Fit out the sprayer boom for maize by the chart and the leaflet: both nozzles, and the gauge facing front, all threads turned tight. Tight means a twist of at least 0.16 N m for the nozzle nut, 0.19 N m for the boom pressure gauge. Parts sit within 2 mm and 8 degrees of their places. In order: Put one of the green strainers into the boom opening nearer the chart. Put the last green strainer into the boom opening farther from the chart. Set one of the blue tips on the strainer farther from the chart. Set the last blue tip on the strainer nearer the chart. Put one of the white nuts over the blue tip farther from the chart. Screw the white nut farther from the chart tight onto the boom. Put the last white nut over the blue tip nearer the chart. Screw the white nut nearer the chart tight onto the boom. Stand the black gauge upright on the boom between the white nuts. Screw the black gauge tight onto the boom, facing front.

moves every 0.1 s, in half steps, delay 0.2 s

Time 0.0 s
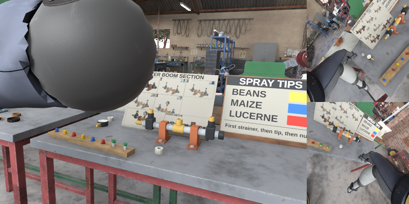C512 R479518383500600500574500568096t515488623i521606624m504606625r487607622l472604602e487501296 L405508495500600500426500433096t515512623i521394624m504394625r487393622l472396602e319503485

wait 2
Ri501500500r500489501l500498501
Ri502500500m501500500r500458494l502476507
Ri502500500m502500500r502437467l506446496
Rm502500500r503451448l507440468
Rl505463455
Rl501490466
Rl500500486
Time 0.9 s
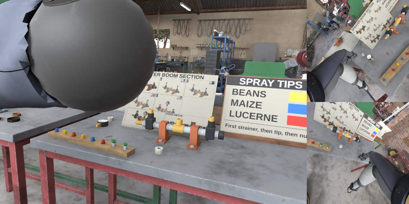C512 R479518383500600500574500568096t515488623i523605624m506606625r489542589l477549596e487501296 L405508495500600500426500433096t515512623i521394624m504394625r487393622l472396602e319503486

Rr500500495l500501494
B504500503
B514500510
B528500520
B541501529
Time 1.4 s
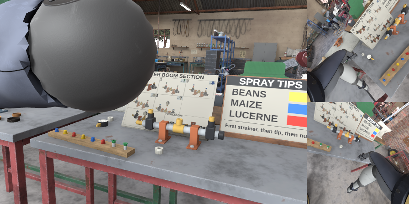C512 R480518383501600500574500568096t515488623i523606624m506606625r490540567l479539560e488501297 L405508495500600500426500433096t515512623i521394624m504394625r487393622l472396602e319503486

R506504510 L506506510 B551502536
L501504507 B557502539
B560502540
B559502540
B555502538
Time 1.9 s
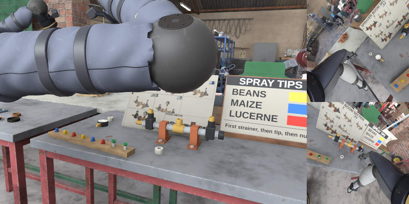C512 R491518413500600500566500576096t515488623i523606624m506606625r490540566l479539560e509501328 L405508516500600500434500425096t515512623i521394624m504394625r487393622l472396602e320503497

B547502532
B536501525
B522501514
L499494490 B508500507
L500494491 B501500513
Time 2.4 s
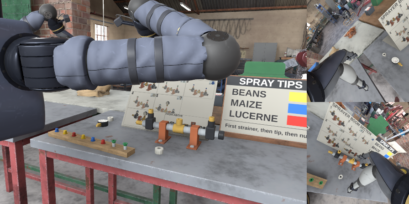C512 R501519451500600500555500583096t515488623i523606624m506606625r490540566l479539560e530501367 L402509542500600500445500417096t515512623i521394624m504394625r487393622l472396602e320503510

R498498492 B499500529
R497500501 L495500502 B499500545
B500500552
R497500505 B500500547
B500500532
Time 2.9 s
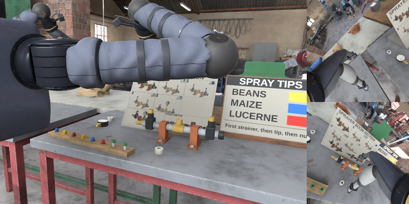C512 R497518460500600500548500588096t515488623i523606624m506606625r490540566l479539560e532501381 L390508542500600500452500412096t515512623i521394624m504394625r487393622l472396602e311503505

B500500513
R506500494 L506498497
hold
hold
hold
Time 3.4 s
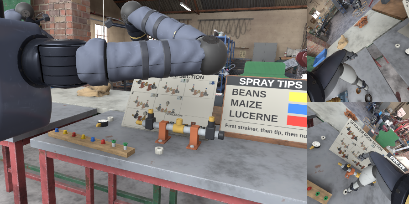C512 R489518471501600500539500592096t515488623i523606624m506606625r490540566l479539560e532501395 L374508542500600500461500408096t515512623i521394624m504394625r487393622l472396602e300503497

hold
hold
R501502498500498500500t500501500i500498501m500499500
R499506497500490500500t500509501i500488501m500491500
R497512494500478500500t500512501i500486501m500488500
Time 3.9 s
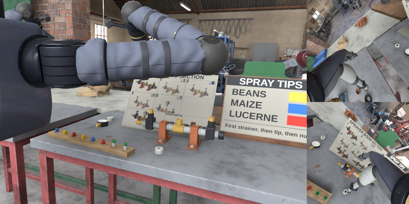C512 R489518471500600500539500592096t515488623i523606624m506606625r490540566l479539560e532501395 L374508542500600500461500408096t515512623i521394624m504394625r487393622l472396602e300503497

R493522487500458500500t500514501i501489500m500488500
R492530482500442500500t500511500i501490500m500488500
R492536477500432500500t500511500i500489500m500488500
R490540476499428502500t500513500i500489500m500488500
R489540478501426503500t500512500i500489500m500488500
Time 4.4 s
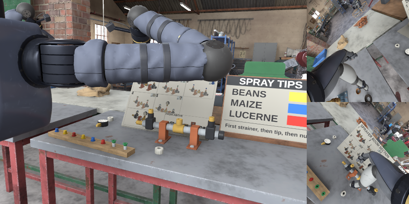C512 R488523468501600500510500599071t515504625i524589626m506591625r490540566l479539560e533505386 L375508542500600500461500408096t515512623i521394624m504394625r487393622l472396602e300503497

R489540478502426501500t500510500i500488500m500488500
R492540477502426501500t500509500i500492500m500488500
R492540477500426500500t500508500i500494500m500495500
R491540479500426500500t500503500m500496500
R488540480500424500500t500503500e503510520
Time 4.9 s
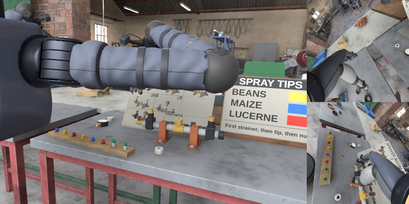C512 R485534462501600500444500583035t515520625i524571626m506571625r490540566l479539560e533509375 L375508542500600500461500408096t515512623i521394624m504394625r487393622l472396602e300503497

R489540478500424500500t500503499i500497499m500496499r500500499l500500499
R489538478500426500500t500502500i500499500m500499500r500501500l501500500
R489540478500426500500
R489540478500426500500i500501500
R489540478498426499500
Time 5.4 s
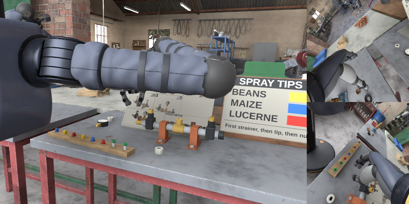C512 R482545456500600500404500527025t515527624i524566625m506566625r490540566l479539559e533513381 L375508542500600500461500408096t515512623i521394624m504394625r487393622l472396602e300503497

R489540478498426499500
R491540479500426500500e495518547
R489540478500426500500
R489540478500428500500
R491542479500432500500
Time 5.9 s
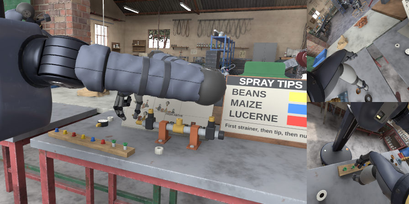C512 R479556450500600500409500459026t515526625i524567625m506567625r490541566l479539560e532520393 L375508542500600500461500408096t515512623i521394624m504394625r487393622l472396602e300503497

R493542484500446500500
R493542487498462499500e495506522
R497534494498480499500e498498512
R498522499e500496504
R500512500e501498498
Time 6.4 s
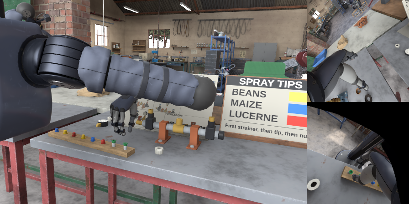C512 R477568445500600500445500417026t515526625i524567625m506567625r490541566l479539560e529525403 L375508542500600500461500408096t515512623i521394624m504394625r487393622l472396602e300503497

Re501498498
hold
hold
R500508500
R500520500
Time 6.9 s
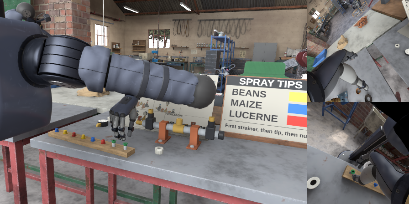C512 R477571445500600500447500415026t515526625i524567625m506567625r490541566l479539560e529524404 L375508542500600500461500408096t515512623i521394624m504394625r487393622l472396602e300503497

R500532500
R500536500
R500530500
R500520500
R500510500
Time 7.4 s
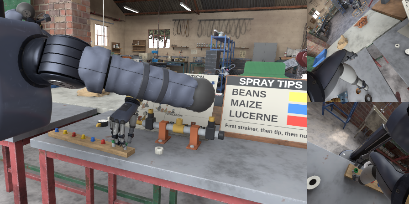C512 R477578445500600499447499415026t515526625i524567625m506567625r490541566l479539560e529527403 L375508542500600500461500408096t515512623i521394624m504394625r487393622l472396602e300503497

hold
hold
Rt500505500i500496500m500496500
Rt500506500i500495500m500495500
Rt500506500i500495500m500495500
Rt500505500i500495500m500495500
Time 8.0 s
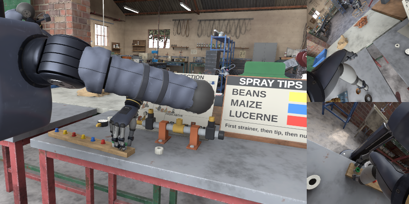C512 R477580445500600500447500415024t515527625i524566625m506566625r490541566l479539560e529528403 L375508542500600500461500408096t515512623i521394624m504394625r487393622l472396602e300503497

Rt500505500i500495500m500495500
Rt500505500i500495500m500495500
Rt500505500i500495500m500494500
Rt500501500i500495500m500499500
Ri500494500m500500499
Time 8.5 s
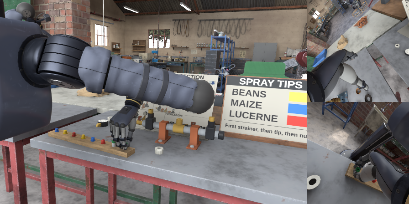C512 R477580445500600500447500415007t515536625i524558625m506558626r490541566l479539560e529528403 L375508542500600500461500408096t515512623i521394624m504394625r487393622l472396602e300503497

Rt500507498i499498499m500497498r500500499l500500499
Rt501510497m500495498r500500497l500500498
Rt501508498l500500497
Ri499498499r500500497
R498492499r500500497l500500498
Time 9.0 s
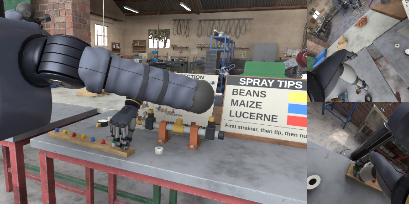C512 R477580445500600500447500415004t515537625i524555626m506557626r490541565l479539559e529528403 L375508542500600500461500408096t515512623i521394624m504394625r487393622l472396602e300503497

R498484499l500501498
R500472500
R500464500t500506498r499501498l500501499
R500468500
R501478498500498500500
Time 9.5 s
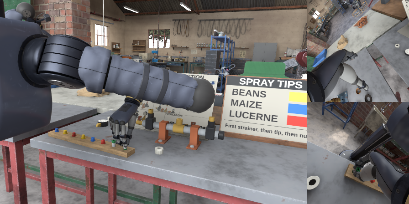C512 R477576445500600500447500415004t516537625i524556626m506557626r490540561l479540555e529527403 L375508542500600500461500408096t515512623i521394624m504394625r487393622l472396602e300503497

R500488500
R500496500
hold
hold
R512486502500508500500
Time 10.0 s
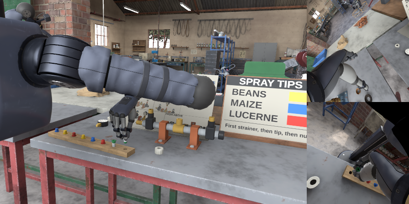C512 R477571445500600500447500415004t516537625i524556626m506557626r490541560l478540555e529525404 L375508542500600500461500408096t515512623i521394624m504394625r487393622l472396602e300503497

R527468506500516500500
R547444510500526500500
R563426514500536500500
R577416517500544500500e512454461
R585418519500550500500i499497499l500500499
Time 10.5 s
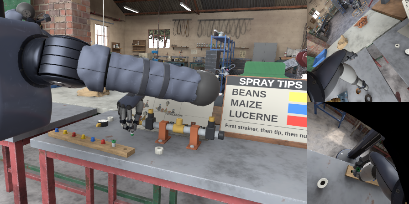C512 R485562447500600500435500424004t516537625i524556626m506557626r490541560l478540555e531522400 L375508542500600500461500408096t515512623i521394624m504394625r487393622l472396602e300503497

R596434521500556500500t500507498
R607450522500560500500t500508498i499496499r500501499
R616462525501564498500r500501498l501500499
R618470526499566497500
R620476527499568497500l501501499
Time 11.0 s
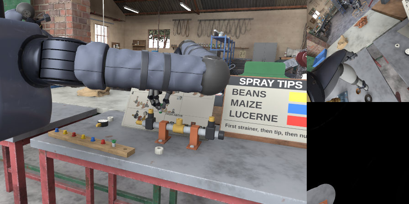C512 R511544453499600500406499466004t516537625i523556626m506557626r490542559l478541554e533513390 L374508542500600500461500408096t515512623i521394624m504394625r487393622l472396602e300503497

R619482529501568498500
R619496529501568498500
R614512526499566497500e499492511
R596526521499554497500e499492513
R571534516499540497500e497502510
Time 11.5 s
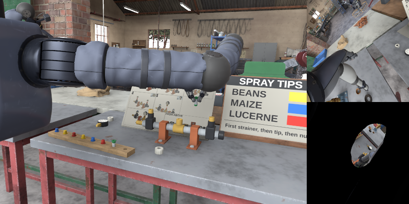C512 R543539460499600500404499529004t515537625i523556626m506557626r490542558l479541553e533511390 L375508542500600500461500408096t515512623i521394624m504394625r487393622l472396602e300503497

R540530511500524496500
R515524506
R503512504501502498500t499507498
Rt499505498i500497499m500496499
Rr500500501l500499501
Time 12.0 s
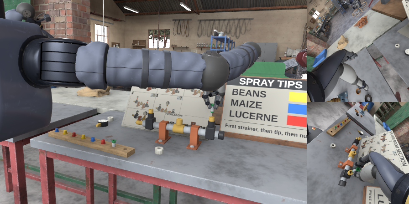C512 R556546463500600500415500553004t515537625i523556626m506557626r490542558l479541553e533511392 L375508542500600500461500408096t515512623i521394624m504394625r487393622l472396602e300503497

Rt500506498
hold
R501504498
R501510498
R500514500
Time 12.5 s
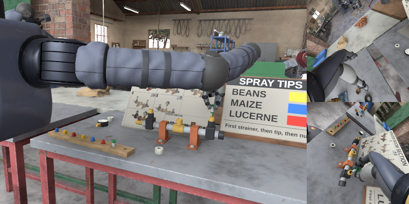C512 R556546463500600500415500553004t515537625i524555626m507557626r490542559l478540554e533511392 L375508542500600500461500408096t515512623i521394624m504394625r487393622l472396602e300503497

R500516500
R500516500
R498514499
R498510499
R501506498
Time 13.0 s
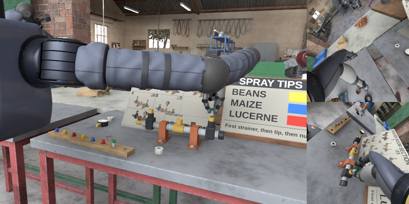C512 R556550463500600500415500553004t515537625i524555626m507557626r490542559l478540554e533512392 L375508542500600500461500408096t515512623i521394624m504394625r487393622l472396602e300503497

hold
R500500500
hold
hold
R500502500t501507498m499496498
R500506500
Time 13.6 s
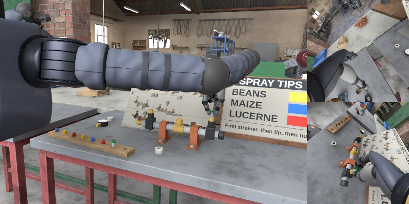C512 R556552463500600500415500553004t515537625i524555626m507557626r490542559l478540554e533513391 L375508542500600500461500408096t515512623i521394624m504394625r487393622l472396602e300503497

R500510500
R500510500t500505499i499498499m500497499
R500508500t500502500i500499500m500499500
Rt500499500i500501500m500501500
R500504500t500498500i500502500m500503500
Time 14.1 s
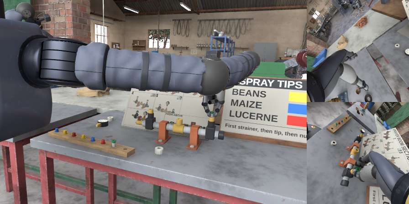C512 R556553463500600500415500553004t516537625i524555626m506556626r490542559l478540554e533513391 L375508542500600500461500408096t515512623i521394624m504394625r487393622l472396602e300503497

Rt500497499i500504500m500504500
R498492499t500496500i500505500m500506501
R494480499500496500500t500491500i500510500m500513501r500500502l500499502
R474464497500484500500t500493500r500500503l501498503
R448458494500470500500m501505500r500501503l501498503
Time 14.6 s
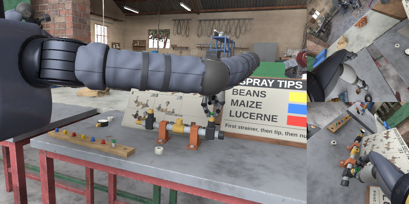C512 R556553463500600500415500553011t516533625i524559626m506559626r490542559l478540554e533513391 L375508542500600500461500408096t515512623i521394624m504394625r487393622l472396602e300503497

R417462489500454500500r500500502l501499502
R393472487500438500500r500500502l500500502
R381490485500430500500m500499500e500500500
R375504486499428502500m500499499r500500502e500500509
R375518486499428502500r500499501l500501501
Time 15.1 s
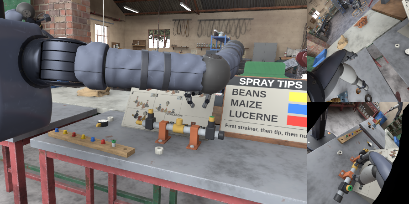C512 R539544461501600500402501521026t515526625i524568626m507568626r490542563l479538557e533512390 L375508542500600500461500408096t515512623i521394624m504394625r487393622l472396602e300503497

R376524484499426502500r500499501
R374528483499426502500r500499501
R373530485499428502500l501500501
R377536487499430502500r500499501e490506560
R380542486499430502500e487490570
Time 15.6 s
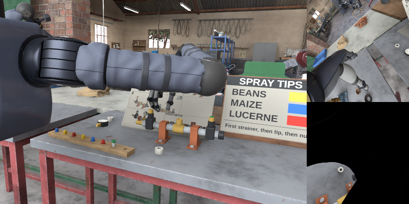C512 R506549456501600501411501454026t515526625i524568626m507567625r490541565l478539559e532514395 L375508542500600500461500408096t515512623i521394624m504394625r487393622l472396602e300503497

R385550485499434502500e481494576
R393558487499440502500e475504580
R416560490499452502500e472508571
R440556492499466502500e476516553
R469542494499482502500e485518528
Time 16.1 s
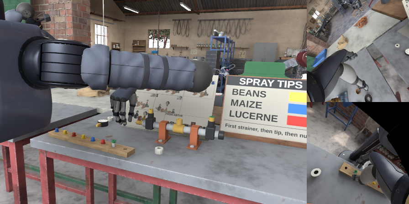C512 R474561452501600500455501411026t515526625i524568626m507567625r490540566l479539560e528515414 L374508542500600500461500408096t515512623i521394624m504394625r487393622l472396602e301503497

R490526497501492503500
R500512500
R500504500500500500500
hold
hold
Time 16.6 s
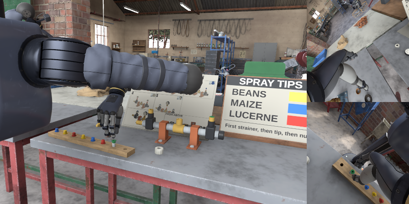C512 R466571451500600500471500404026t515526625i524568626m507567625r490540566l479539560e524518421 L375508542500600500461500408096t515512623i521394624m504394625r487393622l472396602e300503497

R500508500
R500520500
R500532500
R500536500
R500530500
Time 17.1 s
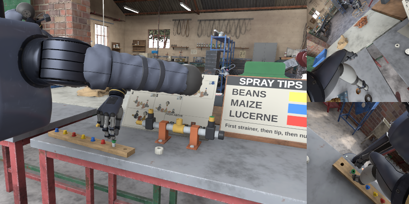C512 R466573451500600500471500404026t515526625i524568626m507567625r490540566l479539560e524519421 L375508542500600500461500408096t515512623i521394624m504394625r487393622l472396602e300503497

R500520500
R500510500
hold
hold
Rt500505500i500495500m500496500
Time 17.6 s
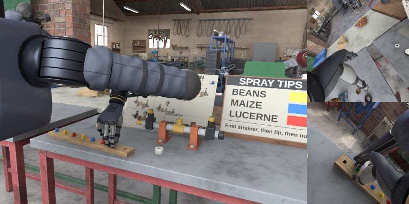C512 R466580451500600500471500404026t515526625i524568626m507567625r490540566l479539560e523523421 L375508542500600500461500408096t515512623i521394624m504394625r487393622l472396602e300503497

Ri500494500
Rt499505500i500494500m500495500
Rt499505500i500494500m500495500
Rt500505500i500494500m500495500
Rt500505500i500493500m500495500
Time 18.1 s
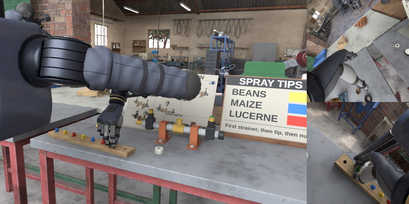C512 R466580451500600500471500404015t515531625i524561626m507562625r490540566l479539560e523523421 L375508542500600500461500408096t515512623i521394624m504394625r487393622l472396602e300503497

Rt500505500i500493500m500495500
Rt500500499i499496499m500495500
Rt500502499m500499500
Rt501508498i499496498m500499499r500500499l500500499
R500498500t501511497i499495498m500499498r500500497l500500497
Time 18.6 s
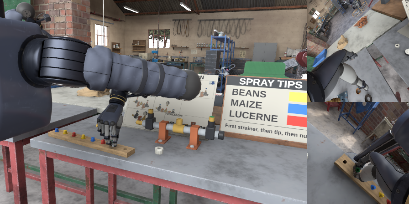C512 R466580451500600500471500404005t515534625i524554626m507555626r490540566l479539560e523523421 L375508542500600500461500408096t515512623i521394624m504394625r487393622l472396602e300503497

R500492500m499497499
R500484500m499497499r500500497l501500497
R500472500t502507498m500496498r500500497
R500464500i498494498l501501498
R500468500r500500497l500500498
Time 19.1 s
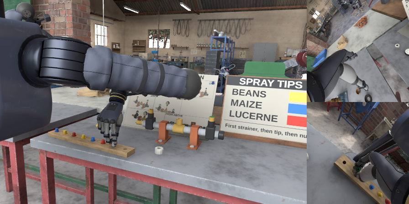C512 R466577451500600500471500404003t514537624i524554626m506556625r490540562l479539556e523522421 L375508542500600500461500408096t515512623i521394624m504394625r487393622l472396602e300503497

R500478500
R501490498m499497499r500501498l500501498
R501496498
hold
Rr499501499l500501499
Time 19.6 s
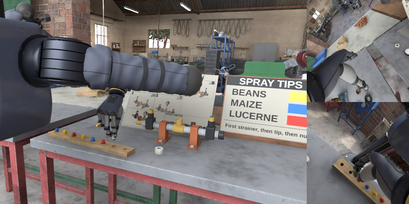C512 R466571451500600500471500404003t514537624i524554626m506556625r490541559l479540553e524519421 L375508542500600500461500408096t515512623i521394624m504394625r487393622l472396602e300503497

R499498502500502500500
R505484507500506500500e503486499
R513464514500510500500e504478497
R523436524500520500500e507468492
R531414535500530500500e508460490
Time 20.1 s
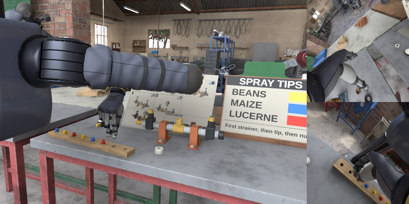C512 R467569452500600500468500405003t514537624i524554626m506556625r490542558l478541552e524518421 L375508542500600500461500408096t515512623i521394624m504394625r487393622l472396602e300503497

R543406546500540500500e508456489
R553412557500548500500e508462490
R562428570500556500500e503470495
R570444580500564500500e500474500 Le496496498
R576468583500570500500e498482504
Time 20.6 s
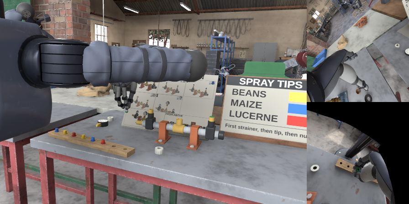C512 R478546465500600500437500422003t514537624i524554626m506556625r490542558l478541552e526508419 L374508542500600500461500408096t515512623i521394624m504394625r487393622l472396602e300503497

R576490583501568498500e496492507
R563514571501558498500e496502511
R548532554501544498500
R528534529501524498500
R510526510501510498500
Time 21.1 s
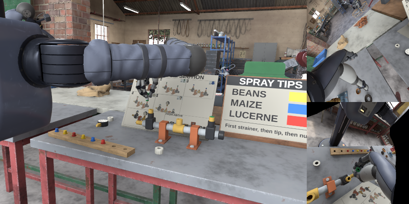C512 R496542485499600499405499470003t514537624i524554626m506556625r490542558l478541552e525505420 L375508542500600500461500408096t515512623i521394624m504394625r487393622l472396602e300503497

R501514503
R500506500501500498500
R500500500
hold
hold
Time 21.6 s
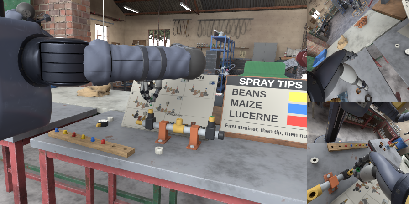C512 R499546488500600500403500477003t514537624i524554626m506556625r490542558l478541552e525507420 L375508542500600500461500408096t515512623i521394624m504394625r487393622l472396602e300503497

R500504500
R500510500
R500516500
R500518500
R501516498t500508498r500501499
R501514498
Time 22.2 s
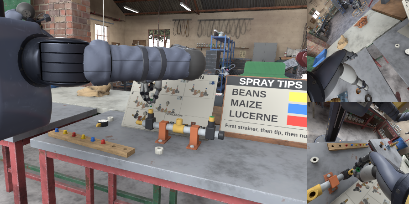C512 R499548488500600500403500477003t514537624i524554626m506556625r490542558l478541552e525508420 L375508542500600500461500408096t515512623i521394624m504394625r487393622l472396602e300503497

R500510500
R500506500
hold
hold
hold
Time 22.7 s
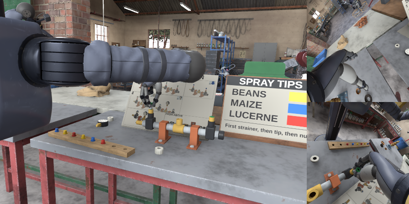C512 R499552488500600500403500477003t513537624i524554626m506556625r490542557l478541552e525509420 L375508542500600500461500408096t515512623i521394624m504394625r487393622l472396602e300503497

R498502499t502509497
R498506499m500496498l500500499
R500510500r500501499
R500510500t502507498i499496499m500497499
R500508500t501502500i500499500m500499500r500499500
Rt500499500i500501500m500501500r500499501l500500501
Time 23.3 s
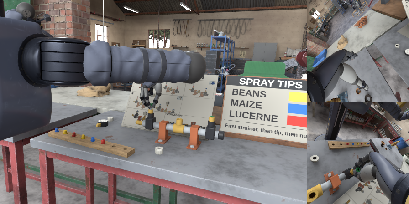C512 R499553488500600500403500477003t513537624i524554626m506556625r490543557l478541551e525510420 L375508542500600500461500408096t515512623i521394624m504394625r487393622l472396602e300503497

R500502500t500498500i500502500m500502500
Rt500497500i500503500m500504500
R500494500t500496500i500504500m500505501
R496484500t500491500i499512499m500513501r500500502l501498502
R479468500500498500500t501493500i500510499m500509500l501499503
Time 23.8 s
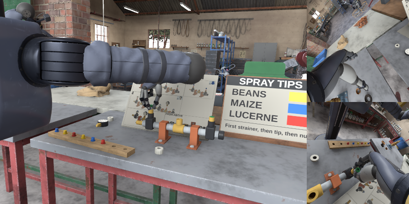C512 R499554488500600500403500477008t514534625i524557626m506557625r490542557l478541552e525510420 L375508542500600500461500408096t515512623i521394624m504394625r487393622l472396602e300503497

R459460500500494500500t501500500i500503500m500501500r500498506l501498503e498480508
R429460500500488500500t501503500r500499505l501499505e490476518
R402470501500484500500r500501503
R385482501500482500500r500500502
R381492501500482500500r500500502l500500502
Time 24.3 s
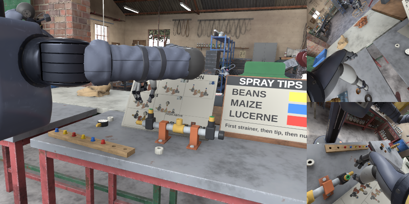C512 R490546488500600500404500473021t515529625i524565626m506565626r490540563l479539556e524506422 L375508542500600500461500408096t515512623i521394624m504394625r487393622l472396602e300503497

R379508500499482502500l500500501e470498547
R379518500499482502500r500499501
R379522500500482500500
R379524500502482501500
R381526501501482503500e444508560
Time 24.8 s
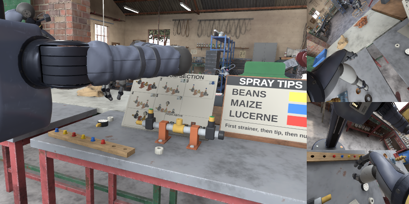C512 R458546488500600500410500457019t515530625i524564626m506564626r490541566l479539560e516506435 L375508542500600500461500408096t515512623i521394624m504394625r487393622l472396602e301503497

R382530499499482502500
R384536500500482500500
R388544500502484501500
R393552500502484501500e425528545
R402558499502486501500e422524542
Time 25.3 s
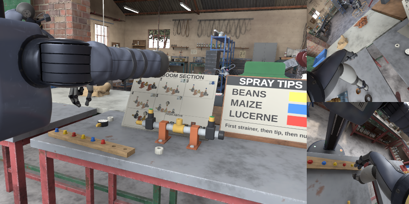C512 R425554488501600499419500442019t515530625i524564626m506564626r490540566l479539560e499510452 L375508542500600500461500408096t515512623i521394624m504394625r487393622l472396602e300503497

R423558499502488501500
R445554500502492501500
R470540500499496502500
R493526501
R503512499
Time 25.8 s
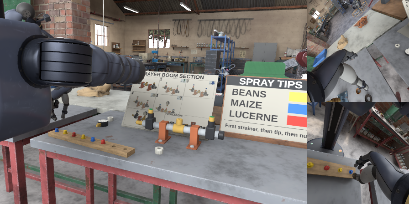C512 R401569488500600500426500432019t515530625i524564626m506564626r490540566l479539560e480517461 L374508542500600500461500408096t515512623i521394624m504394625r487393622l472396602e300503497

R501502498502500501500
hold
R500500500
hold
R502508501
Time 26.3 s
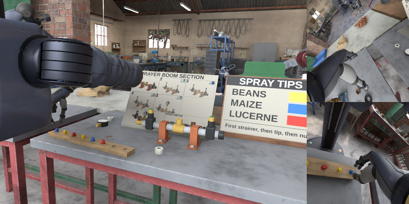C512 R400572488500600500427500432019t515530625i524564626m506564626r490540566l479539560e479520462 L374508542500600500461500408096t515512623i521394624m504394625r487393622l472396602e300503497

R500518500
R500528500
R500534500
R501528498e498508499
R501518498
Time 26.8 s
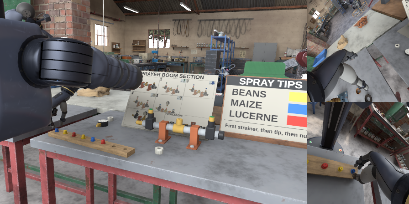C512 R400577488500600500427500432019t515530625i524564626m506564626r490540566l479539560e479522461 L374508542500600500461500408096t515512623i521394624m504394625r487393622l472396602e300503497

hold
hold
Rt500505500i500494500m501495500
R500500500t500506500
Rt500506500i500493500m500494500
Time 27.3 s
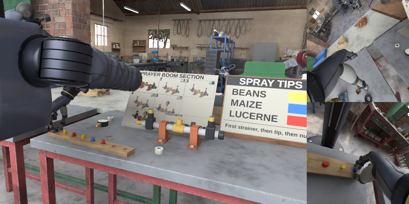C512 R400580488500600500427500432018t515530625i524564626m506564626r490540566l479539560e479523461 L374508542500600500461500408096t515512623i521394624m504394625r487393622l472396602e300503497

Rt500505500i500493500m500494500
Ri500493500m500494500
Rt500504499i499497499m500498499
Rt501509497i498496497m499497497r500500499l500500499
Rt501511496i498496497m499496497r500500497l501500497
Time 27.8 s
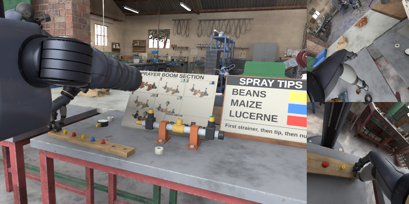C512 R400580488500600500427500432006t515535625i525555627m507557627r490540566l479539560e479523461 L374508542500600500461500408096t515512623i521394624m504394625r487393622l472396602e300503497

R500500500t502509497
R500492500t502506498i499496498m500496498r500500497l501501497
R500484500t501506498r500500497
R500472500l500500498
R500464500r500501498l500500498
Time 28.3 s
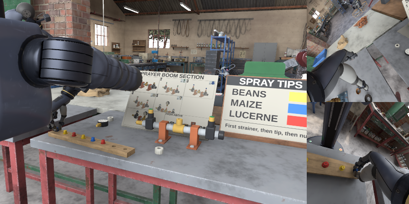C512 R400579488500600500427500432005t515537624i524556626m506557626r490540562l479539556e479523461 L374508542500600500461500408096t515512623i521394624m504394625r487393622l472396602e300503497

R501468498t501507498r500501498l500501498
R501478498
R500488500r500501498l500501499
Rm500495498l500501499
hold
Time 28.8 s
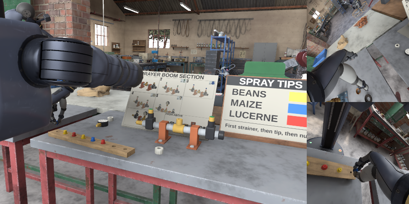C512 R400572488500600500427500432005t515536624i524556626m506557626r490541559l479541553e479520461 L374508542500600500461500408096t515512623i521394624m504394625r487393622l472396602e300503497

Rt501508498r499501499
R503498499l500500499
R513488501500502500500
R530472500500504500500i499495498m500495497r500501499
R553448499500508500500e548466483
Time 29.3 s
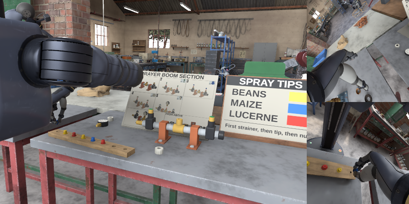C512 R401571488500600500427500432005t515537624i524556626m506557626r490542557l478541552e479520461 L374508542500600500461500408096t515512623i521394624m504394625r487393622l472396602e300503497

R574428498500512500500m500494497e565454474
R588418498500514500500t501509497r500500499e572454464
R596420500498514499500e571458457
R605432501498516499500
R612448500498516499500
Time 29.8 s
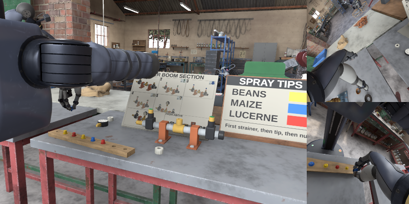C512 R419554488500600501420500439005t515537624i524556625m507558626r490543556l478541551e493511456 L374508542500600500461500408096t515512623i521394624m504394625r487393622l472396602e300503497

R619464499500518500500
R624472499500518500500e562486436
R626476499498518499500e556486435
R625474500498520499500e547490439
R624482499498520499500e539496446
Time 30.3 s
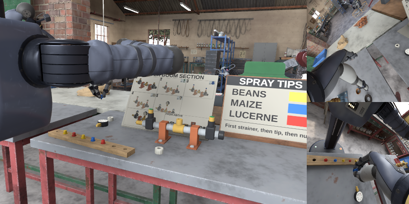C512 R451542488499600500412500453005t515537624i524556626m507558626r490543556l478541551e512505440 L375508542500600500461500408096t515512623i521394624m504394625r487393622l472396602e300503497

R624490499501518498500e532498449
R624504499501518498500e527498455
R621516500498518499500e520504463
R601524499498516499500
R574530498501512498500
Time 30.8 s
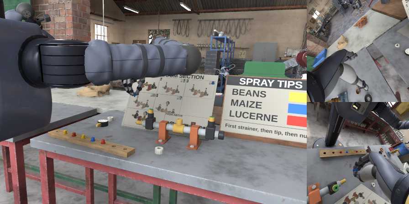C512 R485540488499600500404499470005t515537624i524556626m507558626r490543556l478541551e523504425 L374508542500600500461500408096t515512623i521394624m504394625r487393622l472396602e300503497

R541528500501506498500
R515520501
R502510501
hold
R500500500
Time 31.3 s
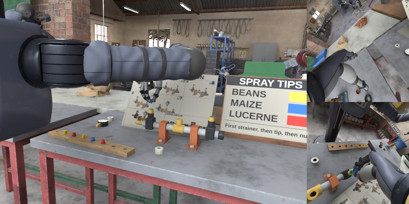C512 R499546488500600500403500477005t515537624i524556626m507558626r490543556l478541551e525507420 L375508542500600500461500408096t515512623i521394624m504394625r487393622l472396602e300503497

hold
hold
R498504499501500494500
R496508498502500488500
R496514500503500481500
R496518500505500478500t502508498m499493497l500501499
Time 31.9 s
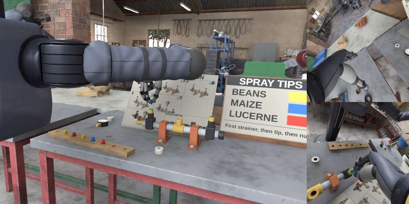C512 R499547488503600501403503477005t515537624i524556626m507558626r490543556l478541551e525507420 L375508542500600500461500408096t515512623i521394624m504394625r487393622l472396602e300503497

R496514500506500481500
R496510498504500484500
R498510499
R500510500
R500508500
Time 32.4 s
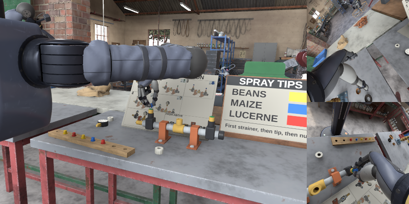C512 R498551488520598504405520478005t515536624i524556625m506557626r490543556l478542550e526506419 L375508542500600500461500408096t515512623i521394624m504394625r487393622l472396602e300503497

R498504499
hold
R496502498
hold
R498504499499500502500
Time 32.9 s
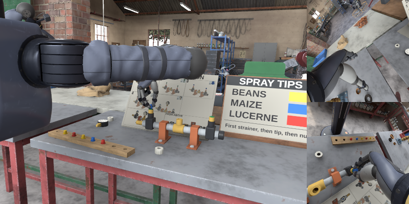C512 R498552488520598505405520478004t515536625i524556625m506556625r490543556l478542550e526507419 L374508542500600500461500408096t515512623i521394624m504394625r487393622l472396602e300503497

R503502499499500511500e500502500
R507502499496500520500
R511504501494500527500
R511506501494500527500t500509497i499496499
R509504500496500516500
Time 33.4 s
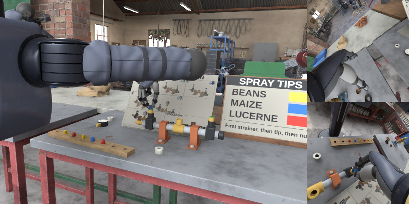C512 R498553488509600502403510477004t515536625i524556625m506556625r490543556l478542550e526507419 L374508542500600500461500408096t515512623i521394624m504394625r487393622l472396602e300503497

hold
hold
Rt500506499i499496499m500495498
Rt500502499i500499499m500498499
Rt500499500i500501500m500501500
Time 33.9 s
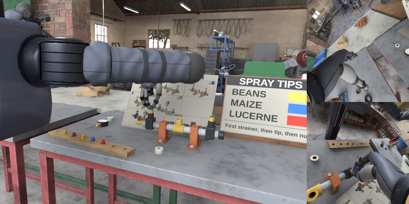C512 R499553488499600500403499477004t515537624i524556626m506557626r490543556l478542550e525510420 L374508542500600500461500408096t515512623i521394624m504394625r487393622l472396602e300503497

Rt500498500i500503500m500502500
Rt500497500i500504500m500504500
Rt500496500i500505500m500505500
Rt500495500i500507500m500507500r500500503l501498503
Ri499504500m500503500r500499504l501497504
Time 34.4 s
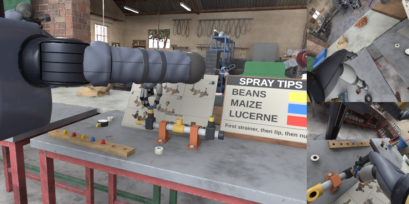C512 R499553488500600500403500477011t515534624i524560626m506560626r490543556l478542550e525510420 L375508542500600500461500408096t515512623i521394624m504394625r487393622l472396602e300503497

Rr500498507l500499504
Rr500499504l500499502
Ri500499500r500501503l500500502
Rr500500502
R500496500r500500502l501500502
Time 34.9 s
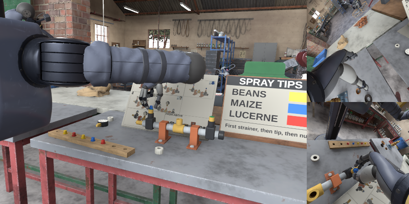C512 R499553488500600500403500477019t515530624i523564626m506564626r490541563l478540555e525510420 L375508542500600500461500408096t515512623i521394624m504394625r487393622l472396602e300503497

R498486499
R495476497500498500500r500499501l500500502
R476462489500490500500r500499501l500500502
R453456481500482500500r500499501e499478502 Le500502500
R424466468500470500500e498482504
R402482458500460500500e495490509
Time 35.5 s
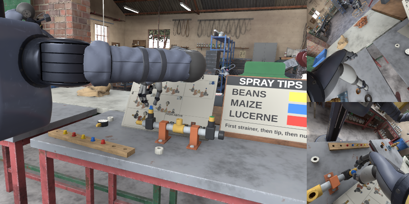C512 R497548487500600500403500474019t515530624i524564626m506564626r490540565l478540558e525508420 L375508542500600500461500408096t515512623i521394624m504394625r487393622l472396602e300503497

R392506452500456500500
R390528451499454502500
R392544452499456502500
R394552456499458502500
R402564458500460500500e470526547
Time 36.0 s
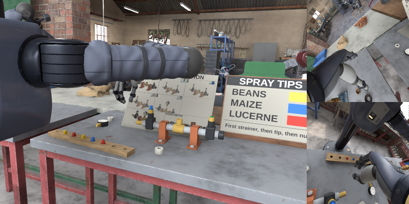C512 R472546476500600500419501442019t515530624i524564626m506564626r490540566l478540559e523507424 L374508542500600500461500408096t515512623i521394624m504394625r487393622l472396602e300503497

R414576462500464500500e470532543
R435578469499474502500e473540533
R454570479499482502500e478536524
R476550489499490502500
R491530495
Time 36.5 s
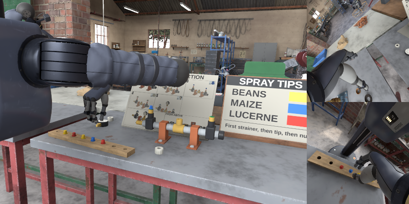C512 R447564465501600500443500418019t515530624i524564626m506564626r490540566l478540559e516516435 L374508542500600500461500408096t515512623i521394624m504394625r487393622l472396602e300503497

R498514499
hold
hold
hold
R502508501
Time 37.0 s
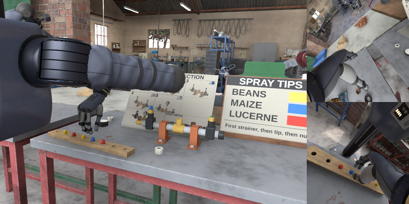C512 R444572463500600499447499415019t515530624i524564626m506564626r490540566l478540559e514520437 L375508542500600500461500408096t515512623i521394624m504394625r487393622l472396602e300503497

R502518501
R500528500
R500532500
R500526500
R500516500
R498508499
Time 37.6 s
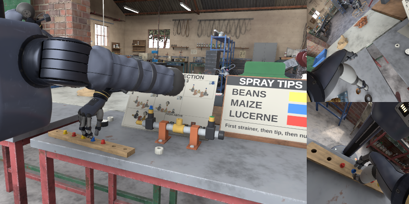C512 R444578463500600499447499415019t515530624i524564626m506564626r490540566l478540559e513523437 L375508542500600500461500408096t515512623i521394624m504394625r487393622l472396602e300503497

hold
hold
Rt500504500i500495500m501495500
Rt500505500i500494500
Rt500505500i500494500m500494500
Rt500505500i500493500m500494500
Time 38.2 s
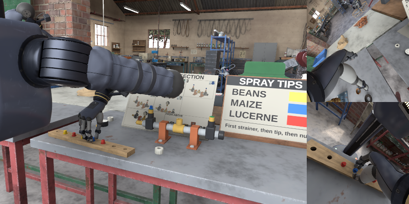C512 R444580464500600500447499415017t515531624i524563626m506563626r490540566l478540559e513524437 L375508542500600500461500408096t515512623i521394624m504394625r487393622l472396602e300503497

Rt500505500i500493500m500494500
Rt500502499i500497499m500498499
Rt501506498i499497498m499497498r500500499
Rt501510496i499496497m499496496r500500497l501500497
Rt501507498i499497499m500497498
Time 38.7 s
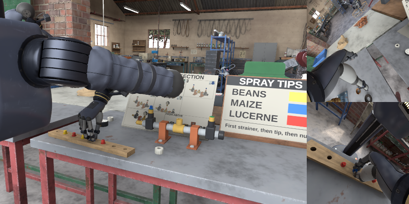C512 R444580463500600500447499415006t515535625i524555627m507557627r490540566l478540559e513524437 L374508542500600500461500408096t515512623i521394624m504394625r487393622l472396602e300503497

R501492498i499497499r500500497
R501484498t501504499r500500497l500500498
R500472500i499495498l500500498
R500464500
R500468500r500501498l500501498
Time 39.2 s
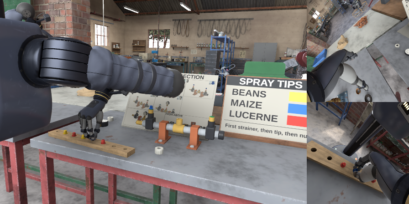C512 R444578463500600500447500415004t515536624i524556626m506556625r490540562l479540556e513523436 L375508542500600500461500408096t515512623i521394624m504394625r487393622l472396602e300503497

R500478500
R500490500
hold
R500500500
hold
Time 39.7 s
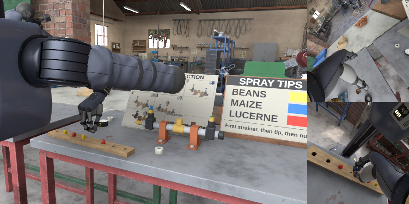C512 R444571463500600500447500415004t515536624i524555625m506556625r490541559l479541553e514521437 L374508542500600500461500408096t515512623i521394624m504394625r487393622l472396602e300503497

R503498499t502506499i499497499m500499500r500501500
R513488501500504500500e509486491
R530474500500512500500
R556452499500522500500
R577434497500532500500
R592422498500536500500
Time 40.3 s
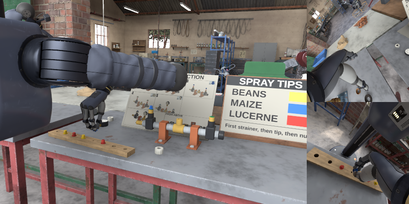C512 R447569464500600500443500418004t515536624i524556626m506556625r490542559l479541553e516518434 L374508542500600500461500408096t515512623i521394624m504394625r487393622l472396602e300503497

R597422498500538500500t502506498i498495498m500498499r499501499e543456421
R603432500500542500500i498494498m500497499
R607446500498544499500t502508498r500501498l500501499
R617462498498546499500t502508497
R622474498500550500500l500501498e518488426
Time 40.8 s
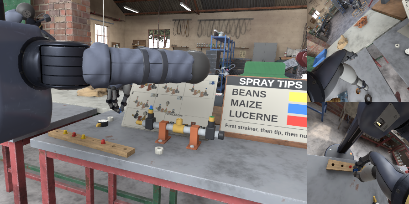C512 R472550463499600500419500442004t515536624i524556626m507556625r490542558l478541553e528509413 L374508542500600500461500408096t515512623i521394624m504394625r487393622l472396602e301504497

R625478498501550498500r500500499e513490430
R625478498499550497500e508490445
R624480499498550499500e504492459
R624480502501550498500
R624488499501550498500
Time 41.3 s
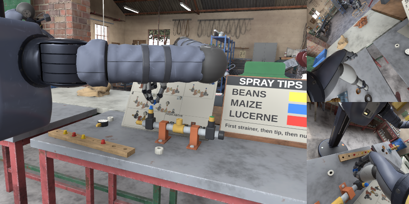C512 R505541463499600500401499484004t515537624i524556626m507556625r490543556l478542551e533506394 L375508542500600500461500408096t515512623i521394624m504394625r487393622l472396602e300503497

R625496498499550497500
R624508499499550497500
R618518501499548497500
R599528502499540497500e499498513
R572530501501528498500
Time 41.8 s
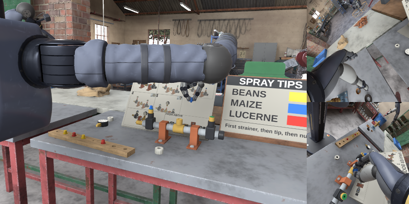C512 R539539463499600500405499531004t515537624i524556626m507556625r490543556l478542551e533506389 L375508542500600500461500408096t515512623i521394624m504394625r487393622l472396602e300503497

R540526502501516498500
R515520501
R504510502499502497500t501506498m500498499
Rt501505499i499495498m500499499l501500501
Rr500500501l501499501
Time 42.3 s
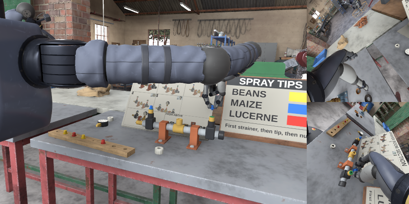C512 R556546463499600500415499553004t515537624i524556626m507556625r490543556l478542551e533506392 L375508542500600500461500408096t515512623i521394624m504394625r487393622l472396602e300503497

R500500500l500499502
Rr500500501
R499504502497500496500
R496508503496500491500
R495514502491500484500
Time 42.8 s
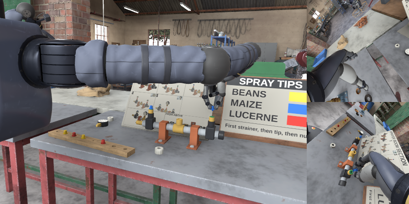C512 R556546463500600500415500553004t515536624i524555625m507556625r490542558l478541553e533507391 L375508542500600500461500408096t515512623i521394624m504394625r487393622l472396602e300503497

R495518502488500480500
R494516503489500483500
R496512503492500489500
R499510502
R500510500
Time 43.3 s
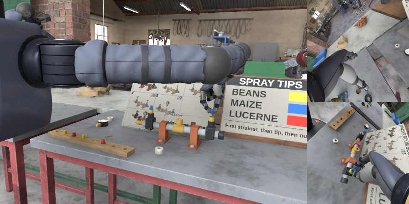C512 R556550463514599492416516552004t515536624i524555625m507556625r490543558l478541553e533506390 L375508542500600500461500408096t515512623i521394624m504394625r487393622l472396602e300503497

R498508499
R497502501
R497500501
R497500501
R497500501
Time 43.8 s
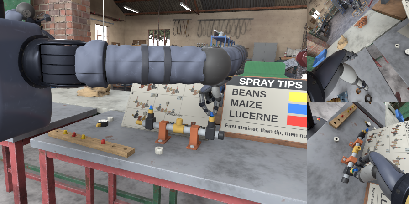C512 R555552463516598490417518552004t515536624i524555625m507556625r490543558l478541553e533507391 L375508542500600500461500408096t515512623i521394624m504394625r487393622l472396602e300503497

R499502502
R503502499505500507500
R506502497511500517500
R507502495513500521500
R507504495512500520500
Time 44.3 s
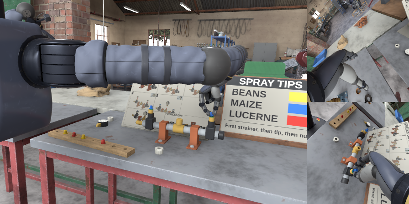C512 R555552464514599492416516552005t515536624i524555625m507556625r490543558l478541553e533507391 L375508542500600500461500408096t515512623i521394624m504394625r487393622l472396602e300503497

R505504496507500513500
Rt502507498m500500501l501500500
hold
R500502500500500500500t502509497i499495498
Rt502507498i499496499m500499500r500500499l500500499
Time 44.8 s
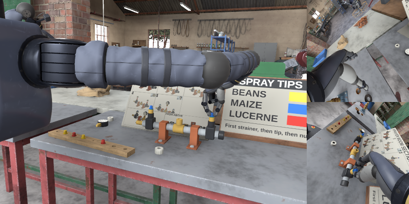C512 R556553463500600500415500553004t515536624i524555625m507555624r490543558l478541553e533509391 L375508542500600500461500408096t515512623i521394624m504394625r487393622l472396602e300503497

Rt500502500i500499500m500499500l500500499
Rt500499500i500501500m500501500r500500501l500500501
Rt500498500i500502500m500502500r500500501l500500501
Rt500497500i500503500m500504500
Rt500496500i500504500m500506501
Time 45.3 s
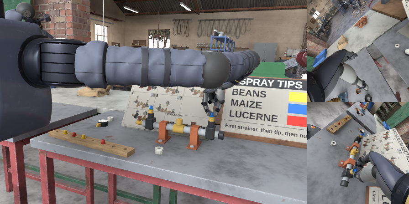C512 R556553463500600500415500553005t515535625i524556626m507555625r490542557l478541552e533509391 L374508542500600500461500408096t515512623i521394624m504394625r487393622l472396602e300503497

Rt500496500i500506500m500509501r500500502l500500502
Rm500509502r499500503l500500503
R500500500m500505501r500498506l501498505
Ri499501500m500501500l501498503
Rm500499500l501499503
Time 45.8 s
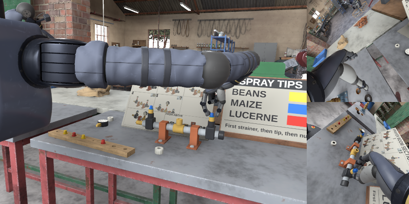C512 R556553463500600500415500553018t515530625i524563626m506564625r490542560l478541555e533509391 L375508542500600500461500408096t515512623i521394624m504394625r487393622l472396602e300503497

Rr500500502
R500496500m500499500
R500488500
R496478500
R480460503500502500500
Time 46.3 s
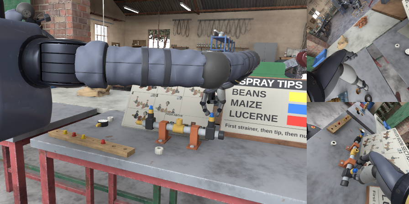C512 R556552463500600500415500553019t515530624i523564626m506564626r490541566l479539559e533509391 L375508542500600500461500408096t515512623i521394624m504394625r487393622l472396602e300503497

R458446506500506500500t500496500i500504500m500503500e500482475
R430440512500512500500t500490500i500511500m500510500e501482462
R407438515500516500500e499484456
R395440517500518500500
R391444520500518500500
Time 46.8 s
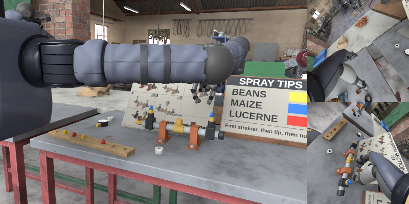C512 R545540465500600500419500558032t515523625i523571626m506571626r490541566l479539559e533506386 L375508542500600500461500408096t515512623i521394624m504394625r487393622l472396602e300503497

R391458532501518503500t500499500
R395474545501520503500
R398496560499520502500e500488534
R401510571500520500500
R401516576502520501500
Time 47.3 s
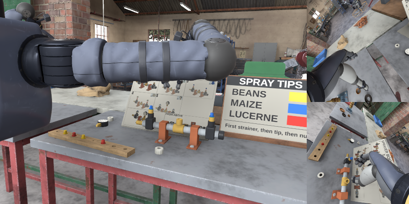C512 R516529474500600500430500572040t515520624i523575626m506574626r490541566l479539559e533503382 L375508542500600500461500408096t515512623i521394624m504394625r487393622l472396602e300503497

R400518578502520501500
R402518579500520500500
R402518579500520500500e481484588
R402520579502520501500e475480587
R404522579502520501500
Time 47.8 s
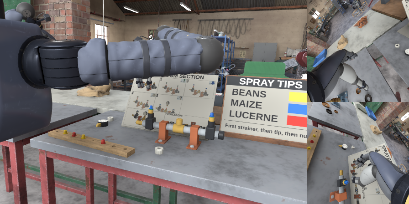C512 R488533494500600499445501583040t515520624i523575626m506574626r490541566l479539559e531501401 L375508542500600500461500408096t515512623i521394624m504394625r487393622l472396602e300503497

R413530580500520500500
R422540583500520500500
R436556588503518499500
R446570589503514499500
R453574590502514501500e440522581
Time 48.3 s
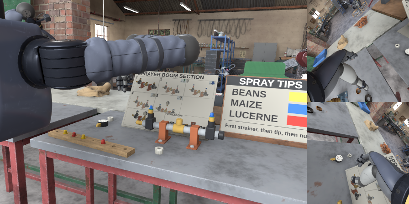C512 R464541516500600499461501592040t515520624i523575626m506574626r490541566l479539559e521498426 L374508542500600500461500408096t515512623i521394624m504394625r487393622l472396602e300503497

R454578591500514500500e432530579
R455578590501514498500e424536577
R456578583501514498500
R467570569503512499500
R477564549503508499500
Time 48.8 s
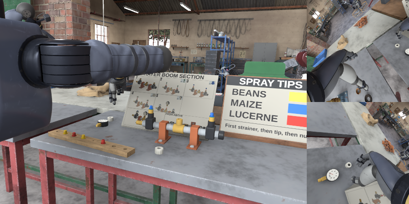C512 R450561540500600499472501596040t515520624i523575626m506574626r490541566l479539559e504505448 L374508542500600500461500408096t515512623i521394624m504394625r487393622l472396602e300503497

R490548526
R500532509501502498500
hold
hold
hold
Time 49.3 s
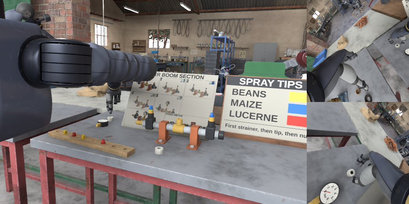C512 R446574549500600500477500597040t515520624i523575626m506574626r490541566l479539559e491514457 L375508542500600500461500408096t515512623i521394624m504394625r487393622l472396602e300503497

hold
R502512501
R500524500
R501534498
R501538498
R501534498
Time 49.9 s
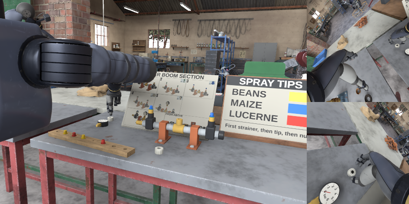C512 R446577549500600500477500597040t515520624i523575626m506574626r490541566l479539559e491515457 L375508542500600500461500408096t515512623i521394624m504394625r487393622l472396602e300503497

R500522500
R500510500
hold
hold
Rt500505500i500494500m500494500
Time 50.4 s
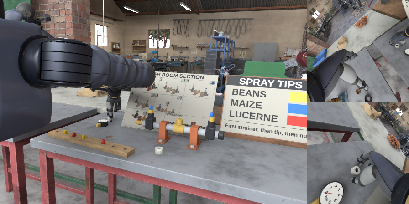C512 R446584549500600500477500597040t515520624i523575626m506574626r490541566l479539559e490520457 L375508542500600500461500408096t515512623i521394624m504394625r487393622l472396602e300503497

hold
Rt500505500i500494500m500494500
Rt500505500i500494500m500494500
Rt500504500i500494500m500494500
Rt500501500i500493500m500494500
Rt500505499i500497499m500498499
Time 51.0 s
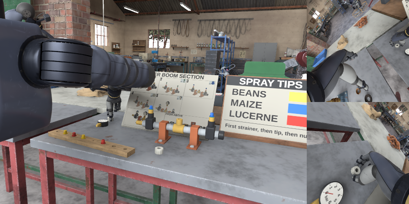C512 R446584549500600500477500597026t515525625i523567626m506567626r490541566l479539559e490519457 L374508542500600500461500408096t515512623i521394624m504394625r487393622l472396602e300503497

Rt501512497i499496498m500496498r500500498l500500498
Rt502520494i499494497m499494496r500500497
Ri499492498m499493497l501500497
R500496500i499491498m500491497r500500497e500490500
R500488500m500491497r500500497l501501498
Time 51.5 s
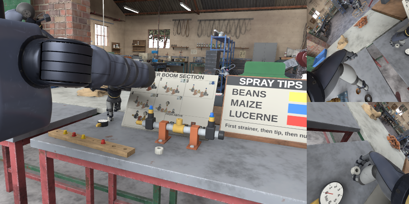C512 R446584549500600500477500597022t515527624i524565625m506564625r490541564l479539558e490519457 L375508542500600500461500408096t515512623i521394624m504394625r487393622l472396602e300503497

R500476500i498490497l500500498
R501468498r500500497l500500498
R500464500
R500472500i499490497r500501497l500501498
R500484500
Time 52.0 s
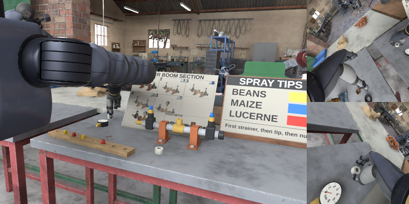C512 R446579549500600500477500597022t515528624i523565626m506564626r490540560l479539554e491516457 L375508542500600500461500408096t515512623i521394624m504394625r487393622l472396602e300503497

hold
Rr499501498l500501499
hold
hold
R503486486500502500500
R505470471500504500500
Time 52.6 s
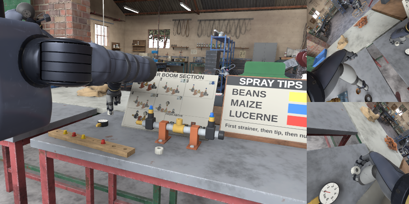C512 R446575549500600500477500597021t515528624i524565626m506564626r490542556l478541552e491514457 L375508542500600500461500408096t515512623i521394624m504394625r487393622l472396602e300503497

R510444448500506500500
R513426430500508500500e559446459 Le500502500
R515412419500508500500e562440450
R518410414499508502500e558442445
R521412411497510501500e552444442
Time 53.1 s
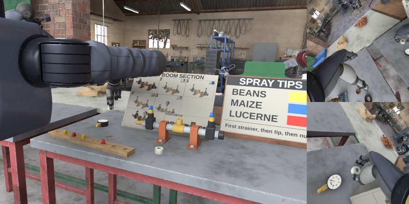C512 R448564539500600501482499598021t515528624i524565626m506564626r490542556l478541551e501507450 L375508542500600500461500408096t515512623i521394624m504394625r487393622l472396602e300503497

R527420410497512501500e548448437
R543432409497514501500e551462428
R560448407497518501500e552474419
R572460407498520499500
R579468406498520499500
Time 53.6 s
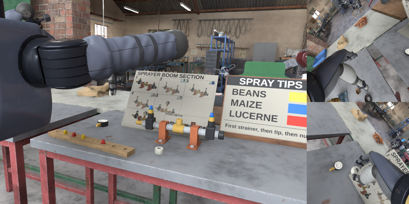C512 R456542515500600501492499600021t515528624i524564626m506564626r490542556l478541551e516493433 L374508542500600500461500408096t515512623i521394624m504394625r487393622l472396602e300503497

R583474411497522501500
R588480423497522501500
R596494446497520501500e527512410
R603510470498520499500e519514424
R594524488498518499500
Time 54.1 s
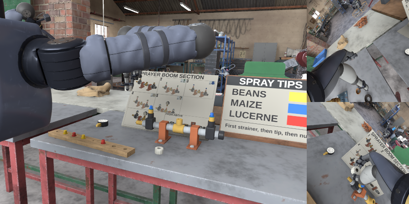C512 R477534492500600501512499599021t515528624i524564626m506564626r490542556l478541551e529492406 L375508542500600500461500408096t515512623i521394624m504394625r487393622l472396602e300503497

R572532498498514499500
R542528503
R518520501
R504510500
hold
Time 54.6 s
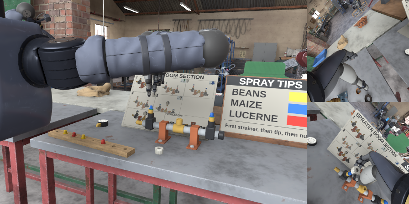C512 R498540488500600500525500597021t515528624i524564626m506564626r490542556l478541551e532497393 L375508542500600500461500408096t515512623i521394624m504394625r487393622l472396602e300503497

R498500499500502500500
hold
R500500500
hold
R500508500
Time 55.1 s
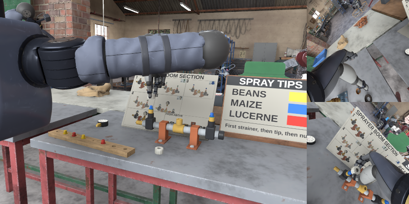C512 R499541488500600500526500596021t515528624i524564626m506564626r490542556l478541551e532498393 L375508542500600500461500408096t515512623i521394624m504394625r487393622l472396602e300503497

R500516500t500517496i498490497r500501500l500501499
R501528498
R501534498
R500536500
R500532500
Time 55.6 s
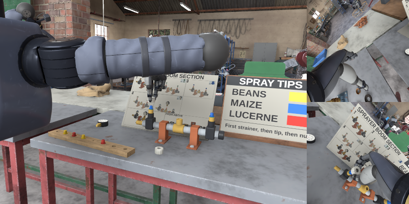C512 R499546488500600500526500596022t514527624i524564626m506564626r490543556l478542551e532499393 L375508542500600500461500408096t515512623i521394624m504394625r487393622l472396602e300503497

R500524500
R500516500500494500500
R500510500500468500500
R500506500500440500500t503517495e503504474
R500502500502426501500
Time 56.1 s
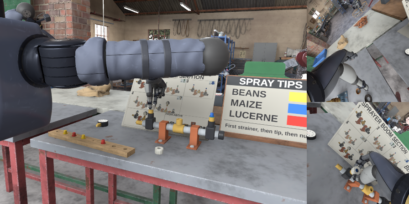C512 R499552488500600500521500598022t514527624i524564626m506564626r490543556l478542551e533502393 L375508542500600500461500408096t515512623i521394624m504394625r487393622l472396602e300503497

R500500500502422501500
R500500500502420501500
R500500500500418500500
R500500500500414500500
R500500500500408500500
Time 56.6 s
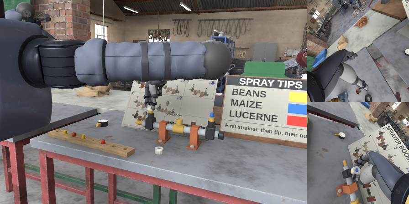C512 R499553488500600500453500588022t515527624i524564626m506564625r490543556l478542551e533504390 L375508542500600500461500408096t515512623i521394624m504394625r487393622l472396602e300503497

R500500500502402501500
R500502500502400501500
R500502500500400500500
R500502500500400500500e470498591
R500500500500402500500
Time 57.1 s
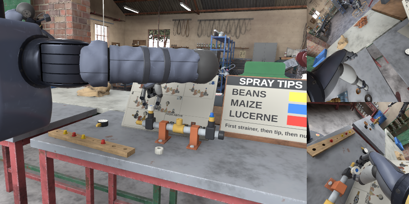C512 R499554488500600500402500520022t515527624i524564626m506564625r490543556l478542551e530508406 L375508542500600500461500408096t515512623i521394624m504394625r487393622l472396602e300503497

R500500500499412497500e465490577
R500502500499428497500
R500500500501458498500
Rt500517495
hold
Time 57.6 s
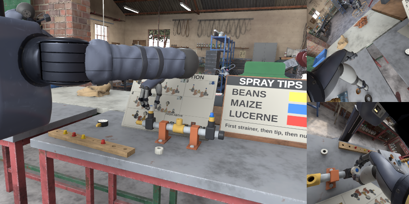C512 R499554488499600500417499445022t515527624i524564626m506564625r490543556l478542551e522507427 L374508542500600500461500408096t515512623i521394624m504394625r487393622l472396602e300503497

hold
R500502500t502521494i498489497m500490496
R500506500498506499500t503527490i498485495m500487494
R500506500498532499500t503528490
R500502500500564500500e527500451 Le500502500
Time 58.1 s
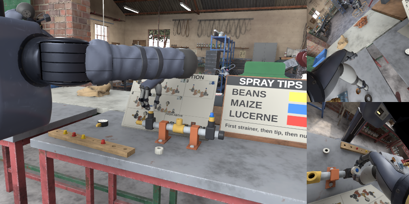C512 R499554488500600500418500443021t514528624i523564626m506564625r490543556l478542551e521507428 L374508542500600500461500408096t515512623i521394624m504394625r487393622l472396602e300503497

R501502498500588500500
R503502499500600500500m499487494
R502502501500606500500t504528490e535498403
R502502501500606500500
R502502501502604501500
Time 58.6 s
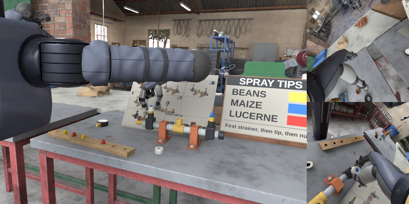C512 R499554488501600499400501510021t514528624i524564625m507564625r490543556l478542551e528508414 L374508542500600500461500408096t515512623i521394624m504394625r487393622l472396602e300503497

R502502501502602501500e513484418
R501502498502594501500
R500502500500586500500
R500502500500582500500
R500502500500580500500
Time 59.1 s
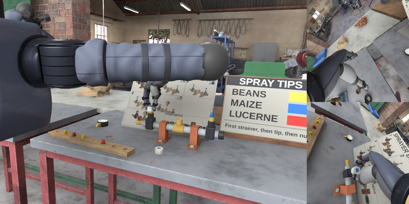C512 R499554488500600500448500585021t514528624i524564625m506564625r490543556l478542551e533505393 L374508542500600500461500408096t515512623i521394624m504394625r487393622l472396602e300503497

R500504500500580500500t505528490i497485495
R500504500500584500500
R500502500500590500500
R500504500498594499500
R500504500498600499500
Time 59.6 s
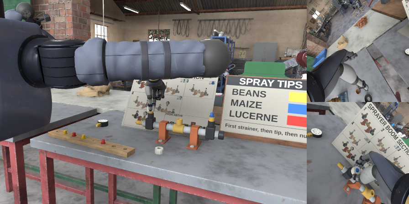C512 R499554488500600500522500598021t514528624i524564625m506564625r490543556l478542551e533503392 L374508542500600500461500408096t515512623i521394624m504394625r487393622l472396602e300503497

R500504500498604499500e477488597
R500504500498606499500
R500504500497606501500e465492597
R500504500496606500500e456466592
R500504500496606500500e447438585
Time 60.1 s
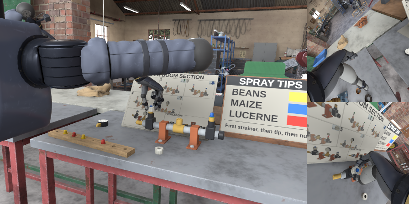C512 R499554488500600501592500539021t515528624i523564625m506564625r490543556l478542551e528501412 L374508542500600500461500408096t515512623i521394624m504394625r487393622l472396602e300503497

R498504499496606500500e442430573
R500502500497602501500e441434561
R500502500497592501500e446444548
R500502500497568501500t503516495i499491497m500493497e461468533
R500502500499534502500t501502500i500499500m500499500
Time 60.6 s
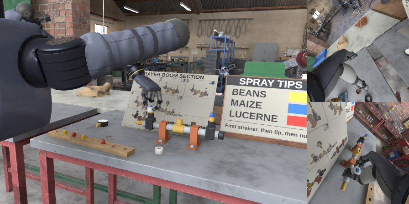C512 R499555488500600501585500447021t514528624i523564625m506564625r490543556l478542551e515487433 L374508542500600500461500408096t515512623i521394624m504394625r487393622l472396602e300503497

R500502500499508502500t500499500i500502500m500501500
Rt501498500i500503500m500502500
R498502499500484500500t501497500i500504500m500504500
R498502499500454500500t501495500i500507500m500507500r500499502l500499501
R500500500500426500500l500499503e516482470
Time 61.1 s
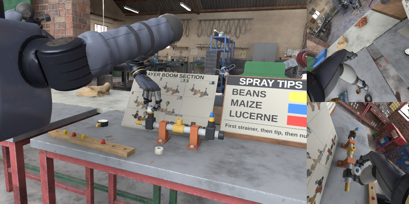C512 R499555488500600500572500431026t514525625i524566626m506566625r490543556l478542551e510483437 L375508542500600500461500408096t515512623i521394624m504394625r487393622l472396602e300503497

R500498500500408500500t500498500i500503500r500498506l500499504
R500498500500398500500r500499504l501498506e534482443
R501498498500396500500
R501500498500396500500r500500502l500500502e544500419
R498500499500396500500r500500502l500500502
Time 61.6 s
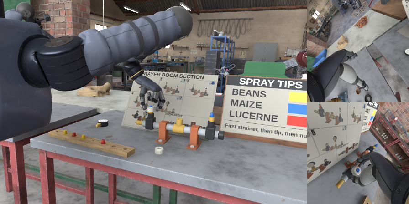C512 R499555488500600500600500502036t515521625i524572626m506572625r490541562l478540556e515479427 L374508542500600500461500408096t515512623i521394624m504394625r487393622l472396602e300503497

R498500499502396501500r500500502e552540401
R501500498501396503500r500500502l501499502
R503500499501400503500r500500502
R502498501502408501500e519524428
R502498501502416501500
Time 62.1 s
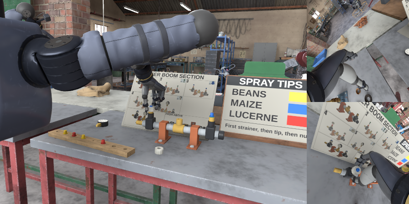C512 R499555488500600499554501584036t515521625i524572626m506572625r490541564l479539559e528485404 L375508542500600500461500408096t515512623i521394624m504394625r487393622l472396602e300503497

R500500500502424501500
R502500501501428503500
R504498502501430503500e506526489
R502498501502430501500e507546504
R502500501500428500500
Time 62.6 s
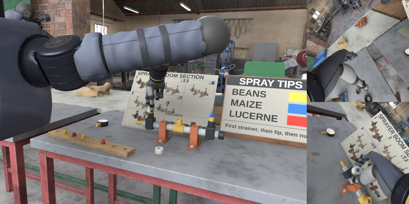C512 R499555488500600500481500598036t515521625i524572626m506572625r490541565l479539560e531490391 L374508542500600500461500408096t515512623i521394624m504394625r487393622l472396602e300503497

R503502499500424500500
R500500500500414500500
R500500500500408500500
R499500502502402501500
R499500502500396500500
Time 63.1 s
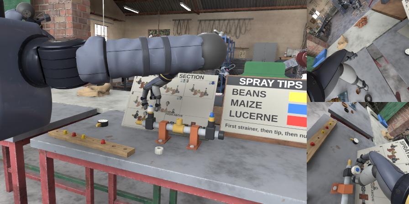C512 R499555488501600500420501561036t515521625i524572626m506572625r490541565l479539560e532499396 L375508542500600500461500408096t515512623i521394624m504394625r487393622l472396602e300503497

R500500500500394500500e469500597
R500500500500396500500
R500498500499404497500
R498500499499418497500t500504500i500496500m500497500
R500500500499450497500t500506500i500494500m500495500
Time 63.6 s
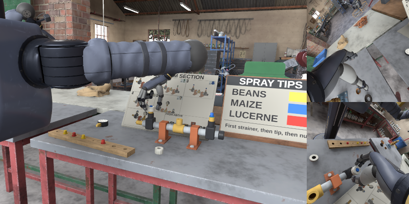C512 R499555488499600501405499470036t515521625i524572626m506572625r490541565l479539560e526502419 L374508542500600500461500408096t515512623i521394624m504394625r487393622l472396602e300503497

Ri500494500
Rt500505500i500494500m500495500
Rt500500499i500494500m500495500
Ri500499499m500495500
Rt501507499i499496499m500499500
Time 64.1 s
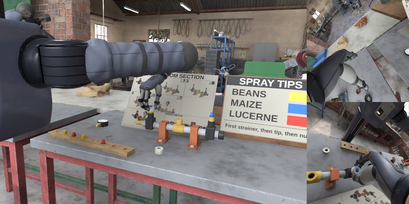C512 R499554488500600500418500443025t515526625i524566626m506566625r490541565l479539560e521502428 L375508542500600500461500408096t515512623i521394624m504394625r487393622l472396602e300503497

R503502499500504500500t502519496i499491497m500495497r500500498l500500498
R503500499500530500500t503528492i498486496m499490495r500500497l501500497e513494477
R501500498500560500500t504529489i498484494m499487494
R501500498500584500500t504528490i497483495r500500497l501501497
R501500498500600500500t505528490r500500497e536494417
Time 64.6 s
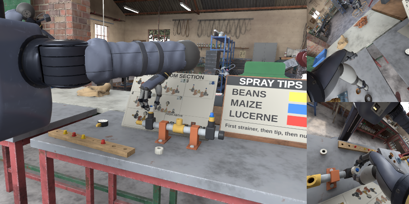C512 R499555488500600500410500456022t514528624i524565626m506565625r490541563l479539558e522502426 L374508542500600500461500408096t515512623i521394624m504394625r487393622l472396602e300503497

R501500498500606500500m500487495l500500498
R501500498502606501500i497483494r500501497l500500498
R500500500502604501500e521492409
R500500500502600501500t507528490r500501497l500501498e511476426
R500500500502592501500
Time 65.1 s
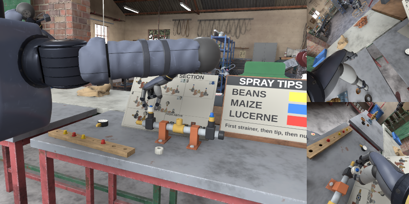C512 R499555488501600500411501546021t513529624i525564626m506565625r490541559l479540554e531501405 L374508542500600500461500408096t515512623i521394624m504394625r487393622l472396602e300503497

R498500499502580501500
R498500499500574500500r499501499l500501499
R498502499500572500500e497478489
R498502499500572500500
R498502499500574500500e499498511
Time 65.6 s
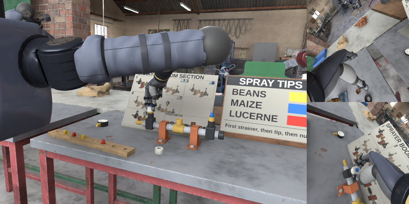C512 R499555488500600500470500595021t514528624i525564626m506564625r490542557l478541552e532496391 L375508542500600500461500408096t515512623i521394624m504394625r487393622l472396602e300503497

R498502499498578499500
R498502499498584499500
R498502499499592497500
R497502501499600497500e480478587
R499502502498604499500
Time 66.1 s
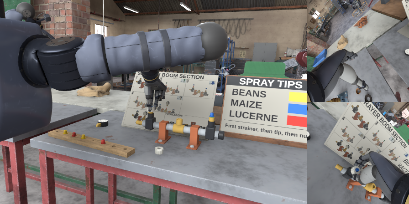C512 R499555488499600500542500591021t514528624i525564626m506564625r490542556l478541552e531493395 L375508542500600500461500408096t515512623i521394624m504394625r487393622l472396602e300503497

R499502502498606499500e462480602
R499502502498606499500
R499502502496606498500t507529489i496483494m500489495r500501499l500500499e454490591
R499502502496606500500e450480582
R500502500496606498500e445466570
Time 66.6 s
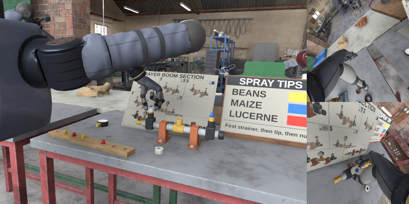C512 R499555488499600501599501516021t513528624i525564626m506564625r490542556l478541552e524489419 L374508542500600500461500408096t515512623i521394624m504394625r487393622l472396602e300503497

R500502500498598499500e448466558
R501500503498588499500t507528490i497484494m500490496e455474544
R502500501497560501500t503514496i498492497m500495498
R502500501499526502500t500499500i500499500m500499500
Rt500498500i500501500m500501500
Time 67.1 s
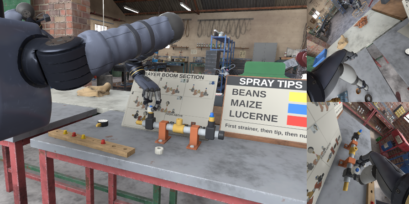C512 R499555488500600500575500434021t514528624i524564626m506564625r490543556l478541551e511482435 L374508542500600500461500408096t515512623i521394624m504394625r487393622l472396602e300503497

R500500500500498500500t500498500i500503500m500502500
R499500502498478499500t501498500i500504500m500504500
R499502502498446499500t501495500i500507500m500507500r500498502l501499502
R501500498500420500500t501496500m500507500r500499504l500499503e518480467
R501498498502404501500t501498500i499503500m501503500r500497504l501497504
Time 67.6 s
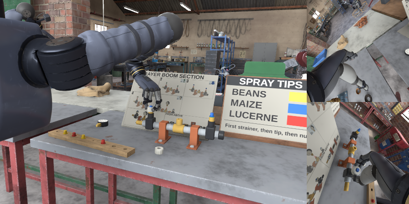C512 R499555488500600500579500438029t514524624i524568626m506568625r490543556l478541551e510482436 L374508542500600500461500408096t515512623i521394624m504394625r487393622l472396602e300503497

R501498498500398500500r500499506l501499505
R501500498500398500500r500499503e539492430
R500500500500396500500r500500502l500501503
R498500499500396500500r500500502l500500502e553528408
R499500497502396501500
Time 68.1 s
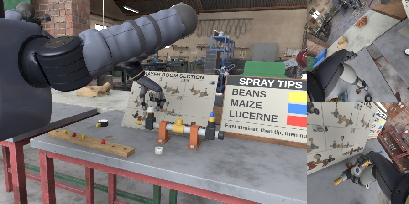C512 R499555488500600500597500525036t515521624i524573626m507572625r490540562l479539557e518478423 L375508542500600500461500408096t515512623i521394624m504394625r487393622l472396602e300503497

R501500498501396503500r500500502
R503500499502402501500r500500502l501500501
R500500500502410501500e517524432
R500500500500418500500
R502500501499424502500
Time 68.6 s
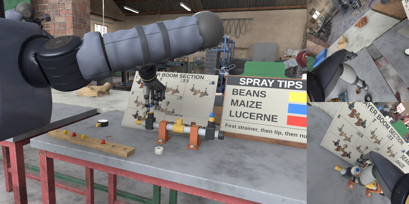C512 R499555488501600500535500594036t515521624i523573626m507572625r490540565l479539559e529487398 L375508542500600500461500408096t515512623i521394624m504394625r487393622l472396602e300503497

R502500501501428503500
R504498502503430504500e508534490
R504498502502430501500e509548500
R503502499500428500500
R500502500500422500500
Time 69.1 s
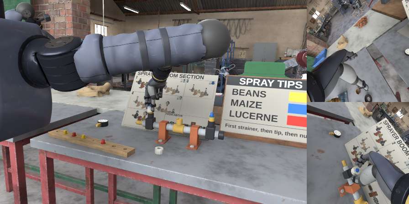C512 R499555488500600500466500594036t515521625i523573626m507572625r490540566l479539560e532492391 L375508542500600500461500408096t515512623i521394624m504394625r487393622l472396602e300503497

R499500502500414500500
R500500500500406500500
R500500500500400500500
R499500502500396500500e477508588
R499500502500394500500
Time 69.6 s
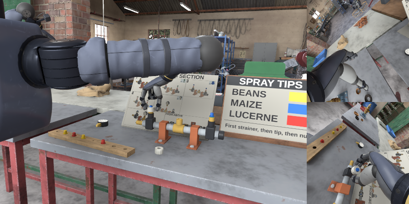C512 R499555488501600500409500542036t515521625i523573626m507572625r490540566l479539560e531500401 L375508542500600500461500408096t515512623i521394624m504394625r487393622l472396602e300503497

R498500499500398500500e463500596
R498502499498406499500
R500500500499422497500t500506500i500494500m500496501
R502500501499456497500
R503500499t500505500i500493500m500495500
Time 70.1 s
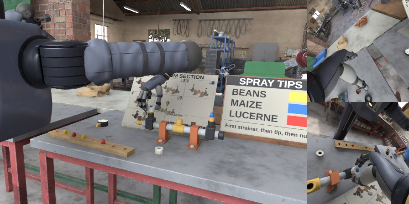C512 R498555488499600500412499453036t515521625i523572626m507572625r490540566l479539560e523502424 L374508542500600500461500408096t515512623i521394624m504394625r487393622l472396602e300503497

Rt500505500i500494500m500494500
Rt500499500m500494500
Rt501501499i500497499m500499499
Rt502513496i499493497m499495497r500500499l500500499
R503500499500508500500t502524493i498488496m499491496r500500497l500500497
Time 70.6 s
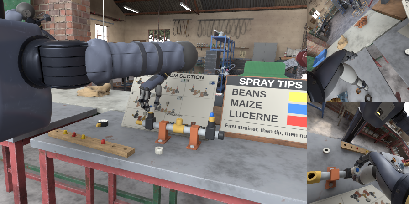C512 R499555488500600500418500442025t514525625i524565626m507565626r490540566l479539560e521502428 L374508542500600500461500408096t515512623i521394624m504394625r487393622l472396602e300503497

R503500499500536500500t503530490i498484495m499487495e515494472
R500500500500568500500r500500497l501500497
R500500500500590500500r500500497
R501500498500600500500t504527490l501501498e537494413
R501500498500604500500r500500497l500500498
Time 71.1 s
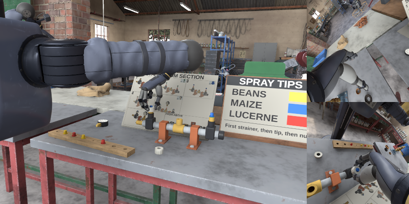C512 R499555488500600500403500475020t514528624i525564626m506564625r490540562l479539556e524502423 L375508542500600500461500408096t515512623i521394624m504394625r487393622l472396602e300503497

R500500500500604500500
R500500500503602499500t505527490r500501497l500500498
R500500500503598499500e510478428
R500500500502588501500
R500500500500578500500t505527490r500501498l500501499e501472462
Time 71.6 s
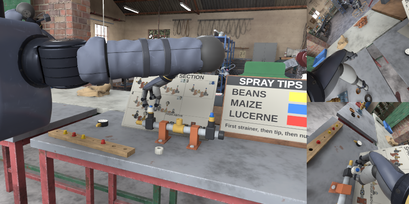C512 R499555488501600500424501565020t513529624i525564626m506565625r490541558l479540553e532501399 L375508542500600500461500408096t515512623i521394624m504394625r487393622l472396602e300503497

R500500500500574500500
R500500500499572502500
R500500500499572502500t506527490i496484494r499502499l500501499e500500500
R500500500498576499500e501514514
R500500500498582499500
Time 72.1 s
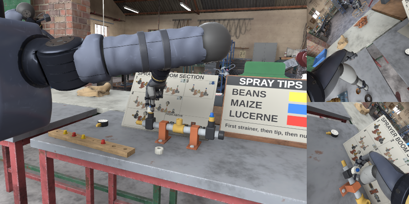C512 R499555488500600500485500599020t514529624i525564626m506565625r490542556l478541552e532494390 L375508542500600500461500408096t515512623i521394624m504394625r487393622l472396602e300503497

R500500500500586500500
R500500500500594500500
R500500500498602499500
R500500500498606499500e470480600
R500500500498606499500
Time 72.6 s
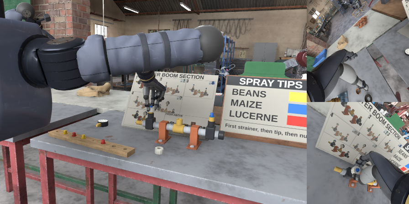C512 R499555488499600500561500579021t515528624i524564626m505564625r489543556l478542551e531495399 L375508542500600500461500408096t515512623i521394624m504394625r487393622l472396602e300503497

R502500501496606498500e459488596
R500502500496606500500e450476591
R500502500497606501500t503528489e442454580
R500500500498606499500e440448567
R500500500498598499500e450468554
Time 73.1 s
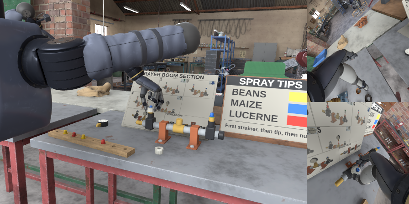C512 R499555488500600501600500492021t515528624i524564626m505564625r489543556l478542551e521490424 L374508542500600500461500408096t515512623i521394624m504394625r487393622l472396602e300503497

R500500500497584501500t503524492i498486496m500490496e460480540
R500500500499552502500t501510498i499494499m500496499
R501500498500520500500t500499500i500501500m500501500
Rt501498500i500502500m500501500
R500500500499496502500t501498500i500503500m500503500
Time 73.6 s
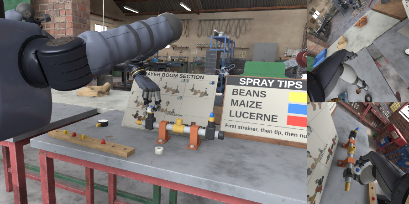C512 R499555488500600500571500430022t514527624i524564626m505564625r489543556l478542551e509482437 L374508542500600500461500408096t515512623i521394624m504394625r487393622l472396602e300503497

R500500500499470502500t501497500i500504500m500504500
R500500500500440500500t501495500i500506500m500506500r500498504l501498502e510480478
R500500500502418501500t500496500r500499504l501497503
R501498498502404501500t500498500m501503500r500498507l501498505
R501498498500398500500r500500504e536486438
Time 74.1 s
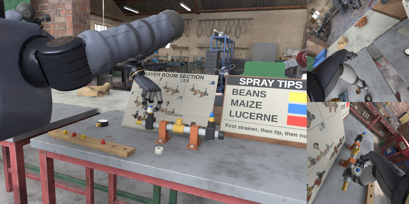C512 R499555488500600500589500454033t515522624i524571626m505570625r490542558l478540552e510480435 L375508542500600500461500408096t515512623i521394624m504394625r487393622l472396602e300503497

R500500500501396498500r500500503l501500503
R498500499502396501500r500500502l500500502e551518416
R498500499502396501500r500500502l500500502
R501500498502396501500
R503500499500396500500r500500501l501500502
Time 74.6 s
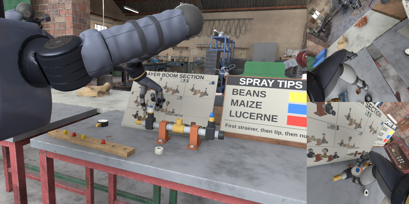C512 R498555488500600500588500547036t515521624i524572626m506572625r490541564l479539558e521479417 L374508542500600500461500408096t515512623i521394624m504394625r487393622l472396602e300503497

R503500499500404500500r500499501
R500500500502412501500e518526434
R502500501501418503500r500499501
R503500499501424503500
R502500501501430503500
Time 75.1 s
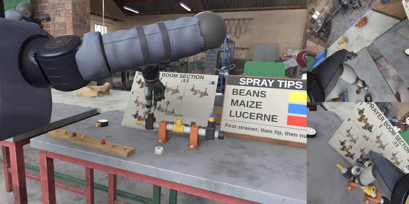C512 R498555488501600499517501599036t515521624i524572626m506572625r490541566l479539560e530487395 L375508542500600500461500408096t515512623i521394624m504394625r487393622l472396602e300503497

R504498502502432501500e506536497
R504498502502430501500e508550507
R503500499501428503500
R500500500500424500500
R500500500500414500500
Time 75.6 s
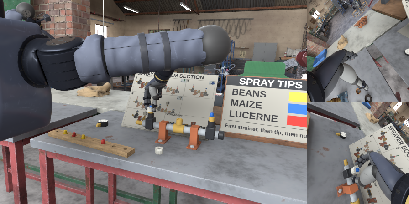C512 R499555488500600500452500588036t515521624i524572626m506572625r490540566l479539560e532495391 L375508542500600500461500408096t515512623i521394624m504394625r487393622l472396602e300503497

R500500500500406500500
R499502502502400501500e483510580
R499502502500396500500
R500500500500394500500
R498500499500398500500e463500592
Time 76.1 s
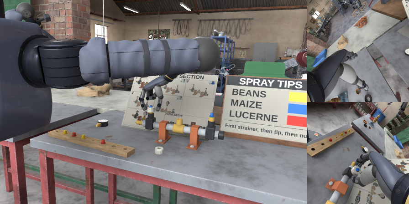C512 R499555488500600500402500522036t515521624i524572626m506572625r490540566l479539560e530501406 L375508542500600500461500408096t515512623i521394624m504394625r487393622l472396602e300503497

R498500499499408497500
R500498500499426497500t500505500i500493499m500495500
R502500501499460497500
R503502499499488497500t500505500i500494500m500495500
Rt500504500i500495500m500495500
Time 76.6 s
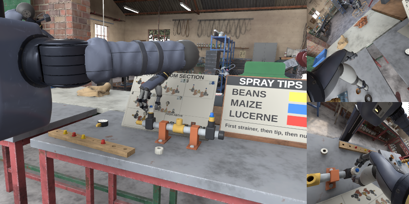C512 R498555488499600500417499444031t515523624i524568625m506570625r490540566l479539560e522502427 L374508542500600500461500408096t515512623i521394624m504394625r487393622l472396602e300503497

R501500498t500499500i500501500m500495500
Rt501501500i499498500m500499500
Rt502513497i499493498m500495498r500500499l500501498
R502500501500510500500t502520494i498489497m499492496r500500497l500500497
R502500501500540500500t502519495l501500497e515496472
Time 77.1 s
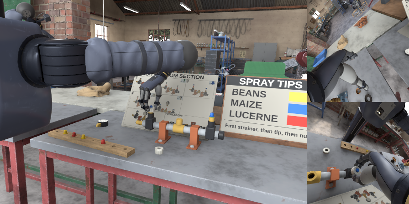C512 R499555488500600500418500443025t514525625i524566626m507565626r490540566l479539560e521502428 L374508542500600500461500408096t515512623i521394624m504394625r487393622l472396602e300503497

R501500498500570500500t503519494i498489497m499491496r500500497l501500497
R501500498500590500500t503520494i498488496m500490496r500500497
R500500500500600500500t503523493i498487496m500489496l500500498e537496408
R500500500500606500500t503525491i498485495m500488495r500500497l500500498
R503500499502606501500t503527490l500501498
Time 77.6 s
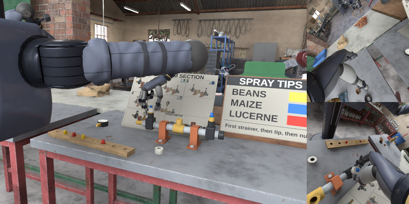C512 R499555488500600499400500494022t514528624i524565625m506565625r490540561l479539555e526502418 L375508542500600500461500408096t515512623i521394624m504394625r487393622l472396602e300503497

R503500499502604501500r500501497l500501498e518488414
R500500500500598500500l500501498e509472430
R500500500501588498500m500487495r500501498
R500500500503578499500
R500500500502572501500r500501499l500501499e498476474
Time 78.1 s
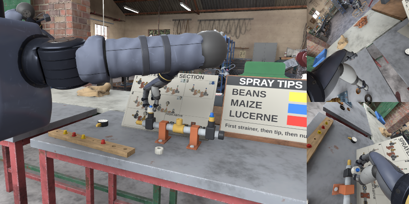C512 R499555488500600499437501578021t514528624i524565625m506565625r490541558l478540552e532498396 L374508542500600500461500408096t515512623i521394624m504394625r487393622l472396602e300503497

R500500500500570500500
R500500500498570499500e500504504
R500500500500574500500t504526491r499501499e502520513
R500500500500580500500
R500500500500586500500
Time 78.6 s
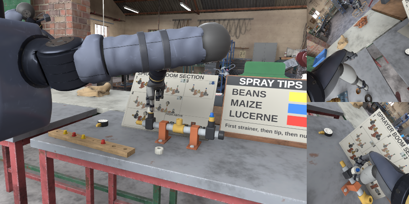C512 R499555488500600500500500600021t514528624i524565625m507565625r490542557l478541551e532494390 L374508542500600500461500408096t515512623i521394624m504394625r487393622l472396602e300503497

R500500500498594499500
R500500500498602499500e479478589
R500500500500604500500
R500500500500606500500e465486597
R500500500497606501500
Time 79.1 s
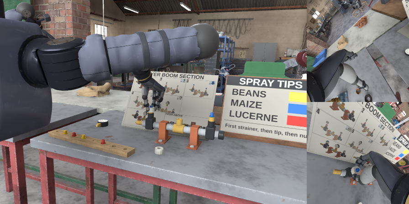C512 R499555488500600500576500565021t514528624i524564625m507564625r489542556l478542551e529493405 L375508542500600500461500408096t515512623i521394624m504394625r487393622l472396602e300503497

R500500500497606501500e455488587
R500502500497606501500e446462578
R500502500498604499500e443452567
R500500500498596499500e450466554
R500500500499584502500t503523492i498487496m499490495r500501500e458472539
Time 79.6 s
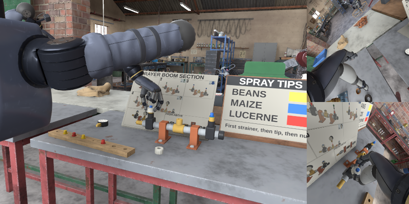C512 R499555488500600500596500473021t514528624i524564625m507564625r489542556l478542551e518488428 L375508542500600500461500408096t515512623i521394624m504394625r487393622l472396602e300503497

R500500500499554502500t501510498i499495499m499495499
R500500500500520500500t500499500i500501500m500501500r500499500
Rt500498500i500502500m501502500r500499500
R500500500500496500500t500497500i500503500m501503500
R500500500500472500500t500497500i500504500m500504500e503488490
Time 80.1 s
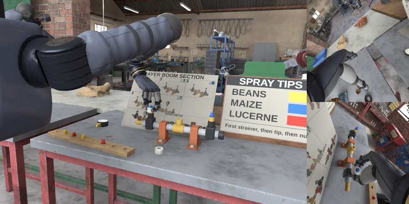C512 R499555488500600500571500429025t514526624i524566626m506566626r490542556l478542551e509482437 L375508542500600500461500408096t515512623i521394624m504394625r487393622l472396602e300503497

R500500500500440500500t501495500i500506500m500505500r500500503l500499503
R501500498502416501500t501497500i499504500m499504500r500499504
R501500498502402501500r500499507l501498506e528480449
R501498498500398500500
R500498500500396500500r500500504l500500503
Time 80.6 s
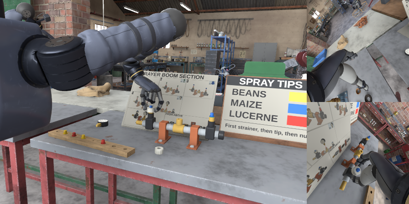C512 R499556488500600500596500471036t515521624i524572626m507572625r490541560l478540554e512479433 L374508542500600500461500408096t515512623i521394624m504394625r487393622l472396602e300503497

R500500500500396500500l500500502e555524416
R501500498500396500500r500500502
R501500498501396503500
R500500500501398503500l501500501e543550401
R500500500502404501500
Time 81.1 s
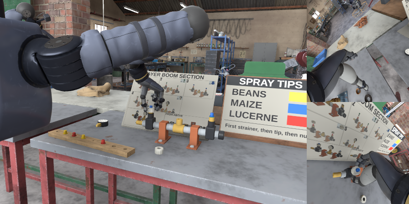C512 R499555488500600499577500564036t515521624i523572626m506572625r490541565l478539559e524481412 L375508542500600500461500408096t515512623i521394624m504394625r487393622l472396602e300503497

R503500499502412501500
R503500499502418501500e509516450
R502500501501424503500
R502500501501430503500
R501500503502432501500e506526494
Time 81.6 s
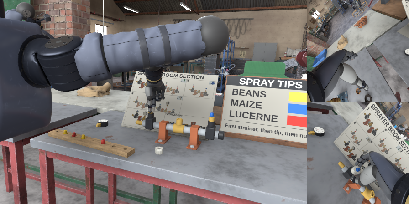C512 R499556487501600499502501600036t515521624i523572626m506572625r490541566l479539559e531490392 L375508542500600500461500408096t515512623i521394624m504394625r487393622l472396602e300503497

R502500501502430501500e506538506
R503500499499428502500
R502500501500424500500
R499500502502414501500
R500500500500406500500
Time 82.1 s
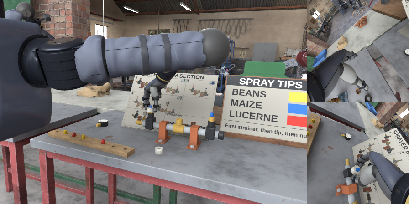C512 R499556488500600499441501580036t515521624i523572626m506572625r490541566l479539559e532497392 L375508542500600500461500408096t515512623i521394624m504394625r487393622l472396602e300503497

R500500500500400500500e483508580
R499500502500396500500
R499500502500394500500
R498500499500398500500e463502592
R498500499498408499500
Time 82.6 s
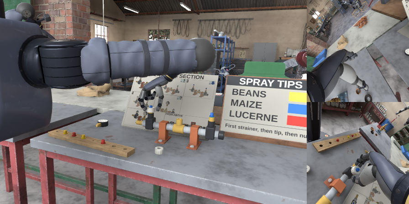C512 R499555488500600500400500502036t515521624i523572626m506572625r490541566l479539559e529501411 L375508542500600500461500408096t515512623i521394624m504394625r487393622l472396602e300503497

R500500500499426497500t500505500i500494500m500495500
R503500499499460497500
R503500499499488497500i500494500m500495500
Rt500504500i500494500m500495500
Rt500504500i500498500m500495500
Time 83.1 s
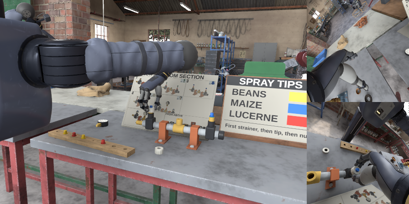C512 R499555488499600500418499443027t515525624i523567626m506568626r490541566l479539559e521502428 L374508542500600500461500408096t515512623i521394624m504394625r487393622l472396602e300503497

Rt500502499i500497499m500498499
Rt501513496i499492497m500494497r500500498l500500498
Rt502523493i498487496m500490495r500500497
Rt503527490i498485495m500487494l501500497
R500500500500524500500t503526491r500500497e509492484
R500500500500556500500t503526491i498485495m499487495r500500497l501501498
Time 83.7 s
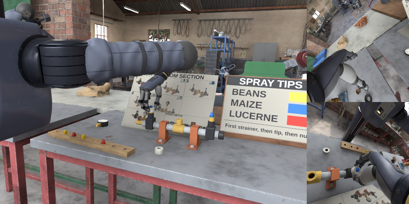C512 R499556488500600500418500443022t515527624i524564625m506565625r490541564l479539558e521502428 L374508542500600500461500408096t515512623i521394624m504394625r487393622l472396602e300503497

R501500498500582500500l500500498
R501500498500598500500r500500497l500500498e538498414
R500500500500604500500
R500500500502606501500t505526491r500501497l500501498
R502500501503606499500e522488407
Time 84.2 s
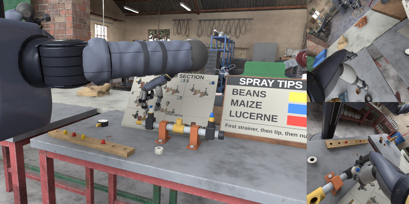C512 R499556488500600499400500496021t513528624i525564625m506565625r490540560l479540555e527501415 L375508542500600500461500408096t515512623i521394624m504394625r487393622l472396602e300503497

R502500501501604498500
R500500500500594500500r500501498l500501498e505472441
R500500500502580501500
R500500500502572501500
R500500500500572500500
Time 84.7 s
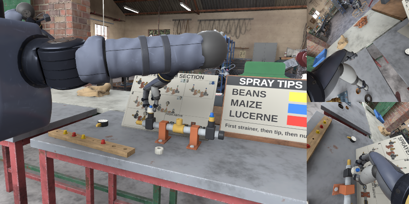C512 R499556488500600499439501579021t514528624i525564625m506564625r490542557l478541552e532497394 L374508542500600500461500408096t515512623i521394624m504394625r487393622l472396602e300503497

R500500500498572499500e500492496
R500502500498572499500e501510510
R500500500500576500500t506527490i497485495r499501500
R501500498500584500500
R500500500500588500500
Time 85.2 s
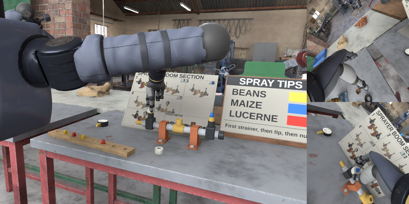C512 R499556488500600500502500600021t514528624i525563625m506564625r490542556l478541551e532495391 L374508542500600500461500408096t515512623i521394624m504394625r487393622l472396602e300503497

R500500500500584500500
R500500500498576499500e479478571
R500500500498562499500
R500500500498548499500
R502500501498542499500
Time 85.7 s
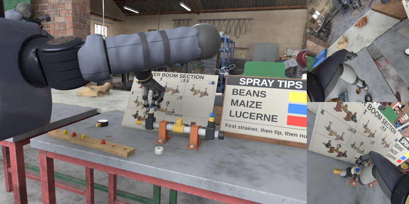C512 R499556488500600501570500572020t514528624i525564625m506564625r489543556l478541551e529492405 L375508542500600500461500408096t515512623i521394624m504394625r487393622l472396602e300503497

R503500499500538500500
R501500498500528500500
R500500500500486500500t509527490i496485495
hold
hold
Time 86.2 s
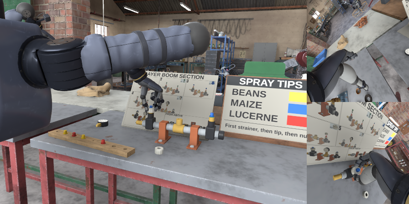C512 R499556488500600501591499541020t512528624i525563625m506564625r489543556l478541551e526491415 L374508542500600500461500408096t515512623i521394624m504394625r487393622l472396602e300503497

hold
hold
R500500500500518500500
R500500500500534500500
R500500500498538499500e482490538
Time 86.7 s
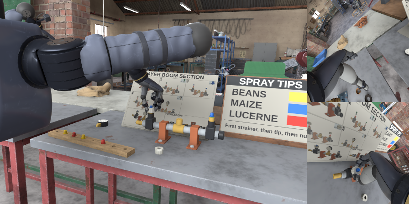C512 R499556488500600501586499551021t514528624i524564626m506564625r489543556l478541551e527491412 L374508542500600500461500408096t515512623i521394624m504394625r487393622l472396602e300503497

R500500500498538499500
R501500498500530500500
R501500498500520500500t511527490i497485494
R501500498500514500500
R501500498499514502500
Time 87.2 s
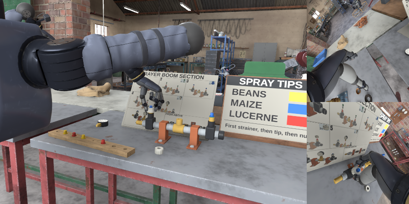C512 R499556488501600501597499523020t511528624i524563626m506565625r489543556l478541551e523490420 L374508542500600500461500408096t515512623i521394624m504394625r487393622l472396602e300503497

R501500498499514502500
R500500500500496500500t513527490
hold
hold
hold
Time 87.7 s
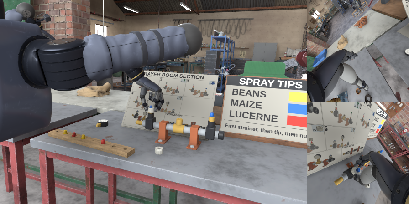C512 R499556488500600500599500516020t512528624i524563625m506565625r489543556l478541551e522491422 L374508542500600500461500408096t515512623i521394624m504394625r487393622l472396602e300503497

hold
R501500498500510500500t512526491m500488495
R501500498500522500500t512523492i497487496m500489496
R500500500500536500500t512522493i497488496m500490496
R498500499500548500500t513520493m500491496e476486535
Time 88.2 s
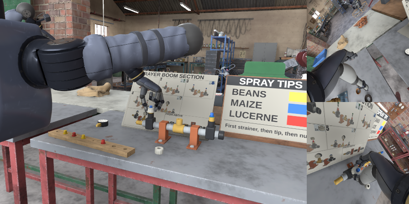C512 R499556488500600501599500515021t513528624i524563625m506564625r489543556l478541551e522491422 L375508542500600500461500408096t515512623i521394624m504394625r487393622l472396602e301503497

R499500497500556500500t512520494i498489496e467466539
R499500497500558500500t512519494e466468536
R498500495497558501500t502515495i498491497m499489496e468476533
R495498493497556501500t495509497m499488496e472484530
R491496491499546502500t491507498i499495499m499490497e481492522
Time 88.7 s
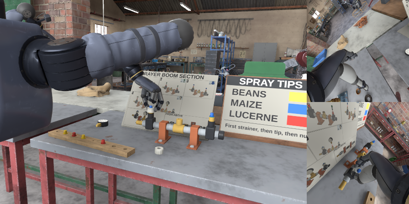C512 R499556489501600501596500473014t525534623i523560624m507566625r489543556l478541551e516486430 L375509542500600500461500408096t515512623i521394624m504394625r487393622l472396602e300503497

R490498490499534502500t494506499i500497500m499492498e485492515
R489498487499520502500t500503499i500499500m500497499e491494509
Rt503501499i500502499m500500499e496496503
R490498490499502502500t502500499i499502499m500501499
R492496493t500499499i499502499m500502499
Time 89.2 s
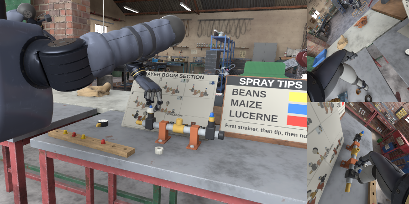C512 R500556489501600501580500439012t524535623i524558625m507567626r489543556l478541551e511483436 L375509542500600500461500408096t515512623i521394624m504394625r487393622l472396602e301503497

R496484495t499498500i499502500m500504500
R495470493500498500500t493490501i499509500m500506500r500499502l500500503
R501456478500490500500t489487502i500510500m500504500r500498506l500499503e501456473
R507450458500480500500t490490502r500500505l501498506e510446453
R515466431500470500500m500501500r500500503l501499503e534466425
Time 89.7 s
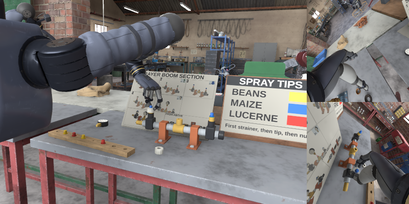C512 R499553488501600500579500439024t525530622i523566625m507571625r489542557l478541551e511482435 L375508542500600500461500408096t515512623i521394624m504394625r487393622l472396602e300503497

R522494407500460500500i500501501r500500502l500500503e550488404
R523526396500454500500r500500502l500500502e555508396
R523552396498454499500e553528399
R518576409497458501500r500500502l501500501
R514588425497466501500l501500501e544570428
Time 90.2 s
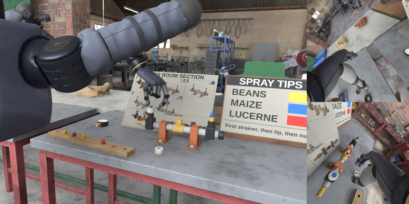C512 R503548468501600501594500466039t516520624i523575625m507574625r490541563l478540557e520475414 L375508542500600500461500408096t515512623i521394624m504394625r487393622l472396602e300503497

R510588444498476499500t499499500e534578450
R508578461500484500500r500499501e525570463
R504556480500490500500l500499501e512550482
R501532494e504530497
R498514499
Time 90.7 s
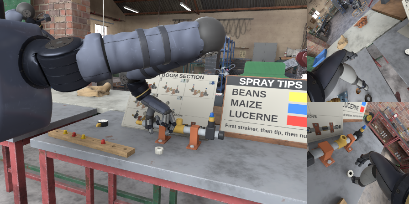C512 R507570450500600500600500494040t515519624i523574626m507574625r490541565l479540559e531492396 L375508542500600500461500408096t515512623i521394624m504394625r487393622l472396602e300503497

hold
hold
hold
R500510500
R500522500e502522505
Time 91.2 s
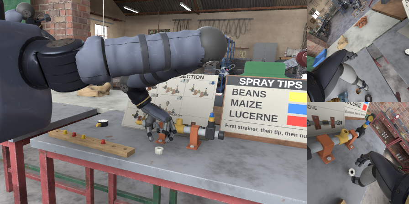C512 R507574449500600500600500496040t515519624i523574626m507574625r490540566l478539560e532496395 L375508542500600500461500408096t515512623i521394624m504394625r487393622l472396602e301504497

R500532500e505528503
R503538499e502524508
R500532500e500524509
R498522499e501520503
R500510500
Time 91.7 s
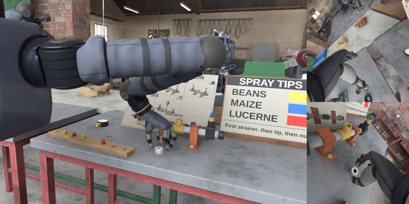C512 R507582449500600500600500496040t515519624i523574626m507574625r490540566l478539560e532501397 L375508542500600500461500408096t515512623i521394624m504394625r487393622l472396602e300503497

hold
hold
Rt500505500i500495500m500496501
Ri500494500
Rt500505500i500494500m500495500
Rt500504500i500494500m500494500
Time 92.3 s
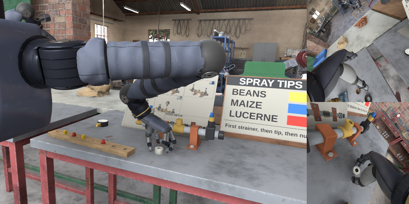C512 R507584449500600500600500496038t515520624i523573626m507573625r490540566l478539560e532503397 L375508542500600500461500408096t515512623i521394624m504394625r487393622l472396602e300503497

Rt500504500i500494500m500494500
Rt500504500i500494500m500494500
Rt500499500i500499500m500494500
Rt501507498i500496498m499497498
Rt501515496i499494497m499496497r500500497l501501498
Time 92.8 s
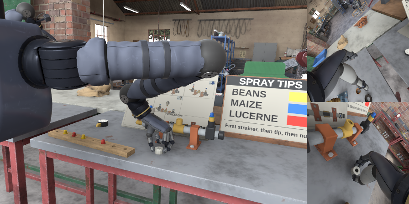C512 R507583449500600500600500496025t515525625i524565626m507565626r490540566l478539560e532503397 L375508542500600500461500408096t515512623i521394624m504394625r487393622l472396602e300503497

Ri499494498
Rt501513497m500496498r500500497l501501497
R500492500m500495498r500500497
R500482500i499493498l501500498
R500472500m500494498r500500497l500500498
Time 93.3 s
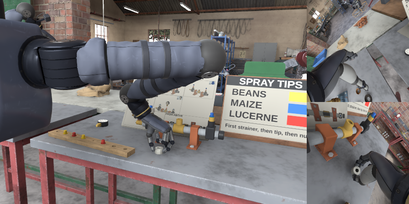C512 R507584449500600500600500496022t514527624i524564625m506564625r490541563l479540557e532503397 L375508542500600500461500408096t515512623i521394624m504394625r487393622l472396602e300503497

R498464499t502513497l500500498
R500468500i499492498r500501497l500500498
R500480500r500501497l500501498
R500490500t502514496l500501498
R500496500
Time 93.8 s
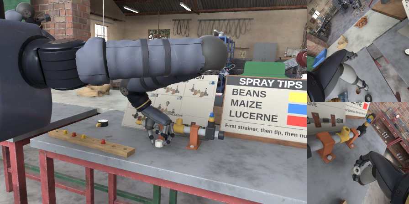C512 R507576449500600500600500496022t515527624i524564625m506564625r490541559l479540554e532501395 L375508542500600500461500408096t515512623i521394624m504394625r487393622l472396602e300503497

Rt502515496r500501499l500501499
Rm500494498l500501499
R501498498i498491498m500493498r500501499
R512490495500492500500t502515496r500501499
R526480489500482500500t502516496i498491497
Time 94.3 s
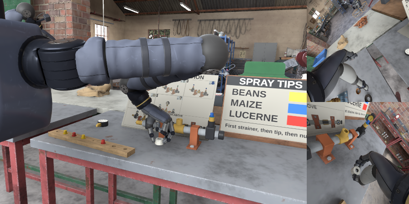C512 R507575449500600500600500496022t515527624i524564625m506564625r490542556l478542551e532500394 L375508542500600500461500408096t515512623i521394624m504394625r487393622l472396602e300503497

R547462480500470500500
R564444471500460500500m500493497
R571428471502456501500t502517495i499491497
R574420477502456501500
R576420494501460498500
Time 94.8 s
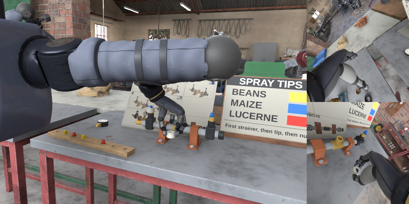C512 R519565444500600500598500521022t515527624i523564625m506564625r490543556l478542551e532503372 L375508542500600500461500408096t515512623i521394624m504394625r487393622l472396602e300503497

R579426514499468497500
R581438535498478499500
R582448554500486500500
R578456566
R572466569501498498500
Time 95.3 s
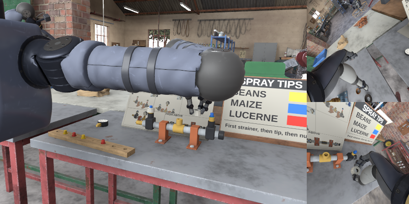C512 R540545447500600500588500548022t515527624i524564625m507564625r490543556l478542551e527509354 L374508542500600500461500408096t515512623i521394624m504394625r487393622l472396602e300503497

R558480561e512460557
R540496543
R522506521
R508514507
hold
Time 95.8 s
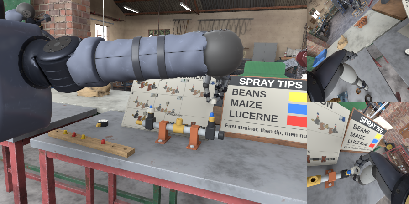C512 R556539462500600500587500550022t515527624i524564625m507564625r490543556l478542551e531500368 L375508542500600500461500408096t515512623i521394624m504394625r487393622l472396602e300503497

hold
hold
R499508502
R500518500
R498528499
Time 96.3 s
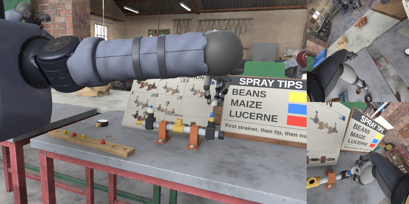C512 R556541463500600501587499550022t515527624i524564625m507564625r490543556l478542551e531500369 L375508542500600500461500408096t515512623i521394624m504394625r487393622l472396602e301503497

R498536499
R498536499
R500532500
R500522500
R500516500500494500500
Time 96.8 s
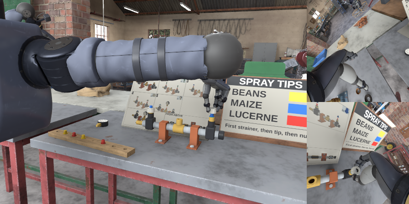C512 R556549463500600500587499550022t515527624i524564625m507564625r490543556l478542551e531501369 L375508542500600500461500408096t515512623i521394624m504394625r487393622l472396602e301503497

R500510500500468500500
R500506500500440500500
R501502498500426500500
R501502498502420501500
R500502500502418501500
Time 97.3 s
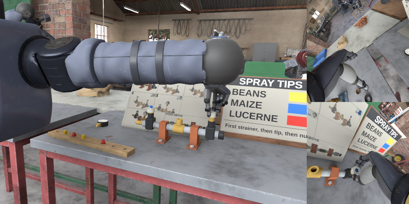C512 R556553463500600500568500574022t515527624i524564625m507564625r490543556l478542551e531504365 L374508542500600500461500408096t515512623i521394624m504394625r487393622l472396602e301503497

R500502500502418501500
R500500500500418500500
R500500500501416498500e508484536
R500500500503414499500
R500500500502410501500
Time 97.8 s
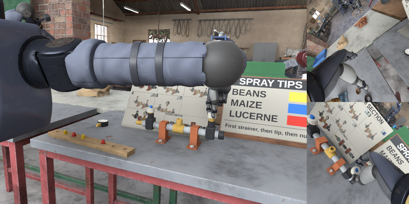C512 R556553463500600500498500600022t515527624i524564625m507564625r490543556l478542551e530505364 L375508542500600500461500408096t515512623i521394624m504394625r487393622l472396602e301503497

R497500501500404500500
R497500501500400500500
R498502499500400500500
R500502500500408500500
R499500502500420500500e485498599
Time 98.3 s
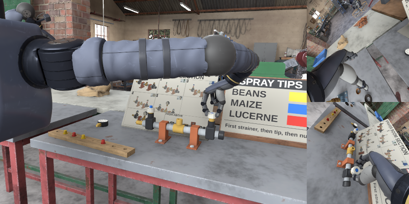C512 R556553463500600500422499562022t515527624i524564625m507564625r490543556l478542551e533501384 L375508542500600500461500408096t515512623i521394624m504394625r487393622l472396602e300503497

R498500499498448499500
hold
R499500497498496499500
R501500498
hold
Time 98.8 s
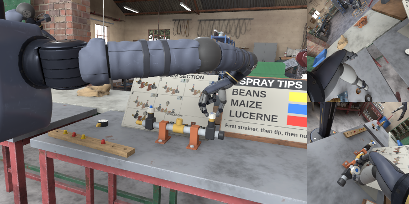C512 R556553463499600500402499518022t515527624i524564625m507564625r490543556l478542551e531501404 L375508542500600500461500408096t515512623i521394624m504394625r487393622l472396602e301503497

Rt502518495i498489497m499492497
R500502500t503526491i497485495m499488495
R500506500501502498500t503527490
R500506500500526500500t503528490i498484495m500487495
R500502500500556500500m500488495
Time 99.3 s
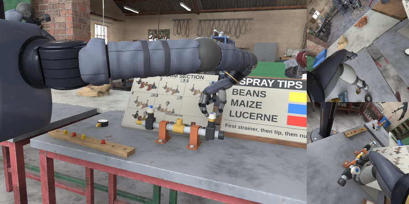C512 R556554463499600500402499518021t515527624i523564625m506564625r490543556l478542551e531501404 L375508542500600500461500408096t515512623i521394624m504394625r487393622l472396602e301503497

R501502498500580500500t504528490e514498405
R501502498500594500500
R501502498500600500500
R501502498500600500500
R501502498502596501500
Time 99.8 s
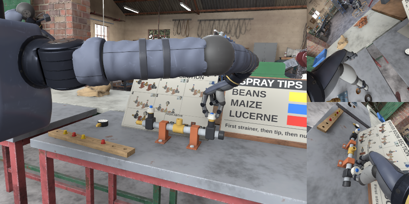C512 R556554463500600499432500573021t513527624i525563625m507564625r490543556l478542551e533501386 L374508542500600500461500408096t515512623i521394624m504394625r487393622l472396602e300503497

R499502497502592501500
R498502499500586500500
R500502500500582500500t507528490
R498502499500582500500
R498502499500582500500
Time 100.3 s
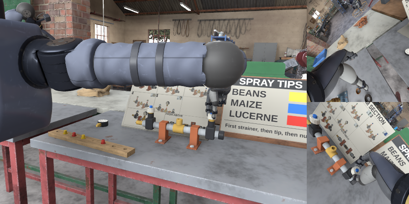C512 R556554463499600500510500599021t513528624i525563625m507564625r490543556l478542551e531505365 L375508542500600500461500408096t515512623i521394624m504394625r487393622l472396602e300503497

R498504499498584499500
R498504499498588499500e507482529 Le501500498
R498504499498596499500
R498504499498600499500
R497504501497600501500e510468585
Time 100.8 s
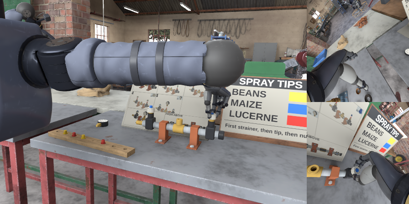C512 R556554463500600501578500562021t514528624i525563626m507564625r490543556l478542551e531505365 L375508542500600500461500408096t515512623i521394624m504394625r487393622l472396602e301503497

R500504500497602501500
R500502500497602501500
R500502500497602501500e494474597
R500504500497600501500
R499502502498594499500t507528490i496484494
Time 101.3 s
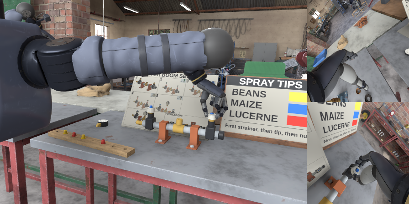C512 R556554463500600501596500474021t515528624i525563626m507564625r490543556l478542551e533498386 L374508542500600500461500408096t515512623i521394624m504394625r487393622l472396602e301504497

R499502502497584501500t506527490i497485494
R500502500497558501500t503513497i498492498m500494498
Rt499500500i501500500m500501500
Rt500499500i500502500m500502500
Rt500498500i500503500m500503500
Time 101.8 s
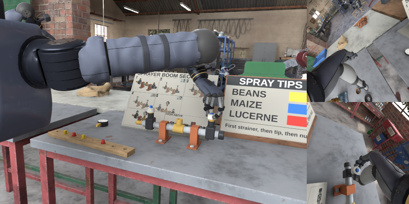C512 R556554463500600500557500418022t515527624i524564626m507564625r490543556l478542551e530496405 L375508542500600500461500408096t515512623i521394624m504394625r487393622l472396602e301504497

R500502500500480500500t500497500i500503500m500503500
R500502500500450500500t500494500i500508500m500507500r500499502l500499502e507492463
R500500500500424500500t500496500i500506500m500505500r500499504l501498503
R499498497500410500500i499504500r500497505l501498506
R499498497500404500500t501500500r500499506l500500504e510508412
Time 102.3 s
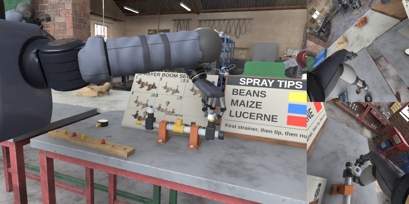C512 R556555463500600500575499434034t514521624i525571626m507571625r490542557l478541552e530496402 L375508542500600500461500408096t515512623i521394624m504394625r487393622l472396602e301504497

R500500500502402501500l500500502
R500500500502400501500r500501503l500500502
R500500500502400501500t500501500r500500502
R500500500502402501500r500500502
R501500498502402501500l501500501
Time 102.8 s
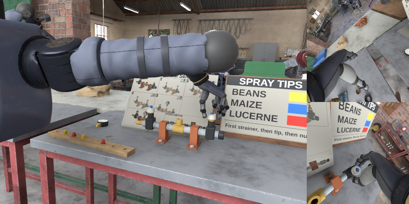C512 R556555463500600500598500520037t515521624i524573626m507572625r490541564l478540558e533499379 L375508542500600500461500408096t515512623i521394624m504394625r487393622l472396602e301504497

R501500498503406499500
R501498498503412499500
R502498501502416501500l500499501
R502500501501420503500
R502500501502420501500
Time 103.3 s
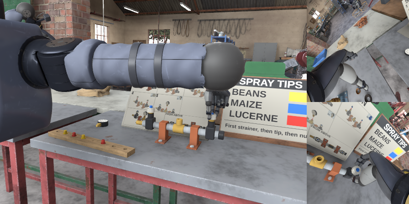C512 R556555463501600500547500588036t515521624i524573626m507572625r490541566l479540559e530506362 L375508542500600500461500408096t515512623i521394624m504394625r487393622l472396602e301504497

R502500501502418501500e507486529
R501500498500416500500
R500498500500412500500
R500500500500406500500e510480581
R501500503502400501500
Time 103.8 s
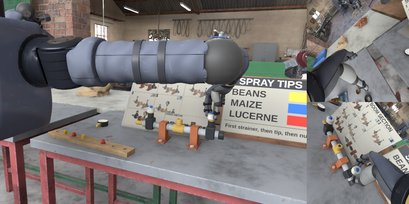C512 R556555462500600500472500596036t515521624i524573626m507572625r490541566l479539560e531504368 L375508542500600500461500408096t515512623i521394624m504394625r487393622l472396602e300503497

R501496503502400501500
R497500501500404500500
R498500499498414499500
R500500500498436499500t500505500i500494500m499495500e486496584
R500500500498468499500
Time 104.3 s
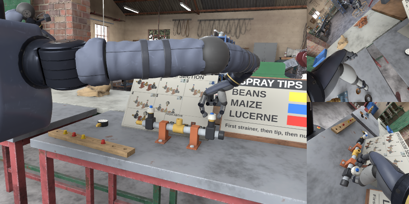C512 R556555463499600501408499538036t515521624i524573626m507572625r490541566l479539560e532501393 L375508542500600500461500408096t515512623i521394624m504394625r487393622l472396602e301504497

Ri500494500m500495500
Rt500499500i500494500m500495500
Ri500494500m500495500
Rt500503499i500497499m500498499
Rt501515496i499493497m500494497r500500498l500501498
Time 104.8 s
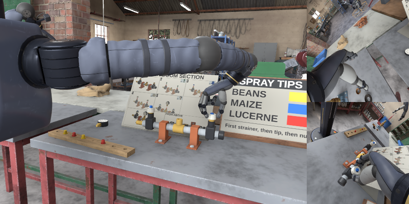C512 R556554463500600500402500517026t515524624i524565626m506566626r490541566l479539560e531501404 L375508542500600500461500408096t515512623i521394624m504394625r487393622l472396602e301503497

R503502499500514500500t502525492i498488495m500490495r500500497l501500497
R501502498500544500500t503528491i498486495m499488495l501500497
R501500498500572500500r500500497l501501497
R501500498500588500500i497486495m499488495r500500497l501500497
R501500498500598500500l500500498e503502390
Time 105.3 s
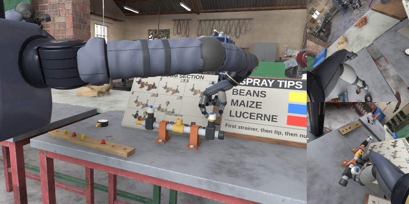C512 R556555463500600500408500538022t514527624i524564625m506564625r490541563l479539557e532501399 L374508542500600500461500408096t515512623i521394624m504394625r487393622l472396602e301503497

R501500498500602500500r500500497l500500498
R500500500502598501500
R500500500503590499500t505525491i498485495r500501497l500501498
R500500500501586498500
R498502499500582500500
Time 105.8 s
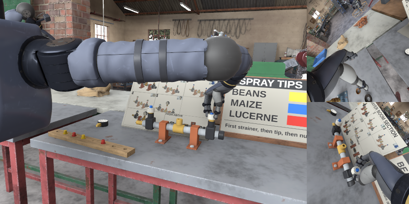C512 R556555463500600499472500596021t514528624i523564625m505564625r491540559l479540553e532503372 L374508542500600500461500408096t515512623i521394624m504394625r487393622l472396602e301504497

R498502499502580501500r499501499l500501499
R500500500500580500500
R500502500500582500500
R500502500500586500500r500501499
R500502500498592499500e507476541
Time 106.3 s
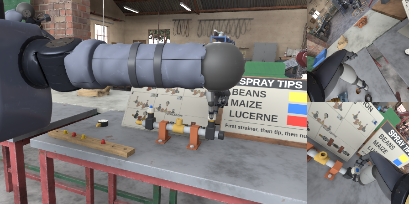C512 R556555463500600500546500589021t514528624i524564625m505564625r490542557l478541551e530506362 L375508542500600500461500408096t515512623i521394624m504394625r487393622l472396602e301504497

R500502500497598501500
R500502500499600502500
R500502500498602499500
R500502500498602499500e502464599
R500502500497600501500
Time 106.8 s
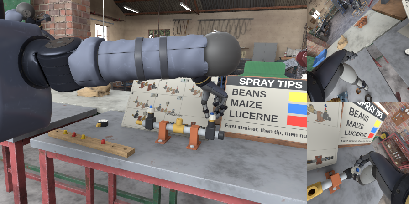C512 R556555463500600501598500520021t514528624i524564625m505564625r490543556l478541551e532501373 L375508542500600500461500408096t515512623i521394624m504394625r487393622l472396602e301504497

R501500498497600501500
R501502498497598501500
R500502500499590502500e486492579
R498500499499574502500t503519495i498490497m500491497
R498500499500540500500t501505499i499497499m500497499
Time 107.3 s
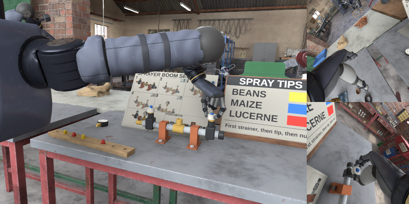C512 R556555463501600500575500434021t514528624i524564625m505564625r490543556l478541551e531495398 L374508542500600500461500408096t515512623i521394624m504394625r487393622l472396602e301504497

Rt500499500i500501500m500501500
Rt500498500i500502500m500502500
R500500500500490500500t500497500i500503500m500503500
R500500500500464500500t500497500i500505500m500504500r500500501
R500500500500436500500t501496500i500506500m500505500r500498503l500499504
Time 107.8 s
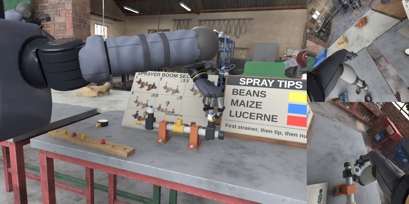C512 R556555463501600500557500418026t514525624i524566625m505566625r490543556l478541551e529495406 L375508542500600500461500408096t515512623i521394624m504394625r487393622l472396602e301503497

R501500498500416500500i500504500m501504500r500498506l500499503
R501500498500404500500t501499500r500499504l501498506
R498500499500402500500l501499504e507508408
R498500499502402501500r500500502l501499504
R500500500502400501500l500500502
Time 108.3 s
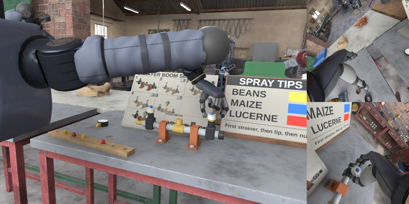C512 R556555463500600500596499474036t515521624i524572625m506572625r490541561l479539556e532496392 L375508542500600500461500408096t515512623i521394624m504394625r487393622l472396602e301503497

R500498500502400501500r500500502
R501500498502402501500r500500502l500500501
R501500498502404501500r500500502
R503500499503408499500r500500502
R502498501503414499500
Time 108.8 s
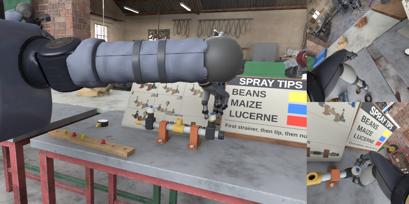C512 R556555463500600499579500562036t515521624i524572625m506572625r490541564l479539559e531503368 L375508542500600500461500408096t515512623i521394624m504394625r487393622l472396602e301504497

R502500501502418501500
R502500501502420501500
R500500500502420501500
R502498501502418501500e507482538
R503498499500414500500
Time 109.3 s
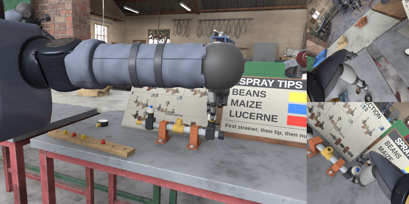C512 R556555463500600500511500599036t515521624i524572625m506572625r490541566l479539560e530506363 L375508542500600500461500408096t515512623i521394624m504394625r487393622l472396602e301504497

R502496501500408500500
R497502501500402500500
R499500502500400500500
R500500500500402500500
R498500499500410500500
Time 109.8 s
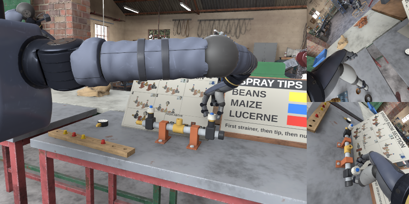C512 R556555463500600500432500574036t515521624i524572625m506572625r490541566l479539560e533502379 L375508542500600500461500408096t515512623i521394624m504394625r487393622l472396602e301504497

R498502499500422500500t500503500i500497500m500497500
R500500500498450499500t500504500i500495500m500496500
R500500500t500504500m500496500
Rt500503500i500495500m500496500
Rt500503500i500495500m500496500
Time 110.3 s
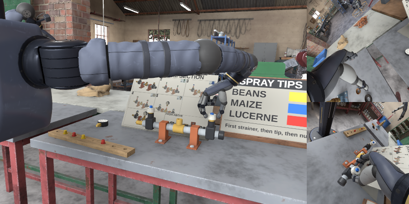C512 R556555463499600501402499517029t515524624i524568625m506569625r490541566l479539560e531502403 L375508542500600500461500408096t515512623i521394624m504394625r487393622l472396602e301504497

Rt500498500i500495500m500496500
Rt500499500i499499500m500501500
R501502498500504500500t501510498i499496499m500497499r500500499l500500499
R501502498500528500500t502520495i498491497m499492497r500500497l501500497
R501500498500558500500t502517496m500493497e513492432
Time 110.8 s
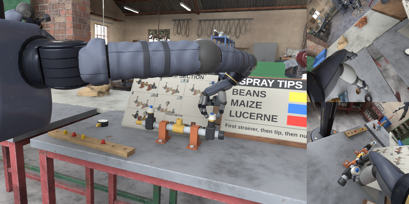C512 R556555463500600500402500518026t515524624i524565626m506566625r490541566l479539560e531502404 L374508542500600500461500408096t515512623i521394624m504394625r487393622l472396602e301504497

R501500498500582500500t502518495i498490497m500492497r500500497l501501497
R501500498500594500500t502519494r500500497l501500497
R501500498500600500500t503521493i498488496m499490496l500500498
R501500498502600501500t503524492i498487495m499489495r500500497l500500498
R500500500502596501500t504525491i498486495m499488495l500500498
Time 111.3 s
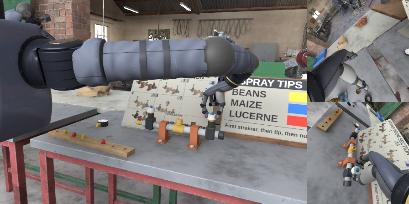C512 R556555463500600499433501574022t514528624i524564625m506565625r490541561l479539555e533502385 L374508542500600500461500408096t515512623i521394624m504394625r487393622l472396602e301504497

R500500500500592500500m500488495r500501497l500501498
R500500500501586498500l500501498
R500500500501582498500
R500500500500580500500r499501499l500501499
R500500500500582500500
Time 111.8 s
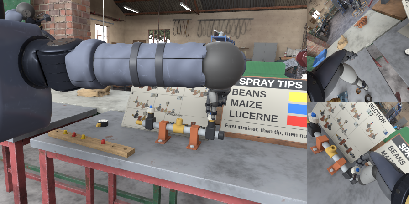C512 R556555463500600500512500599021t515528624i524564625m506565624r490541557l479540552e531506364 L374508542500600500461500408096t515512623i521394624m504394625r487393622l472396602e301504497

R500500500500584500500
R500502500500590500500r500501499l500501499e506482531
R500502500500596500500
R500500500498600499500e512468570
R500502500497600501500
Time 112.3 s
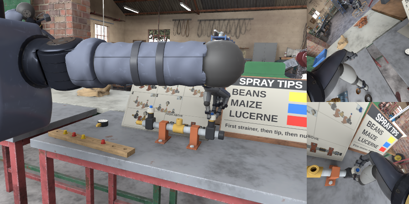C512 R556555463500600501579500561021t515528624i524564625m506565624r490542556l478542551e531505365 L375508542500600500461500408096t515512623i521394624m504394625r487393622l472396602e301503497

R500500500497600501500
R500500500498602499500e500472596
R501502498498602499500
R501500498499600502500
R500500500499592502500
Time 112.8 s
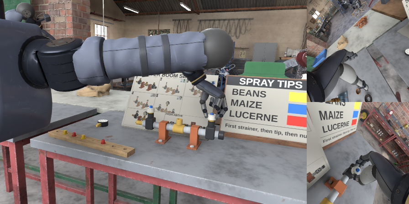C512 R556555463501600501596499472021t515528624i524564625m506564624r490543556l478542551e533498387 L375508542500600500461500408096t515512623i521394624m504394625r487393622l472396602e301504497

R500500500499582502500t502522492i498487496m500490496e487498568
R500500500499554502500t501510497i499494498m500495498
Rt500499500i500501500m500501500
R498500499t501499500i500502500m500502500
R498500499500498500500t501498500i500503500m500503500
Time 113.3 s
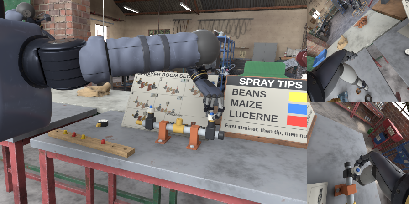C512 R556555463500600500556500417022t514527624i524564625m506565624r490543556l478542551e530497405 L375508542500600500461500408096t515512623i521394624m504394625r487393622l472396602e301503497

R501500498500476500500t500497500i500504500m500503500
R501500498500446500500t500495500i500506500m500505500r500498502l500499501
R501500498500422500500r500498506l501498505
R498500499500408500500r500500505l500498504e510498423
R498500499500404500500i499500500r500500503l501498504
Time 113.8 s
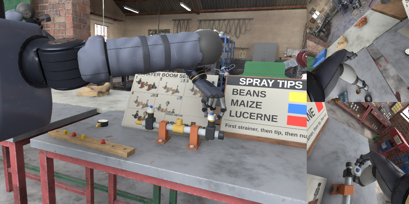C512 R556555463500600500577500436033t515522624i524571625m506570625r490541557l478541551e531497401 L375508542500600500461500408096t515512623i521394624m504394625r487393622l472396602e301503497

R500500500502402501500t500500501m500501501r500500502l501498503
R500500500502400501500r500500502l501499503
R500498500503400499500r500500502
R501498498503402499500r500500502
R501500498502402501500r500500502l500500501
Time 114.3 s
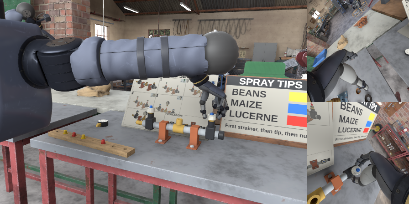C512 R556555463500600499598500522036t515521625i523572625m506573625r490541563l479538558e533500379 L375508542500600500461500408096t515512623i521394624m504394625r487393622l472396602e301504497

R500500500502406501500
R502500501502412501500r500499501l500501501
R503500499502418501500r500499501
R503500499502420501500
R500498500502420501500
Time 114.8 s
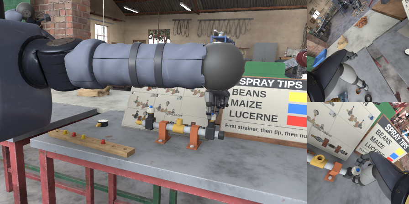C512 R556555463501600499545500589036t515521625i523572625m506573626r490540565l479539559e530506363 L375508542500600500461500408096t515512623i521394624m504394625r487393622l472396602e301504497

R502498501502418501500e506486531
R502500501502416501500
R502498501500410500500
R500500500500404500500e509482583
R499500502500402500500
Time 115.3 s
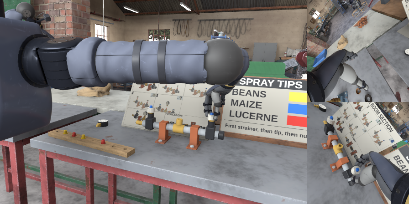C512 R556555463500600500470500596036t515521625i523572625m506573626r490540566l479539559e531504368 L375508542500600500461500408096t515512623i521394624m504394625r487393622l472396602e300503497

R499498502500400500500
R497500501500404500500
R500500500500414500500
R498500499498440499500t500506500i500496500m500494500e488498576
R498500499498472499500
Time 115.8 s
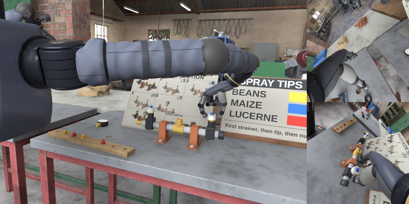C512 R556555463500600501407499536036t515521625i523572625m506573626r490540566l479539559e532502394 L375508542500600500461500408096t515512623i521394624m504394625r487393622l472396602e301504497

Rt500506500i500496500m500494500
Rt500501499i500496500m500494499
Ri500496500m500494499
Ri500496500m500499499
Ri501500500m500499500
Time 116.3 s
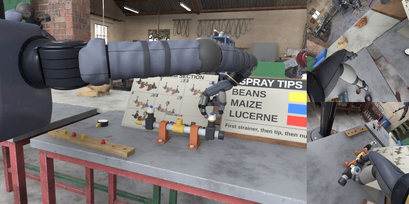C512 R556555463500600501401499517026t515525625i523566625m506566626r490540566l479539559e531502404 L375508542500600500461500408096t515512623i521394624m504394625r487393622l472396602e301504497

R501500498500518500500t501512498i500496499m500495498r500500499l500500499
R503500499500548500500t502522494i499491497m499489496r500500497l500500497
R501500498500572500500t502522494l501500497
R501500498500590500500t503520494i498490497m500489496r500500497e509498396
R501500498500598500500t503522493i498489497m500488495r500500497l501501498
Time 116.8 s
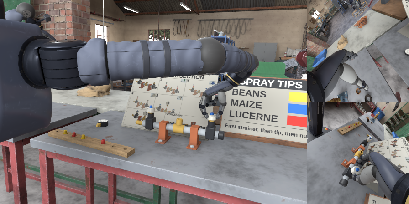C512 R556555463500600500408500540022t514528624i524564625m506565625r490540564l478539557e532502398 L375508542500600500461500408096t515512623i521394624m504394625r487393622l472396602e301504497

R499500497500600500500t504524492i498488496m500486494l500500498
R498500499502596501500t504525491i498487496r500500497l500500498
R500500500502590501500l500500498
R498500499501586498500r500501497l500501498
R498500499501584498500
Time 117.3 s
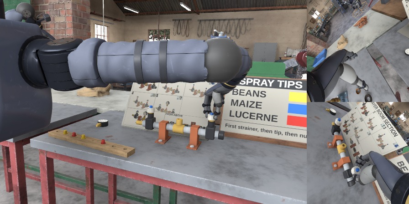C512 R556555463499600500473500596021t514528624i525564625m507565625r490540560l479540554e532504371 L375508542500600500461500408096t515512623i521394624m504394625r487393622l472396602e301504497

R498500499500580500500
R498500499500580500500t505525491r500501499l500501498
R500500500500582500500
R498500499500586500500
R497502501498592499500t505525491i497487495r499501499e508478543
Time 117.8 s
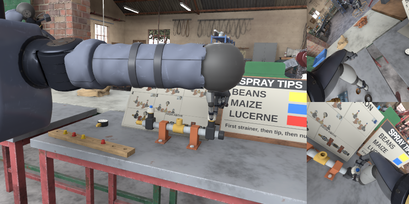C512 R556555463500600500548500588021t514528624i525564625m507565625r490541557l478541551e530506362 L375508542500600500461500408096t515512623i521394624m504394625r487393622l472396602e301504497

R499502502498598499500
R500500500498600499500e511464579
R500500500497602501500
R500500500497602501500
R500500500496600500500e497474601
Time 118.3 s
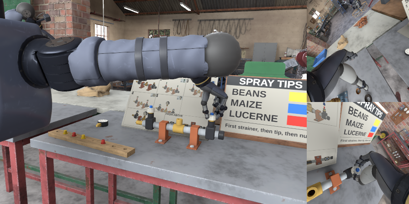C512 R556555463500600501598500519021t515528624i524564625m507564625r490542556l478541551e532501374 L375508542500600500461500408096t515512623i521394624m504394625r487393622l472396602e301503497

R500500500496600500500
R500500500498598499500
R500500500498588499500e487498577
R500500500497570501500t503517495i498492498m499491497
R500500500499538502500t501504499i500498499m500498499
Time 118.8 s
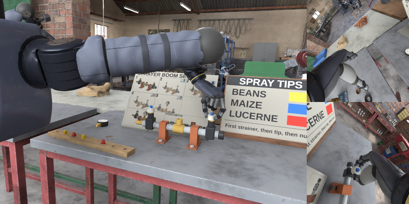C512 R556555463501600501574500433021t515528624i524564625m507564625r490542556l478541551e531496398 L374508542500600500461500408096t515512623i521394624m504394625r487393622l472396602e301504497

Rt500499500i500501500m500501500
R500500500500500500500t500498500i500502500m501502500
R500500500500488500500t500497500i500503500m500503500
R500500500500460500500t501495500i500505500m500506500r500500501l500500501
R500500500500434500500i500506500m500507500r500500503l500499504
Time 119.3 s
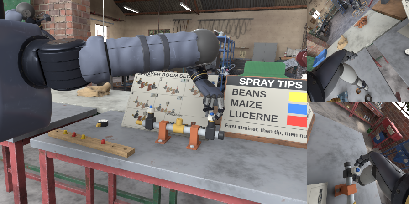C512 R556555463500600500557500418026t515525624i524566625m507566625r490542556l478541551e530496406 L375508542500600500461500408096t515512623i521394624m504394625r487393622l472396602e301504497

R499500497500416500500t500498500i500504500m500504500r500499503l501497504e511496431
R499500497500406500500r500498506l500499504
R500500500500402500500r500499505l500500503
R500500500502400501500r500499504l500500503
R500500500502400501500r500500502
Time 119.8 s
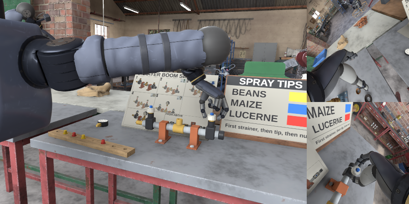C512 R556556463500600499597500475036t515521624i524572625m507573625r490540562l478540555e532496391 L375508542500600500461500408096t515512623i521394624m504394625r487393622l472396602e301503497

R501500498503402499500r500500502l501500502
R501498498503402499500
R500498500502402501500
R500500500502408501500l500500501
R503500499502416501500
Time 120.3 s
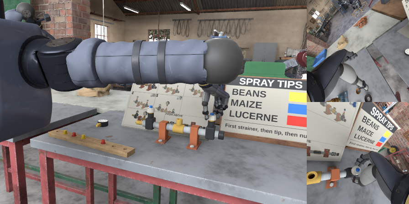C512 R556555463500600500577500563036t515521624i524572625m507573625r490540566l479540559e531504368 L375508542500600500461500408096t515512623i521394624m504394625r487393622l472396602e301504497

R503500499502420501500
R502498501502420501500
R500500500502420501500e505486523 Le501500498
R500500500502416501500
R502498501500414500500
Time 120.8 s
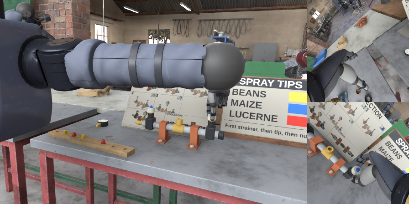C512 R556556463500600500509500600036t515521624i524572625m507573625r490540566l478540559e530506363 L375508542500600500461500408096t515512623i521394624m504394625r487393622l472396602e301504497

R500500500500408500500
R499498502500402500500
R499500502500400500500e506486610
R499500502500402500500
R500498500500410500500
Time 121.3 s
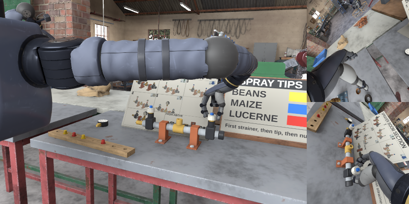C512 R556556463500600500431500572036t515521624i524572625m507573625r490540566l478540559e533502379 L375508542500600500461500408096t515512623i521394624m504394625r487393622l472396602e301504497

R498500499500424500500t500503500i499497500m500496500
R500500500498454499500t500504500m500495500
Rt500504500i500496500m500495500
Rt500503500i500497500m500495500
Rt500503500i500497500m500495500
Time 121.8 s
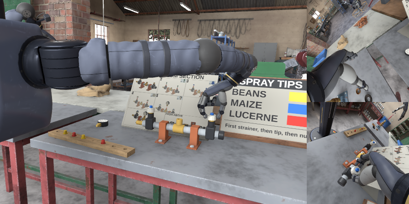C512 R556555463499600500401499517030t515524624i523570625m507569625r490540566l478540559e531502404 L375508542500600500461500408096t515512623i521394624m504394625r487393622l472396602e301504497

Rt500499500i500497500m500495500
Rt500498500i500497500m500500499
R501500498500506500500i500496500m500500499
R501502498500532500500t500505500i500499500m500496499e506490460
R501500498500562500500t501515497i499495499m499491498r500500498l501500498
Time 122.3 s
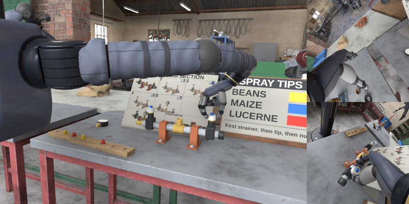C512 R556555463500600500402500517026t515524624i524566625m507565625r490540566l478540559e531502404 L374508542500600500461500408096t515512623i521394624m504394625r487393622l472396602e301504497

R501500498500582500500t502524493i498490497m499487495r500500497
R501500498500594500500t504527490i498488495m499485493l501500497
R501500498502600501500t504526491i498488496r500500497
R499500497503600499500t504527491i498487496m499484494r500500497l501500498
R499498497501594498500l500500498
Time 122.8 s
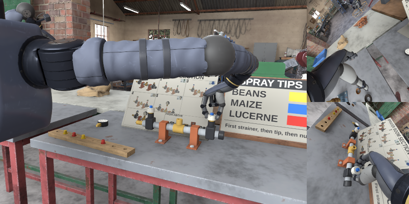C512 R556556463500600499434501575022t514527624i524564625m506564625r490540563l479540557e533501385 L375508542500600500461500408096t515512623i521394624m504394625r487393622l472396602e301504497

R498500499502588501500i498486496r500500497l500500498
R498500499502584501500
R498500499500582500500r500501497l500501498
R498500499500582500500
R498500499500582500500
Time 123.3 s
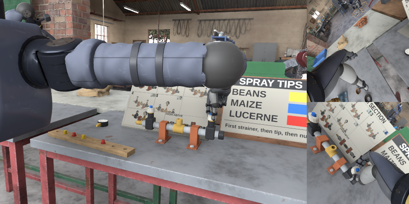C512 R556556463500600500511500599021t514528624i524565625m505563626r490540559l479540554e531506364 L375508542500600500461500408096t515512623i521394624m504394625r487393622l472396602e301504497

R498500499500584500500i498486495m501485493r500501499l500501498e500490512
R497500501498590499500
R497502501498596499500e511474551
R497500501498600499500r500501499
R497500501498600499500e509464587
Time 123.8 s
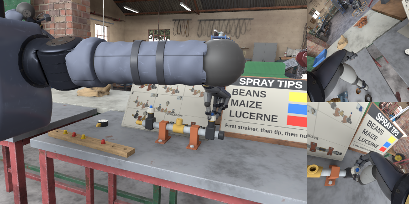C512 R556556463500600500579500561021t514528624i524564625m506563626r490542557l478541551e531504365 L375508542500600500461500408096t515512623i521394624m504394625r487393622l472396602e301503497

R497500501498600499500
R499500502498602499500
R499500502498602499500e494478602
R499500502498600499500
R499500502498594499500
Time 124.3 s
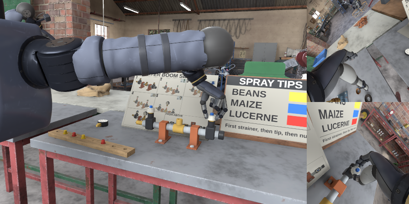C512 R556556462500600500596500472021t514527624i524564625m507563625r490542556l478541551e532497386 L375508542500600500461500408096t515512623i521394624m504394625r487393622l472396602e301504497

R501500503500582500500t504525492i498488496m499486494r499501500e487498570
R501500503500554500500t502511498i499495499m499494498r500501500
Rt500499500i500501500m501500500r500499500
R500500500t500498500i500502500m501501500r500499500
Rt501498500i500503500m500502500
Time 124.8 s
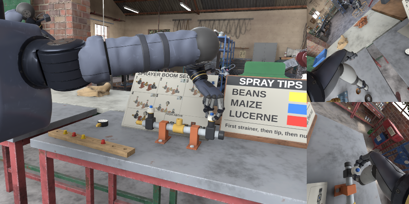C512 R556556463501600500557500418022t513526624i524564625m506564626r490543556l478542551e530495405 L374508542500600500461500408096t515512623i521394624m504394625r487393622l472396602e301504497

R500500500500476500500t501497500i500504500m500503500
R502500501500442500500t501495499i500506500m500508499r500500502l500499501
R500500500500414500500t501496500i500504500m500508499r500499506l501498505
R499500497500400500500t501499500m500504499l500499504e512504415
R499500497500394500500i499501500r500499503l500499503
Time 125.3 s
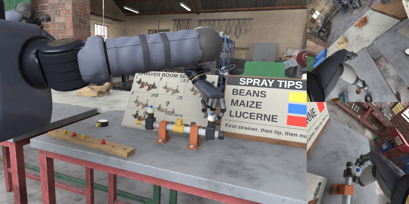C512 R556556463500600500578500437034t514521624i524571625m507571625r490542557l478541552e531495401 L375508542500600500461500408096t515512623i521394624m504394625r487393622l472396602e301504497

R500500500502392501500m500499500r500500502l500500502
R500500500502392501500r500500502
R500500500502392501500r500500502l501500502
R501500498502398501500r500500502
R501498498503404499500r500500502l500500502
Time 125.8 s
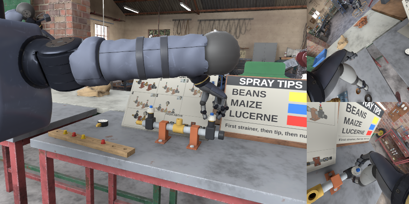C512 R556556463500600500595500532036t515521624i523572625m507573625r490541563l478540557e532500376 L375508542500600500461500408096t515512623i521394624m504394625r487393622l472396602e301504497

R501500498503410499500l500500502
R502500501502416501500
R502500501502420501500
R502500501502420501500
R501500498501420503500e504488525
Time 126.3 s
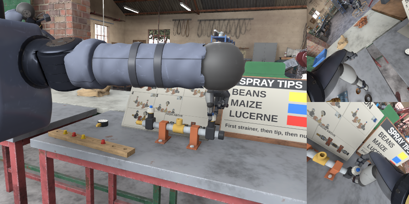C512 R556556463501600500537500593036t515521624i523572625m507573625r490541566l478539559e530506362 L375508542500600500461500408096t515512623i521394624m504394625r487393622l472396602e301504497

R502498501500418500500
R502498501501412498500
R500500500502406501500
R500500500502400501500
R499500502500394500500
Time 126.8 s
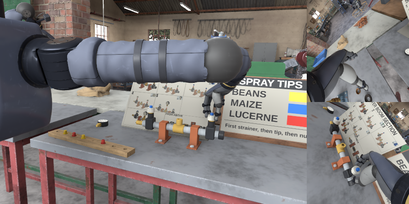C512 R556556462500600500460500592036t515521624i523572625m507573625r490541566l478539559e532504370 L375508542500600500461500408096t515512623i521394624m504394625r487393622l472396602e301504497

R499500502500398500500e495492621
R497500501500410500500t500501500i500499500m500499500
R498498499498440499500t500505500i500496500m500496500
R498500499
R501500498t500504500i500496500m500496500
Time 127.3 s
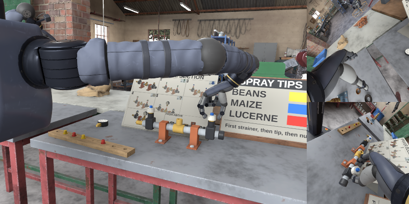C512 R556556463499600501404499527035t515522624i523572625m507572625r490541566l478539559e532502398 L375508542500600500461500408096t515512623i521394624m504394625r487393622l472396602e301504497

Rt500499500i500496500m500496500
Ri500496500m500496500
Ri500496500m500496500
Rt500501500i500501500m499500500
Rt501509498i500497499m499497499l500500499
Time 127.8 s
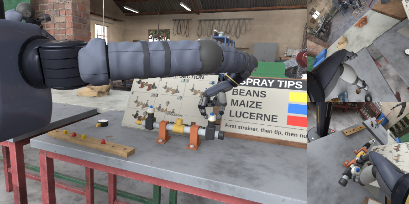C512 R556556463499600500403499523027t515524624i523566625m507566625r490541566l478539559e531502402 L375508542500600500461500408096t515512623i521394624m504394625r487393622l472396602e301504497

R503500499500524500500t501516496i499494498m499494497r500500497l501500497
R501500498500558500500t501516496i499492498m500493497
R501500498500584500500t501517496i499491498m500492497r500500497l501501497e508494395
R501500498500600500500t502519495i498489497m500491497r500500497l500500498
R499500497500604500500t503521493i498488496m500489496l500500498
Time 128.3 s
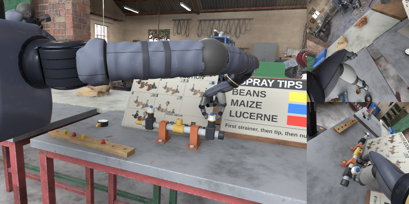C512 R556556463500600499413500549022t515527624i524565625m506565624r490541563l479540557e532502395 L375508542500600500461500408096t515512623i521394624m504394625r487393622l472396602e301504497

R498500499503602499500t503524492i498487496m500488495r500500497l500500498
R500500500503596499500l500501498
R498500499502588501500i498487496r500501497l500501498
R500500500500568500500t503524491l500501498
R500500500500540500500
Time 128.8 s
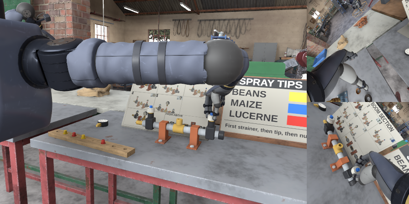C512 R556556463500600500487500599021t515528624i524565625m506565625r490541559l479540553e531504368 L375508542500600500461500408096t515512623i521394624m504394625r487393622l472396602e301504497

R500500500500520500500r499501498l500501499
R500500500500514500500
R500500500501514498500
R500500500500500500500
hold
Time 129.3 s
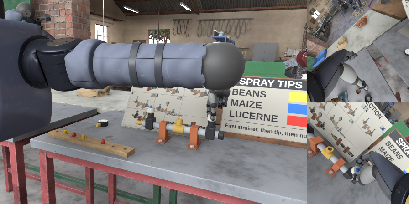C512 R556556463500600501518500598021t514528624i524564625m507565625r490542556l478542551e530506363 L375508542500600500461500408096t515512623i521394624m504394625r487393622l472396602e301504497

Rt505524492r500501500
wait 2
R500500500500502500500
R500500500500516500500
R500500500500532500500
R498500499500538500500
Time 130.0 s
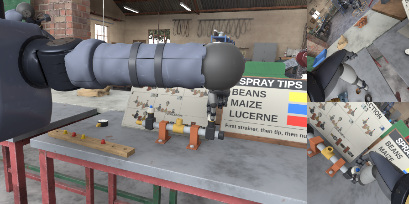C512 R556556463499600501518500598021t515528624i524564625m507564625r490543556l478542551e530506363 L375508542500600500461500408096t515512623i521394624m504394625r487393622l472396602e301504497

R498500499500538500500
R500500500500538500500
R500500500500540500500
R500500500498540499500
R500500500498538499500t507525492
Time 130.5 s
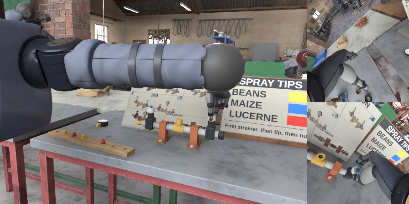C512 R556556463500600501551499586022t514528624i524564625m507565625r490543556l478542551e530507362 L375508542500600500461500408096t515512623i521394624m504394625r487393622l472396602e301504497

R500500500500528500500
R500500500500518500500t509525492m499487495
R501500498500514500500
R501500498499514502500
R501500498499514502500t510525491
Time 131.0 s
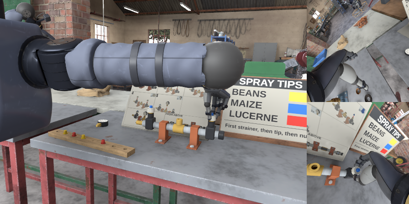C512 R556556463500600501571499570022t512528624i524563625m507565625r490543556l478542551e531506364 L374508542500600500461500408096t515512623i521394624m504394625r487393622l472396602e301504497

R501500498500516500500
R499500497500524500500
R501500498500532500500
R501500498500528500500
R501500498498520499500
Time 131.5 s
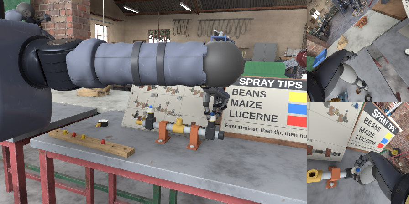C512 R556556463500600501582500557021t514528624i525563625m507566625r490543556l478542551e531505366 L375508542500600500461500408096t515512623i521394624m504394625r487393622l472396602e301504497

R501500498498516499500
R501500498500514500500t510524491i497488495m498486494
R501500498500514500500
R501500498500496500500
hold
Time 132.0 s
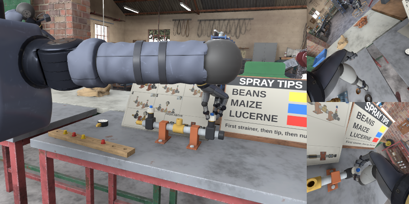C512 R556556463500600501590499543020t514528623i525563625m506565625r490543556l478542551e532504370 L374508542500600500461500408096t515512623i521394624m504394625r487393622l472396602e301504497

hold
hold
hold
R500498500500508500500t509523492i497488496m501489495
R501498498500518500500t509522493
R501500498500530500500
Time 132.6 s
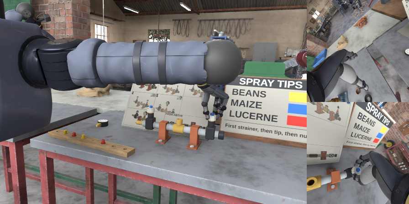C512 R556556463500600501589499546020t515528623i525564624m505564624r490543556l478542551e532505369 L374508542500600500461500408096t515512623i521394624m504394625r487393622l472396602e301504497

R500500500500540500500t509520493i497489496
R500500500500540500500i497489497m499489496
R501498498500536500500t508515496i498492498m499491497
R499498497500524500500t503505499i499498499m500497499
R499500497499514502500t501500500i500501500m501500500
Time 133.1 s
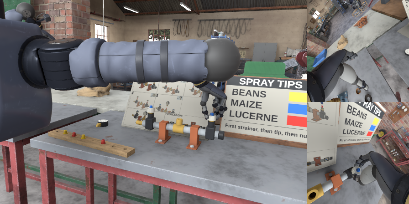C512 R556556463501600501598499521021t514528624i524563624m507565625r490543556l478542551e533503376 L374508542500600500461500408096t515512623i521394624m504394625r487393622l472396602e301504497

Rt501498500i500503500m500501500
R499498497t500497500i500503500m500502500
R499490497t500496500i500504500m500504500
R497480501t500495500i500507500m500506500r500499502l501498502
R492460507500492500500i499505500r500498506l500499503
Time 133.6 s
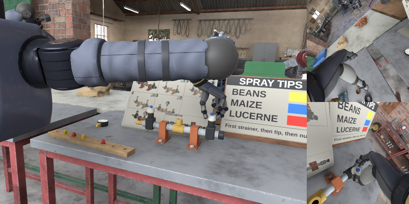C512 R556556463500600501600500509027t515525624i525567625m507568625r490543556l478542551e533503379 L375508542500600500461500408096t515512623i521394624m504394625r487393622l472396602e301504497

R480440512500484500500t500496500i499505500m499504500r500499504l500498505
R458430523500468500500t500489501i499511501m500510500e497476501
R434434537498452499500t500487501i500513501m500513500r500500502e499480502
R414454549499440497500t500490500i500510500m500510500l501500502e500486509
R400482557500432500500r500500502e499488518
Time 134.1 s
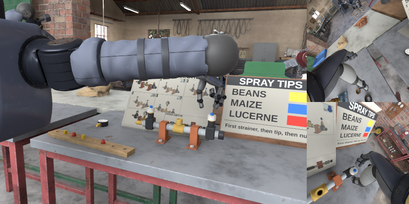C512 R551544465500600501598500522044t515517624i524576625m506576625r490541561l478540556e533500378 L375508542500600500461500408096t515512623i521394624m504394625r487393622l472396602e301504497

R393498562500430500500r500500502l501500502
R387508564500430500500r500500502
R386512563499428502500r500500502l500500502
R387512564501428503500l500500501e496488548
R387512564502430501500r500499501
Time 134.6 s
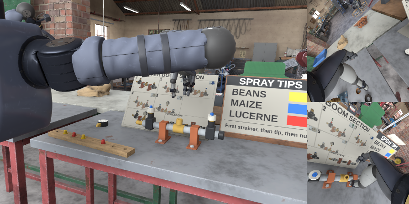C512 R524538481501600500567499574064t515507624i524586625m506586625r490541564l479539559e532497385 L375508542500600500461500408096t515512623i521394624m504394625r487393622l472396602e301504497

R387512564502430501500
R387512564501428503500
R386512565501428503500
R386512565502430501500e473496590
R387514564500430500500
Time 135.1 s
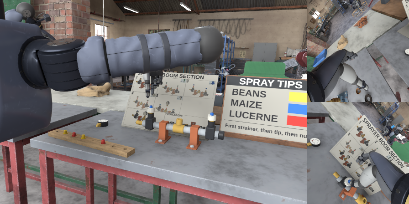C512 R493541497501600500505500600064t515507624i524586625m506586625r490540566l478539560e530495402 L375508542500600500461500408096t515512623i521394624m504394625r487393622l472396602e301504497

R387512564500430500500
R387516564501430503500
R396526561501434503500
R406542555501438503500e436540592
R423568544502446501500
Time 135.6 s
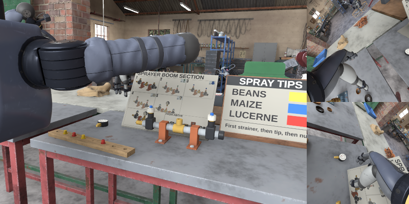C512 R462545515501600500442501582064t515507624i524586625m506586625r490540566l478539560e520497429 L374508542500600500461500408096t515512623i521394624m504394625r487393622l472396602e301504497

R441590533502454501500
R458596523502466501500
R471584516502476501500
R484558507500488500500
R495532502500496500500
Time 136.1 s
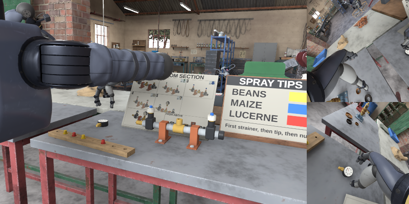C512 R443564526500600500412500547064t515507624i524586625m506586625r490540566l478539560e504513448 L374508542500600500461500408096t515512623i521394624m504394625r487393622l472396602e301504497

R500514500
hold
hold
hold
R500506500e501494498
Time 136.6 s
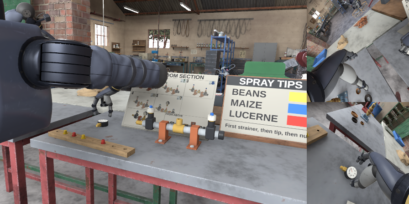C512 R441573527500600500409500541064t515507624i524586625m506586625r490540566l478539560e501518450 L375508542500600500461500408096t515512623i521394624m504394625r487393622l472396602e301504497

R500516500
R500528500
R500538500
R502538501
R502534501
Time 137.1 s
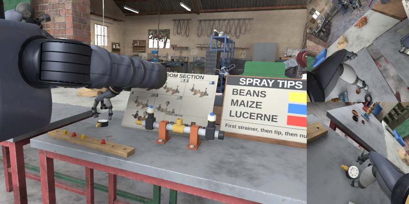C512 R441577527500600500409500541064t515507624i524586625m506586625r490540566l478539560e500519450 L375508542500600500461500408096t515512623i521394624m504394625r487393622l472396602e301504497

R500522500
R500514500
hold
R501502498
Rt500505500i500495500m500496500
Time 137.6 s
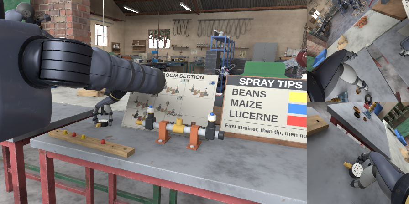C512 R441584527500600500409500541064t515507624i524586625m506586625r490540566l478539560e499524450 L374508542500600500461500408096t515512623i521394624m504394625r487393622l472396602e301504497

Rt500506500m500495500
Ri500495500m500495500
Rt500505500i500495500m500495500
Rt500504500i500495500m500495500
Rt500504500i500495500m500495500
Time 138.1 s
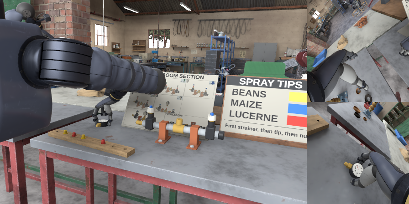C512 R441584527500600500409500541053t515513624i524581625m506581625r490540566l478539560e499524450 L375508542500600500461500408096t515512623i521394624m504394625r487393622l472396602e301504497

Rt500504500i500495500m500495500
Rt500501500i500499500m500499500
Rt501509499i499497500m500496499r500500499l500500499
Rt501519497i499493499m500493498r500500497l501500497
R500498500t502524495i499489498m500490497
R500492500m500489497r500500497l501501497
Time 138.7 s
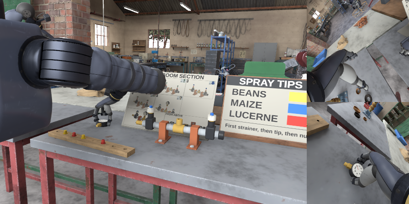C512 R441584527500600500409500541045t515516624i524576626m506576626r490540565l478539559e499524450 L375508542500600500461500408096t515512623i521394624m504394625r487393622l472396602e301504497

R500482500t502523495i499487497m500487496r500500497
R500470500i499487498l500500498
R498464499r500500497l500500498
R498468499
R500476500i498488498m499488497r500501497l500501498
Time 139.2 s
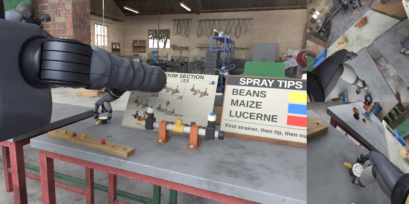C512 R441580527500600500409500541043t515517624i524575625m507576625r490540561l479540555e500522450 L375508542500600500461500408096t515512623i521394624m504394625r487393622l472396602e301504497

Re503484499
hold
Rr500501498l500501498
hold
hold
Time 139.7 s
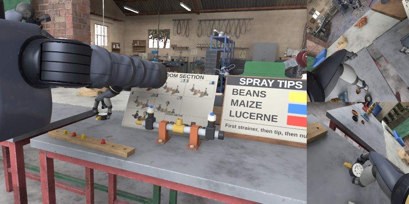C512 R441576527500600500409500541043t515517624i524575625m506576625r490541557l478541551e500519450 L375508542500600500461500408096t515512623i521394624m504394625r487393622l472396602e301504497

Rr499502499e497526496
Re495548493
Re490556492
Re488554493
Re482554495
Re478554495
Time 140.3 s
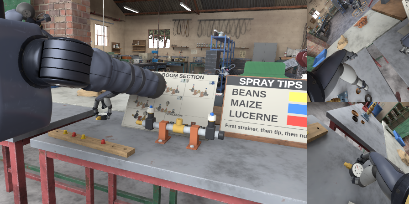C512 R441576527500600500409500541043t515517624i524575625m506576625r489543555l478542551e499527449 L375508542500600500461500408096t515512623i521394624m504394625r487393622l472396602e301504497

Re472554496
Re468552496
Re463550496
Re460546498
Re457544499
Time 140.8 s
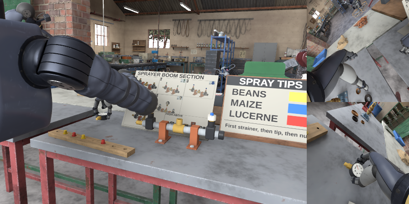C512 R441576527500600500409500542043t515517624i524575625m506576625r489543555l478542551e493542448 L375508542500600500461500408096t515512623i521394624m504394625r487393622l472396602e301504497

Re454540500
Re449536502
R501496498501500498500e456528501
R509484491505500496500e492512493
R520464484510500494500e535494485
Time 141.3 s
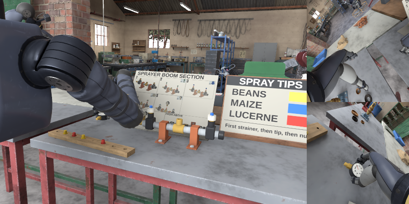C512 R441576527500600500409500542043t515517624i524575625m506576625r489543555l478542551e481553447 L375508542500600500461500408096t515512623i521394624m504394625r487393622l472396602e301504497

R540436474518500492500e575478475
R550416463526498489500t501524495e586472468
R558404457529498489500
R559402455530500487500
R565410452531500485500
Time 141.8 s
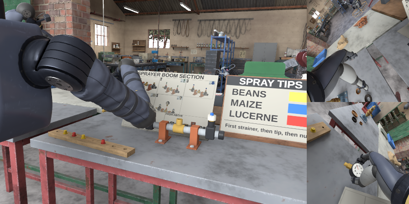C512 R450561521507598517409500541043t515517624i524575625m506576625r489543555l478542551e491551442 L375508542500600500461500408096t515512623i521394624m504394625r487393622l472396602e301504497

R575422447534500484500
R587444441542500482500
R596462434547500480500
R600476430548500479500
R602480431549500477500e542526354
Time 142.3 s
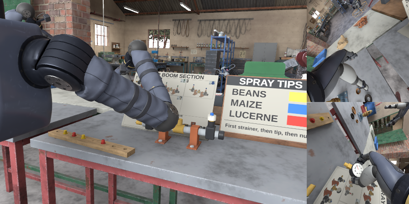C512 R471540508521584550409499541043t515517624i524575625m506576625r489543555l478542551e509549427 L374508542500600500461500408096t515512623i521394624m504394625r487393622l472396602e301504497

R602482431549500477500e525524343
R601488432548500479500e505522336
R595498438546500479500e469546362
R590512444546500479500e438566393
R592532445545500481500e417572406
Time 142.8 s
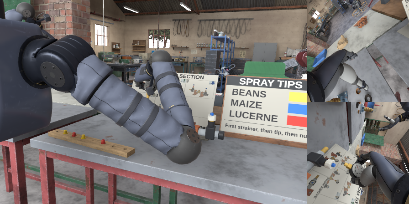C512 R500534490535547581409498540043t515517624i524575625m506576625r489543555l478542551e518555386 L375508542500600500461500408096t515512623i521394624m504394625r487393622l472396602e301504497

R595548443543500480500e402572425
R585556449539502483500e403564456
R567556461532504488500
R539546478518502492500
R516532493506500497500
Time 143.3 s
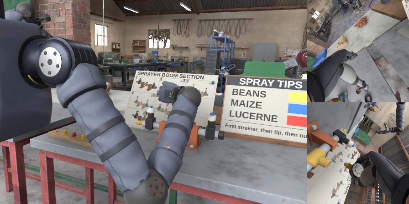C512 R523542476539506592408498539043t515517624i524575625m506576625r489543555l478542551e497573363 L375508542500600500461500408096t515512623i521394624m504394625r487393622l472396602e301504497

R503516499
hold
hold
hold
hold
R499502502499500497500
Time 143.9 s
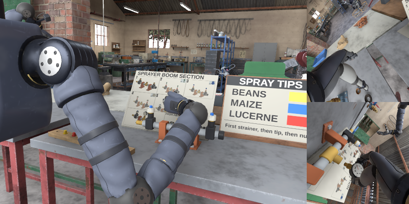C512 R527547474540500592408499540043t515517624i524575625m506576625r489543555l478542551e489578363 L375508542500600500461500408096t515512623i521394624m504394625r487393622l472396602e301504497

R496504503498500492500
R495506502495500488500
R495508502494500485500
R494508503493500484500
R494506503494500485500
R495506502495500488500
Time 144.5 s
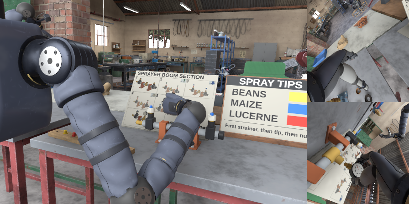C512 R526549475540500592408507540043t515517624i524575625m506576625r489543555l478542551e490577362 L375508542500600500461500408096t515512623i521394624m504394625r487393622l472396602e301504497

R497508501497500494500
R500508500
R500506500
R497504501
hold
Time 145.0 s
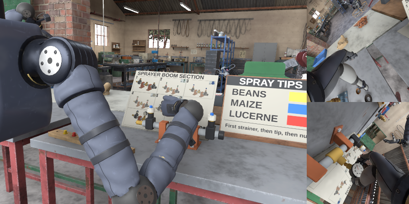C512 R525551475540500592410517539043t515517624i524575625m506576625r489543555l478542551e491576361 L375508542500600500461500408096t515512623i521394624m504394625r487393622l472396602e301504497

R497500501
R496500503
hold
R501500498503500506500
R505500496507500516500
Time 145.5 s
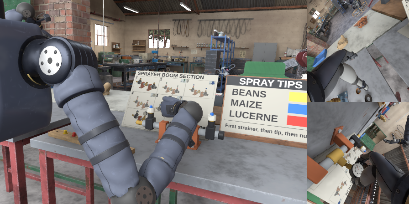C512 R524551475540500592410517539043t514517624i524575625m506576625r489543555l478542551e490577361 L375508542500600500461500408096t515512623i521394624m504394625r487393622l472396602e301504497

R509502496508500518500
R509504496508500518500
R509506496508500518500
R506504497507500513500
Rt504524495
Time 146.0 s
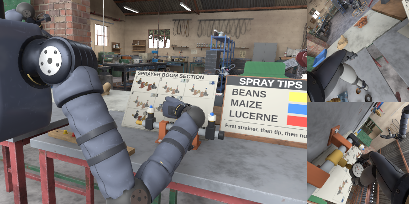C512 R526552475540500592408503540043t514517624i524575625m506575625r489543555l478542551e487579363 L375508542500600500461500408096t515512623i521394624m504394625r487393622l472396602e301504497

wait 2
Rt502518497i499492499m500493499
Rt500505500i500498500m500498500
Rt500499500i500501500m500501500
Rt500498500i500502500m500502500
Rt500497500i500503500m500503500
Rt500497500i500505500m500504500
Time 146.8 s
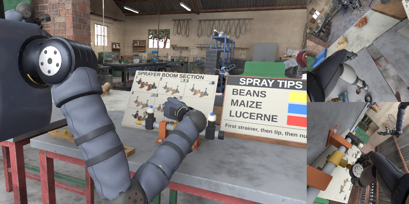C512 R527553474540499592408497540047t515514625i524576626m506577626r489543555l478542551e486580364 L375508542500600500461500408096t515512623i521394624m504394625r487393622l472396602e301504497

Rt500490500i500511500m500511500r500499502l500499501
Rt500492500r500498506l501498505
Rr500498504l501499504
Rr500499506l501499506
Rm501500500r500499505
Rr500499505l500499504
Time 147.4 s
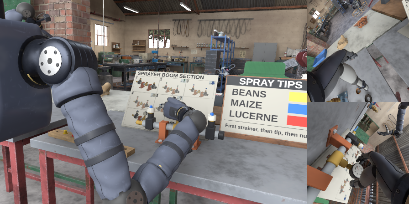C512 R527553474540499592408497540067t515505625i524588626m506588626r490541560l478540555e486580364 L375508542500600500461500408096t515512623i521394624m504394625r487393622l472396602e301504497

Rt500501500r500500502
Rr500500501
R500498500
hold
R500498500496500503500
R500496500485500506500
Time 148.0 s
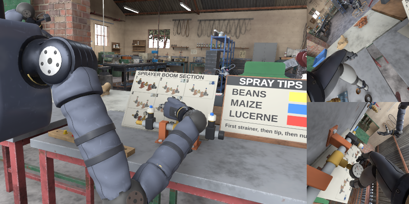C512 R527552474540499592408497540068t515505625i524588626m507588626r490540566l478539560e486580364 L375508542500600500461500408096t515512623i521394624m504394625r487393622l472396602e301504497

R500492500473500512500
R501488503455500519500
R500486504441498525500
R502484505434498528500
R503486506434500528500
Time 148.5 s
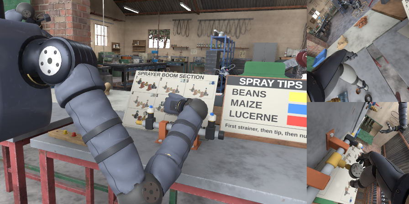C512 R527552474539521590409497540067t515505625i524588626m507588626r490540566l478539560e497572360 L375508542500600500461500408096t515512623i521394624m504394625r487393622l472396602e301504497

R503488506437500527500
R503490504443500526500
R505492503445500525500e546440571
R506494506445500525500e528468591
R504494509445500525500e517480603
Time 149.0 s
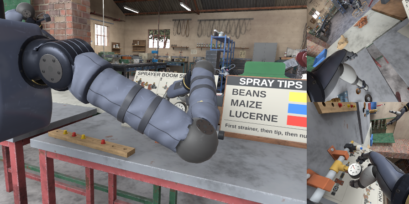C512 R527551475526575560409499541067t515505625i524588626m507588626r490540566l478539560e524543368 L375508542500600500461500408096t515512623i521394624m504394625r487393622l472396602e301504497

R502494513444498524500
R501496510445498522500
R501494507456498517500e500472575
R500496504474500511500t500504500i500496500m500495500e502472542
R502498501488500505500
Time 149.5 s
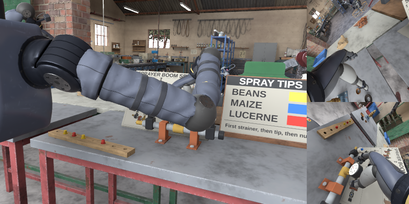C512 R527551475505599513409500540067t515505625i524588626m507588626r490540566l478539560e528536396 L375508542500600500461500408096t515512623i521394624m504394625r487393622l472396602e301504497

Ri500496500m500495500
R500500500t500503500i500496500m500495500
Rt500503500i500496500m500495500
Rt500504500i500495500m500494500
Rt500504500i500495500m500494500
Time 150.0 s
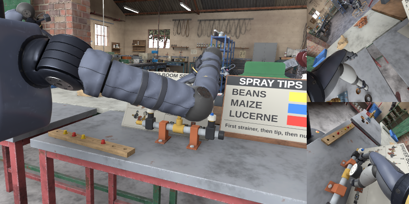C512 R527550475500600500408500540058t515509625i524583626m507582626r490540566l478539560e528533401 L375508542500600500461500408096t515512623i521394624m504394625r487393622l472396602e301504497

Rt500504500i500495500m500499500
Rt500504500i500494500m500500499
Rt500504500i500499500
Rt500507499i499496499m500493498l501500499
Rt501519497i499490498m499488498r500500497l501501498
Rt502529493i498483497m499483496l501500497
Rt503530492i499483496m499483495r500500497l501500497
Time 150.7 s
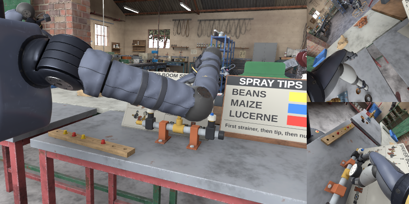C512 R527550475500600500408500540047t515515625i524577626m507577625r490540566l478539560e528533401 L374508542500600500461500408096t515512623i521394624m504394625r487393622l472396602e301504497

R500500500500496500500t503532491i498482496m499482495r500500497l501500498
R502504501500482500500l501500498e505480507
R500506500500468500500r500500497l500500498e506472515
R501506498500460500500m500483495l500500498e504470523
R503506499500462500500t500532491r500501497l500500498e503470524
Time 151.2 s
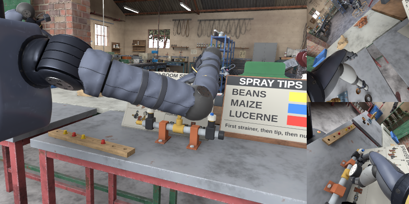C512 R527550475500600500406500535043t516517624i523575625m506575625r490540561l479539555e528531402 L375508542500600500461500408096t515512623i521394624m504394625r487393622l472396602e301504497

R502506496497476501500
Rt492532491m501486495r500501498l500501498
R501506494500496500500
Rt489531491i501481496m501487496r500501499
hold
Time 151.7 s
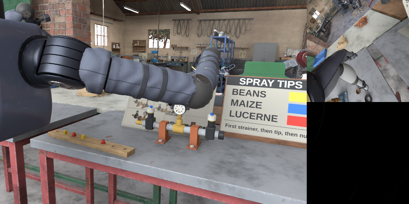C512 R527550476500600500401500512043t523517624i521576625m505573625r490541558l479540553e528525407 L374508542500600500461500408096t515512623i521394624m504394625r487393622l472396602e301504497

R502506496497504501500t488532491r500501499l500501499e502496492
R502506496497532501500e511488463
R503506495500562500500t487532491r500501499
R502508496500584500500
R503508499500596500500t497530492i499483497m500482495
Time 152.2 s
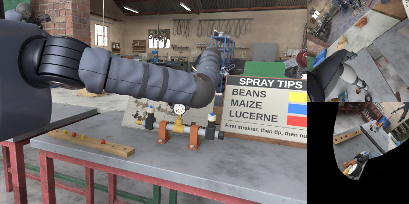C512 R527550476500600500403500524043t518517624i523576625m506574625r490542556l478541551e530524402 L374508542500600500461500408096t515512623i521394624m504394625r487393622l472396602e301504497

R505508503500602500500t504529492
R505508503498604499500
R506508501498600499500t507530492m497481494
R507508499500596500500
R505508498498596499500t508531492
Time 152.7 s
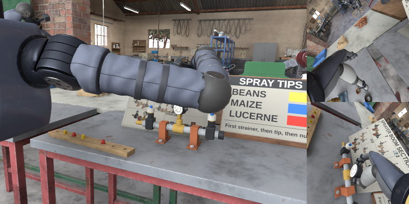C512 R527550475500600500456500590043t507517624i525574626m509576625r490543556l478541551e532521379 L374508542500600500461500408096t515512623i521394624m504394625r487393622l472396602e301504497

R504508497498596499500
R504508497498598499500
R502508496498602499500t507531492i498484496m498482495
R501508498498604499500e502524572
R501508498497604501500e497520592
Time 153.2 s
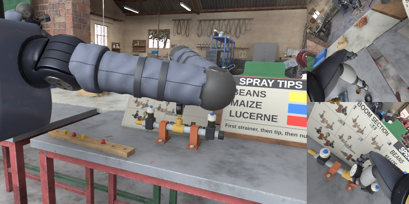C512 R527550476500600500543500590043t511517624i525574626m507576625r490543556l478541551e532519376 L374508542500600500461500408096t515512623i521394624m504394625r487393622l472396602e301504497

R499508497497590501500
R499508497496570500500
R497508496496556500500e492504557
R496508498497552501500t505532491e499464543
R496508500497552501500e504422539
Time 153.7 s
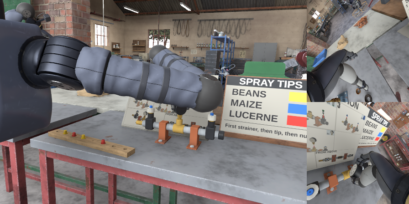C512 R528550476500600501596500528043t513516624i524575626m506575625r490543556l478541551e531525395 L374508542500600500461500408096t515512623i521394624m504394625r487393622l472396602e301504497

R496508498497556501500e501410539
R496508498499556502500e495418538 Le502504501
R498508499499558502500e489426537
R498508499499566502500e481430547 Le496496498
R497508501499568502500e477442549
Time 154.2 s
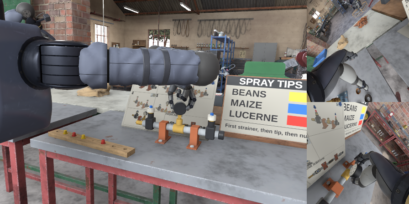C512 R528550475500600500598500478043t514517624i524575626m506576625r490543556l478541551e531507406 L374508542500600500461500408096t515512623i521394624m504394625r487393622l472396602e301504498

R497508501499546502500e483466534
hold
hold
hold
R500500500500500500500
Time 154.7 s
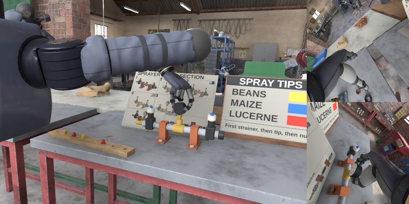C512 R528550475500600500579500438043t515517624i524575625m506575625r490543556l478541551e527495414 L374508542500600500461500408096t515512623i521394624m504394625r487393622l472396602e301504497

hold
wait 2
R499504502t503520497i498489498m500490498
R497508501499498502500t500503500i500498500m500498500e498496504
R497508501t500499500i500501500m500501500e498490499
Rt500498500i501502500m500502500e499498502
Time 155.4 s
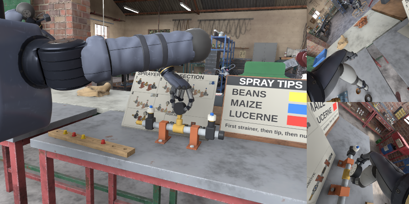C512 R528550475500600500579500438044t514516624i524575625m506575625r490543556l478541551e527495414 L374508542500600500461500408096t515512623i521394624m504394625r487393622l472396602e301504497

R497508501500498500500t500497500i500503500m500503500
R499506502500492500500t500494500i500505500m500505500r500499502l500499501
R499500502500468500500t500490500i499511500m499512500r500497503l501498503
R500496500502440501500t500493500i499508500m500508500r500498506l501499505
R499498497502418501500t500497500r500499504l500499503e518496439
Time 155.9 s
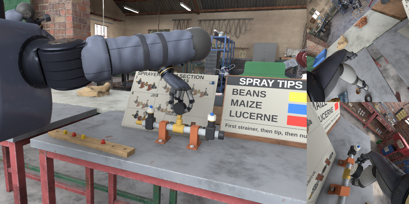C512 R527551475500600500581500441053t515512624i524580626m507580626r490542556l478541551e527494414 L375508542500600500461500408096t515512623i521394624m504394625r487393622l472396602e301504497

R501500498500408500500r500500503l500500502
R501498498500404500500m500499500r500500502l500500502
R500498500500402500500t501501500r500500502e515512406
R500498500502402501500r500500502l500500502
R498498499502404501500r500500502l500500502
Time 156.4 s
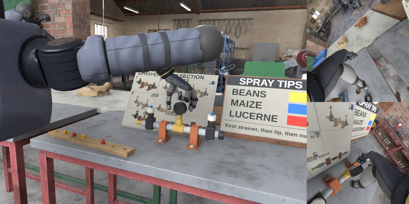C512 R527551475500600499599500511067t514505624i523588626m507588626r490540562l478539556e531495397 L375508542500600500461500408096t515512623i521394624m504394625r487393622l472396602e301504497

R501498498502404501500r500500502
R501500498502404501500l501500501
R503500499502408501500l501500501
R502498501502412501500e496506470
R502498501502416501500
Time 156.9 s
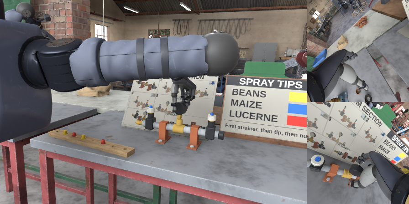C512 R527551475501600499551501586066t515506624i523588626m506587626r490540565l478539559e532501375 L375508542500600500461500408096t515512623i521394624m504394625r487393622l472396602e301504497

R502498501501418503500
R502498501501418503500
R502498501502416501500
R500500500502414501500t500505500i500496500m500495500
R500498500500418500500
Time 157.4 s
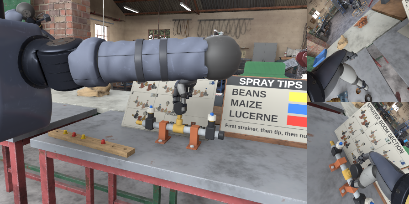C512 R527550475501600499474501597066t515506624i523588626m506587626r490540566l479539559e532502374 L375508542500600500461500408096t515512623i521394624m504394625r487393622l472396602e301504497

R499498502500430500500t500505500i500496500m500495500e501490560
R499500502502458501500t500501500i500501500m500499500
R500498500t500507500i500497500m500496499l500500499
Rt500501500m500499500l500499500
Rt500506499m500496499
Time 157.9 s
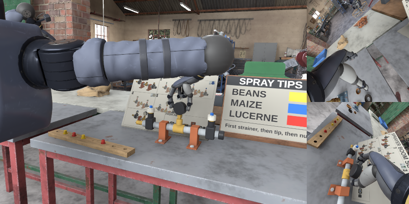C512 R527550476500600501421500561057t515511624i523584626m506582626r490540566l479539559e533501386 L375508542500600500461500408096t515512623i521394624m504394625r487393622l472396602e301504497

Rt501516498i500492499m500491498r500500498l500500498
Rt502527494i499486498m499485496r500500497l501500497
Rt502530493i499486498m499485497
R499500502498508499500t502531492i499486498m499483496r500500497l501501497
R499502502498534499500r500500497l500500498
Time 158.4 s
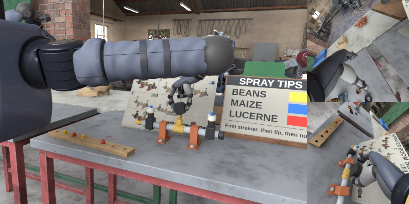C512 R527550475500600501421500561044t516518624i523577625m506577625r490540564l479539557e533501386 L375508542500600500461500408096t515512623i521394624m504394625r487393622l472396602e301504497

R500502500500562500500t502532491l500500498
R501502498500580500500r500500497l500500498
R501504498500586500500l500501498
R500504500500586500500
R500504500500584500500r499501498l500501498e496496475
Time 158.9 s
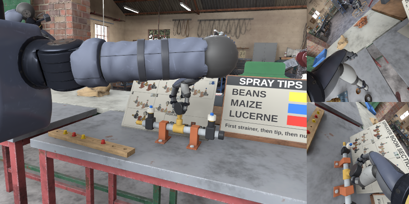C512 R527550475500600500451501587043t515518624i523576625m506576625r491540560l479539554e533502378 L374508542500600500461500408096t515512623i521394624m504394625r487393622l472396602e301504497

R500504500500582500500
R500504500500582500500
R500504500497584501500r500502499l500501499
R500504500497590501500
R500504500498598499500e504474564
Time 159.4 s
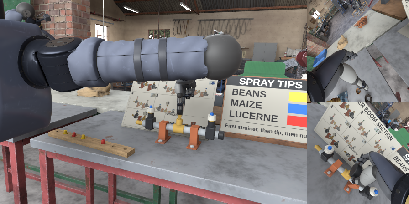C512 R527550475500600500527500596043t515518624i523576625m506576625r490540557l479541551e532502372 L374508542500600500461500408096t515512623i521394624m504394625r487393622l472396602e301504497

R500504500498600499500
R500504500497600501500
R500504500497600501500e490470597
R500504500496600500500
R500504500496600500500
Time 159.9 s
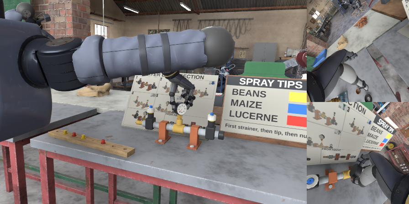C512 R527550475499600501592500540043t514518624i523576625m506576625r490542556l478542551e532496388 L374508542500600500461500408096t515512623i521394624m504394625r487393622l472396602e301504497

R498504499497596501500e476484585
R498504499497588501500e471468573
R498504499497572501500e474470556
R498504499497542501500t504532491m500483495r500501500
hold
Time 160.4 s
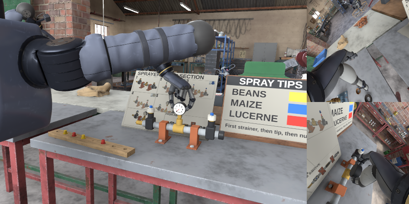C512 R527550475500600501589500454043t514518624i523576625m506576625r490542556l478542551e527489411 L375508542500600500461500408096t515512623i521394624m504394625r487393622l472396602e301504497

hold
R500500500500500500500
hold
hold
hold
R500502500499500502500t503526493i499489498m500486496
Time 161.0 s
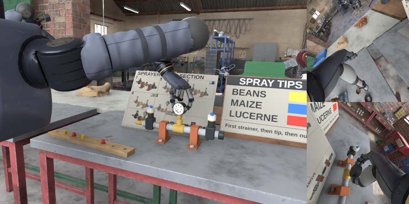C512 R527550475501600500579499438043t515518624i523576625m506576625r490543556l478542551e525488415 L374508542500600500461500408096t515512623i521394624m504394625r487393622l472396602e301504497

R500504500499498502500t501510499i500496500m500495499
R500504500499498502500t500499500i500501500m500501500
R500504500499498502500t500498500i500502500m500502500
Rt500497500i500503500m500503500
R500502500500494500500t500497500i500504500m500504500
R500500500500468500500t500488500i500511500m500511500r500498504l500499501
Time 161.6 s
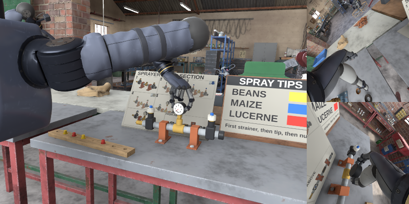C512 R527550475500600500580500439048t515516624i524579626m507579625r490543556l478542551e525488415 L375508542500600500461500408096t515512623i521394624m504394625r487393622l472396602e301504497

R500500500500440500500t500491500i500508500m500508500r500499503l500498505
R501500498502420501500i500504500m500504500r500497504l500499504e519496437
R501498498502408501500t500499500r500499505l501499506
R498498499500402500500
R498500499500402500500t500501500r500501503l501499504
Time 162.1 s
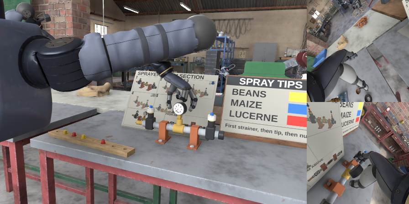C512 R527551476500600500599500484067t515505625i524588626m507588625r490540560l478540555e528488407 L374508542500600500461500408096t515512623i521394624m504394625r487393622l472396602e301504497

R500500500502404501500r500500502l500500502e515528403
R501500498502404501500r500500502
R500500500502402501500
R500500500502404501500
R503500499502410501500
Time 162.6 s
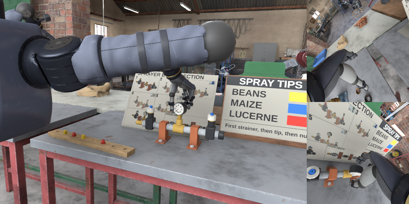C512 R527551475500600499573501569067t515506624i524588626m507588625r490540565l479539560e532494383 L375508542500600500461500408096t515512623i521394624m504394625r487393622l472396602e301504497

R503498499502416501500e497512469
R502498501502418501500
R502498501502420501500
R502500501501418503500
R502500501501414503500
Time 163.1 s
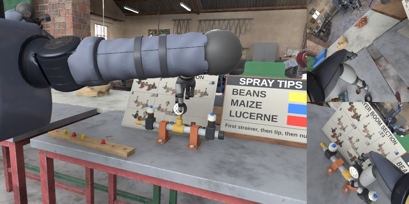C512 R527550475501600499499501600067t515506624i524588626m507588625r490540566l479539560e532500372 L375508542500600500461500408096t515512623i521394624m504394625r487393622l472396602e301504497

R500500500502414501500t500504500i500497500m500496500
R500500500503418499500i500496500m500495500
R499500502500428500500t500504500m500495500
R499500502500456500500t500504500i500496500
Rt500504500i500499500m500498500
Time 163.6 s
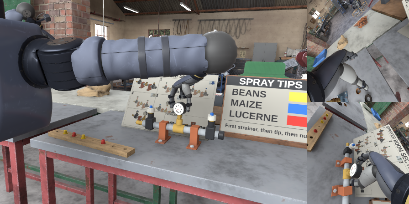C512 R527551475500600500430500571060t515509625i524585626m507584625r490540566l479539560e533500381 L375508542500600500461500408096t515512623i521394624m504394625r487393622l472396602e301504497

R499498497500498500500t500512499i500494500m500494499r500500498l500500498
Rt500502500i500498500m500498500r499500500l501500500
R500500500t500511499i500493499m500494499r500500499l500500499
Rt502521496i499490499m499490498r500500497l500500498
Rt502529493i499486498m499486497l501500497
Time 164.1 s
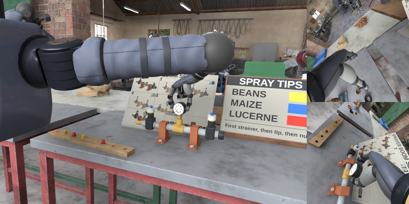C512 R527550475500600500421500561049t515515624i524580626m507579625r490540565l479539559e533500386 L375508542500600500461500408096t515512623i521394624m504394625r487393622l472396602e301504497

R500500500500506500500i499488498r500500497
R500500500500530500500t503532491i499484497m500483496r500500497l501501498
R500502500500560500500l500500498
R500502500500576500500r500500497l500500498
R500502500498582499500l500500498
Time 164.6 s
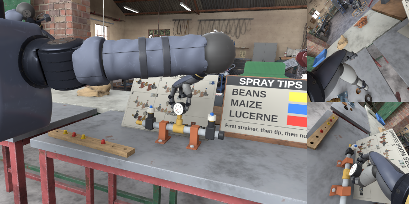C512 R527550475500600500432500573043t515518624i524576625m507577625r490540561l479540555e533500384 L375508542500600500461500408096t515512623i521394624m504394625r487393622l472396602e301504497

R500502500498584499500
R500502500500584500500r500501498l500501498
R498502499500582500500e497496485
R498504499500582500500
R500504500498584499500r499501499l500501499
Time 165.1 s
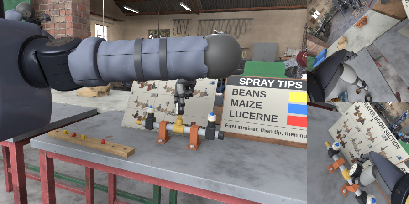C512 R527550475500600500501500600043t514518624i524576625m507577625r490541557l479540552e532502372 L374508542500600500461500408096t515512623i521394624m504394625r487393622l472396602e301504497

R500504500497590501500
R500504500497596501500
R500504500498598499500m499483495r500502499
R500504500498600499500
R500504500497600501500e491468595
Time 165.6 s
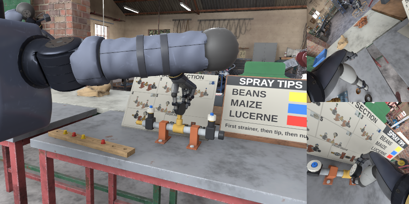C512 R527550475500600500575500566043t514518624i524576625m507577625r490542556l478542551e532498379 L375508542500600500461500408096t515512623i521394624m504394625r487393622l472396602e301504497

R500504500497600501500
R500504500497600501500e479476596
R500504500497598501500t505532491
R498504499496590503500e474480577
R500504500496578503500e472472562
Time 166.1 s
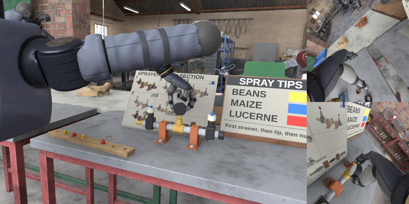C512 R527550475500600501598500480043t514518624i524576625m507577625r490543556l478542551e530491402 L374508542500600500461500408096t515512623i521394624m504394625r487393622l472396602e301504497

R499502502497548501500
R499502502497518501500
hold
hold
Rt504526494i498488498m499487497
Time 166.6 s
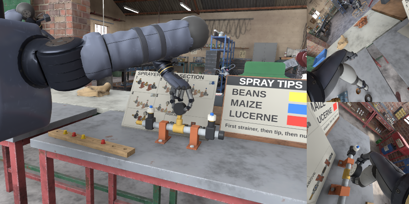C512 R527550475501600500579500438043t514518624i524576625m507576625r490543556l478542551e525487415 L374508542500600500461500408096t515512623i521394624m504394625r487393622l472396602e301504497

Rt502510499i499495500m500495499
R500502500499498502500t500499500i500501500m500501500
Rt500498500i501502500m500502500
R500504500499498502500t500497500i501503500m500503500
R499502502499492502500t500497500i500504500m500504500
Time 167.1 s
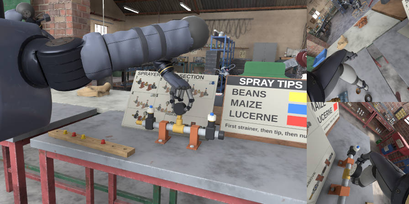C512 R527550475500600500579500439047t514516625i524578626m507578625r490543556l478542551e525487415 L374508542500600500461500408096t515512623i521394624m504394625r487393622l472396602e301504497

R498500499500468500500t500489500i500510500m500510500r500499502l501498502
R498500499500440500500t500491500i500508500m500508500r500498506l501498505
R499500497500418500500t501495500i500504500m500504500r500498504l500499504e518496439
R501500498502408501500r500497504l500499503
R501498498502404501500r500498504l500500502
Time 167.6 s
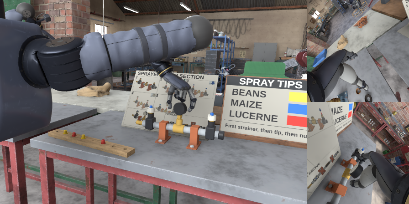C512 R527551476500600499594500467067t514506625i524588626m507588625r490542560l479540554e526487410 L374508542500600500461500408096t515512623i521394624m504394625r487393622l472396602e301504497

R500498500500402500500e519522408
R500500500500402500500l500500502
R500500500502402501500r500500502
R500500500502402501500l500500502e504536413
R501500498502404501500r500501501l501500502
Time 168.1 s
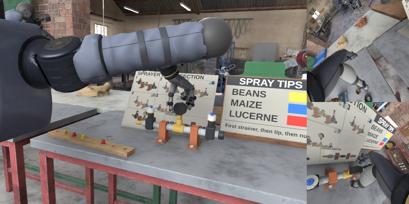C512 R527551475500600499584501555066t515506625i524587626m507587625r490539564l478539558e531492388 L375508542500600500461500408096t515512623i521394624m504394625r487393622l472396602e301504497

R501500498502410501500r500501501
R502500501502416501500
R502500501501418503500
R502498501501420503500
R503500499502422501500
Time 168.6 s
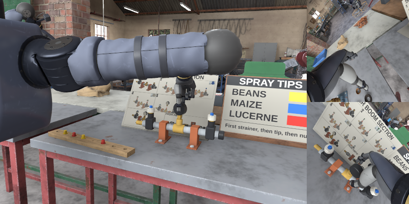C512 R527551475501600499513501599066t515506625i524587626m507587625r490540566l479539560e532499372 L375508542500600500461500408096t515512623i521394624m504394625r487393622l472396602e301504497

R503500499502420501500
R500498500502416501500t500501500i500499500m500497500e505506544
R499498502500418500500t500504500i500496500m500495500
R499500502500424500500m500495500
R499500502502450501500t500504500i500496500
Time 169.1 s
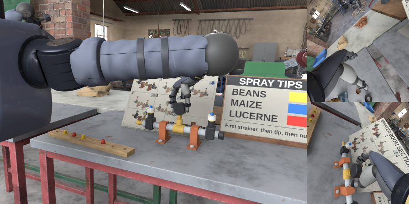C512 R527551475500600500441500581065t515506625i524587626m507586625r490540566l479539560e533501378 L375508542500600500461500408096t515512623i521394624m504394625r487393622l472396602e301504497

R500500500500480500500t500499500i500501500m499500500
Rt500506500i499497500m500496500r500500499l500500499
Rt500501500i500499500m500498500r499500500l500499500
Rt500504500i500495500m500495500r499500500l500499500
Rt500504500i500495500m500495500r500500501l500500501
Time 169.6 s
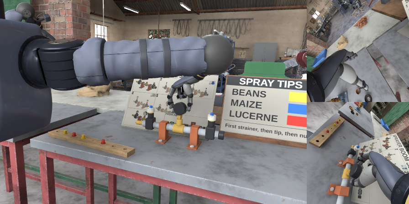C512 R527551475500600500420500560054t515512625i524582626m506581626r490540566l479539559e533501387 L375508542500600500461500408096t515512623i521394624m504394625r487393622l472396602e301504497

Ri500495500m500495500l500501500
Rt500504500i500495500m500500499
Rt499500500i500499500m500499500
Rt500511498i499494499m500493498r500500498l501500499
Rt501523495i499489498m499487497r500500497l501500497
Rt503532492i499484497m499483495r500500497
R500500500500508500500i499484497r500500497l501500497
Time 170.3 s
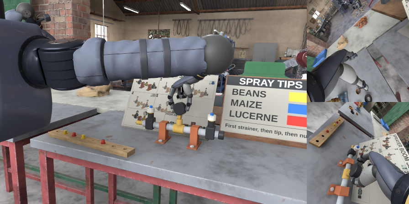C512 R527551476500600500420500560046t515516624i524577626m507577625r490540566l479539559e533501387 L375508542500600500461500408096t515512623i521394624m504394625r487393622l472396602e301504497

R500502500500518500500t503532491i498482496m500482495r500500497
R501502498500524500500i498483496r500500497l500500498
R501502498500526500500m499483495r500500497l500500498
R501502498500526500500
R501502498500526500500r500501497l500501498
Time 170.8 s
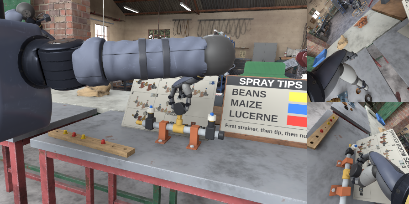C512 R527551476500600500429500570043t515517624i524575625m507576625r490540561l479540555e533501384 L374508542500600500461500408096t515512623i521394624m504394625r487393622l472396602e301504497

R501502498500546500500
R501502498500572500500e496498454
R501502498500584500500r500501498l500501498
R501502498500586500500
R500502500500584500500
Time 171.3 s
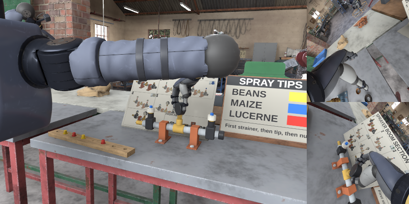C512 R527551475500600500467500595043t515517624i523576625m506576625r490541558l479541553e532501376 L374508542500600500461500408096t515512623i521394624m504394625r487393622l472396602e301504497

R498504499500582500500r499502499
R498504499498584499500
R498504499497590501500e503478536
R498504499497596501500
R498504499498598499500
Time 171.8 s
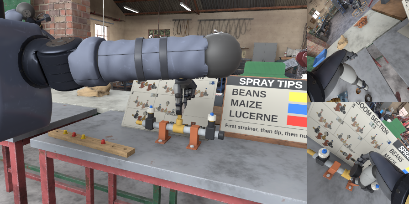C512 R527551476500600500544500590043t514517624i523576625m506576625r490543556l478541551e532501373 L375508542500600500461500408096t515512623i521394624m504394625r487393622l472396602e301504497

R498504499498600499500
R498504499497600501500e492472598
R498504499497600501500
R498504499497600501500e480482599
R497504501496598500500
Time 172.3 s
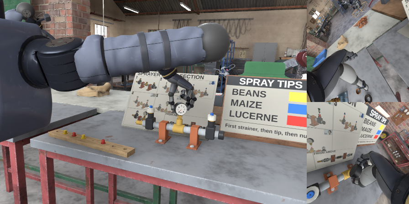C512 R528551475500600501598500519043t514517624i523575625m506576625r490543556l478541551e532494392 L375508542500600500461500408096t515512623i521394624m504394625r487393622l472396602e301504497

R497504501497590501500e474478577
R497504501497580501500e471464562
R497502501497552501500
hold
R497502501499504502500
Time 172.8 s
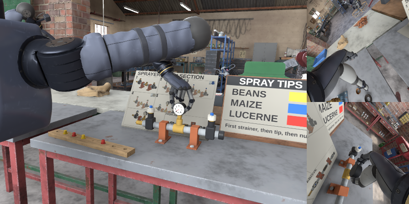C512 R527551475500600500581500442043t515517624i523576625m506576625r490543556l478541551e526488413 L375508542500600500461500408096t515512623i521394624m504394625r487393622l472396602e301504497

hold
Rt504527493i499486497m500485496
Rt501512498i500494499m500494498
Rt500499500i500501500m500501500
R499502502499498502500t500498500i500502500m500502500
R499502502500496500500t500497500i500502500m500502500
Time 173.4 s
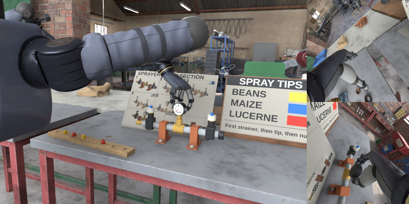C512 R527551475500600500579500438045t515517624i524576625m506577625r490543556l478541551e525487415 L375508542500600500461500408096t515512623i521394624m504394625r487393622l472396602e301504497

Rt500496500i500503500m500503500
R500502500500496500500t500490500i500510500m500510500r500499504l500500502
R500500500499474502500i500511500m500510500l500499503e504492484
R500500500499446502500t500495500i500505500m500505500r500498507l501498506
R499498497502422501500
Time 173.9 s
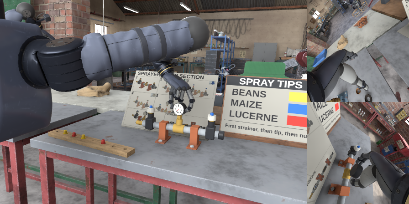C512 R527551476500600500582500442061t515508624i524585626m506585626r490542558l478541552e525487415 L375508542500600500461500408096t515512623i521394624m504394625r487393622l472396602e301504497

R499500497502410501500r500501503l500500503e522500423
R501500498500404500500r500500502l500500502
R500500500500402500500r500500502l500500502
R500500500502402501500t500501500r500499502
R500500500502404501500e511534406
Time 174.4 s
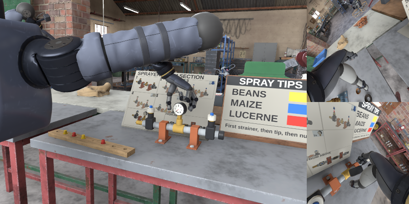C512 R527551475500600499599501517067t515505624i524588626m506588626r490541564l478540558e529487399 L375508542500600500461500408096t515512623i521394624m504394625r487393622l472396602e301504497

R501498498502404501500
R500498500502404501500
R502500501502408501500
R502500501502414501500e498518462
R503500499502420501500
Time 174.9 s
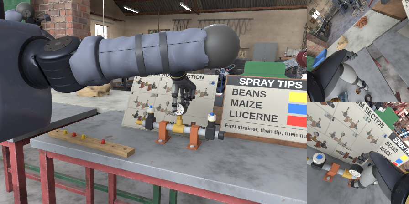C512 R527551475500600499547501588066t515506624i524588626m506588626r490540566l478539559e532497376 L375508542500600500461500408096t515512623i521394624m504394625r487393622l472396602e301504497

R503498499502422501500
R502498501501422503500
R502500501501418503500e505510528
R500500500502414501500t500502500i500499500m500498500
R500502500500416500500t500505500i500496500m500495500
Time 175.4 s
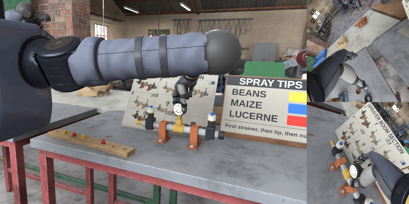C512 R527551475500600499473501596066t515506624i524588626m506588626r490540566l478539559e532500373 L375508542500600500461500408096t515512623i521394624m504394625r487393622l472396602e301504497

R499498502500422500500i500496500m500495500
R497498501502446501500t500504500i500496500m500496500
Rt501504500i500498500
R501500498500496500500t501500500
Rt500504500i500497500m500497499
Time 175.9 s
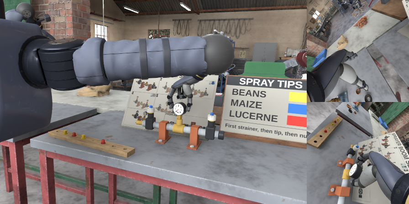C512 R527551476500600500421500562056t515511624i524583626m506582626r490540566l478539559e533501386 L375508542500600500461500408096t515512623i521394624m504394625r487393622l472396602e301504497

Rt499500500i500499500m500499500
Rt500504500i500495500m500495500
Rt500504500i500495500
Ri500495500m500495500
Rt500499500i500498500m501500500
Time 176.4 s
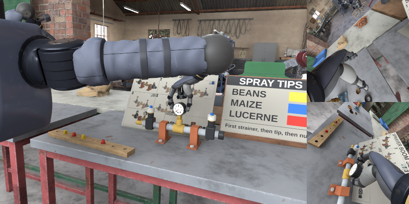C512 R527551475500600500421500561049t515514624i524579626m506578625r490540566l478539559e533501386 L375508542500600500461500408096t515512623i521394624m504394625r487393622l472396602e301504497

Rt501511498i500494499m500494498r500500499
Rt502524496i499489498m500489497r500500497l501500498
Rt503532492i498484497m499485496
R500500500500508500500m499485496r500500497l501501497
R500500500500518500500t503532491i499483496m499483495r500500497
R500500500500522500500l500500498
R500500500500524500500r500500497l500500498
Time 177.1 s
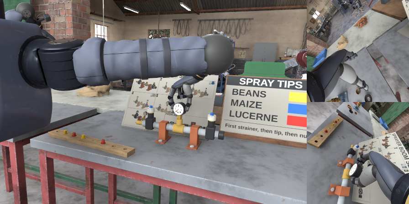C512 R527551475500600500422500563044t515517624i523576625m506576625r490540563l479540557e533501386 L375508542500600500461500408096t515512623i521394624m504394625r487393622l472396602e301504497

R500500500500524500500
R500502500500526500500i498484497r500501497l500501498
R500502500500544500500
R501502498500568500500r500501498l500501498e496498454
R501502498500580500500
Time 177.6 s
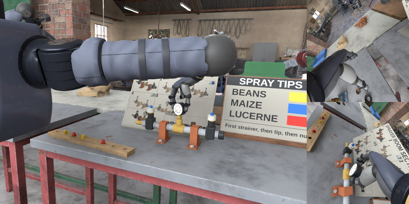C512 R527551476500600500439500579044t515517624i524575625m506576625r490541559l478541554e533501381 L375508542500600500461500408096t515512623i521394624m504394625r487393622l472396602e301504497

R501502498500582500500
R500502500500582500500r500501499l500500499
R500502500498582499500
R498502499498584499500
R498504499498588499500
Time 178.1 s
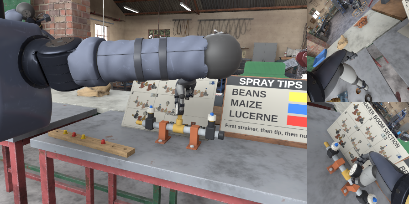C512 R527551475500600500504500600044t515517624i523576625m506576625r490542557l478542552e532501372 L374508542500600500461500408096t515512623i521394624m504394625r487393622l472396602e301504497

R498504499498594499500e503472552
R498504499498598499500
R500502500497598501500
R500502500497598501500e492466594
R498504499498600499500
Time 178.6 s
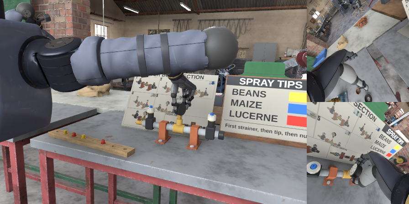C512 R527551475500600501577500563044t514517624i523576625m506576625r490542556l478541551e532497382 L375508542500600500461500408096t515512623i521394624m504394625r487393622l472396602e301504497

R498504499497600501500
R500502500497600501500e478486590
R497504501496592500500e474480581
R497504501497582501500e473480570
R497502501496558503500
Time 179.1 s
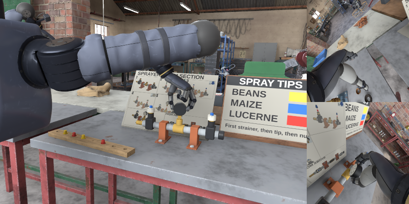C512 R528551475500600501597500476044t514517624i523576625m506576625r490542556l478541551e529491405 L375508542500600500461500408096t515512623i521394624m504394625r487393622l472396602e301504497

R497502501496526503500e490494522
R497502501499506502500
hold
Rt504530492m500484496r499501500
Rt502515498i499492499m500492499
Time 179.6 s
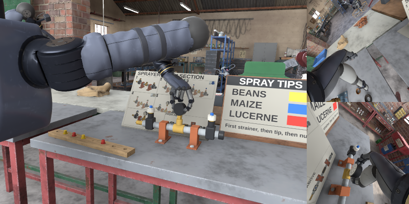C512 R527551475500600500579500438044t514517624i523576625m506576625r490542556l478541551e525487415 L375508542500600500461500408096t515512623i521394624m504394625r487393622l472396602e301504497

R497502501499498502500t499500500i500501500m499500500r500499500
Rt500498500i500502500m500501500r501499500
R499502502499498502500t500497500i500502500m500502500
Rt500497500i500503500m500503500
R500502500500498500500t500492500i500508500m500508500r500499502l501499502
R498502499500478500500t500491500i500511500m500512500r500499504l500499503
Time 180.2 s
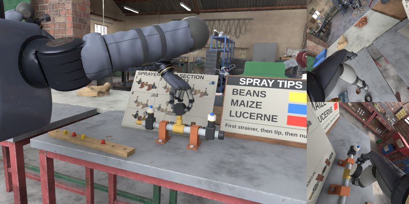C512 R527551475500600500579500439050t514514624i523579626m506579626r491542556l478541551e525487415 L375508542500600500461500408096t515512623i521394624m504394625r487393622l472396602e301504497

R498500499500450500500t500494500i500506500m500507500l501497504
R501498498502426501500i500501500m500501500r499499506l501499505e515494447
R501498498502410501500t501500500l500500503
R501500498500404500500r500500504l500500503
R500500500500402500500r500500502e520518410
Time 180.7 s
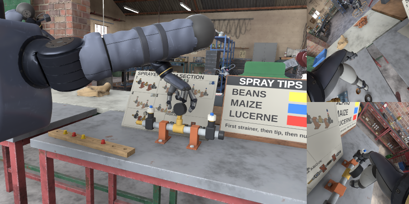C512 R527551476500600500597500477067t514506624i523588626m506588626r490540562l479539556e527487408 L374508542500600500461500408096t515512623i521394624m504394625r487393622l472396602e301504497

R500500500500402500500r500500502l500500502
R500500500502402501500l500500501
R501500498502404501500
R501498498502404501500e500532425
R500500500502410501500
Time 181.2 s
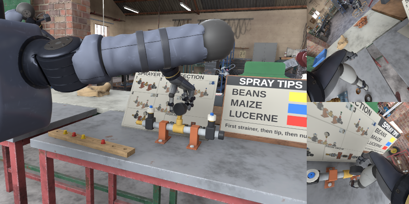C512 R527551476500600499577501564066t515506624i523588626m506588626r490540566l478539559e532493385 L375508542500600500461500408096t515512623i521394624m504394625r487393622l472396602e301504497

R502500501502416501500
R502500501502420501500
R503498499501422503500
R503498499501422503500
R502500501502420501500
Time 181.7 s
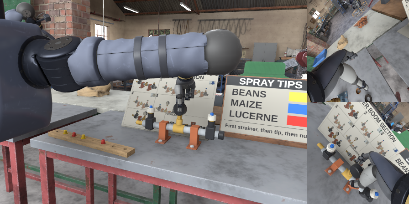C512 R527551475501600499506501600066t515506624i523588626m506587626r490540566l478539559e532500372 L375508542500600500461500408096t515512623i521394624m504394625r487393622l472396602e301504497

R500500500502418501500e506508542
R500500500500416500500t500505500i500496500m500495500
R500500500500420500500
R499498502502432501500i500496500m500495500
R499500502502462501500t500501500i500500499m500499500
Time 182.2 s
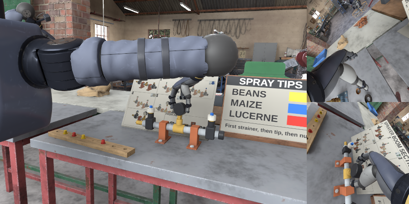C512 R527551475501600500436501577061t515508624i523585626m506585626r490540566l478539559e533501380 L375508542500600500461500408096t515512623i521394624m504394625r487393622l472396602e301504497

Rt500509500i500496500m500495499r500500499l501500499
Rt500501500i500499500m500499500r500501500l501500500
Rt500508499i500495500m500495499r500500499l501500499
Rt501517497i500491499m500491498r500500497l500501498
Rt502529493i499485498m500485496r500500497l500500497
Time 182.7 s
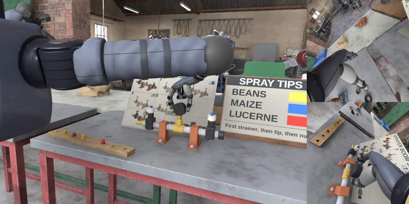C512 R527551475500600501419500559052t515514625i523581625m506580625r490540566l479539559e533501387 L375508542500600500461500408096t515512623i521394624m504394625r487393622l472396602e301504497

Rt502529493i499486498m500485496r500500497l501500497
R498500499500508500500t502531492i499484497m500484496r500500497l501501498
R500500500498538499500m500483496l501501498
R500500500498566499500r500500497l500500498
R501502498500580500500t503532491l500500498e496498441
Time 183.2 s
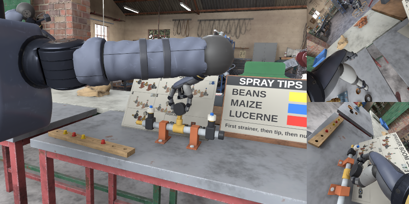C512 R527551475500600500423500564044t515517624i524576625m506576625r490540561l479540555e533501386 L375508542500600500461500408096t515512623i521394624m504394625r487393622l472396602e301504497

R501502498500584500500t504532491r500501497l500500498
R500502500500584500500
R498502499500582500500
R498502499500582500500r500501499l500501499
R498502499500584500500
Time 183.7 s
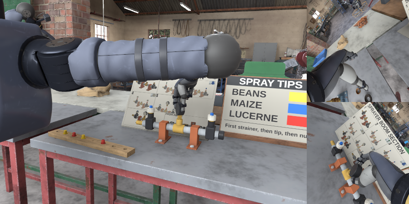C512 R527551475500600500487500599044t514517624i524576625m507576625r490541558l479540552e532501373 L375508542500600500461500408096t515512623i521394624m504394625r487393622l472396602e301504497

R498502499498586499500
R498502499497590501500t505531491r499501499l500501499e503474545
R498502499497598501500
R498502499498602499500
R497502501498600499500
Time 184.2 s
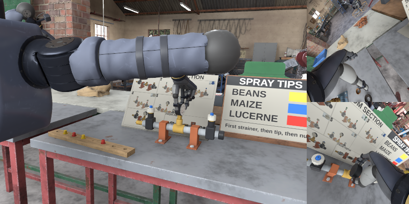C512 R527551475499600500563500577044t515517624i524576625m507577625r490542556l478542551e532499376 L375508542500600500461500408096t515512623i521394624m504394625r487393622l472396602e301504497

R499502502497590501500
R499502502496578500500e488476580
R499502502496564500500
R499502502497550501500
R500502500497544501500t506532491m499483495
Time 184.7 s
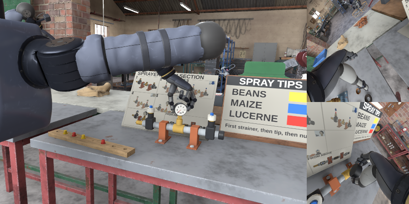C512 R527551475500600501600500506044t515517624i524576625m507576625r490542556l478542551e531493397 L375508542500600500461500408096t515512623i521394624m504394625r487393622l472396602e301504497

R498502499497542501500
R498502499499542502500
R499502502499542502500e487488536
R498502499499544502500t509532491e483476534
R498502499500540500500
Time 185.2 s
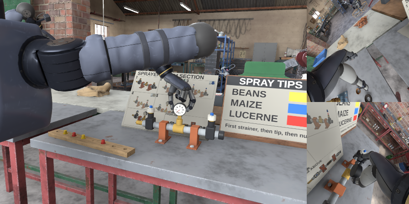C512 R527551475500600500594500466044t513517624i525576625m507577625r490542556l478542551e528492407 L375508542500600500461500408096t515512623i521394624m504394625r487393622l472396602e301504497

R498502499498526499500t511532491i497486497
hold
Rt514531491m497481494
hold
R500500500500500500500t516532491
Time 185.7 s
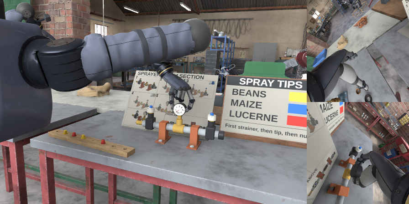C512 R527551476501600500584499446044t510518624i524575625m508578625r490542556l478542551e526489413 L375508542500600500461500408096t515512623i521394624m504394625r487393622l472396602e301504497

hold
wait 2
Rt514528493i498488498m498484495
R498500499499506502500t507512499i499495500m499493499
R499502497501508503500t500499500i500501500m500501500
Rt500498500i500502500m500502500
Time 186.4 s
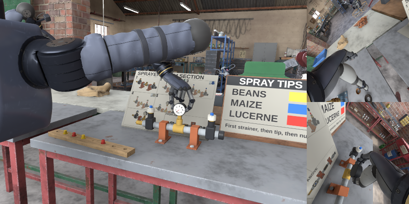C512 R528551476501600500585499448044t511518624i524575625m507578625r490542556l478542551e526489413 L375508542500600500461500408096t515512623i521394624m504394625r487393622l472396602e301504497

Rt500497500i500503500m500503500
Rt500497500i500504500m500503500
Rt502489500i500510500m500509500r500500503l500499503
Rt503491500i500508500m499508500r500499504
Rt503494500m499503500r501497504l501498506
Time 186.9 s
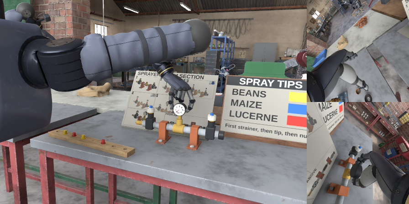C512 R527551475500600500584500445051t510514624i524579625m507582625r490542556l478542551e526489413 L375508542500600500461500408096t515512623i521394624m504394625r487393622l472396602e301504497

Rt502499500r500499505l500499503
Rm500499500r500499505
Rt501501500r500500504l500500502
hold
Rr500500501
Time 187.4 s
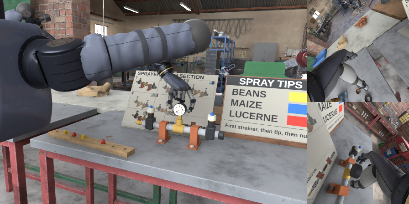C512 R527551475500600500584500445067t514505624i524587625m506587626r490540563l478540556e526489413 L375508542500600500461500408096t515512623i521394624m504394625r487393622l472396602e301504497

R500498500r500500501l501500501
R500496500l501500501
R500492500e495488504
R500476500l500499501e493474501
R498458499e492470498
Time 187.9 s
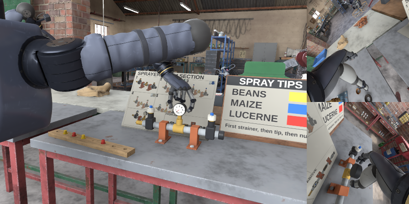C512 R527551475500600500584500445066t514506624i524587625m506587626r490540566l479540559e526489413 L375508542500600500461500408096t515512623i521394624m504394625r487393622l472396602e301504497

R495444493500492500500e496472486
R492436482500484500500e499466470
R482434458500466500500e502458437
R472436434500446500500e513474407
R467440423500434500500e519498387
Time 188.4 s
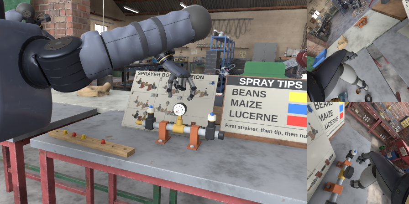C512 R526538473500600500588500453066t515506624i524587625m506587626r490540566l479539559e525481409 L375508542500600500461500408096t515512623i521394624m504394625r487393622l472396602e301504497

R466446420500432500500e518520384
R473462437497446501500e513528409
R481474460497462501500e506522439
R490486481499480502500
R497496494500494500500
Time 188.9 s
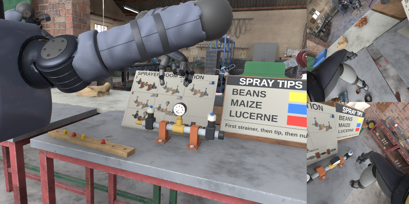C512 R518524454500600500600500506066t515506624i524587625m506587626r490540566l479539559e529481382 L375508541500600500461500408096t515512623i521394624m504394625r487393622l472396602e301504497

R500500500
hold
hold
hold
hold
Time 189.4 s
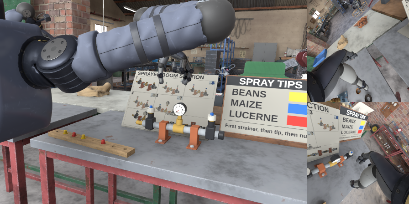C512 R517523452500600500599500512066t515506624i524587625m506587626r490540566l479539559e529483378 L375508542500600500461500408096t515512623i521394624m504394625r487393622l472396602e301504497

hold
hold
hold
hold
hold
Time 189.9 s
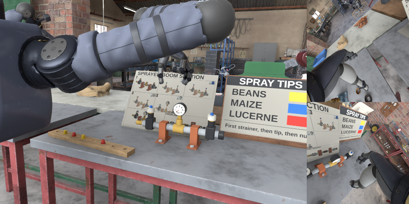C512 R517523452500600500599500511066t515506624i524587625m506587626r490540566l479539559e529483378 L375508542500600500461500408096t515512623i521394624m504394625r487393622l472396602e301504497

hold
hold
hold
hold
hold
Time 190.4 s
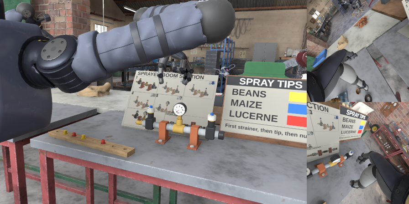C512 R517523452500600500599500511066t515506624i524587625m506587626r490540566l479539559e529483378 L375508542500600500461500408096t515512623i521394624m504394625r487393622l472396602e301504497

done
